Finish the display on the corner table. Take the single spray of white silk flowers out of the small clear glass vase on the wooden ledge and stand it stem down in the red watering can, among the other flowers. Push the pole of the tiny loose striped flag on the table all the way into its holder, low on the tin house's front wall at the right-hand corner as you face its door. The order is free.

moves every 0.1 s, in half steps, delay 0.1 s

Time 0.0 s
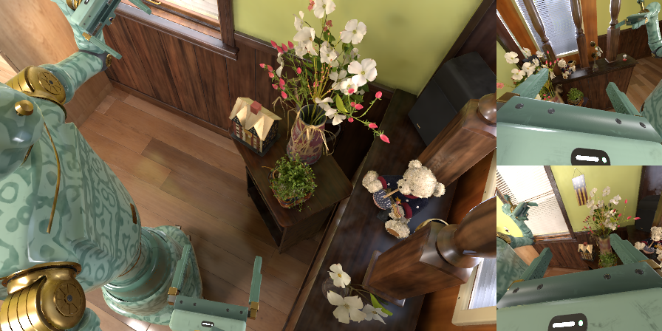C564 R486645280515512598599506484110e447702209 L432636400581519444442540429110e377697440

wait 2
L501498496500504498500
L504496488501508496500e500502500
L505494481499514492500e500504498
L506490473498520490500e501506496
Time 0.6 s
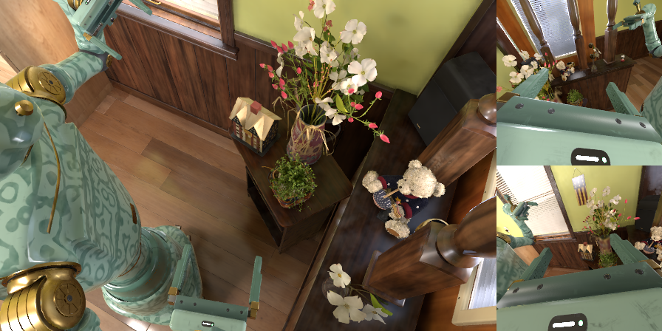C564 R486645280515512598599506484110e447702209 L432635398579517441440541431110e377697440

R498498500 L507486467494526487500e503508494
L508482461490530484500e503510494
L508476461485532479500e503512492
L510470461477534478500e504514490
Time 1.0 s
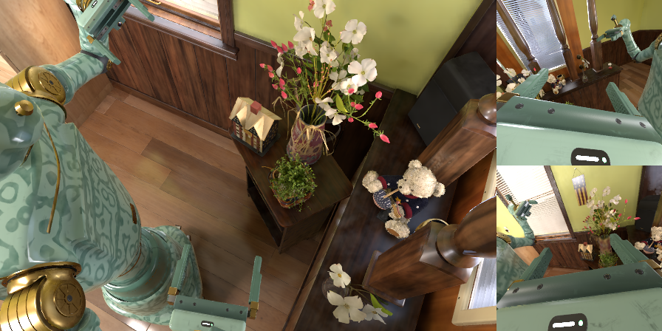C564 R486645280515512598599506484110e447702209 L434632391568506427432545441110e377698440

L511464465469532477500e504516488
L516458474461530478500e504516488
L524454488453526479500e502518486
L536456504444518483500e502520484
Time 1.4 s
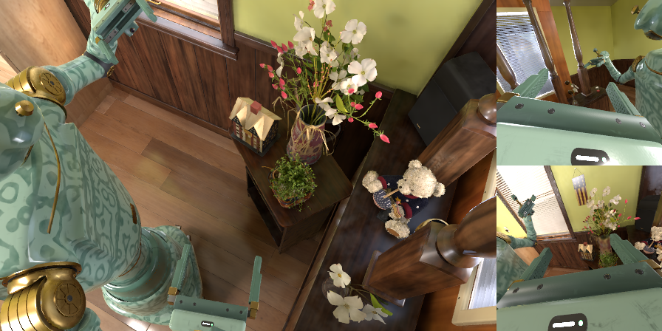C564 R486645280515512598599506484110e448702209 L437625385549479415427543447110e378701438

L553462522436508492500e502522484
L575478540431500501500e500522484
L597502553429490513500e499522482
L620536563431482528500e497524479
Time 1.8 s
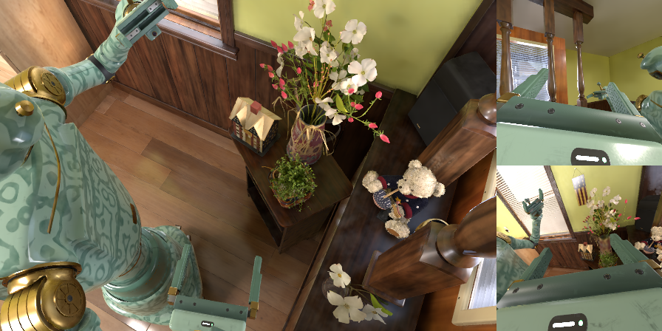C564 R486645280515512598599506484110e448702209 L453619392545438436426514434110e379705434

L636576563437474543500e497522479
L645620555447470557500e495522481
L644666538457468568500e495522481
L627702520470468576500e495520481
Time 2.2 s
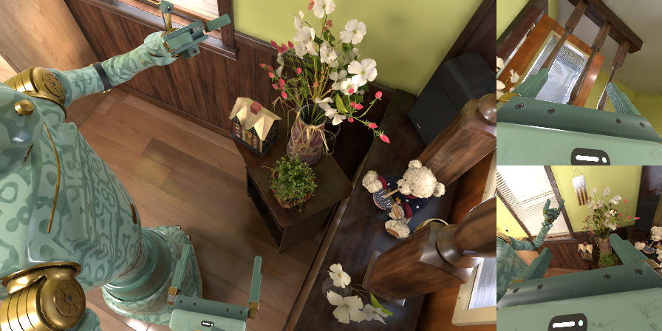C564 R486645280515512598599506484110e447702209 L482642403577442473445462426110e378710430

L599720501488468579500e495520481
L571722485508470578500e499518480
L540710474521478574500e503516480
L517700466529484571500e505516481
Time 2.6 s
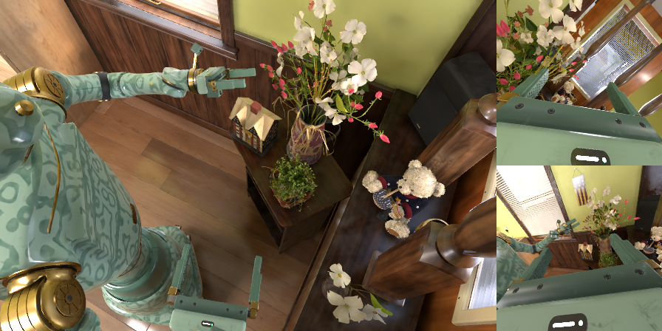C564 R486645280515512598599506484110e447701209 L498681402598484491484443419110e378714426

L496688461534492568500e507514483
L478668460537498562500e507512483
L466650460536504558500e506512485
L457630463534508554500e506510485
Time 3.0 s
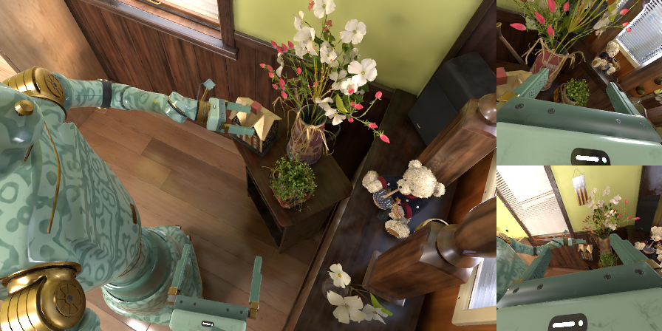C564 R486645280515512598599506484110e447701209 L496719394595532499511464407110e379717422

L455612465531512547500e506510485
L454594469528512541500e506508487
L457576475525512534500e506508489
L463558480520512529500e505506491
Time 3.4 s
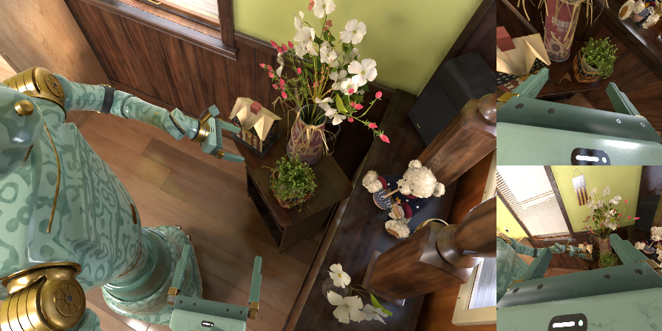C564 R486645280515512598599506484110e447702209 L487742387580560502511489401110e379720418

L470542485515510523500
L479526491510506514500
L489512494505504507500
hold
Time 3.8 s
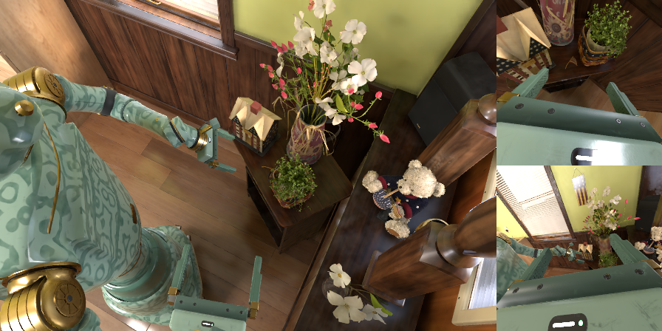C564 R486645280515512598599506484110e447702209 L482750384571570504505500400110e380721417

hold
hold
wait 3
R497496504504498503500
R495494509507494505500e501504504
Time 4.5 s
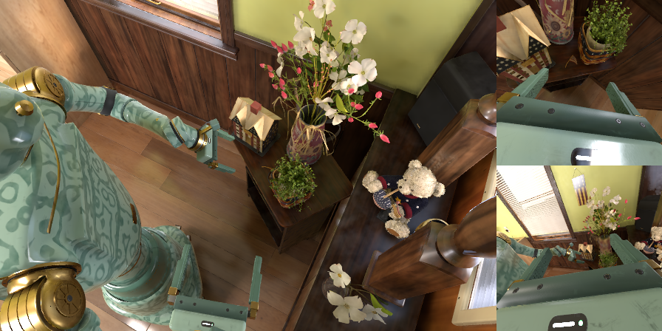C564 R486645280515511598599506484110e448702209 L482750384571571504505500400110e380721417

R491490517513488508500e501504504
R489484521517486511500e501504506
R488478524522482516500e504508511
R486474526527480522500e504510513
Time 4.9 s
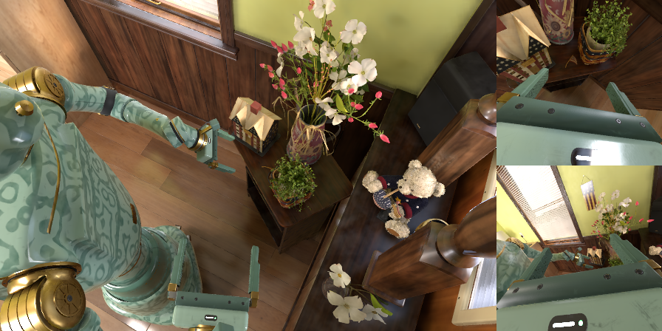C564 R484642284506503600599513493110e448702210 L482750384571571504505500400110e380721417

R488468528532476527500e505512517
R490462527536474532500e505512519
R496458526538472540500e507514521
R507456521541472549500e507516523
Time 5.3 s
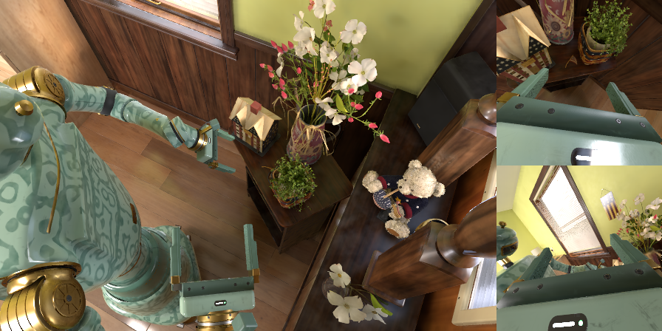C564 R482635290490475596591536519110e450705214 L482750384571571504505500400110e380721417

R519456519544470557500e506518527
R534460517545470566500e506518529
R552470520543470573500e506520529
R571484525542470583500e505518531
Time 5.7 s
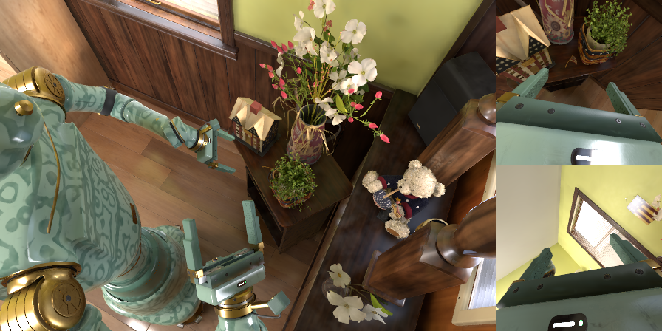C564 R489627294490442581561561551110e451708220 L482750384571571504505500400110e380721417

R590506534538468593500e505518533
R604532546531468600500e505518535
R608562563522466605500e505518535
R603590581515466610500e505514533
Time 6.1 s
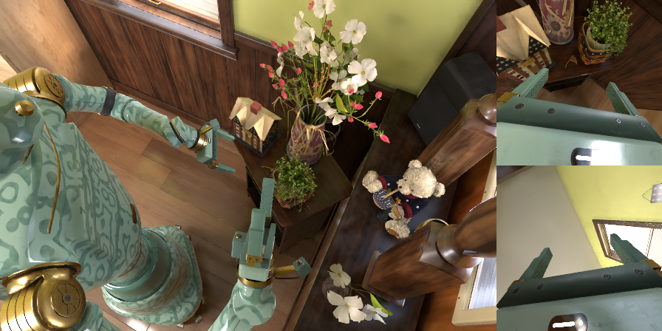C564 R507631302516427567508568573110e452711225 L482750384571571504505500400110e380721417

R592620597509466613500e503512531
R573642606501464611500
R546656606495464609500
R521660600490464606500e505502517
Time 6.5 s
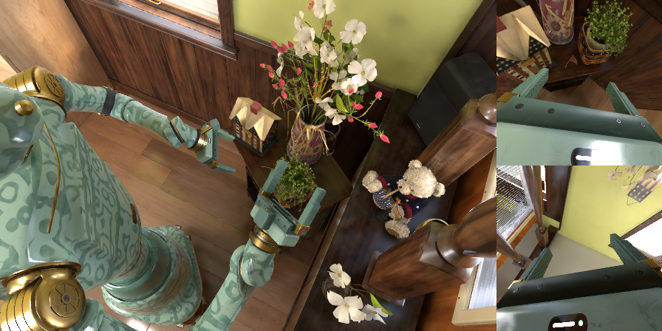C564 R525662325552455573436537568110e454714233 L482750384571571504505500400110e380721417

R494654588487464599500e509498509
R472650577485464595500e510494504
R456634560487466587500e510492500
R444622548485466585500e510490498
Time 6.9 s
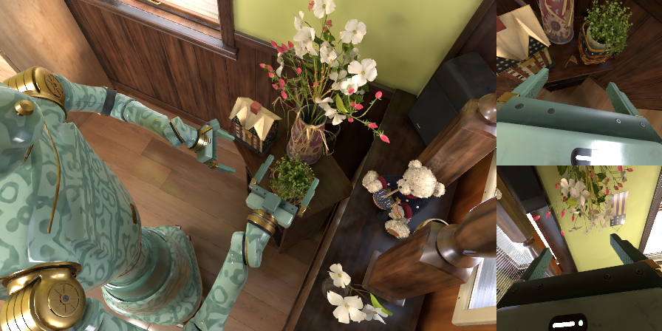C564 R521689340550493586414494550110e455714235 L482750384571571504505500400110e380721417

R434608536484468580500e513488496
R423592525484468575500e511486494
R416580517485468571500e511486492
R414564509486470567500e511488494
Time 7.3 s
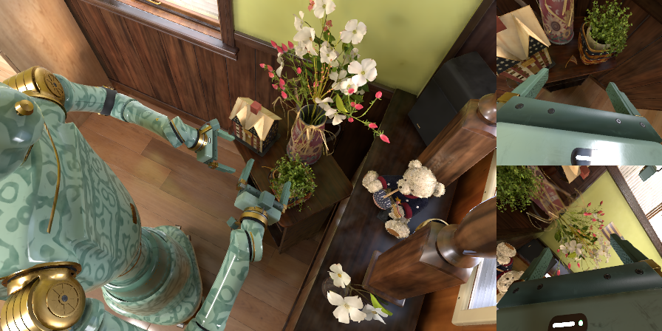C564 R507711347524524594421449533110e457712234 L482750384571571504505500400110e380721417

R413554503486470563500e509490495
R415540497487472557500
R420528492488474551500
R427518489491476547500
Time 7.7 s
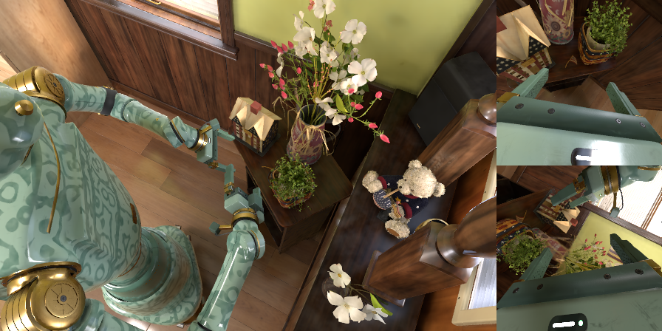C564 R487722347489537592447419525110e459709233 L482750384571571504505500400110e380721417

R433510488493476543500
R441504487494478538500
R450500486493482531500
R459498488496486526500
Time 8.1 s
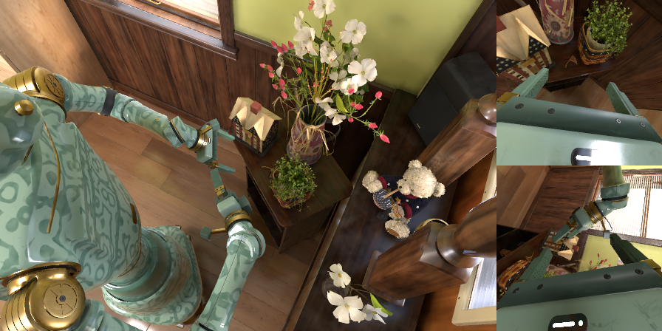C564 R474723344465534587468408523110e459708232 L482750384571571504505500400110e380721417

R467496489497488522500
R475496492498490516500
R484496496498492510500
R490498496499496506500
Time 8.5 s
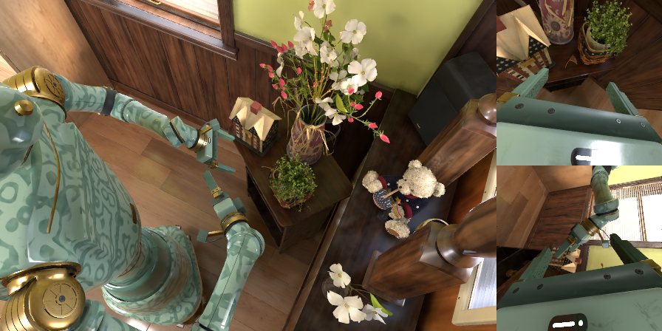C564 R469723342456531584477405523110e460708232 L482750384571571504505500400110e380721417

hold
hold
hold
R500502500 L500502500
R500510500e502510500 L500512500e507500517
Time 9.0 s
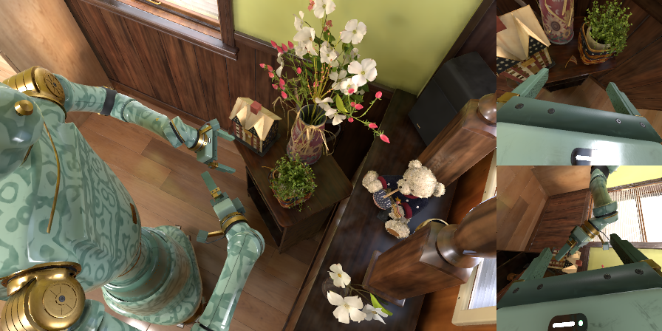C564 R468723342455530584479405523110e460708232 L482750384571571504505500400110e380721417

R500526500e504528499 L498528500e516506531
R502544500e504542499 L498544502e519516535
R502554502e502550500 L500556500500500502500e517522531
R500550500e502548500 L500552500e517526523
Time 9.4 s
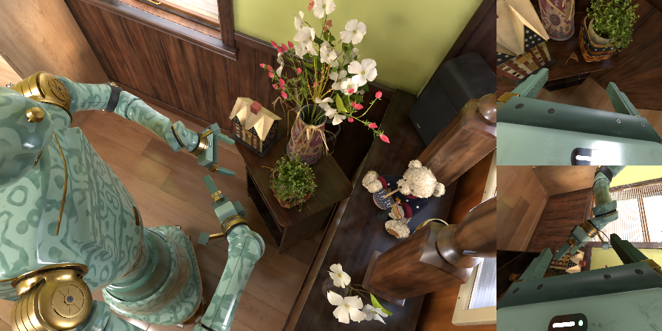C564 R468731342455530584479405523110e460715232 L482759384570571504505500400110e383723423

R498546500e504546499 L498546500e513528518
R498542500e507544497 L498540500e512532516
R498542500e507544497 L500542500e512532516
R500538500e507542497 L500540500e512532516
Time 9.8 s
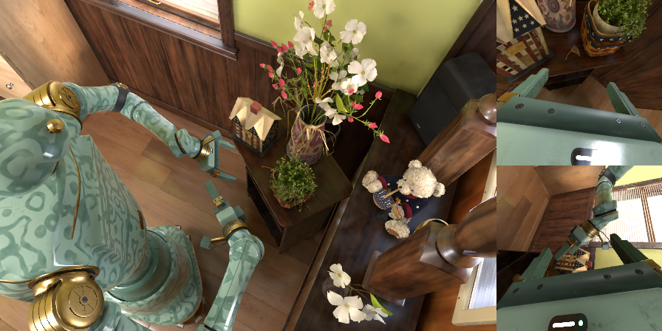C564 R468740342455530584479405523110e461723232 L482767384570571504505500400110e385728426

R500536498e509542497 L500536500e512530516
R500532498e511540496 L498530500e513530518
R498518500e511528496 L500516500e514520516
Le508504511
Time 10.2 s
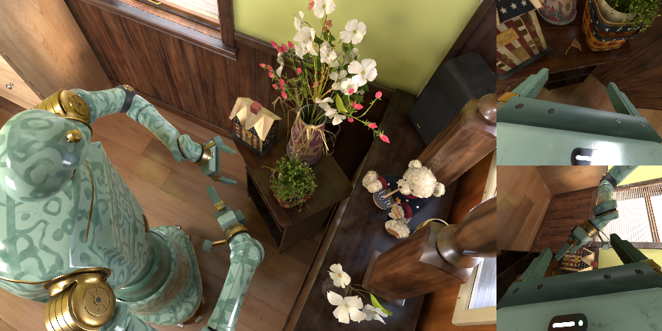C564 R468747342455530584479405523110e463733230 L482775384570571504505500400110e389736430

R498498500 L500498500500500498500
hold
hold
R502502500500500500488 L502502502500500500477
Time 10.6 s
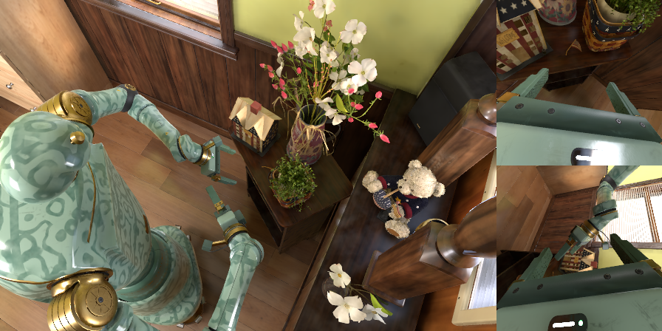C564 R468747342455530584479405523110e463733230 L482774384571570504505500400110e389735430

R516506500 L517506511
R532512503500500500477 L533514523500500500460
R554522504 L553522535500500502460
R568528504500500500476 L566528545500500502460
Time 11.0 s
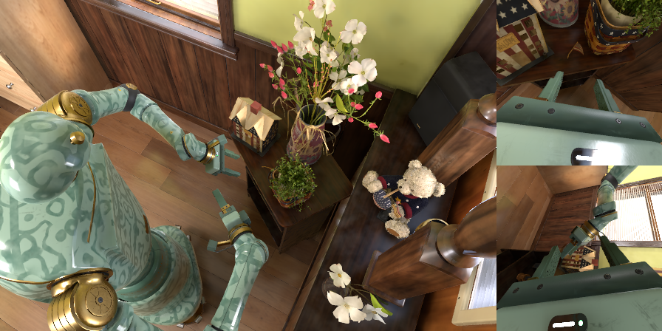C564 R473749342454530584479405523077e464733232 L486776387571571504505500400048e391735431

R576530506 L574532544500500500468
R578530506500500500480 L575536538
R576530506 L575542528
R570528505500500498490 L570546517
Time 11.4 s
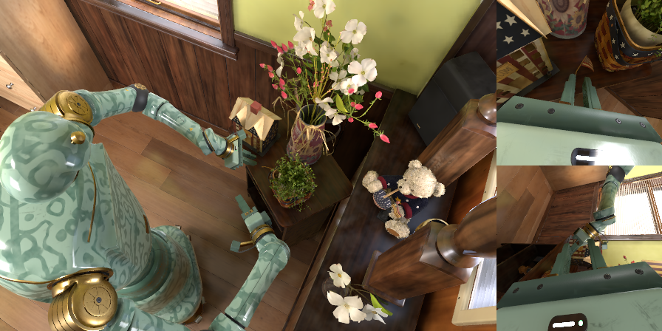C564 R490756343454530584479405522032e469732243 L504785396570571504506500400015e402733428

R554522504 L557540509
R538514502 L540528504
R518508501 L520514503
R506502501
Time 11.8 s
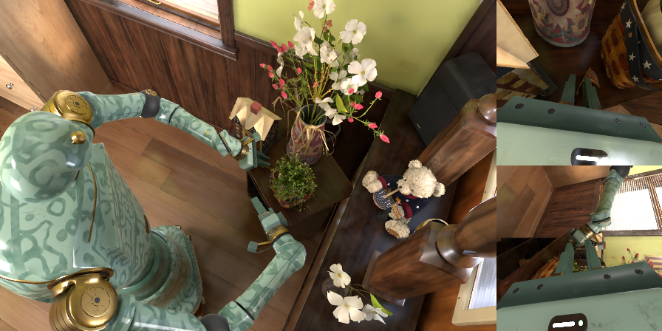C564 R499759344454530584478405522022e472731249 L513791398570571504505500400015e409734423

hold
hold
L487504492502500490500
L478508486501500482500
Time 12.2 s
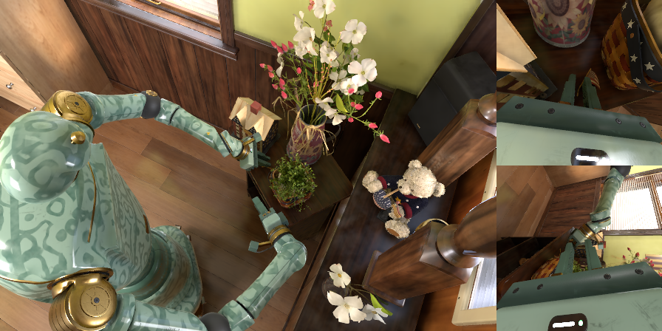C564 R499760344454530584478405522022e472731250 L512791397572569504505500400015e408735422

L477508488500500486500
hold
hold
hold
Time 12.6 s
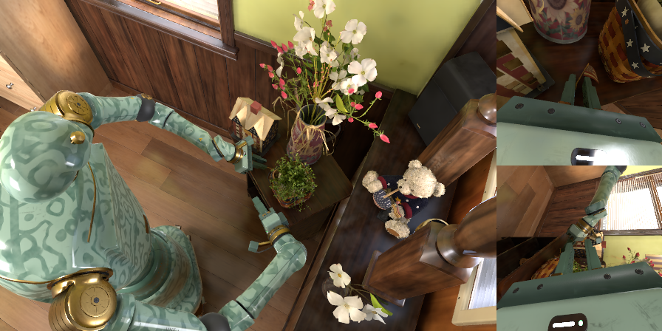C564 R499760344454530584478405522022e472731250 L510792396576565504505500400015e404738422

hold
L500504498
L500508498
L498510500
L498510502
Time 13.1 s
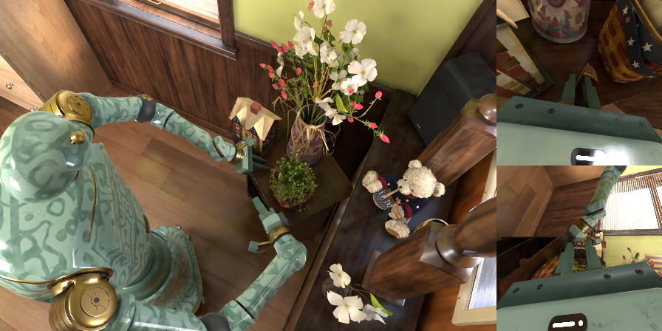C564 R499760344454530584478405522022e472731250 L510793396576565504505500400015e404738421

L498512500
L500512500
L500510500
L498510500
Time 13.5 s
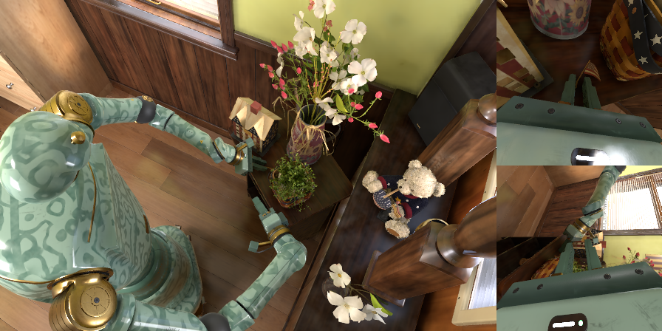C564 R499760344454530584478405522022e472731250 L510796396576565504505500400015e404739421

L498512500
L498498500
hold
hold
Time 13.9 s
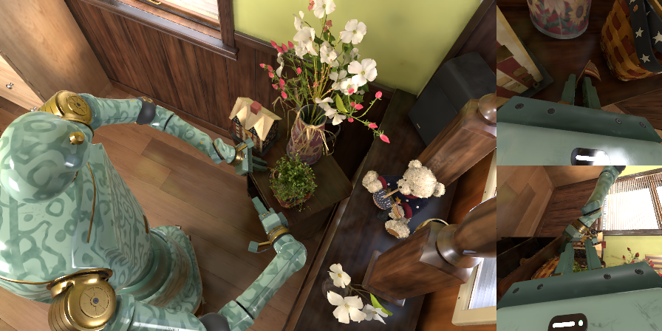C564 R499760344454530584478405522022e472731250 L510796396576564504505500400015e404739420

L500500500
hold
hold
L498500500500500500485
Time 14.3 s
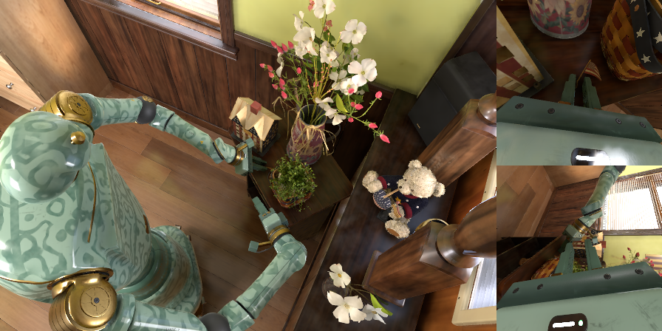C564 R499760344454530584478405522022e472731250 L510796396576565504505500400015e404739420

hold
hold
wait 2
L498498500
R496500501 L486486498
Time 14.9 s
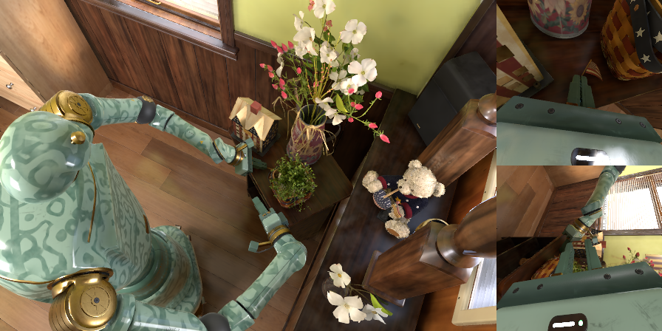C564 R499760344454530584478405522022e472731250 L510796396576565504505500400001e404739420

R493500503502498498500 L472470498
R489500504 L448462494
R487500506504496499500 L431462485
R487500508504496499500 L423462474499504496500
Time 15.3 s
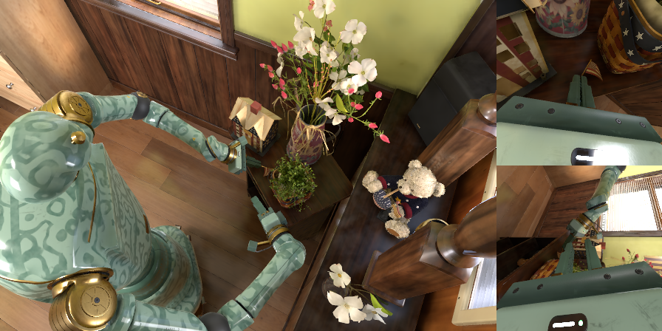C564 R497760345453529583477405520022e471732250 L500790394576565504505500400001e396738426

R487500508504496499500 L431458463497506491500
R484502510504496499500 L445452447495510483500
R482502509504496499503 L458448431493514477500
R485502508504496499500 L466444420492518472500
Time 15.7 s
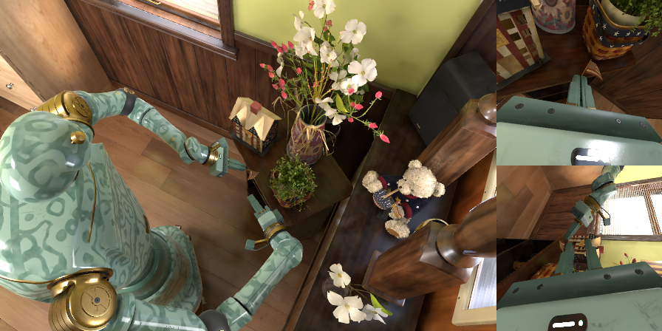C564 R495760347451527583476404517022e471733251 L489781386581558498500498400001e387737428

R487500506 L468444418490520472500
R489500506502498498500 L467446422490518472500
R489500506504498499500 L471450429492516474500
R491500505 L477458442495514479500
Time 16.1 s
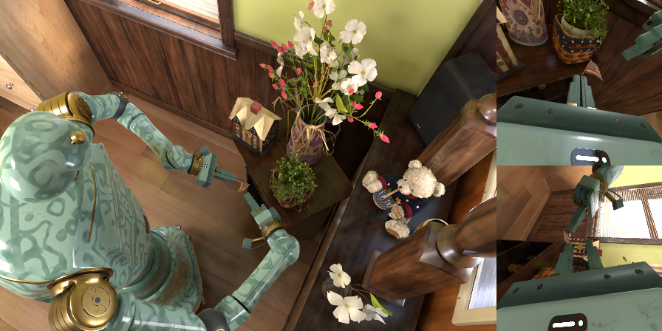C564 R492761348449525582474404513025e470734252 L481769368590539483485493401001e378741426

R493500503502498500500 L482470457496510485500
L491484478497506491500
L497494491
hold
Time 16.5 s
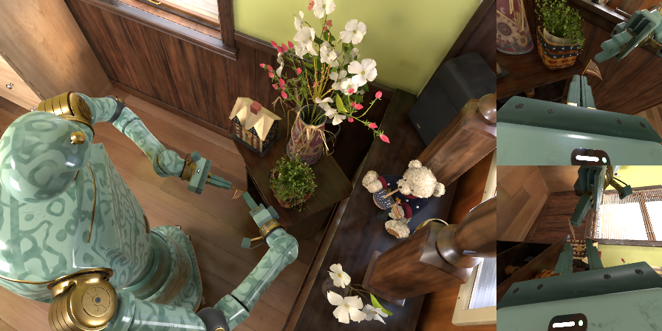C564 R491761349449524582474404512025e469734253 L479765363592533478479493402001e376742424

hold
R489508504500498498497
R478518511
R473522516500498500500
R475518520
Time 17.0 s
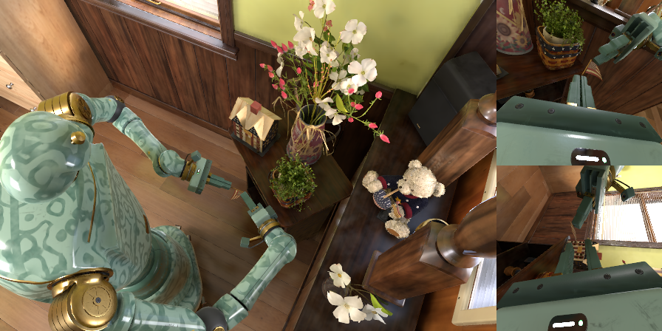C564 R488763350448525582474404512022e468736254 L479765362592533478479493402001e376742424

R478514523
R480508523
R490504515
hold
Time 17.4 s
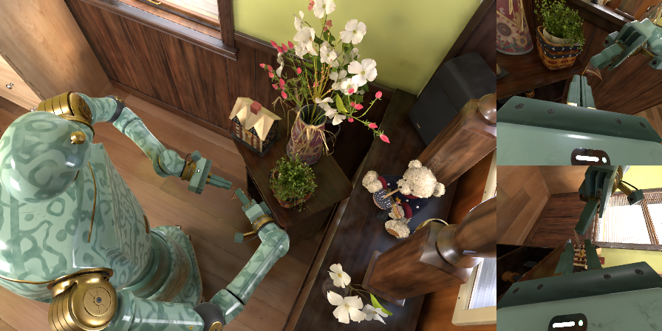C564 R484766355447525581474404512022e466738257 L479765362592533478479493402001e376742424

hold
R500498500500500500478
hold
R498500500
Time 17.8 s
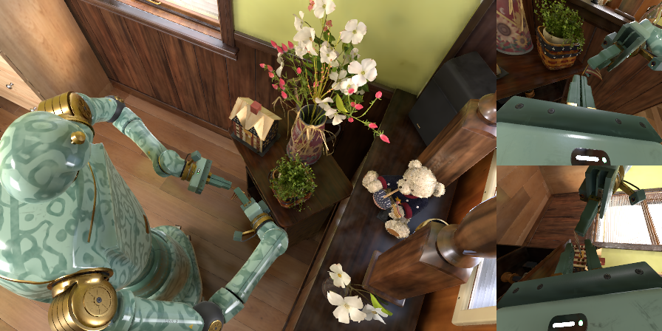C564 R484766355448525581474404512005e466738257 L479765362592533478479493402001e376742424

hold
hold
hold
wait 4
L500498500500500500515
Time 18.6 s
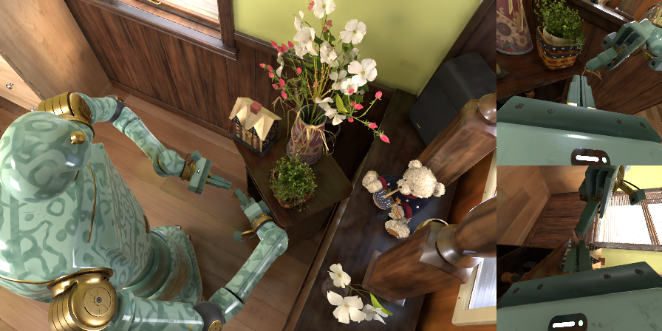C564 R484766355448525582474404512003e466738257 L479765362592533478479492402001e376742424

hold
hold
R500498500
hold
hold
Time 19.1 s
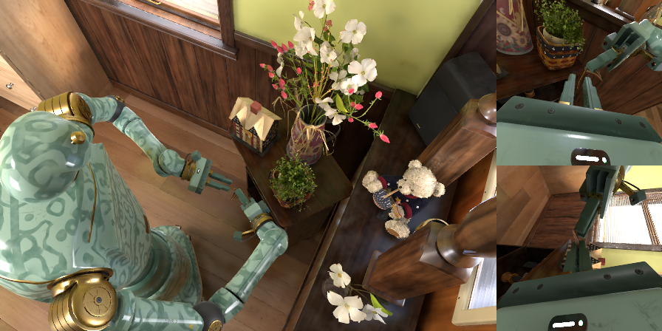C564 R484766355448525581474404512003e466738257 L479765363592533478479492402016e376742424

L486500502
L465502507
L450502523502500500500
L446500546503500505500e448460536
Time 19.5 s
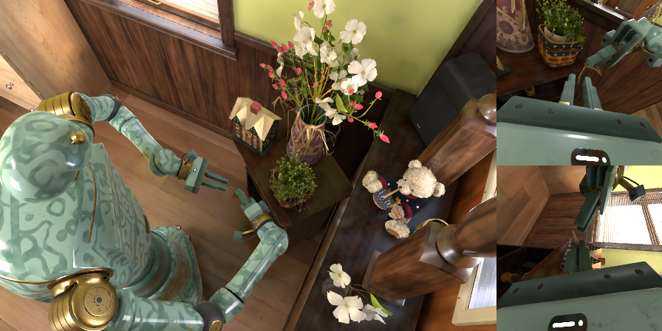C564 R484766355447525581474404512003e466738257 L475766364592533478479493402016e373741425

L460498573504502511500e465438557
L481496594508502515500
R501498508497500493500 L497494609509502518500
R503492523496502485500 L503492614511502520500
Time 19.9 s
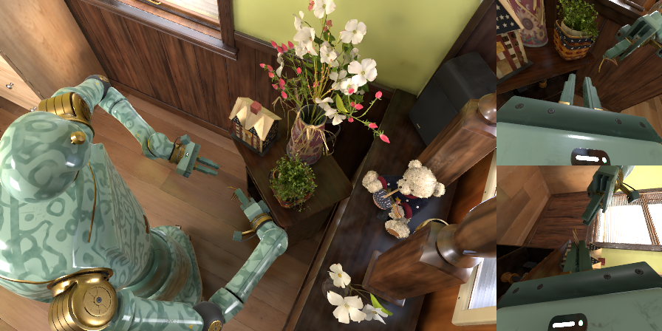C564 R484766356448526581472405513003e467738257 L468765383588543479478496402016e366724440

R500486536494506475500 L512496609511504520500
R501484545491508468500 L527500597509504518500
R503484549489508464500 L538504581508502513500
R504482551491508464500 L538504558506500511500
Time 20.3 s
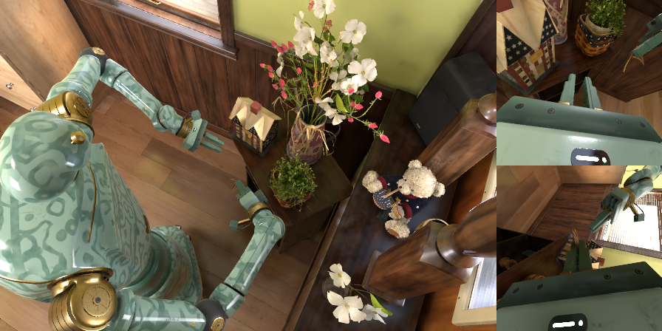C564 R484763363457539581456412519003e468736258 L472764401582554480477499403016e369710448

R504480551491508464500 L523502534
R504480551491508464500 L510500516
R504480551491508464500
R505482549491508464500
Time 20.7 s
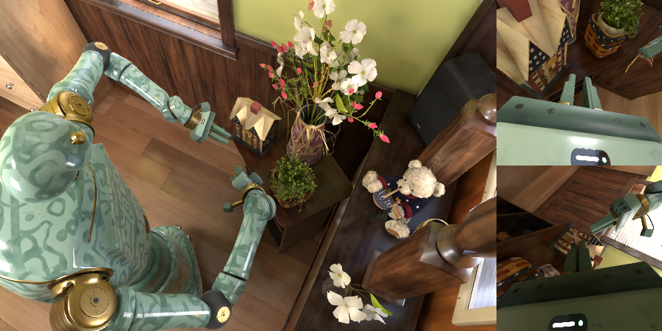C564 R486760374473553580437427527003e472733263 L476765408580557481477500403016e373706449

R505480549489508464500
R507480550489508466500
R504478551491508464500
R507480550491508464500
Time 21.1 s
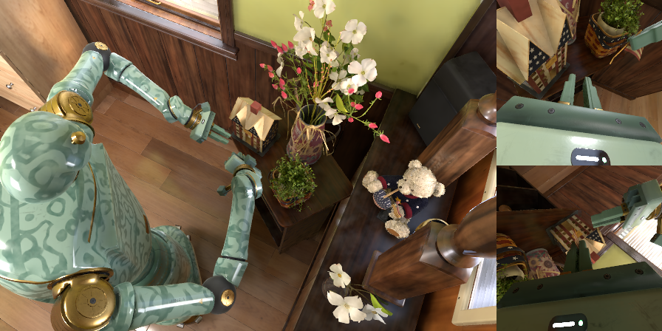C564 R487756385492564577422448535003e475728271 L476765408580557481477500403016e373706449

R507478550491508464500
R507478550489510464500
R505480545491508466500
R505482535494506473500
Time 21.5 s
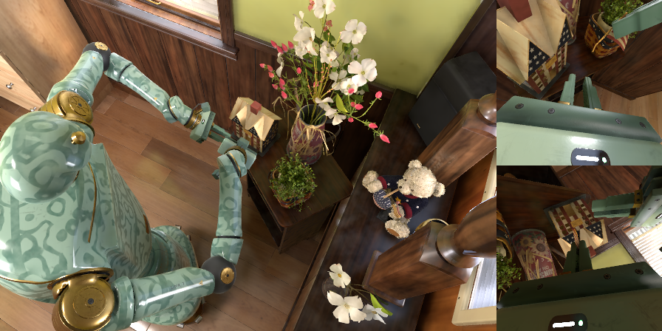C564 R489752395513568572414472543003e475723283 L476765408580557481477500403016e373706449

R503488523497504481500
hold
R500498502
hold
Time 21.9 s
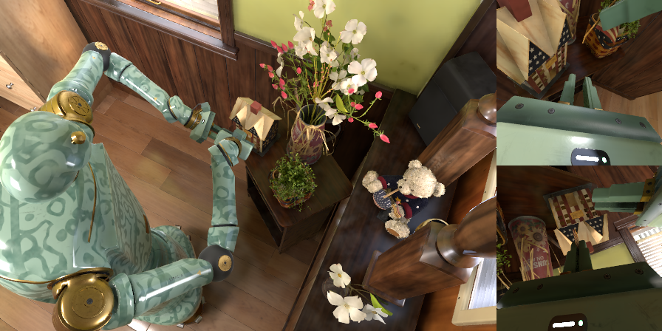C564 R489750400522568570412483545003e473721290 L476765408580557481477500403016e373706449

hold
R500504498 L500504500
R500516498e496524501 L500516500e504510503
R500534498e493552505 L500532498500500502500e507524505
R500548500e491570507 L500546500e509536505
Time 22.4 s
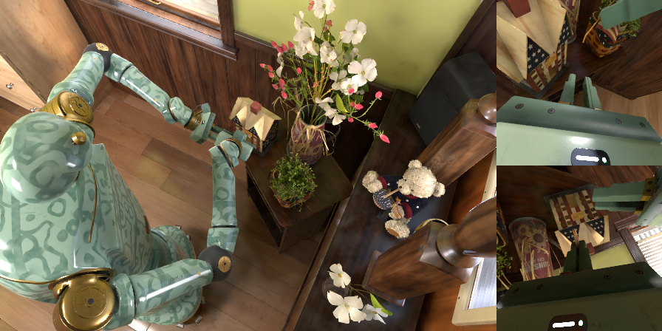C564 R489754399522568570412482545003e472727290 L476768407580557481477500403016e374709450

R502552500e489572506 L500552500e507542505
R500548500e493566507 L498546500e505540505
R500544500500502500500e495564507 L498544498e505540505
R500540500e497560508 L500540500e505538505
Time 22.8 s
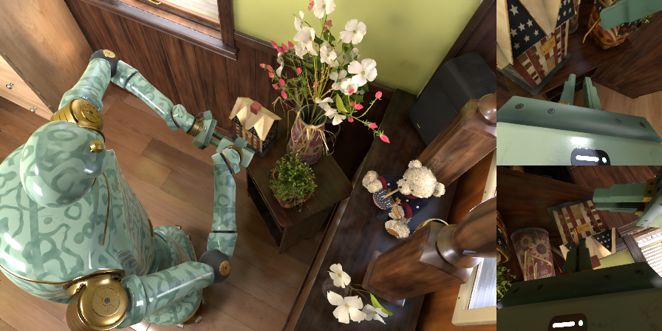C564 R490764400522568570413482545003e471741291 L476779408579558481477500403016e375718451

R500540500e497560506 L500542500e505538505
R500538498e497560506 L500540500e505538505
R500540498e495562505 L500538500e505538505
R500536500e493564507 L500536500e503536507
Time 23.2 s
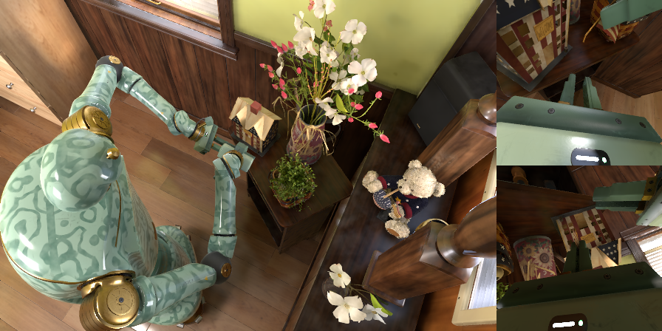C564 R490772400522568569413482545003e470750292 L476787408579558481477500403016e376724451

R500524500e494562511 L498526500e503530509
R498510500500500498500e490542511 L498508498500500498500
R498500498e491518507 L500498500
hold
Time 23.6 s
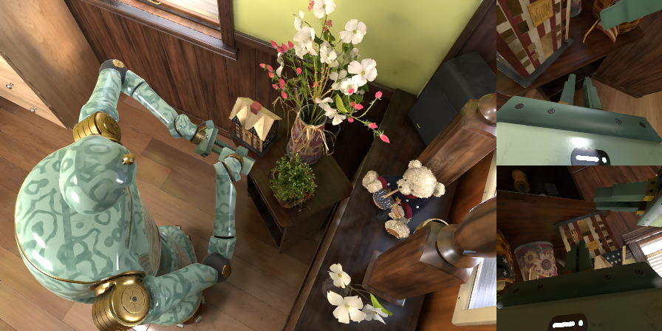C564 R490776400522568570413483545003e469762294 L477791408580557481477500403016e377730453

hold
hold
R515510510 L504502503
R529516523 L505500507
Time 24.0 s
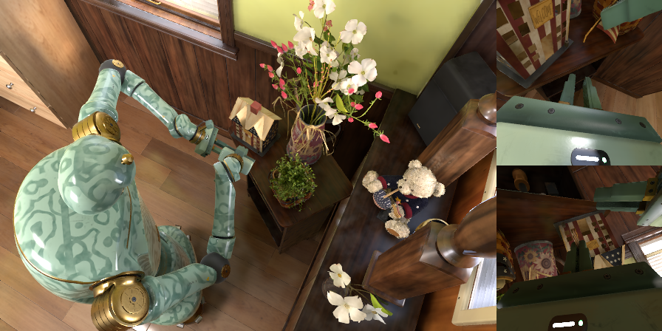C564 R490777400523568570412483545003e468762294 L477791408580557481477500403016e377729453

R538520528500500502500 L509500509
R540522528 L509500509
R538520526 L507500507
R533516523 L505500507
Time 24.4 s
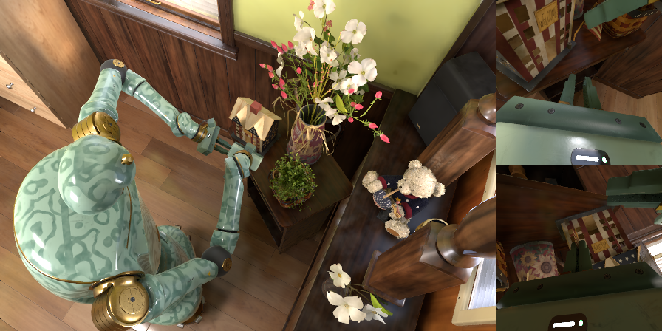C564 R499781406522569569413482545003e470757299 L478791410580557481477500403016e378729453

R520508513
R507502505
hold
hold
R501512494497500504500
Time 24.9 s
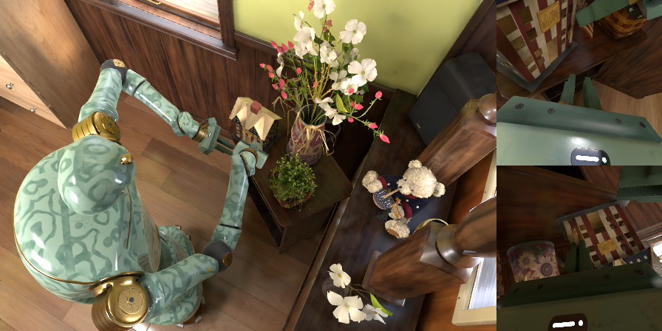C564 R501782408522569569413482545003e470756301 L479791410580557481477500403016e378729453

R504520490497500508500
R504516490
hold
hold
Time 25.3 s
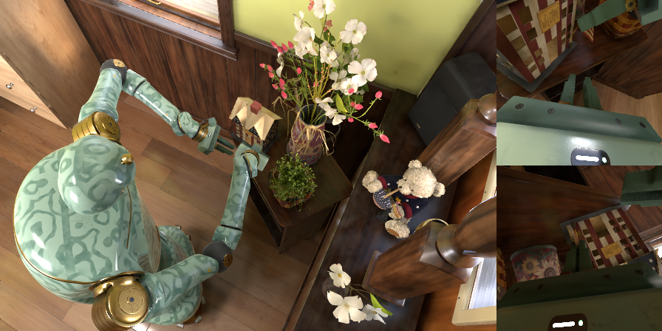C564 R502785407520570568413480546003e470756300 L479791410580557481477500403016e378729453

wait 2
R500500500
hold
R498502500
R498506500
R498508500
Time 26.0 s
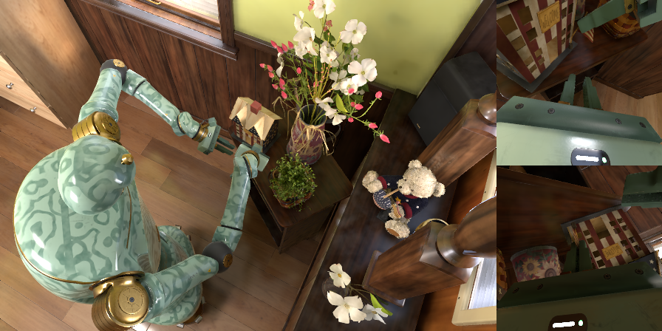C564 R502786407520570569413480545003e470756300 L479791410580557481477500403016e378729453

R498512500500500502500
R500500500500500500500
hold
hold
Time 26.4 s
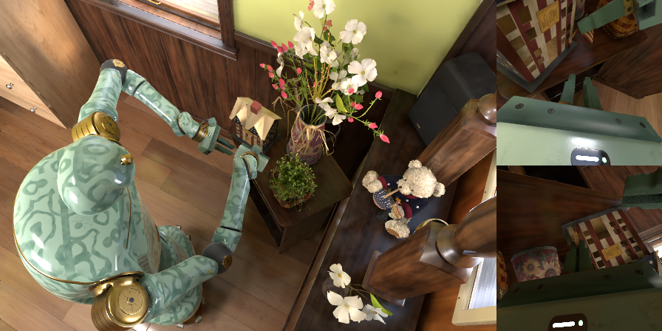C564 R502786407520570569413480545003e470757300 L479791410580557481477500403016e378729453

hold
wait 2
R498496500500500502500
R498494500
hold
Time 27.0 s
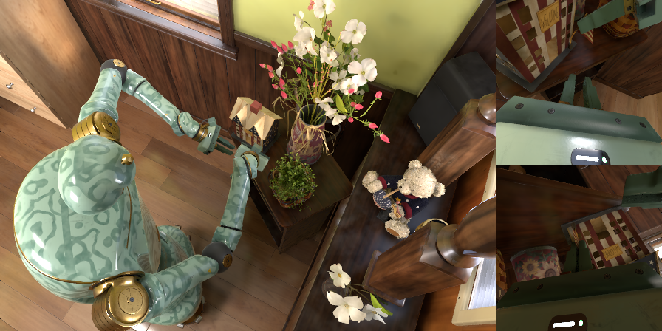C564 R502786407519570569413479545003e470756300 L479791410580557481477500403016e378729453

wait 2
R500500498
R500504498
R500508500
R498508500
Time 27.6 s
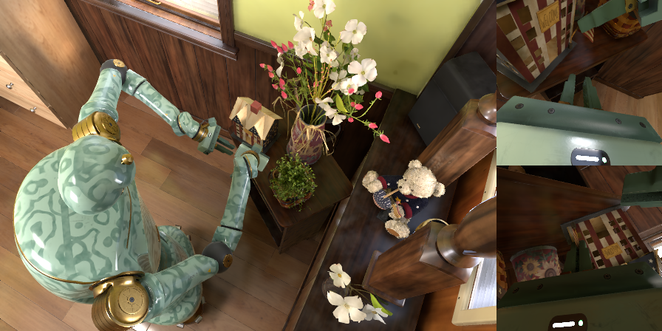C564 R502786407519570569413479545003e470756300 L479791410580557481477500403016e378729453

R498508500
R500508498
R500508500
R500508500
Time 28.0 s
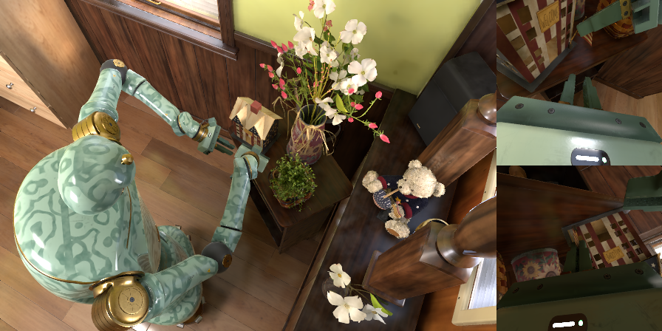C564 R502788407519570569413479545003e470757300 L479791410580557481477500403016e378729453

R498508500
R498508498
R500508500
R500500500
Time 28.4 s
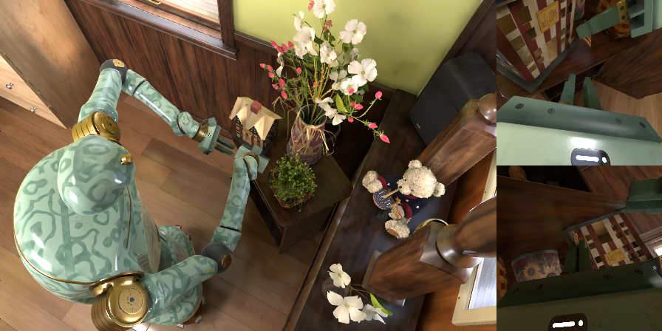C564 R502789407520570569413479545003e469757300 L479791410580557481477500403016e378729453

hold
hold
hold
hold
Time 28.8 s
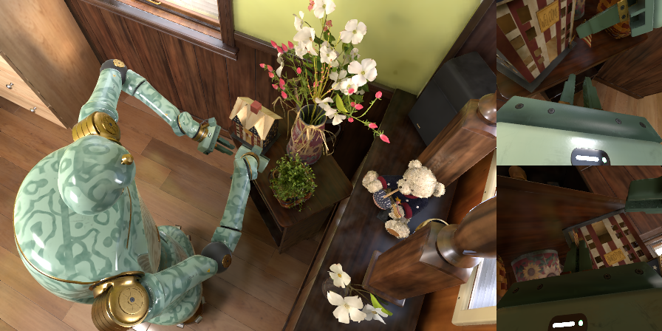C564 R502789407519570569413479545003e469757300 L479791410580557481477500403016e378729453

hold
R500500500500500500513
hold
hold
R498498500
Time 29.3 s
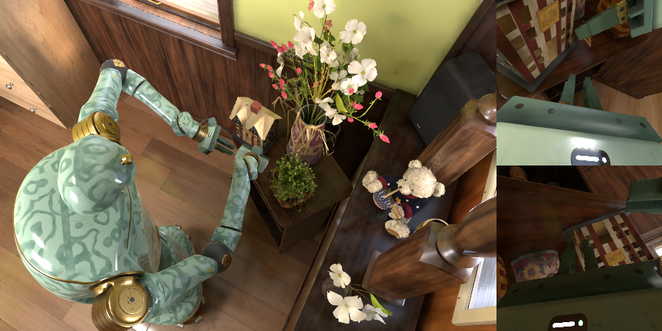C564 R502789407519570569413479545016e469757300 L479791410580557481477500403016e378729453

hold
hold
R499494494
R495482481
R491468468
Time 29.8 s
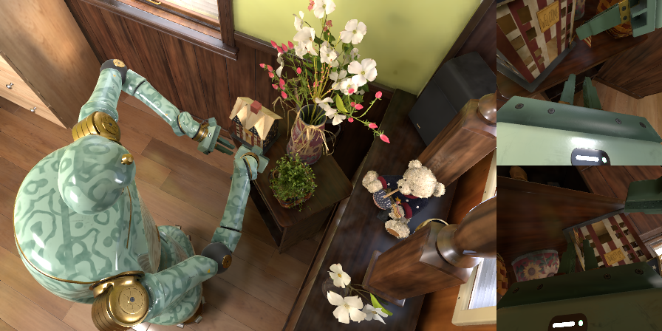C564 R501788406519570569413479545016e469757300 L479791410580557481477500403016e378729453

R490460462
R488460460
R489466466
R492474474
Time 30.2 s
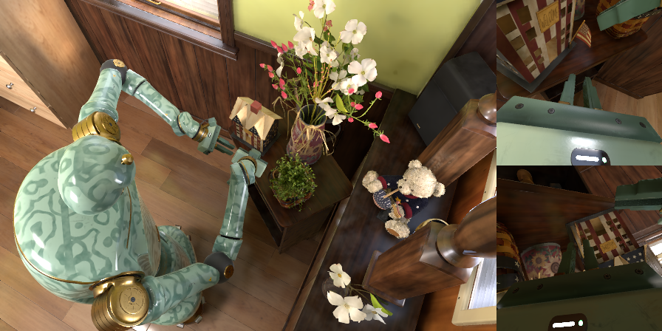C564 R499780398519570569413479545016e471760293 L479791410580557481477500403016e378729453

R496486487
hold
hold
hold
R500490500e500490502 L500490500e498494500
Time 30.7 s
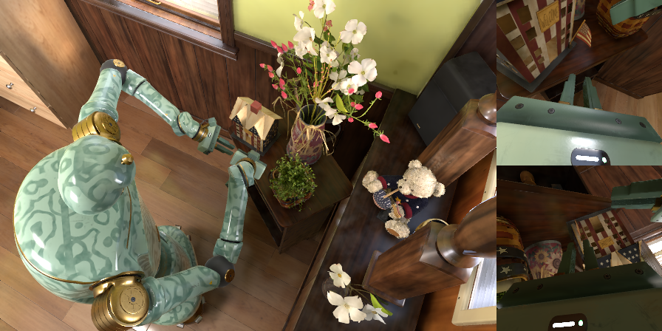C564 R499778396519570569413479546016e472761291 L479791410580557481477500403016e378729453

R500476500e493478503 L500476500e498480498
R498458500e487462504 L498460500500500498500e496464497
R496448497500500498500e485452504 L498448500e494454497
R498444498e487448504 L498444498e494452497
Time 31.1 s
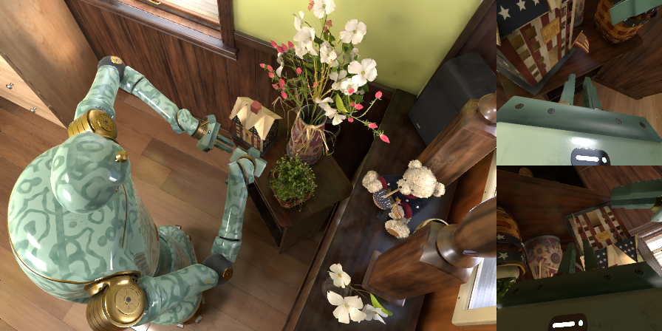C564 R499770396520570569413480545016e470754292 L479783410580556481477500403016e377723453

R500450500e487450504 L498452498e497456495
R500454500e487450504 L500456500e499456496
R498460500e488452502 L500460500e499458496
R500458500e488450502 L500458500e499458496
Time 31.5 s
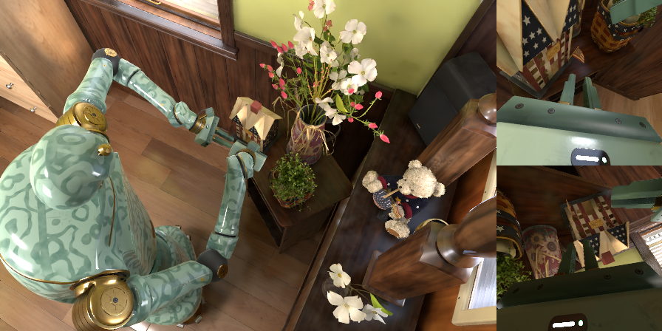C564 R499761396520570569413480545016e468746292 L479775410580556481477500403016e376716452

R500460498e488450502 L498460500e499458496
R500458500e488450502 L498458500e499456496
R498466500500500502500e485454504 L498466498e501460496
R500480500e485466504 L500478500500500502500e503472494
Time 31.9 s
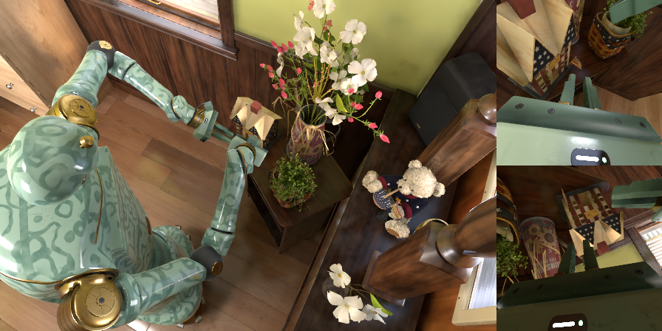C564 R499753396520570569413480545016e465735292 L479766410580556481477500403016e376707451

Re490484502 L500494500e503486496
hold
hold
hold
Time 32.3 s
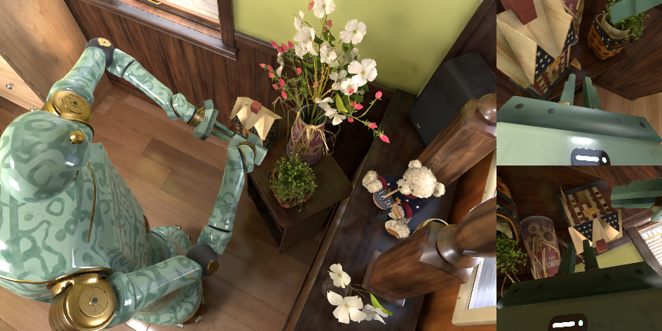C564 R499752396519570569413479545016e463731293 L479765410580557481477500403016e377703451

hold
R507494495495498493503
R515490492488494484505
R524484488482492473500
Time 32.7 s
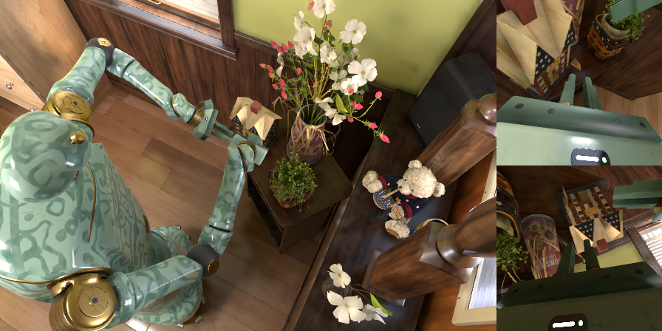C564 R500751396521571567412483545021e464731293 L479765410580557481477500403016e376703451

R533480485477490464504 L498498500502500498500
R539476482474488460500 L493498505513494494500
R542474478472488457500 L486500512526490490503
R542472474470488459500 L479498517535484483500
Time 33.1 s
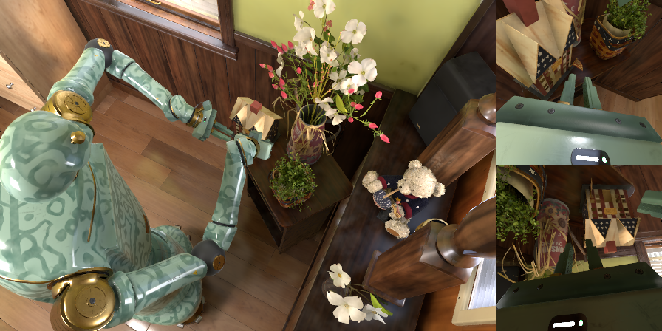C564 R507747392534575557408513538025e468725294 L478765411582556486479506402016e376704450

R543470472466488458500 L477496521542482480500
R544468466464490460500 L476494523544480478500
R545468460461492462500 L477492521544480476505
R545468456459492465500 L475488518544480476500
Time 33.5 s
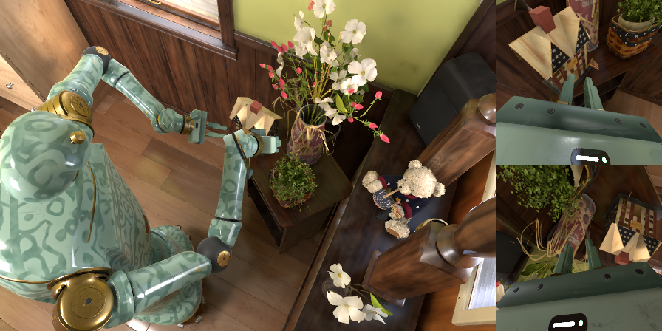C564 R516741386552574542415547522025e472719294 L473765416589545512495537407024e371709448

R546470452457492465500 L475484518544478476500
R546474440456492469500 L475478516542478476500
R545480428456494471500 L476472512540478476500
R547484418454498473500 L476464509538476474500
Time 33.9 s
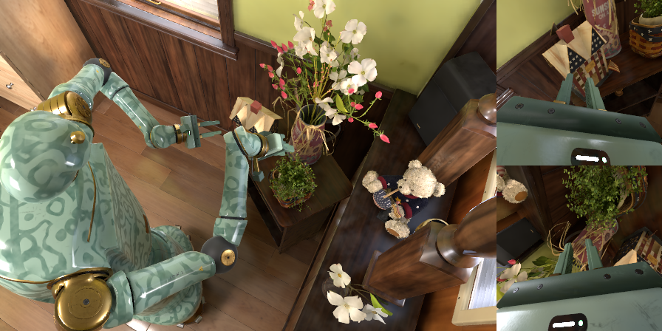C564 R526735374567571523428569499025e476713293 L468761419591522536516562423024e369718444

R548486412451498474500 L477458507539474472500
R544486410451500478500e521486467 L477456507538474474500
R541484407448502480500 L477456505538476474500
R535480402446504484500 L484456502539476472500
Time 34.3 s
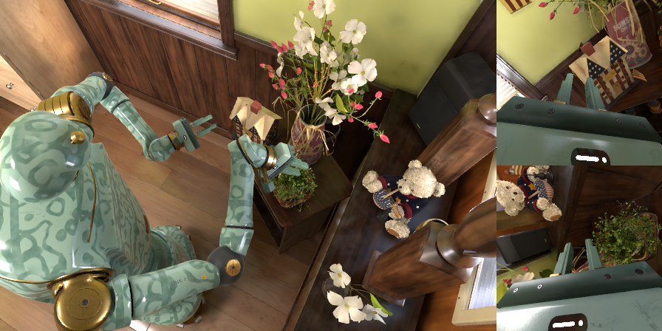C564 R536732356578562501441575471025e480711286 L463753421584492554541575448024e368728437

R531478402445506488500 L490458496539478472500
R527476403447508490500 L504458488539480472500
R523476402447508492500 L513458484541480472500
R517474403448510496500e507500471 L519460479541480472500
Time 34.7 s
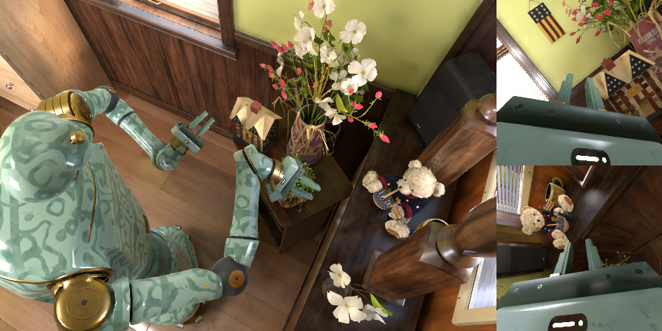C564 R542727336583550476446564446025e483710280 L462744419570460559562575477024e371736430

R511470403448514498500e504504474 L522462473543482472500
R507468404447516500500 L527464468541484472500
R503466403447518504500 L528470462540486474500
R498462409448520506500e474554498 L532476452540490476500e568516468
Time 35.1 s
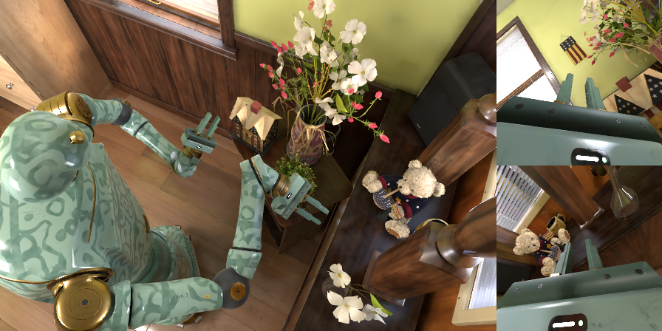C564 R544720313579535449439536430025e483713272 L467736413549428549578561511024e385744420

R494456410450522508500e462568510 L535486445542494478500
R485454413452526511500e458564520 L538494437542496478500
R480450418453528513500e468542521 L539500431541500482500
R479452428457528514500e477526515 L540504427541500482500
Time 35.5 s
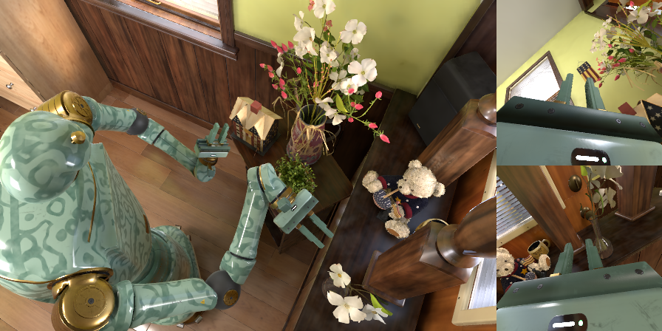C564 R542710296567520428426507433025e476724275 L475734400535410526586542529024e399747411

R479456438464524513500e487514506 L540504427541500484500
R485466453472518510500e494508501 L534506436534500487500
R489476468481514507500 L526504451526500490500
R495486483 L514502474515500494500
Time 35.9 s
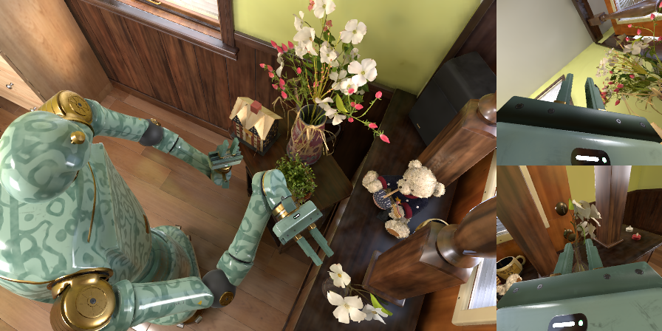C564 R539703286555508417418487444025e475726275 L482736386526403502589525538024e412746400

R497494495 L505500493
L500500500
hold
R500502500500502500509
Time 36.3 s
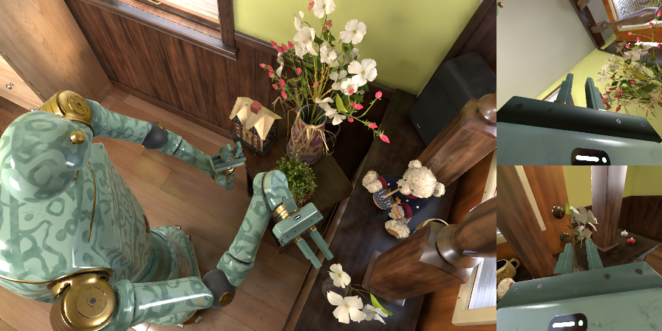C564 R539702286554507416417486445025e475726275 L483736385525403500589523538024e413746399

R501508504500506500500
R503512507500510500500
R507512497500508500500
R511506481500504500500e498504498
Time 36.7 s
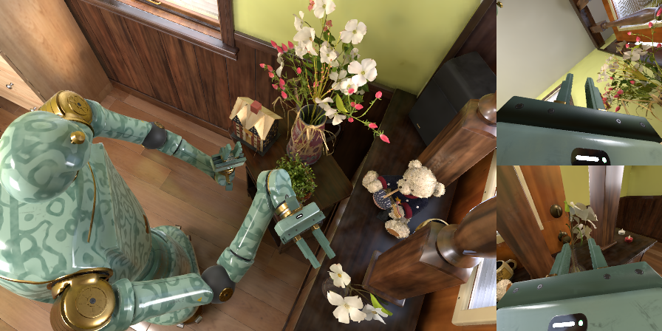C564 R540704286550507414415486450034e474726278 L483736385525403500589523538024e413746399

R515502470e500506488
R517502470e501504482
R517502470e503502480
R514502472e503504482
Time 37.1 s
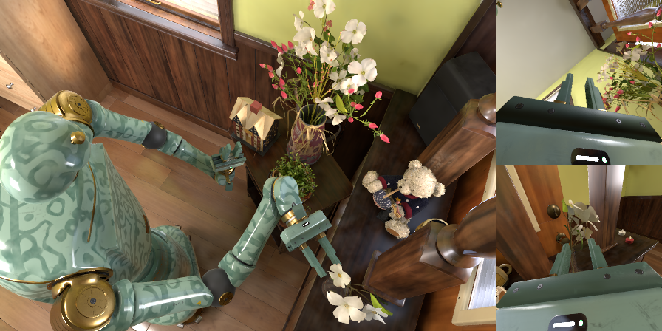C564 R543705280549507413414486450034e474727275 L483736385525403500589523538024e413746400

R514500472e502504484
R516500474500500500497
R513500480
R510502485500500500497
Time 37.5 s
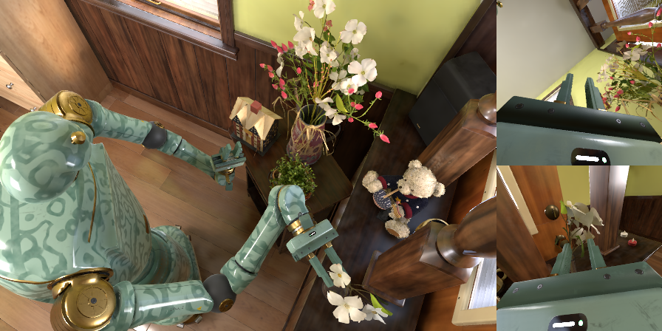C564 R546705275549507413414486450031e475727271 L483736385525403500589523538024e413746400

R507500495
R502498498500500500497
hold
R498500500500500500497
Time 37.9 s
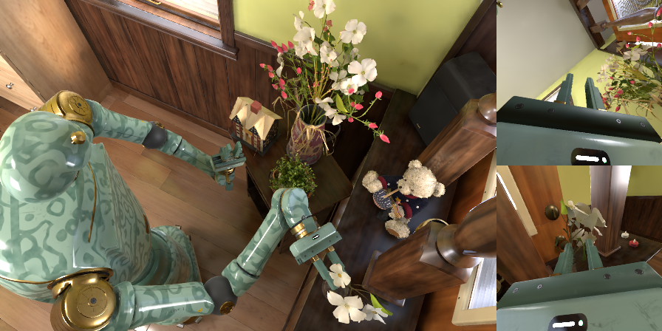C564 R547705274549507413414486450025e476726271 L483736385525403500589523538024e413746400

hold
R498500500500500500497
R498498500
R498498500500500500497
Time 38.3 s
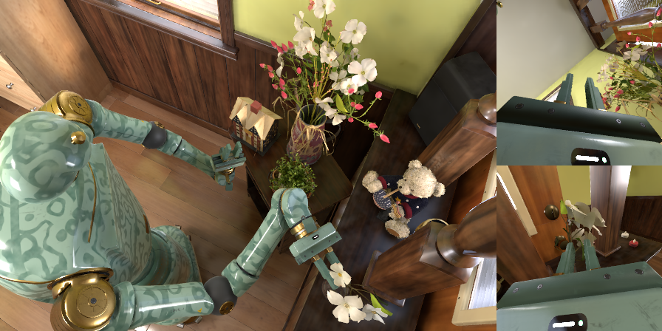C564 R547706274549507413414486450019e476726271 L483736385525403500589523538024e413746400

R500498500
R500498500500500500497
hold
R498500500500500500497
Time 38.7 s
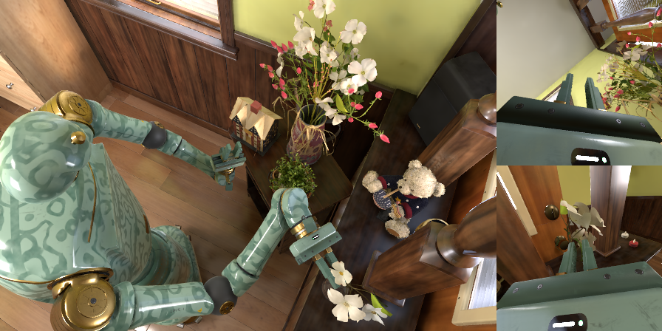C564 R547705274549507413414486450013e476726271 L483736385525403500589523538024e413746400

hold
hold
hold
R500498500500500500497
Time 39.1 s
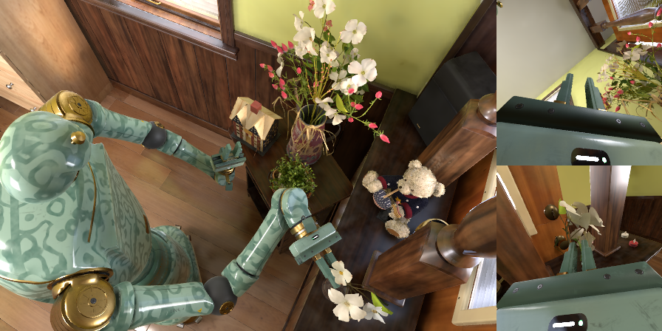C564 R547705274549507413414486450010e476726271 L483736385525403500589523538024e413746400

R500498502
R499498504
R497498506
R499498508
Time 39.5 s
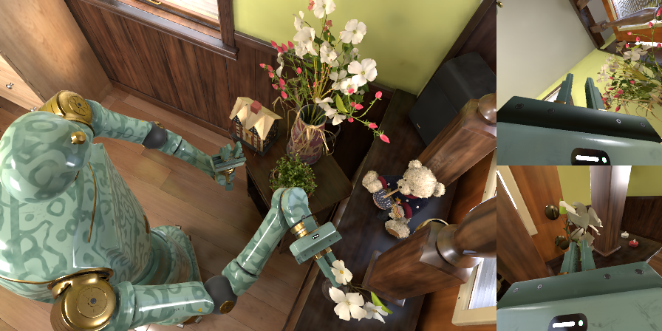C564 R547705274549507413414486450009e476726271 L483736385525403500589523538024e413746400

R499500508
R499500508
R497500506
R497498504
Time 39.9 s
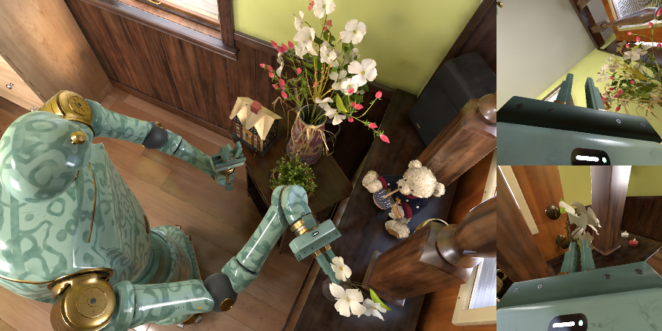C564 R547705276549507413414486450008e476726273 L483736385525403500589523538024e413746400

hold
hold
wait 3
R498498500
hold
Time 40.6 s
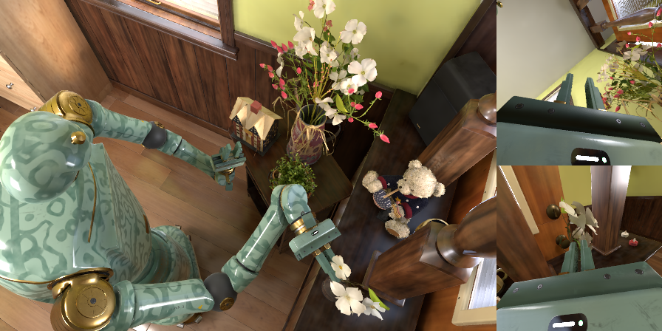C564 R547705276549507413414486450007e476726273 L483736385525403500589523538024e413746400

hold
R500494502502500498500
R502490502506500499500
R501482504506500499500
R502476502504500499500
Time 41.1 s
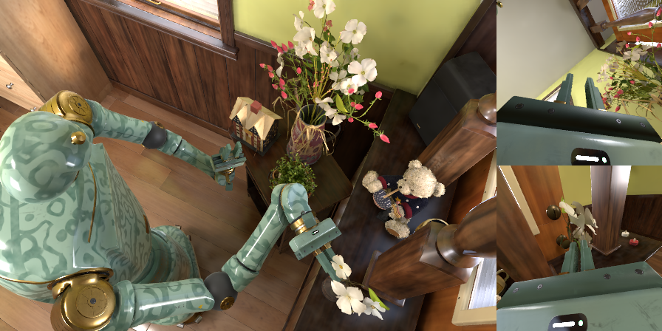C564 R547704277549509413414487450007e476725274 L483736385525403500589523538024e413746400

R500468502
R500462500
R498460500
R498456500
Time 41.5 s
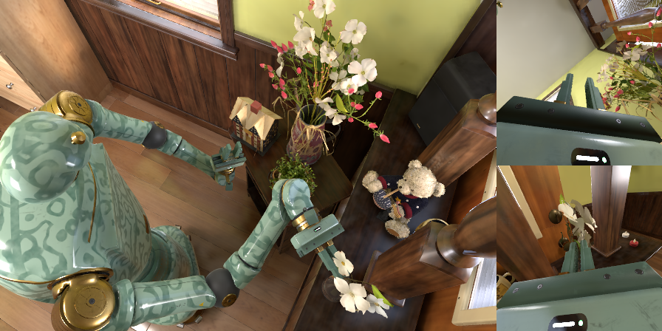C564 R548698277549510413414489450007e478722275 L483736385525403500589523538024e413746400

R498446500500498500496e510478514
R498434500
R498428500
R498426500500500500509
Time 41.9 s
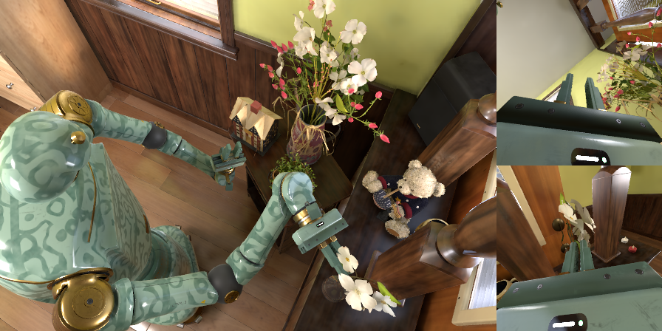C564 R548686277550510414415488449006e481716278 L483736385525403500589523538024e413746400

R496430501
R491436507
R474452526e496484538
R454472550e478502563
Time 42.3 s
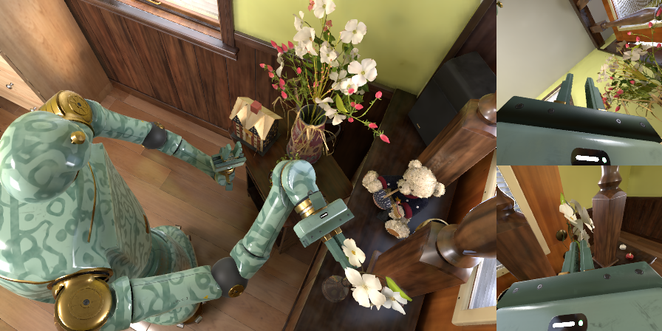C564 R547672278550511414414488449006e483709282 L483736385525403500589523538024e413746400

R434486573e461514581
R426494584500500498500
R444508574510492489500
R468520562517482480500
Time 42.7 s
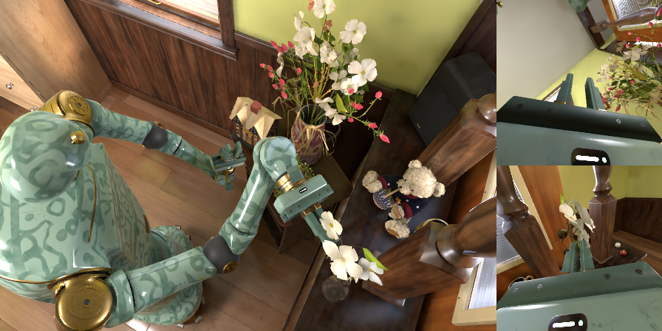C564 R534669294551511415415490448006e474712297 L483736385525403500589523538024e413746400

R490530549524476473500
R501534547529472472500
R503534547529470470500
R501532549529468470500
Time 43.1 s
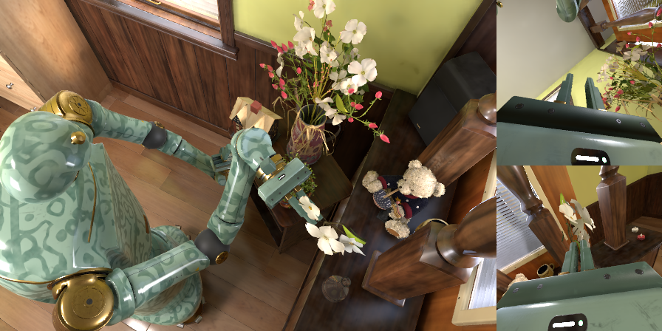C564 R532675303565514426424512436007e470717299 L483736385525403500589523538024e413746400

R496536554532468475500e482536487
R489540561535468481500e477532494
R483544568539466486500e470534499
R481544572540466488500e468536499
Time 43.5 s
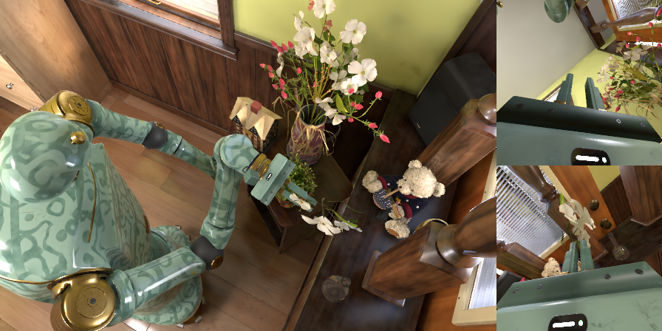C564 R531683315583515446445540427007e466725297 L483736385525403500589523538024e413746400

R479544572540466490500e466536497
R475546571540466492500e464536495
R463550571538468500500e458536500
R452556576540468506500
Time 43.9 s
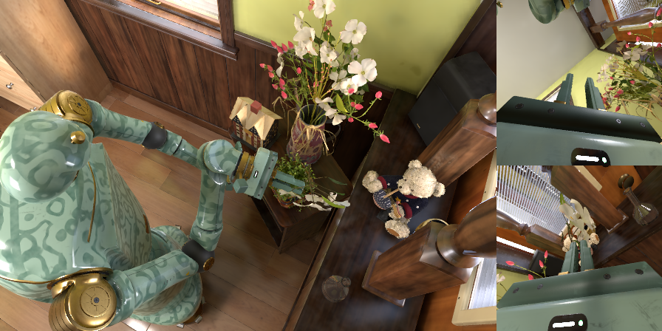C564 R526694332595521477469567433007e456735296 L483736385525403500589523538024e413746399

R448556577539470510500
R445558579539470512500
R440558576538470516500e465528491
R432562573537472522500e478524483
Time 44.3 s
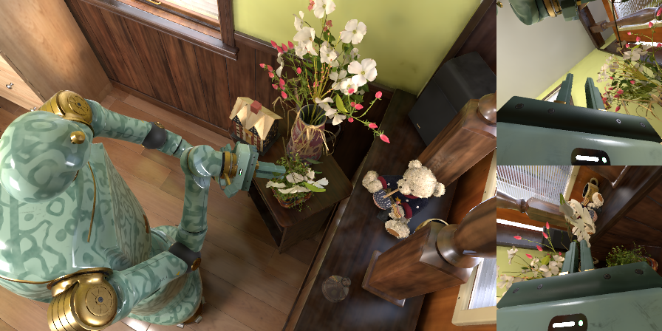C564 R514706348595531505476582449007e446741297 L483736385525403500589523538024e413746400

R423566569536474528500e485520479
R415566566534476531500e483518481
R414564560529476533500e487516480
R421560553526478530500e482516483
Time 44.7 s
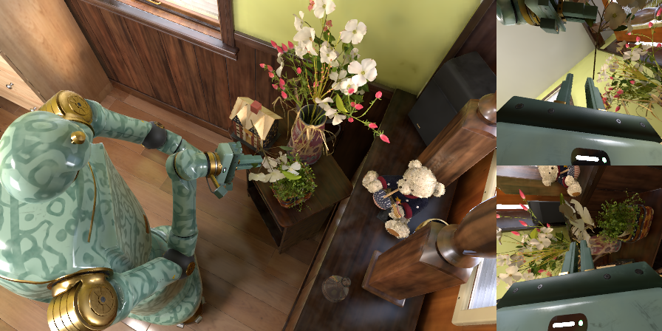C564 R500718361586542528468588465007e444744294 L483736385525403500589523538024e413746400

R439548541519484523500e479514489
R457532530514488516500e491510491
R477516515507494509500e501504492
hold
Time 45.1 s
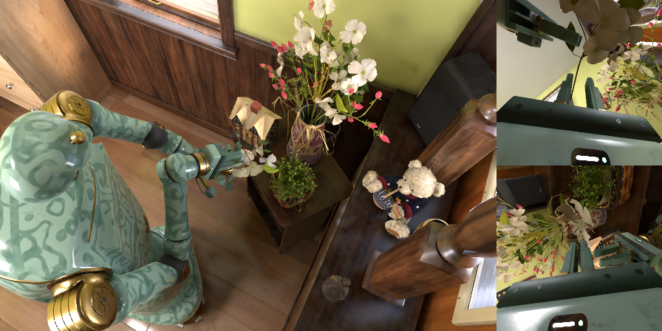C564 R486729370573551545456586474007e441747290 L483736385525403500589523538024e413746400

R500498500
R500498500500500500500
hold
R500498500500500500509
L500490500500500498503
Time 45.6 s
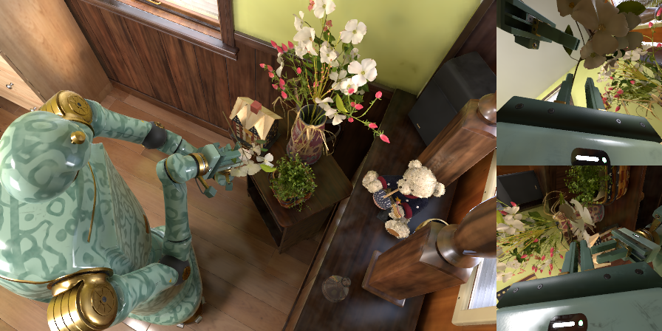C564 R486729370572551546456586474007e441747291 L483736385525403500589523538024e413746400

L502476500500496498500
L504464501502494498500
L504462499502494498500
L506462499
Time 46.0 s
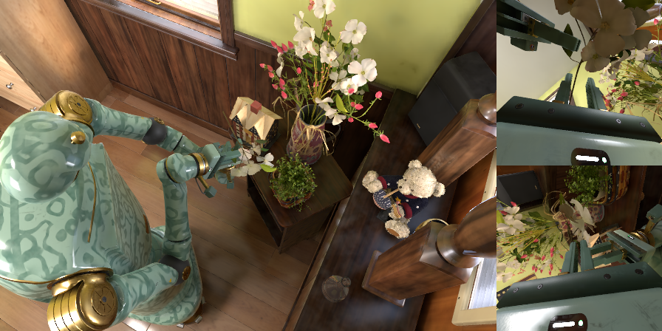C564 R486729371572551546456586474007e441747291 L484731385524403500589522541027e413744403

L506466499
L504470499500498500497
L504470501500498500496
L506472501500500500497
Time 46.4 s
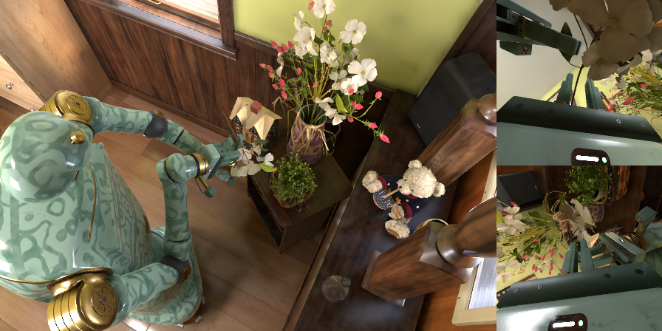C564 R486729371573551546456586474007e441747291 L485724385523403501588521543023e414742408

L506474501
L504478499
hold
hold
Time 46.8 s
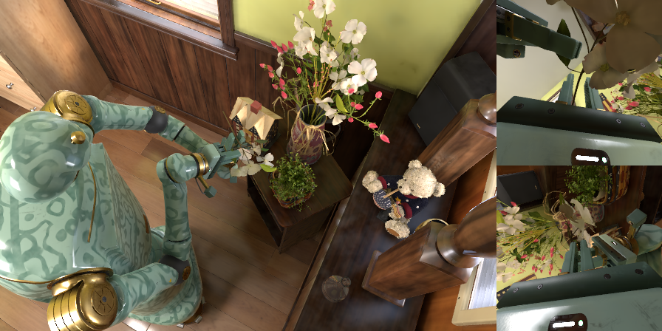C564 R486729371573551546456586474007e441747291 L486719385523403500588521542021e414739411

hold
L500500500500500500497
L500500500500500500496
hold
L498498500500500500497
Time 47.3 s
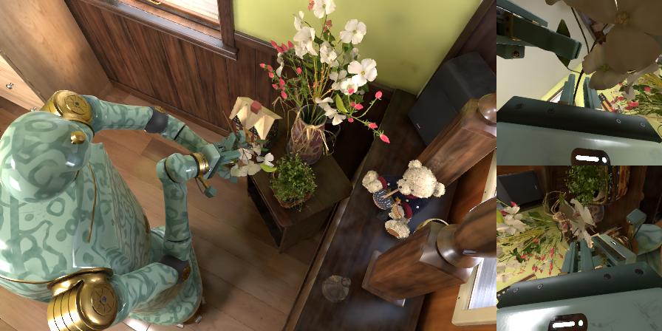C564 R486729371573552546456586474007e441747291 L486719385524403500588521542017e415739411

hold
L498498500500500500497
L500500500
L500500500502500500497
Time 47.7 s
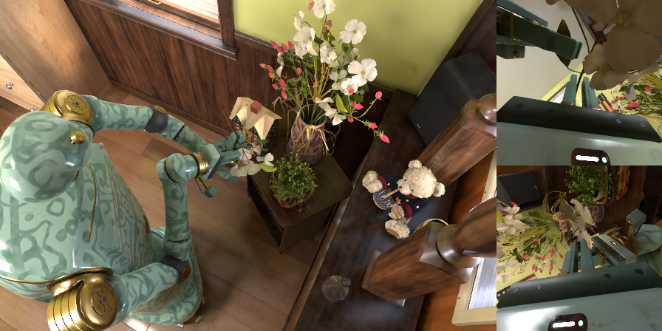C564 R486729371573551546456586474007e441747291 L486719385524403500588521542011e414739411

hold
L498498500500500500497
hold
hold
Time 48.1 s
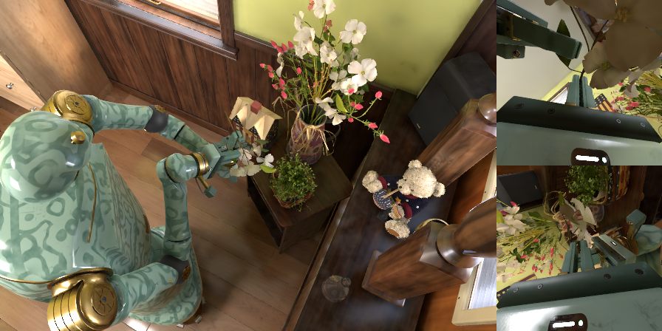C564 R486729371573551546456586474007e441747291 L486719385524403500588521542003e414739412

R498500500500500500509 L500500500
hold
R498498498502500500509 L500500500500500500508
R498498498
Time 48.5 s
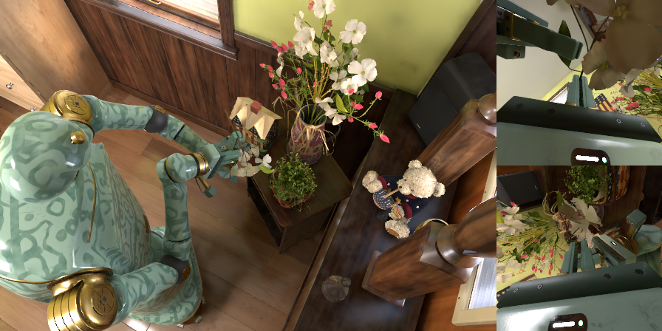C564 R486729371572552546455586474009e441747291 L486719385524403500588521542003e414739411

hold
R498498500500500498509
hold
hold
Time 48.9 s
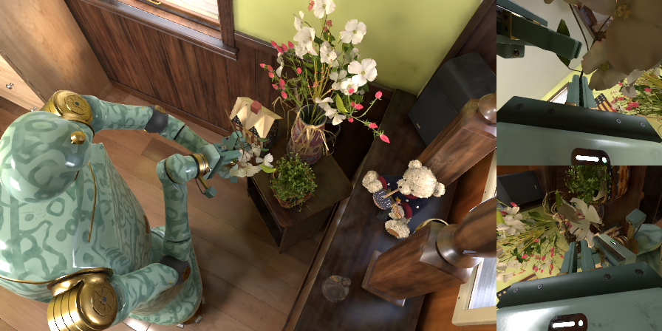C564 R486729370573551546456586474010e441747290 L486719385524403500588521542003e414739411

hold
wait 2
R500500498500500500514
hold
hold
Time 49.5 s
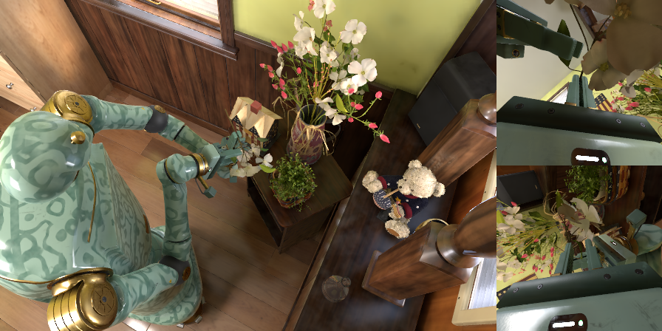C564 R486729370573551546456586474024e441747290 L486719385524403500588521542003e414739411

hold
hold
hold
hold
hold
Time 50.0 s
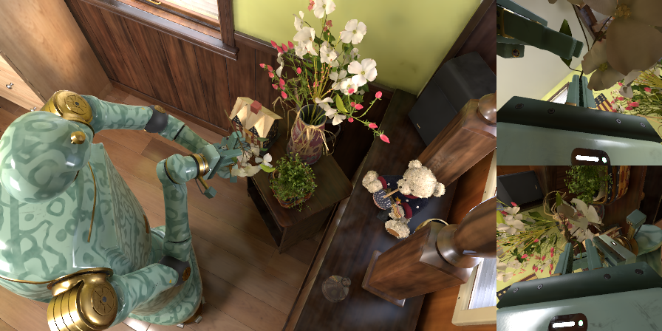C564 R486729370573551546456586474024e441747290 L486719385524403500588521542003e414739411

R491492495e500500500
R474482484e500500500
R464474472e492502501
R463472462e488506498
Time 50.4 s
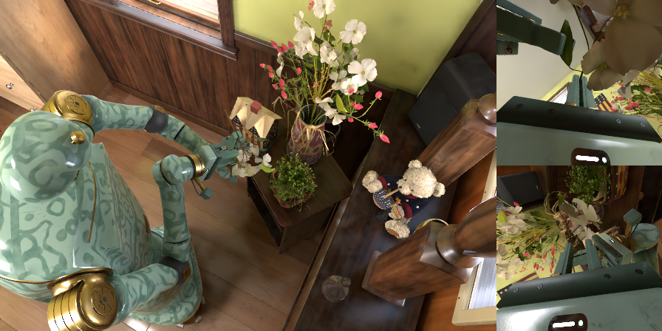C564 R482726367573551546456586474024e440748290 L486719385524403500588521542003e414739411

R483480455500502500500e492508489 L501496506494502501500
R514498446500506500500e503510470 L504494515485510504500
R544514440498508500500e515510454 L508492526472518508500
R558520438498510500500e525508443 L513492534462526512500
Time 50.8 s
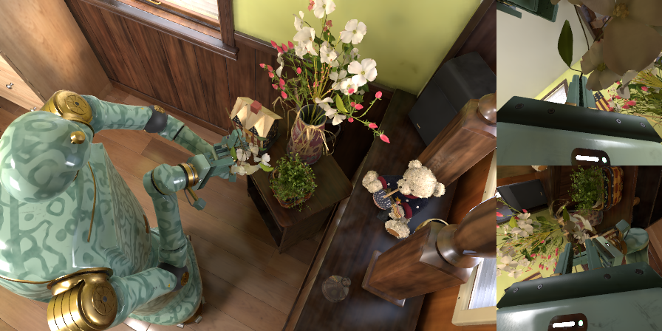C564 R482724358574551544455586475024e440749287 L487718387526403505590526536003e414740412

R565520445496506499500 L516490543455528515508
R567518458490498496500 L515490549451530517508
R564516481484488496500 L513492545451532515497
R563512500477480494500 L516492543453532515500
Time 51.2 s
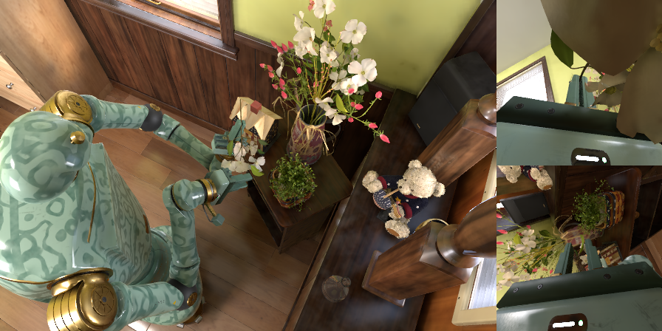C564 R497729349574553542457585469024e449749273 L490716397541414531590544502003e409740415

R561510509475474494500 L518492539453532515500
R559510513475472492500 L519490531453530515508e484488528
R561510511475472492500 L524482516453530515500
R561510511473472492500 L533474497453532515500
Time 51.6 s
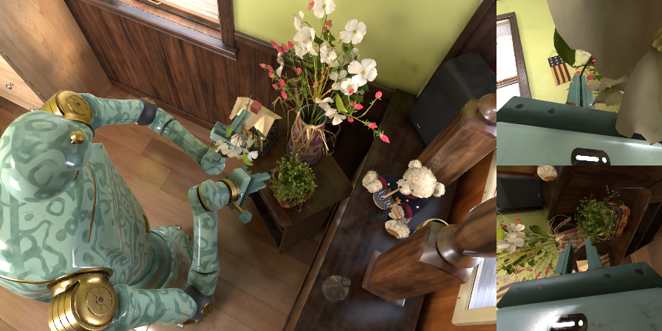C564 R508731351569557545467580449024e459743269 L494715403556430545583548471002e405739419

R559510511473472494500 L538468479453530515500
R559510511473472494500 L544462464453532517500
R561512511475472494500 L549466461455532515500
R559512511475472492500 L552476466457530514500
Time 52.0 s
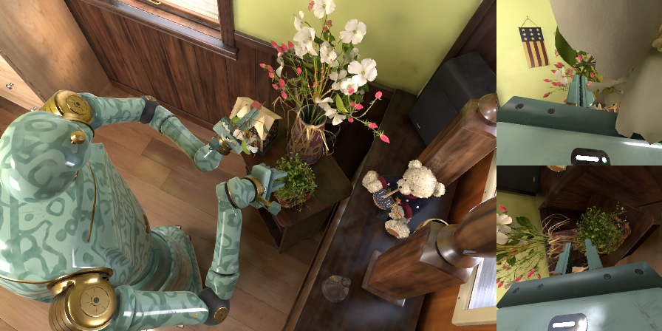C564 R523734353561564547485568428024e473731265 L504707398575457549565539435002e409737419

R559512511475472492500 L556494476457528514500
R561510511473472492500 L559508485459528514500
R561510511473472492500 L562522493461526514500
R559512511473472494500 L565528500461526514500
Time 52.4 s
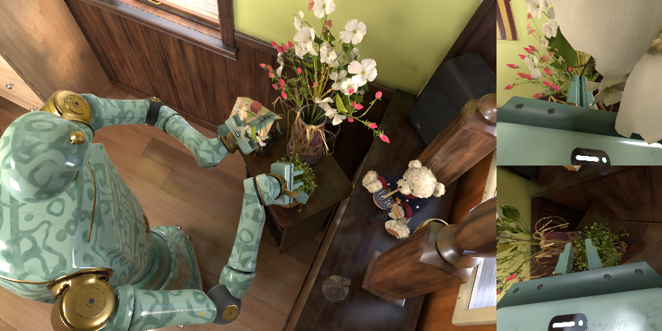C564 R535736355556569546501555416024e478724265 L515708394587476544549524416002e414736417

R551510510477474494500 L562530502464524513500e521478511
R541508508483480495500 L555528500468522511500
R525506506488488496500 L538522500476516509500
R510502502494494497500
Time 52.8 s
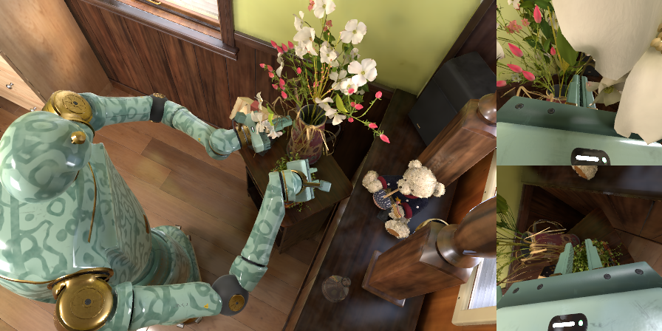C564 R545739356551574544517541410024e483714271 L528714394595494532532503405002e419732418

R500498500 L502502502
hold
L500500502500500500500
hold
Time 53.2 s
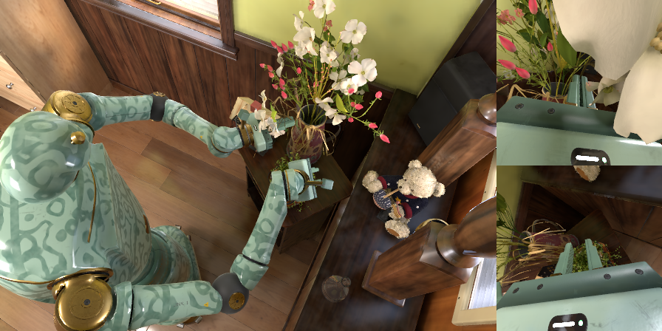C564 R546739356551574544519540410024e483714271 L528714394595495531531502405002e419731418

hold
R487502506507502509500 L487496494
R474504512515502521500 L474494488
R461504518522502530500 L464494484
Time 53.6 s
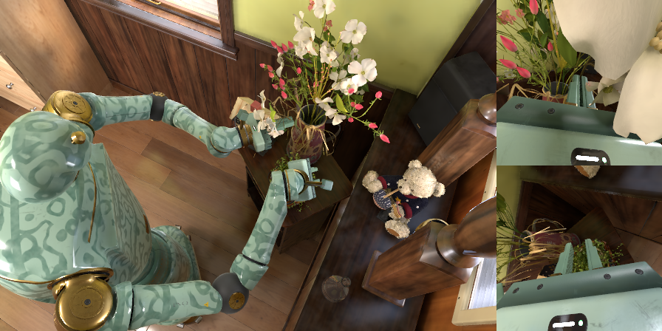C564 R544739357548575546516544411024e483714271 L527714393595495531531502405002e418732419

R452504521527502537500 L460492484
R446504524530504541500 L460490482
R446500524532504543500 L462490482500502500500
R448492522530504543500 L464488482500504500500
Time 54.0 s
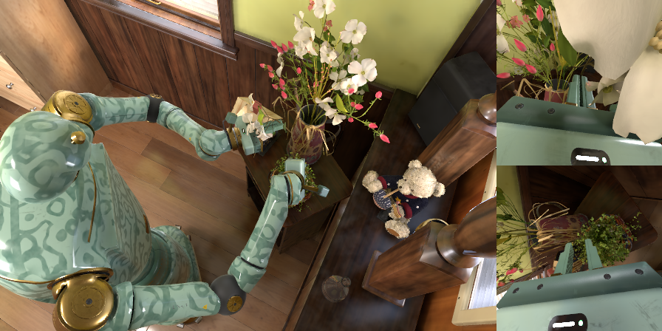C564 R534740362530575559499562422024e481718270 L519712390595495531531502405002e414734419

R448486520530504543500 L465486480500506500500
R450484521528504543500 L465482480500508500500
R452480521528504543500 L465482478500510500500
R456474522528504545500 L465480478500512500500
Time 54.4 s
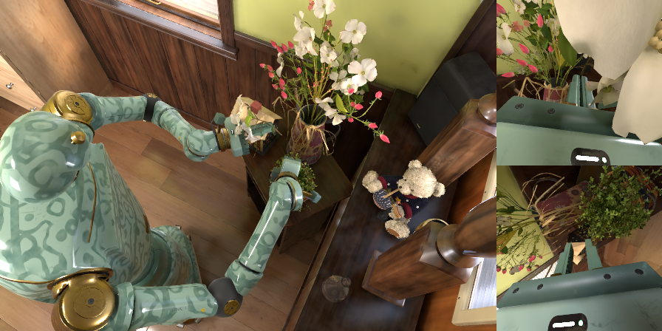C564 R524737367510567574475574437024e479722269 L512709386597495526526503403002e411735420

R461470518528504545500 L467482481500512500500
R463468517528502545500 L470484483500508500500
R467464517528502545500 L476488486500506500500
R471462516526502544500e486516512 L487492492500504500500
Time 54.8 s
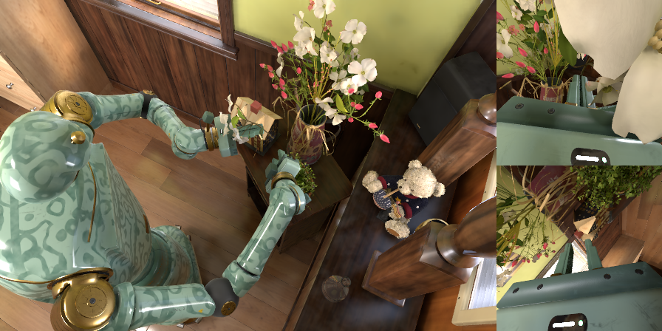C564 R516731371494551586449572453024e477725270 L505706382598495519519503402002e408735423

R476458514525502546500e486516514
R480456511524502544500 L500498498
R485458508524500542500
R489464506519500533500
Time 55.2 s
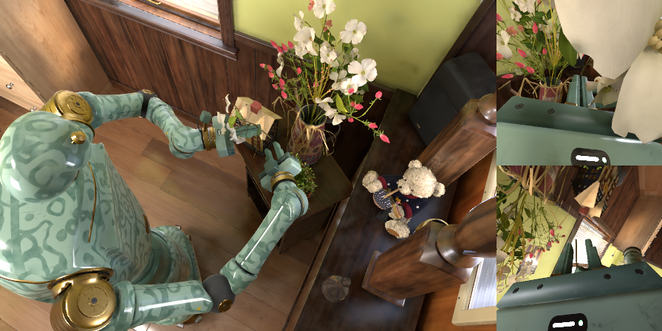C564 R511722374481528594425557468024e474728273 L504705381598495517518503402002e408735424

R491476505513500522500
R493486503508500513500
R496494499503500505500
hold
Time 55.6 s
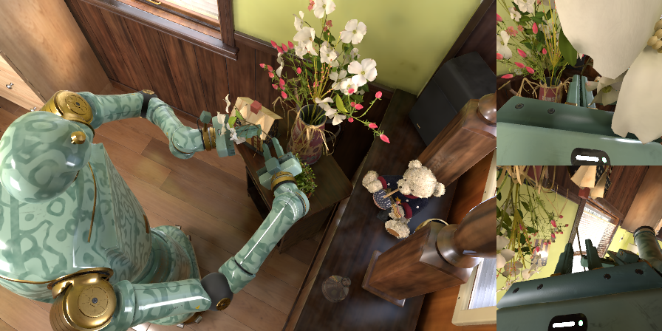C564 R510718375479520596418550471024e473729273 L504705381598495517518503402002e408735424

R500500500
hold
R500500502
R496500510500500502500
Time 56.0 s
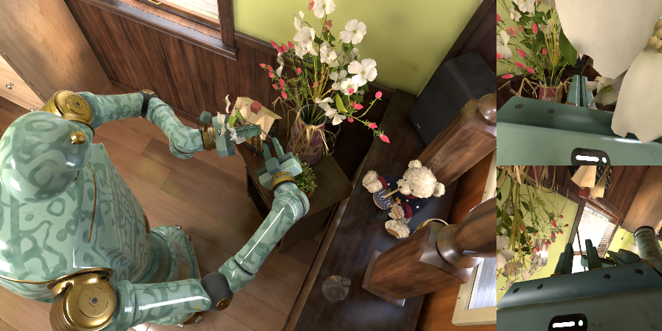C564 R510718375479520596419550471024e473729274 L504705381598495517518503402002e408735424

R495500519499502506497
R494500525499502508500
R494500525
R495500521498500502500
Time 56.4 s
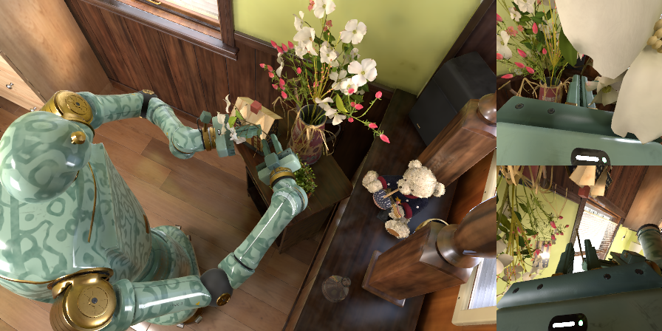C564 R509719379479520596416547472021e473729276 L504705381598495518518503402002e408735424

R495502517498500500497
R495502517500500500500
R495504517
R496500512
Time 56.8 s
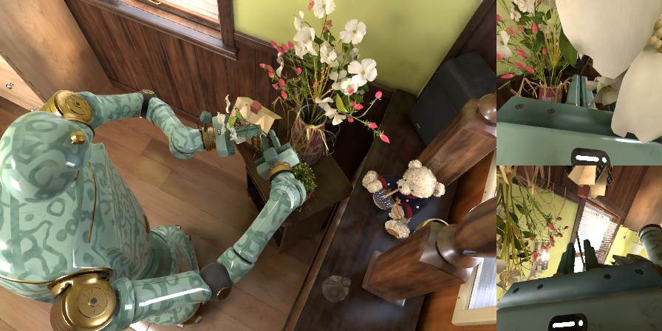C564 R508719383478520596416547471018e473728279 L504705381598495518518503402002e408735424

hold
hold
R498500500500500500497
R500500500500500500496
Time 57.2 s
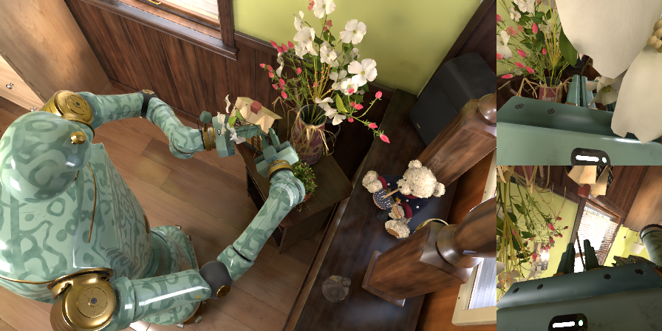C564 R508719384479520596416547471018e472728280 L504705381598495517518503402002e408735424

R500500500500500500497
hold
R498498500500500500497
hold
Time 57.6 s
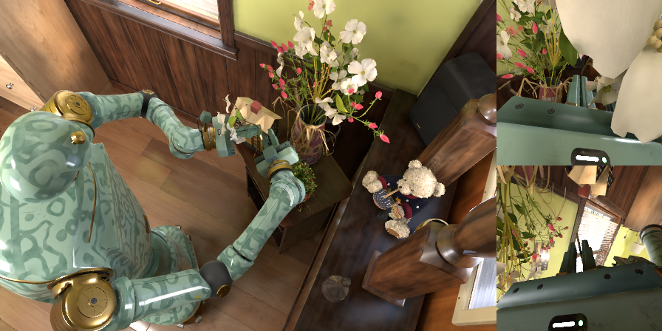C564 R508720384479520596416547471007e472728281 L504705381598495517518503402002e408735424

R498498498500500500497
hold
hold
R500500500
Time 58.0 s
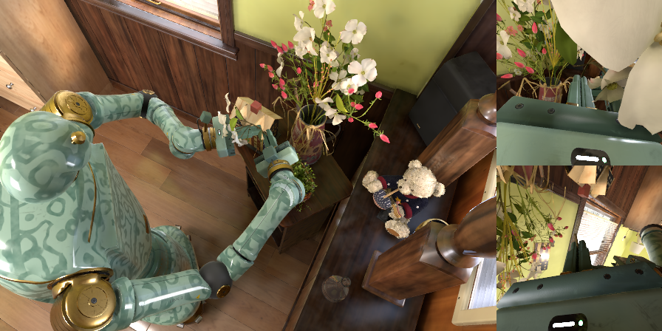C564 R508719384479520596416547471002e472728280 L504706381598495517517502402001e408735423

hold
hold
hold
R498498500500500500500 L500500500
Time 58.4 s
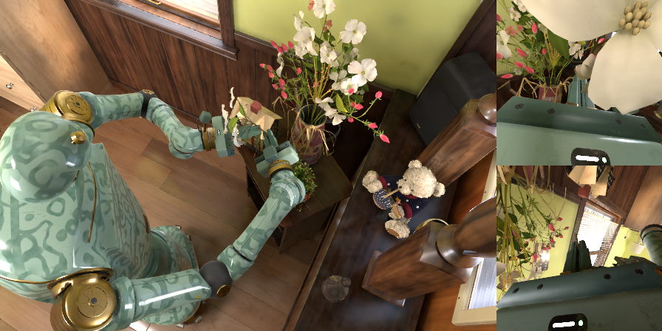C564 R508720384479520596416546472003e472727281 L504705381598495517517503402000e407735424

L500500500
hold
hold
hold
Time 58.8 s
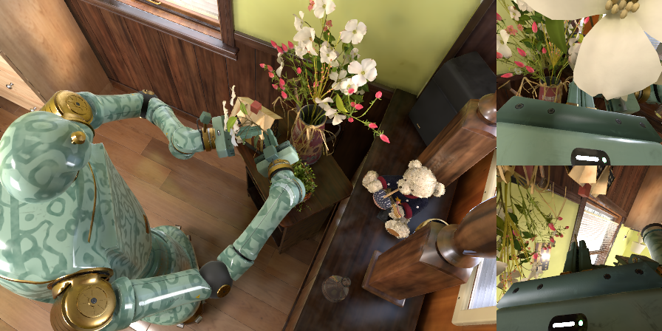C564 R508719384479520596416546472002e473727281 L504706381598496517517503402000e407735423

R506500501
R510496502
R508496503499498506500
R502500502500498516500 L498498498500502500518
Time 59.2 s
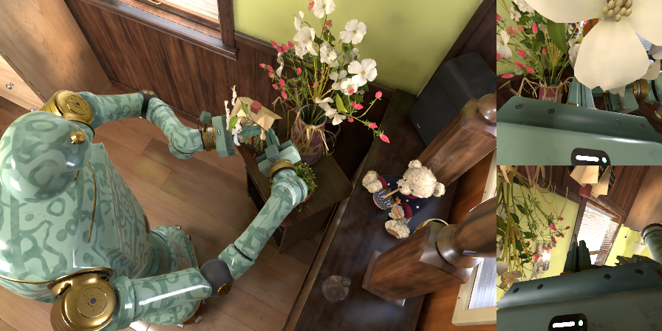C564 R510719385478520595415545471002e473726282 L504705381598495518518503402000e408735423

R498506502499496522500 L498492498500508500500
R494508501498496524500 L498486498500516500500
R492508501498496526500 L500482500500520500500
R492508501498496526500 L498482500500518500500
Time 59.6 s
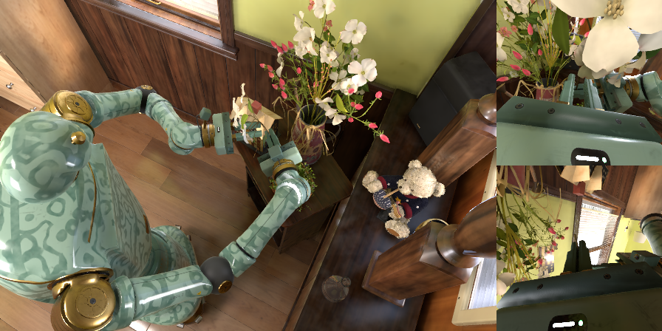C564 R509720385473517595410531469002e474725283 L504704380599495510510503401018e407732426

R492508501498496526500 L498488498500512500500
R491508503498496528500
R491508503496496526500
R494508501496496524500
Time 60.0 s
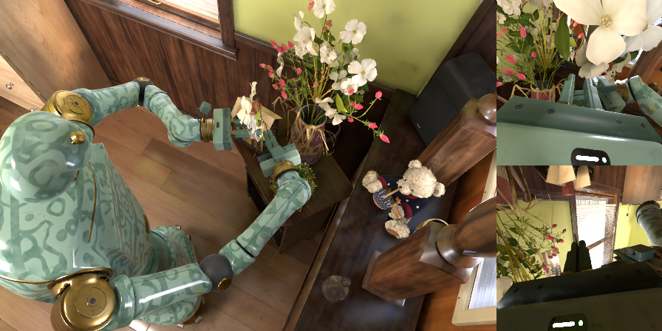C564 R507722385467513594407511466002e473725285 L504702380600495503503503400018e405728431

hold
R498500500499498504500
hold
hold
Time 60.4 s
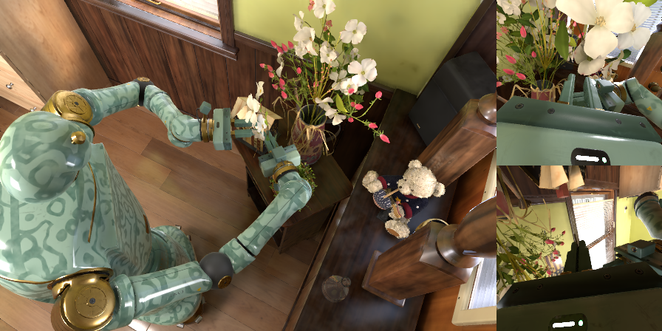C564 R507723386465511593407504464002e473724285 L504702380600495503503503400018e405728431

L506498501500490500500
L514496504500482498500
L518494503498482498500
L516496502498486500500
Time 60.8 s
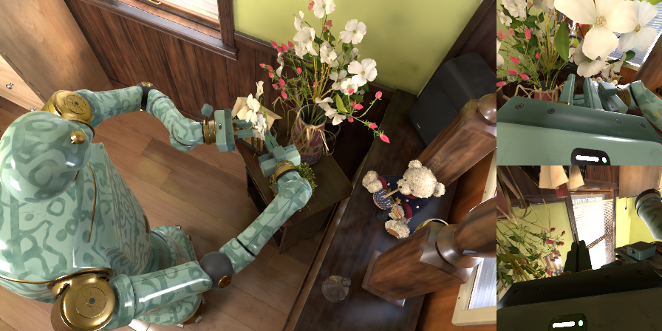C564 R507723385465511593407505464002e473724286 L506701381599495512512502401018e409731426

L516496504500490500500
L516496502500496500497
L516498502
L514498502
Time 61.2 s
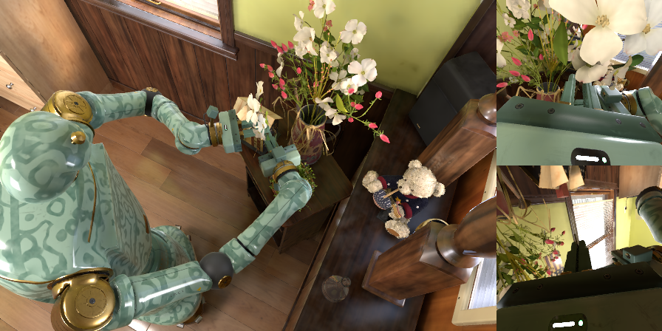C564 R507723386465511593407505464002e473724286 L510701382599495516517502401015e412732424

L508498501
hold
hold
L498500500500500500497
L498500500500500500496
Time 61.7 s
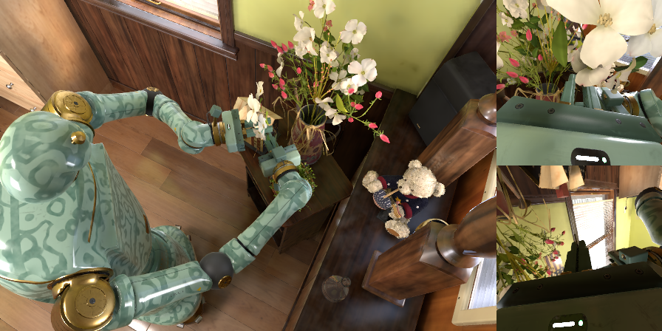C564 R507723386465511593407505464002e473724286 L511701382599495516516502401015e413731423

L498498500500500500497
hold
L500498500500500498497
hold
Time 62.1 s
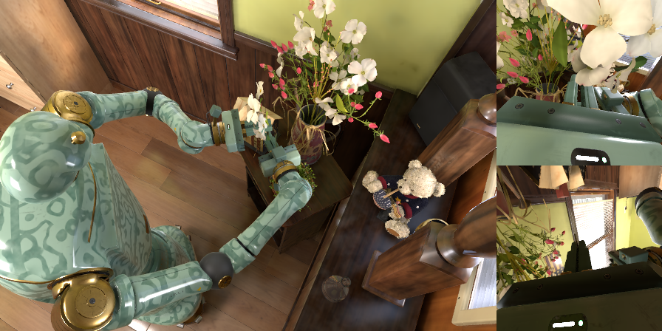C564 R507723386465511593407505464002e473724286 L511701382599495516516502401002e413731423

hold
R498500500502500500500
hold
R498498500500500500500
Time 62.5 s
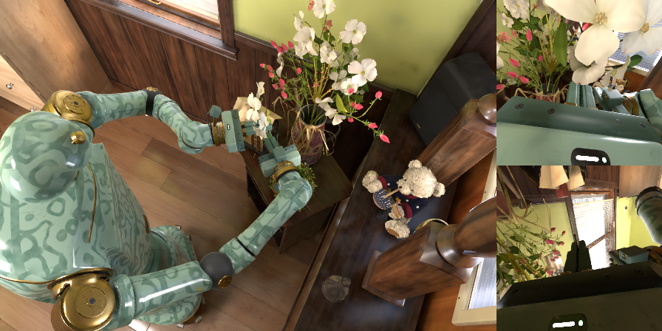C564 R507723386465511593407504465002e473724286 L511701382599494516516502401003e413731423

hold
hold
L500500498500500500496
hold
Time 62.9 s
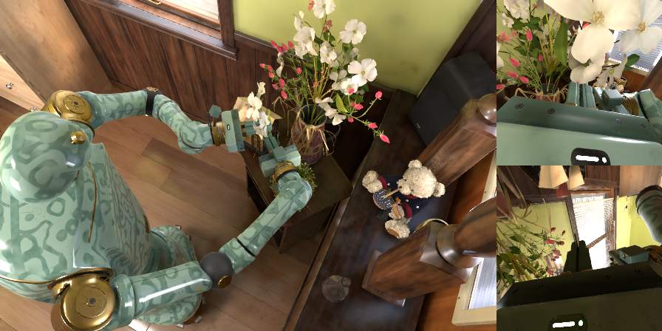C564 R507723386465511593407504465002e473724286 L511701382598494516517502401003e413731423

R496500499
L500500500500500500508
L500498500500500500500
hold
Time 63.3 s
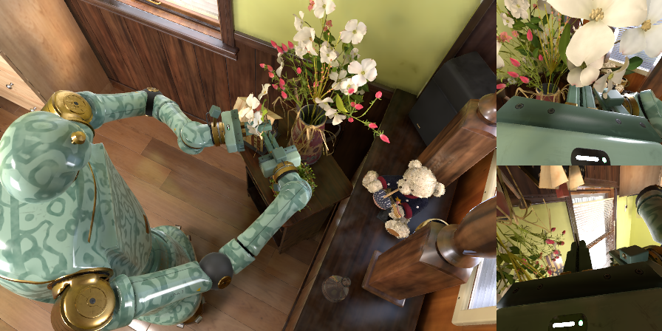C564 R507723385465510593406504465003e473724285 L511701382598494517517502401003e413731423

hold
R498498500 L502500498500500500508
hold
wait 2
R498498500500500498513
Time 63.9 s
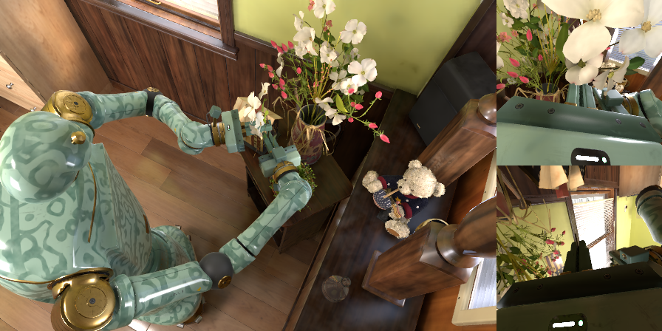C564 R507723385465511593407504465003e473724286 L511701382598494517517502401003e413731423

hold
L500498500
hold
hold
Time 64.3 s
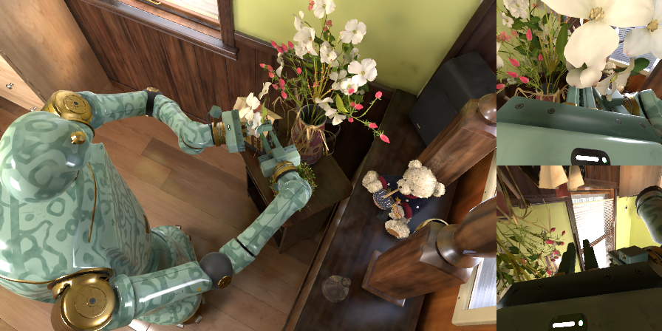C564 R507723386465511593407504465016e473724285 L511701382598495517517502401003e413731423

hold
hold
hold
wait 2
R505496481500500500503
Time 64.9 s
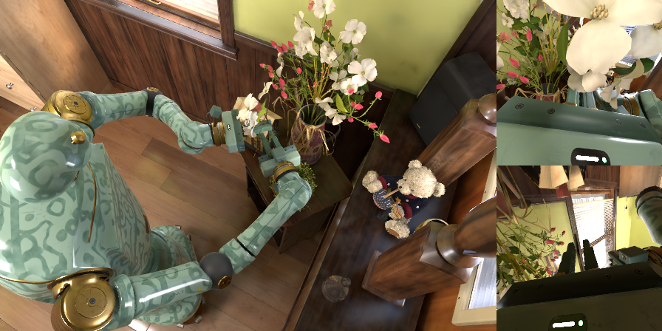C564 R507723385465511593407504465016e473724285 L511701382598494517517502401003e413731423

R512494461500500500506
R518496450500500498500
R518498452499498496500
R514508464495498483500
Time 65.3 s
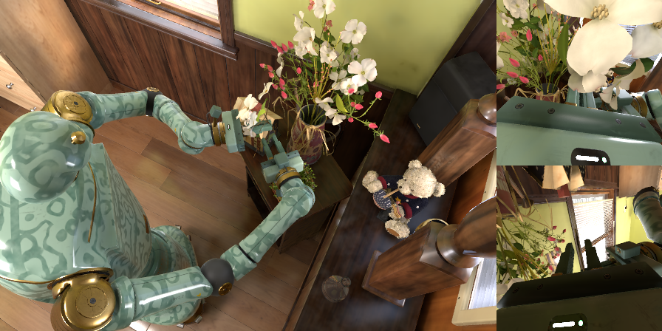C564 R509722379466511593406505465022e474725281 L511701382598494517517502401003e413731423

R510518477491498468500
R506528487486498457500
R506532489484496449503 L500500500
R508534489484496445500 L507502505
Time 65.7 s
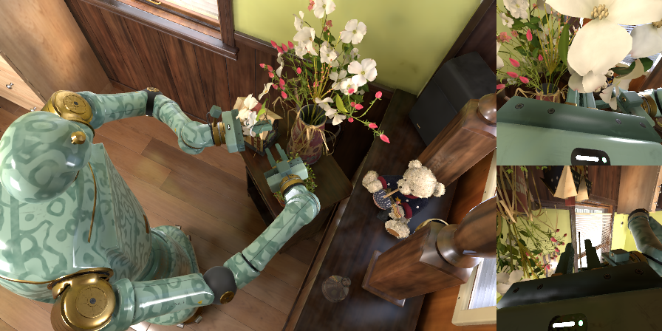C564 R512727373468526591411524462023e476725276 L511701382598494517517502401003e413731423

R512532490484496445500 L516504513
R518528487482496447500 L522506517
R523524481480494446500 L524508518500498500500
R527520480480494446500 L522510517500494500500
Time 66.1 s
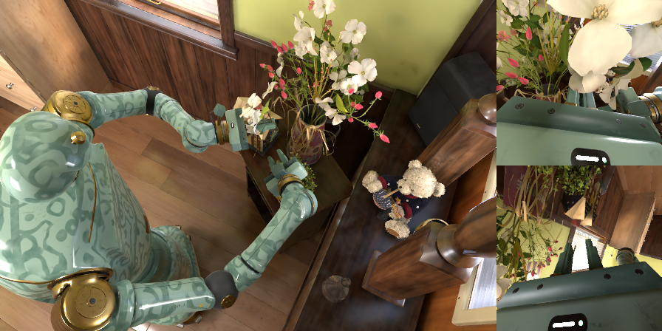C564 R515733370480548585428551454025e477724273 L515702385598495517517502401003e414730424

R530522478480492446500 L518512517500490498500
R531520481478492446500 L514514516500486498500
R533520483478492448500 L511516518502484498500
R537520485478492448500 L511516518502484498500
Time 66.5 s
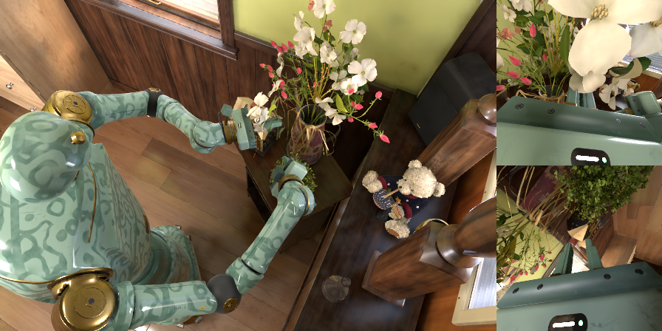C564 R522738366497565576455567441025e479721271 L519705388597494524525502403003e415732421

R538522488476492448500 L512516516500486498500
R538520490475492450500 L512516516500486498500
R540516490473492449500 L511516518500486498500
R540510488473492449500 L511516518500484498500
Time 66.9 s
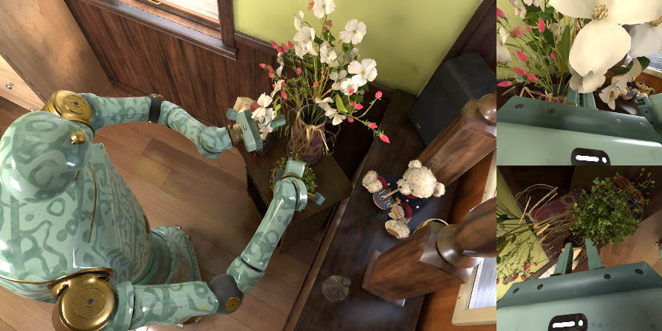C564 R530742363518575564484566427025e480720271 L521709392594492534535502406003e417734417

R541504486471494451500 L512514516500484498500
R541500486471494453500 L512514516500486498500
R538498488474494458500 L510514516500486498500
R530498490479496466500 L508514515500488498500
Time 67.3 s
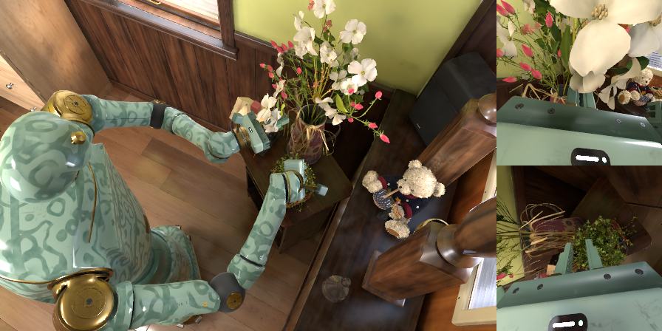C564 R538743361538577551507553416025e481718272 L524712395590491543543502410003e418736413

R522498491486498476500 L507510509500490498500
R511498496492498487500 L503504505
hold
hold
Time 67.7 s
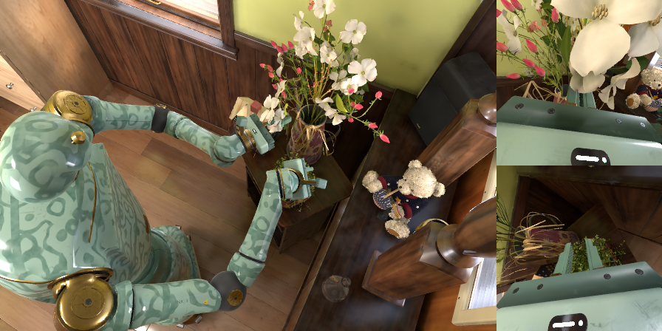C564 R543743359551574544518540410025e481717272 L525714397586490549550501413003e420737410

hold
hold
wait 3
L505484507505500495500
L512470512510500487500
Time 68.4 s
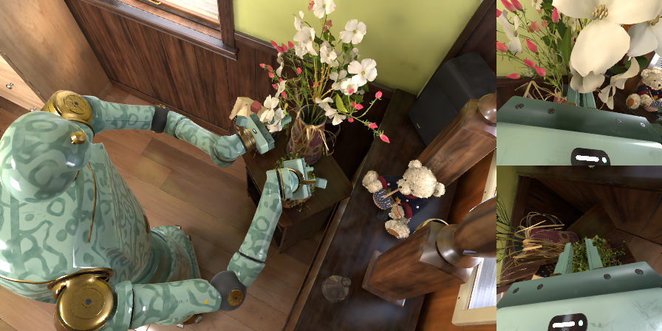C564 R543743359551574544518540410025e481717272 L525714398586490549550502413003e420737410

L520462517513500484500
L522462517515500484500
L524470518512500486500
L526484518508500489500
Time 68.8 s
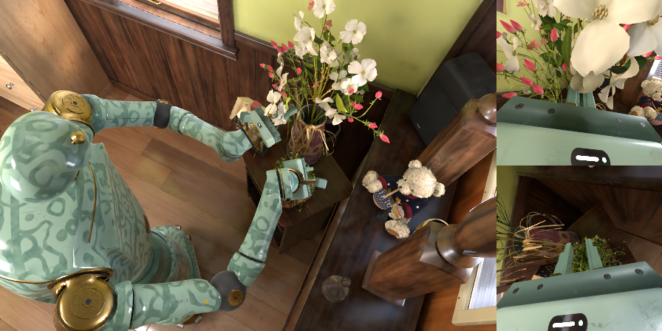C564 R543743359551574544518540410025e481717272 L530706401584476548550504414003e422733412

L529496521
L531504519
L530510517500500500500
L524514514
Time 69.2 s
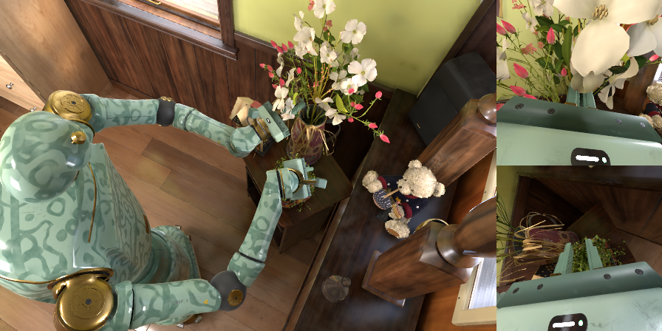C564 R543743359551574544518540410025e481717272 L537706406583472548551504414003e427729412

L517518511500500502500
L509522507
L506526503497500504500
L504528503495500505500
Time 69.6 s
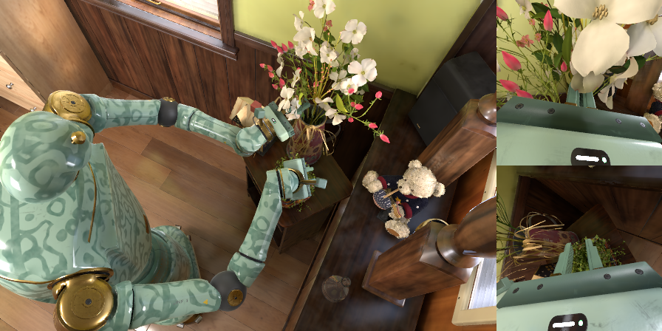C564 R543743359551574544518540410025e481717272 L540711408584473548551504414003e428729411

L504528503495500505500
L504526503497500506500
L504524503497500506500
L504520503495500505500
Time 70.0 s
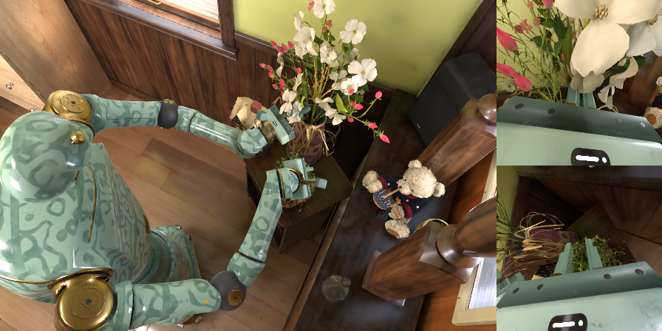C564 R543743359551574544518540410025e481717272 L541716408584477548550504414003e427730410

L503520505495500507500
L505520505495500507500
L505520505495500507500
L504520503495500507500
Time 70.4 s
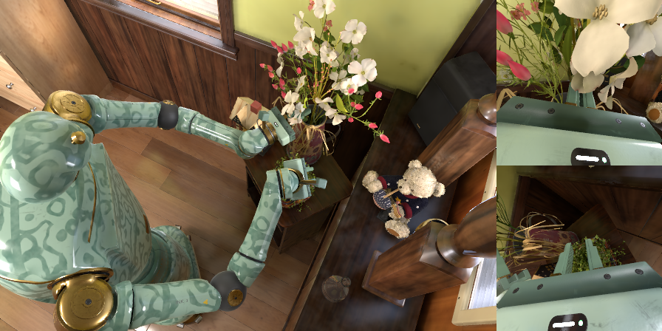C564 R543743359551574544518540410025e481717272 L542721409585483549550503414003e428730409

L502512502
L500504500
hold
hold
L500502500498500502500
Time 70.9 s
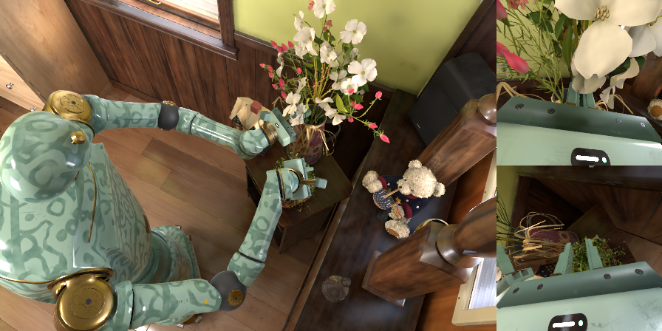C564 R543743359551574544518540410025e481717272 L542723410586486549550503414003e428730409

L500506500497500506500e501494506
L498510500495500507500
L498510500495500507500
L498512500495500507500
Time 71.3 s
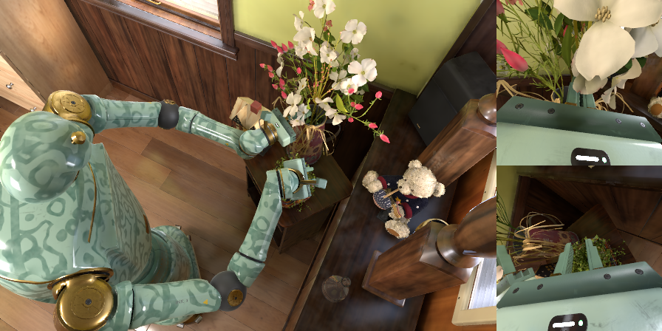C564 R543743359551574544518540410025e481717272 L542725409586491550550503413003e428730409

L498508500497500506500
L498504500497500504500
hold
hold
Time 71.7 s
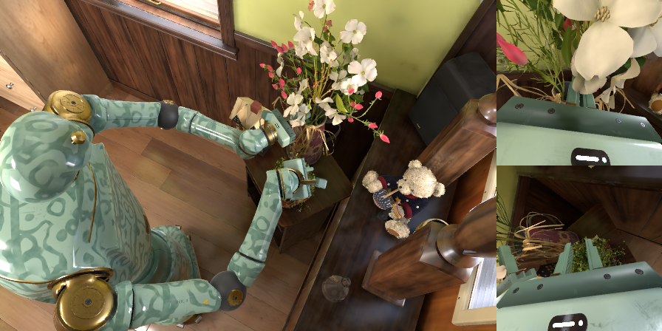C564 R543743359551574544518540410025e481717272 L542727410587495550550502413003e428730409

hold
L498500502500500502500
hold
L498502502500500502500
L500504500
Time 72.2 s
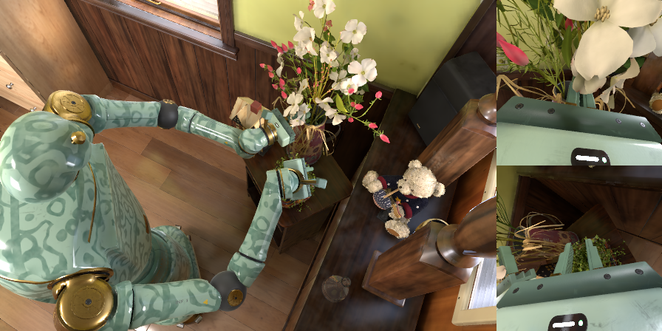C564 R543743359551574544518540410025e481717272 L542727410587496550550503413003e427730410

L500504500
L498504500
L498504500
L498498500
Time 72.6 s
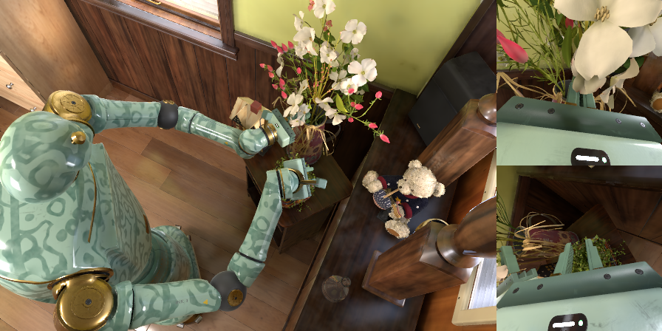C564 R543743359551574544518540410025e481717272 L542728410587496550550503413003e427730410

hold
L500498500
hold
hold
hold
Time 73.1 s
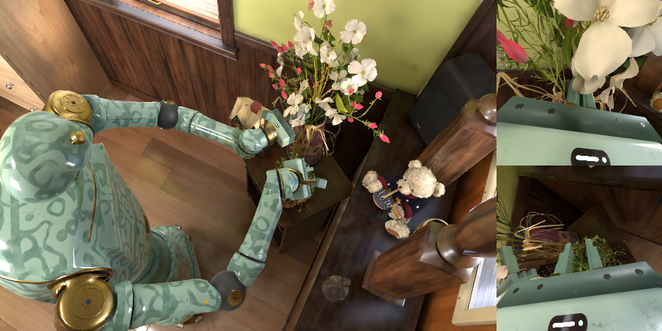C564 R543743359551574544518540410025e481717272 L542728410587496550550503413003e427730410

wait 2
L498498498498500502500
L498500498
L498502500
L498506502
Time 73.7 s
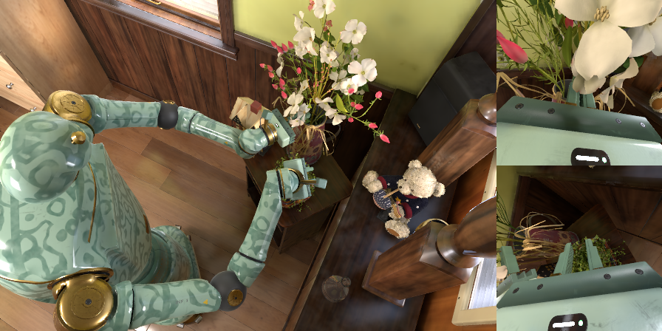C564 R543743359551574544518540410025e481717272 L542728410587497550550502413003e427730410

L500506500
L500506500
L498504498
L498506500
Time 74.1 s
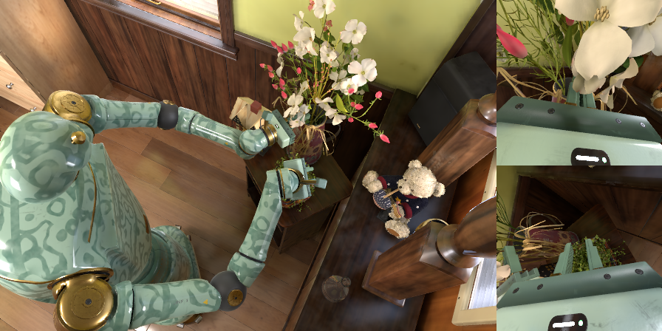C564 R543743359551574544518540410025e481717272 L542729410587497550550502413003e427730409

L498506500
L500506500
L500506500
hold
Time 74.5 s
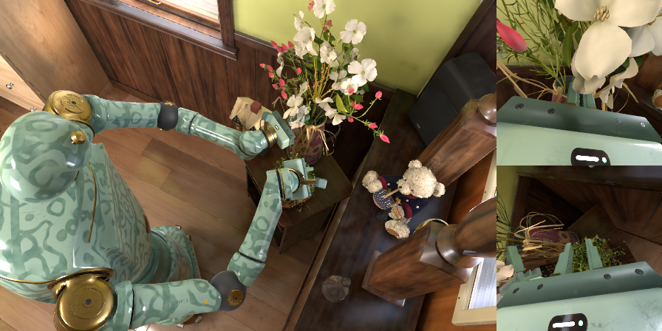C564 R543743359551574544518540410025e481717272 L542731410587497550550502413003e427731409

hold
hold
L498498498500500500515
hold
hold
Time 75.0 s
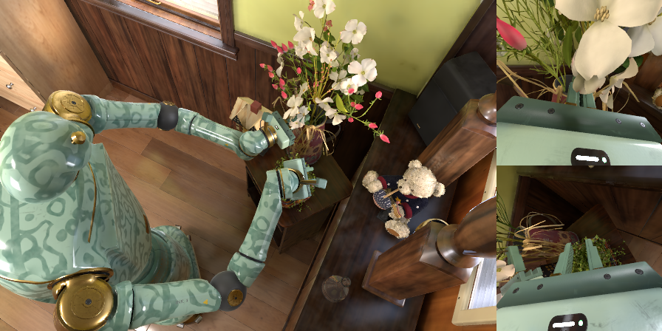C564 R543743359551574544518540410025e481717272 L542731410587497550550502413017e427731409

hold
hold
hold
L496500499
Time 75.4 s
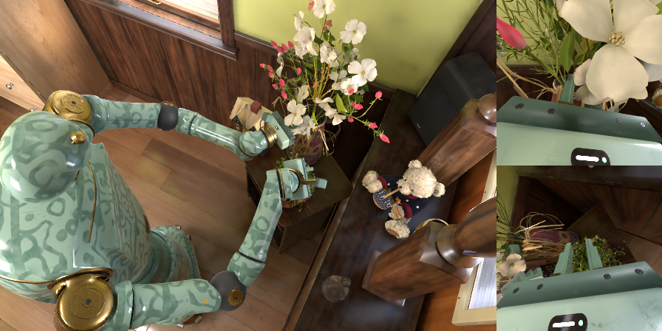C564 R543743359551574544518540410025e481717272 L542731410587497550550502413018e427731409

L490500496
L485498492
L481498489
L479498489
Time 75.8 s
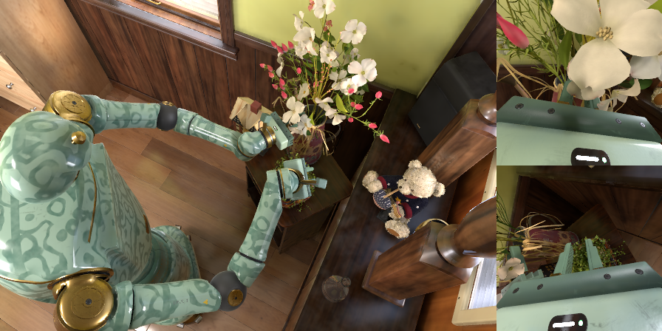C564 R543743359551574544518540410025e481717272 L540731409587498550550502413018e425732409

L479498489
L481498489
L481500489
L481500491
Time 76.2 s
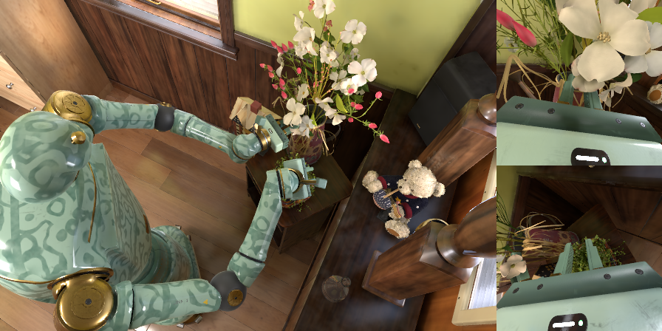C564 R543743359551574544518540410025e481717272 L537731407587498550550503413018e423734410

L479504491
L479506491
L477508490
L477512490
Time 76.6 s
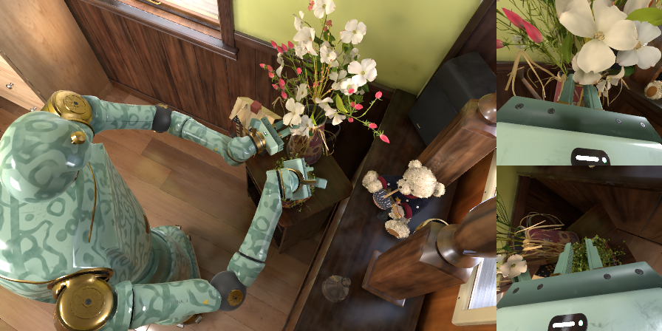C564 R543743359551574544518540410025e481717272 L532732404587497550550503413018e420737410

L477512490
L477514490
L475510490
L470508487498500500506
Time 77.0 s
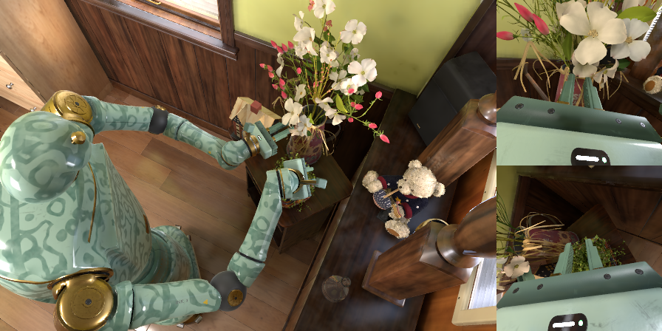C564 R543743359551574544518540410025e481717272 L528735403587497550550503413018e416739410

L462506482
L455502479500498500513
L447500476
L443498473500500500509
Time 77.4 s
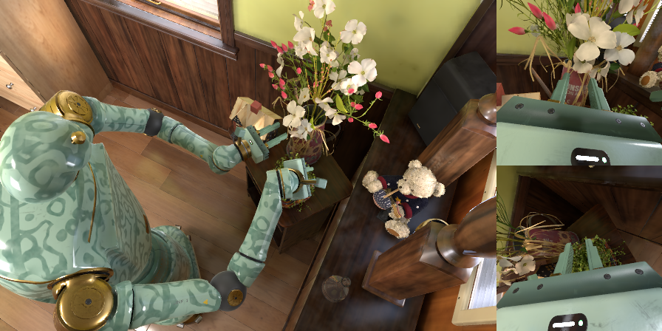C564 R543743359551574544518540410025e481717272 L521736399587498550550502413036e412742410

L449496474
L459496479
L477498488
hold
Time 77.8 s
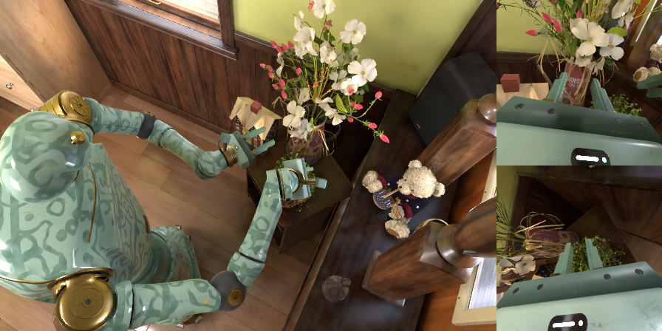C564 R543743359551574544518540410025e481717272 L510736394587498550550502413045e405746409

hold
hold
L498498500
hold
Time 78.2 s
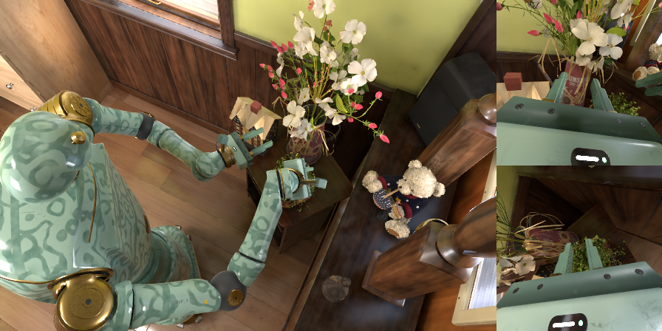C564 R543743359551574544518540410025e481717272 L510736394587498550550502413045e404746409

hold
hold
hold
hold
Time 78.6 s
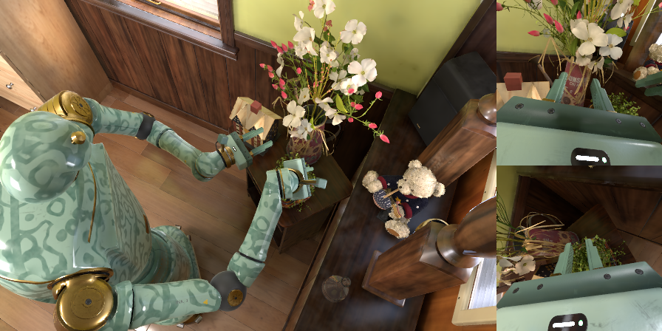C564 R543743359551574544518540410025e481717272 L509736394587498550550502413045e404746409

done
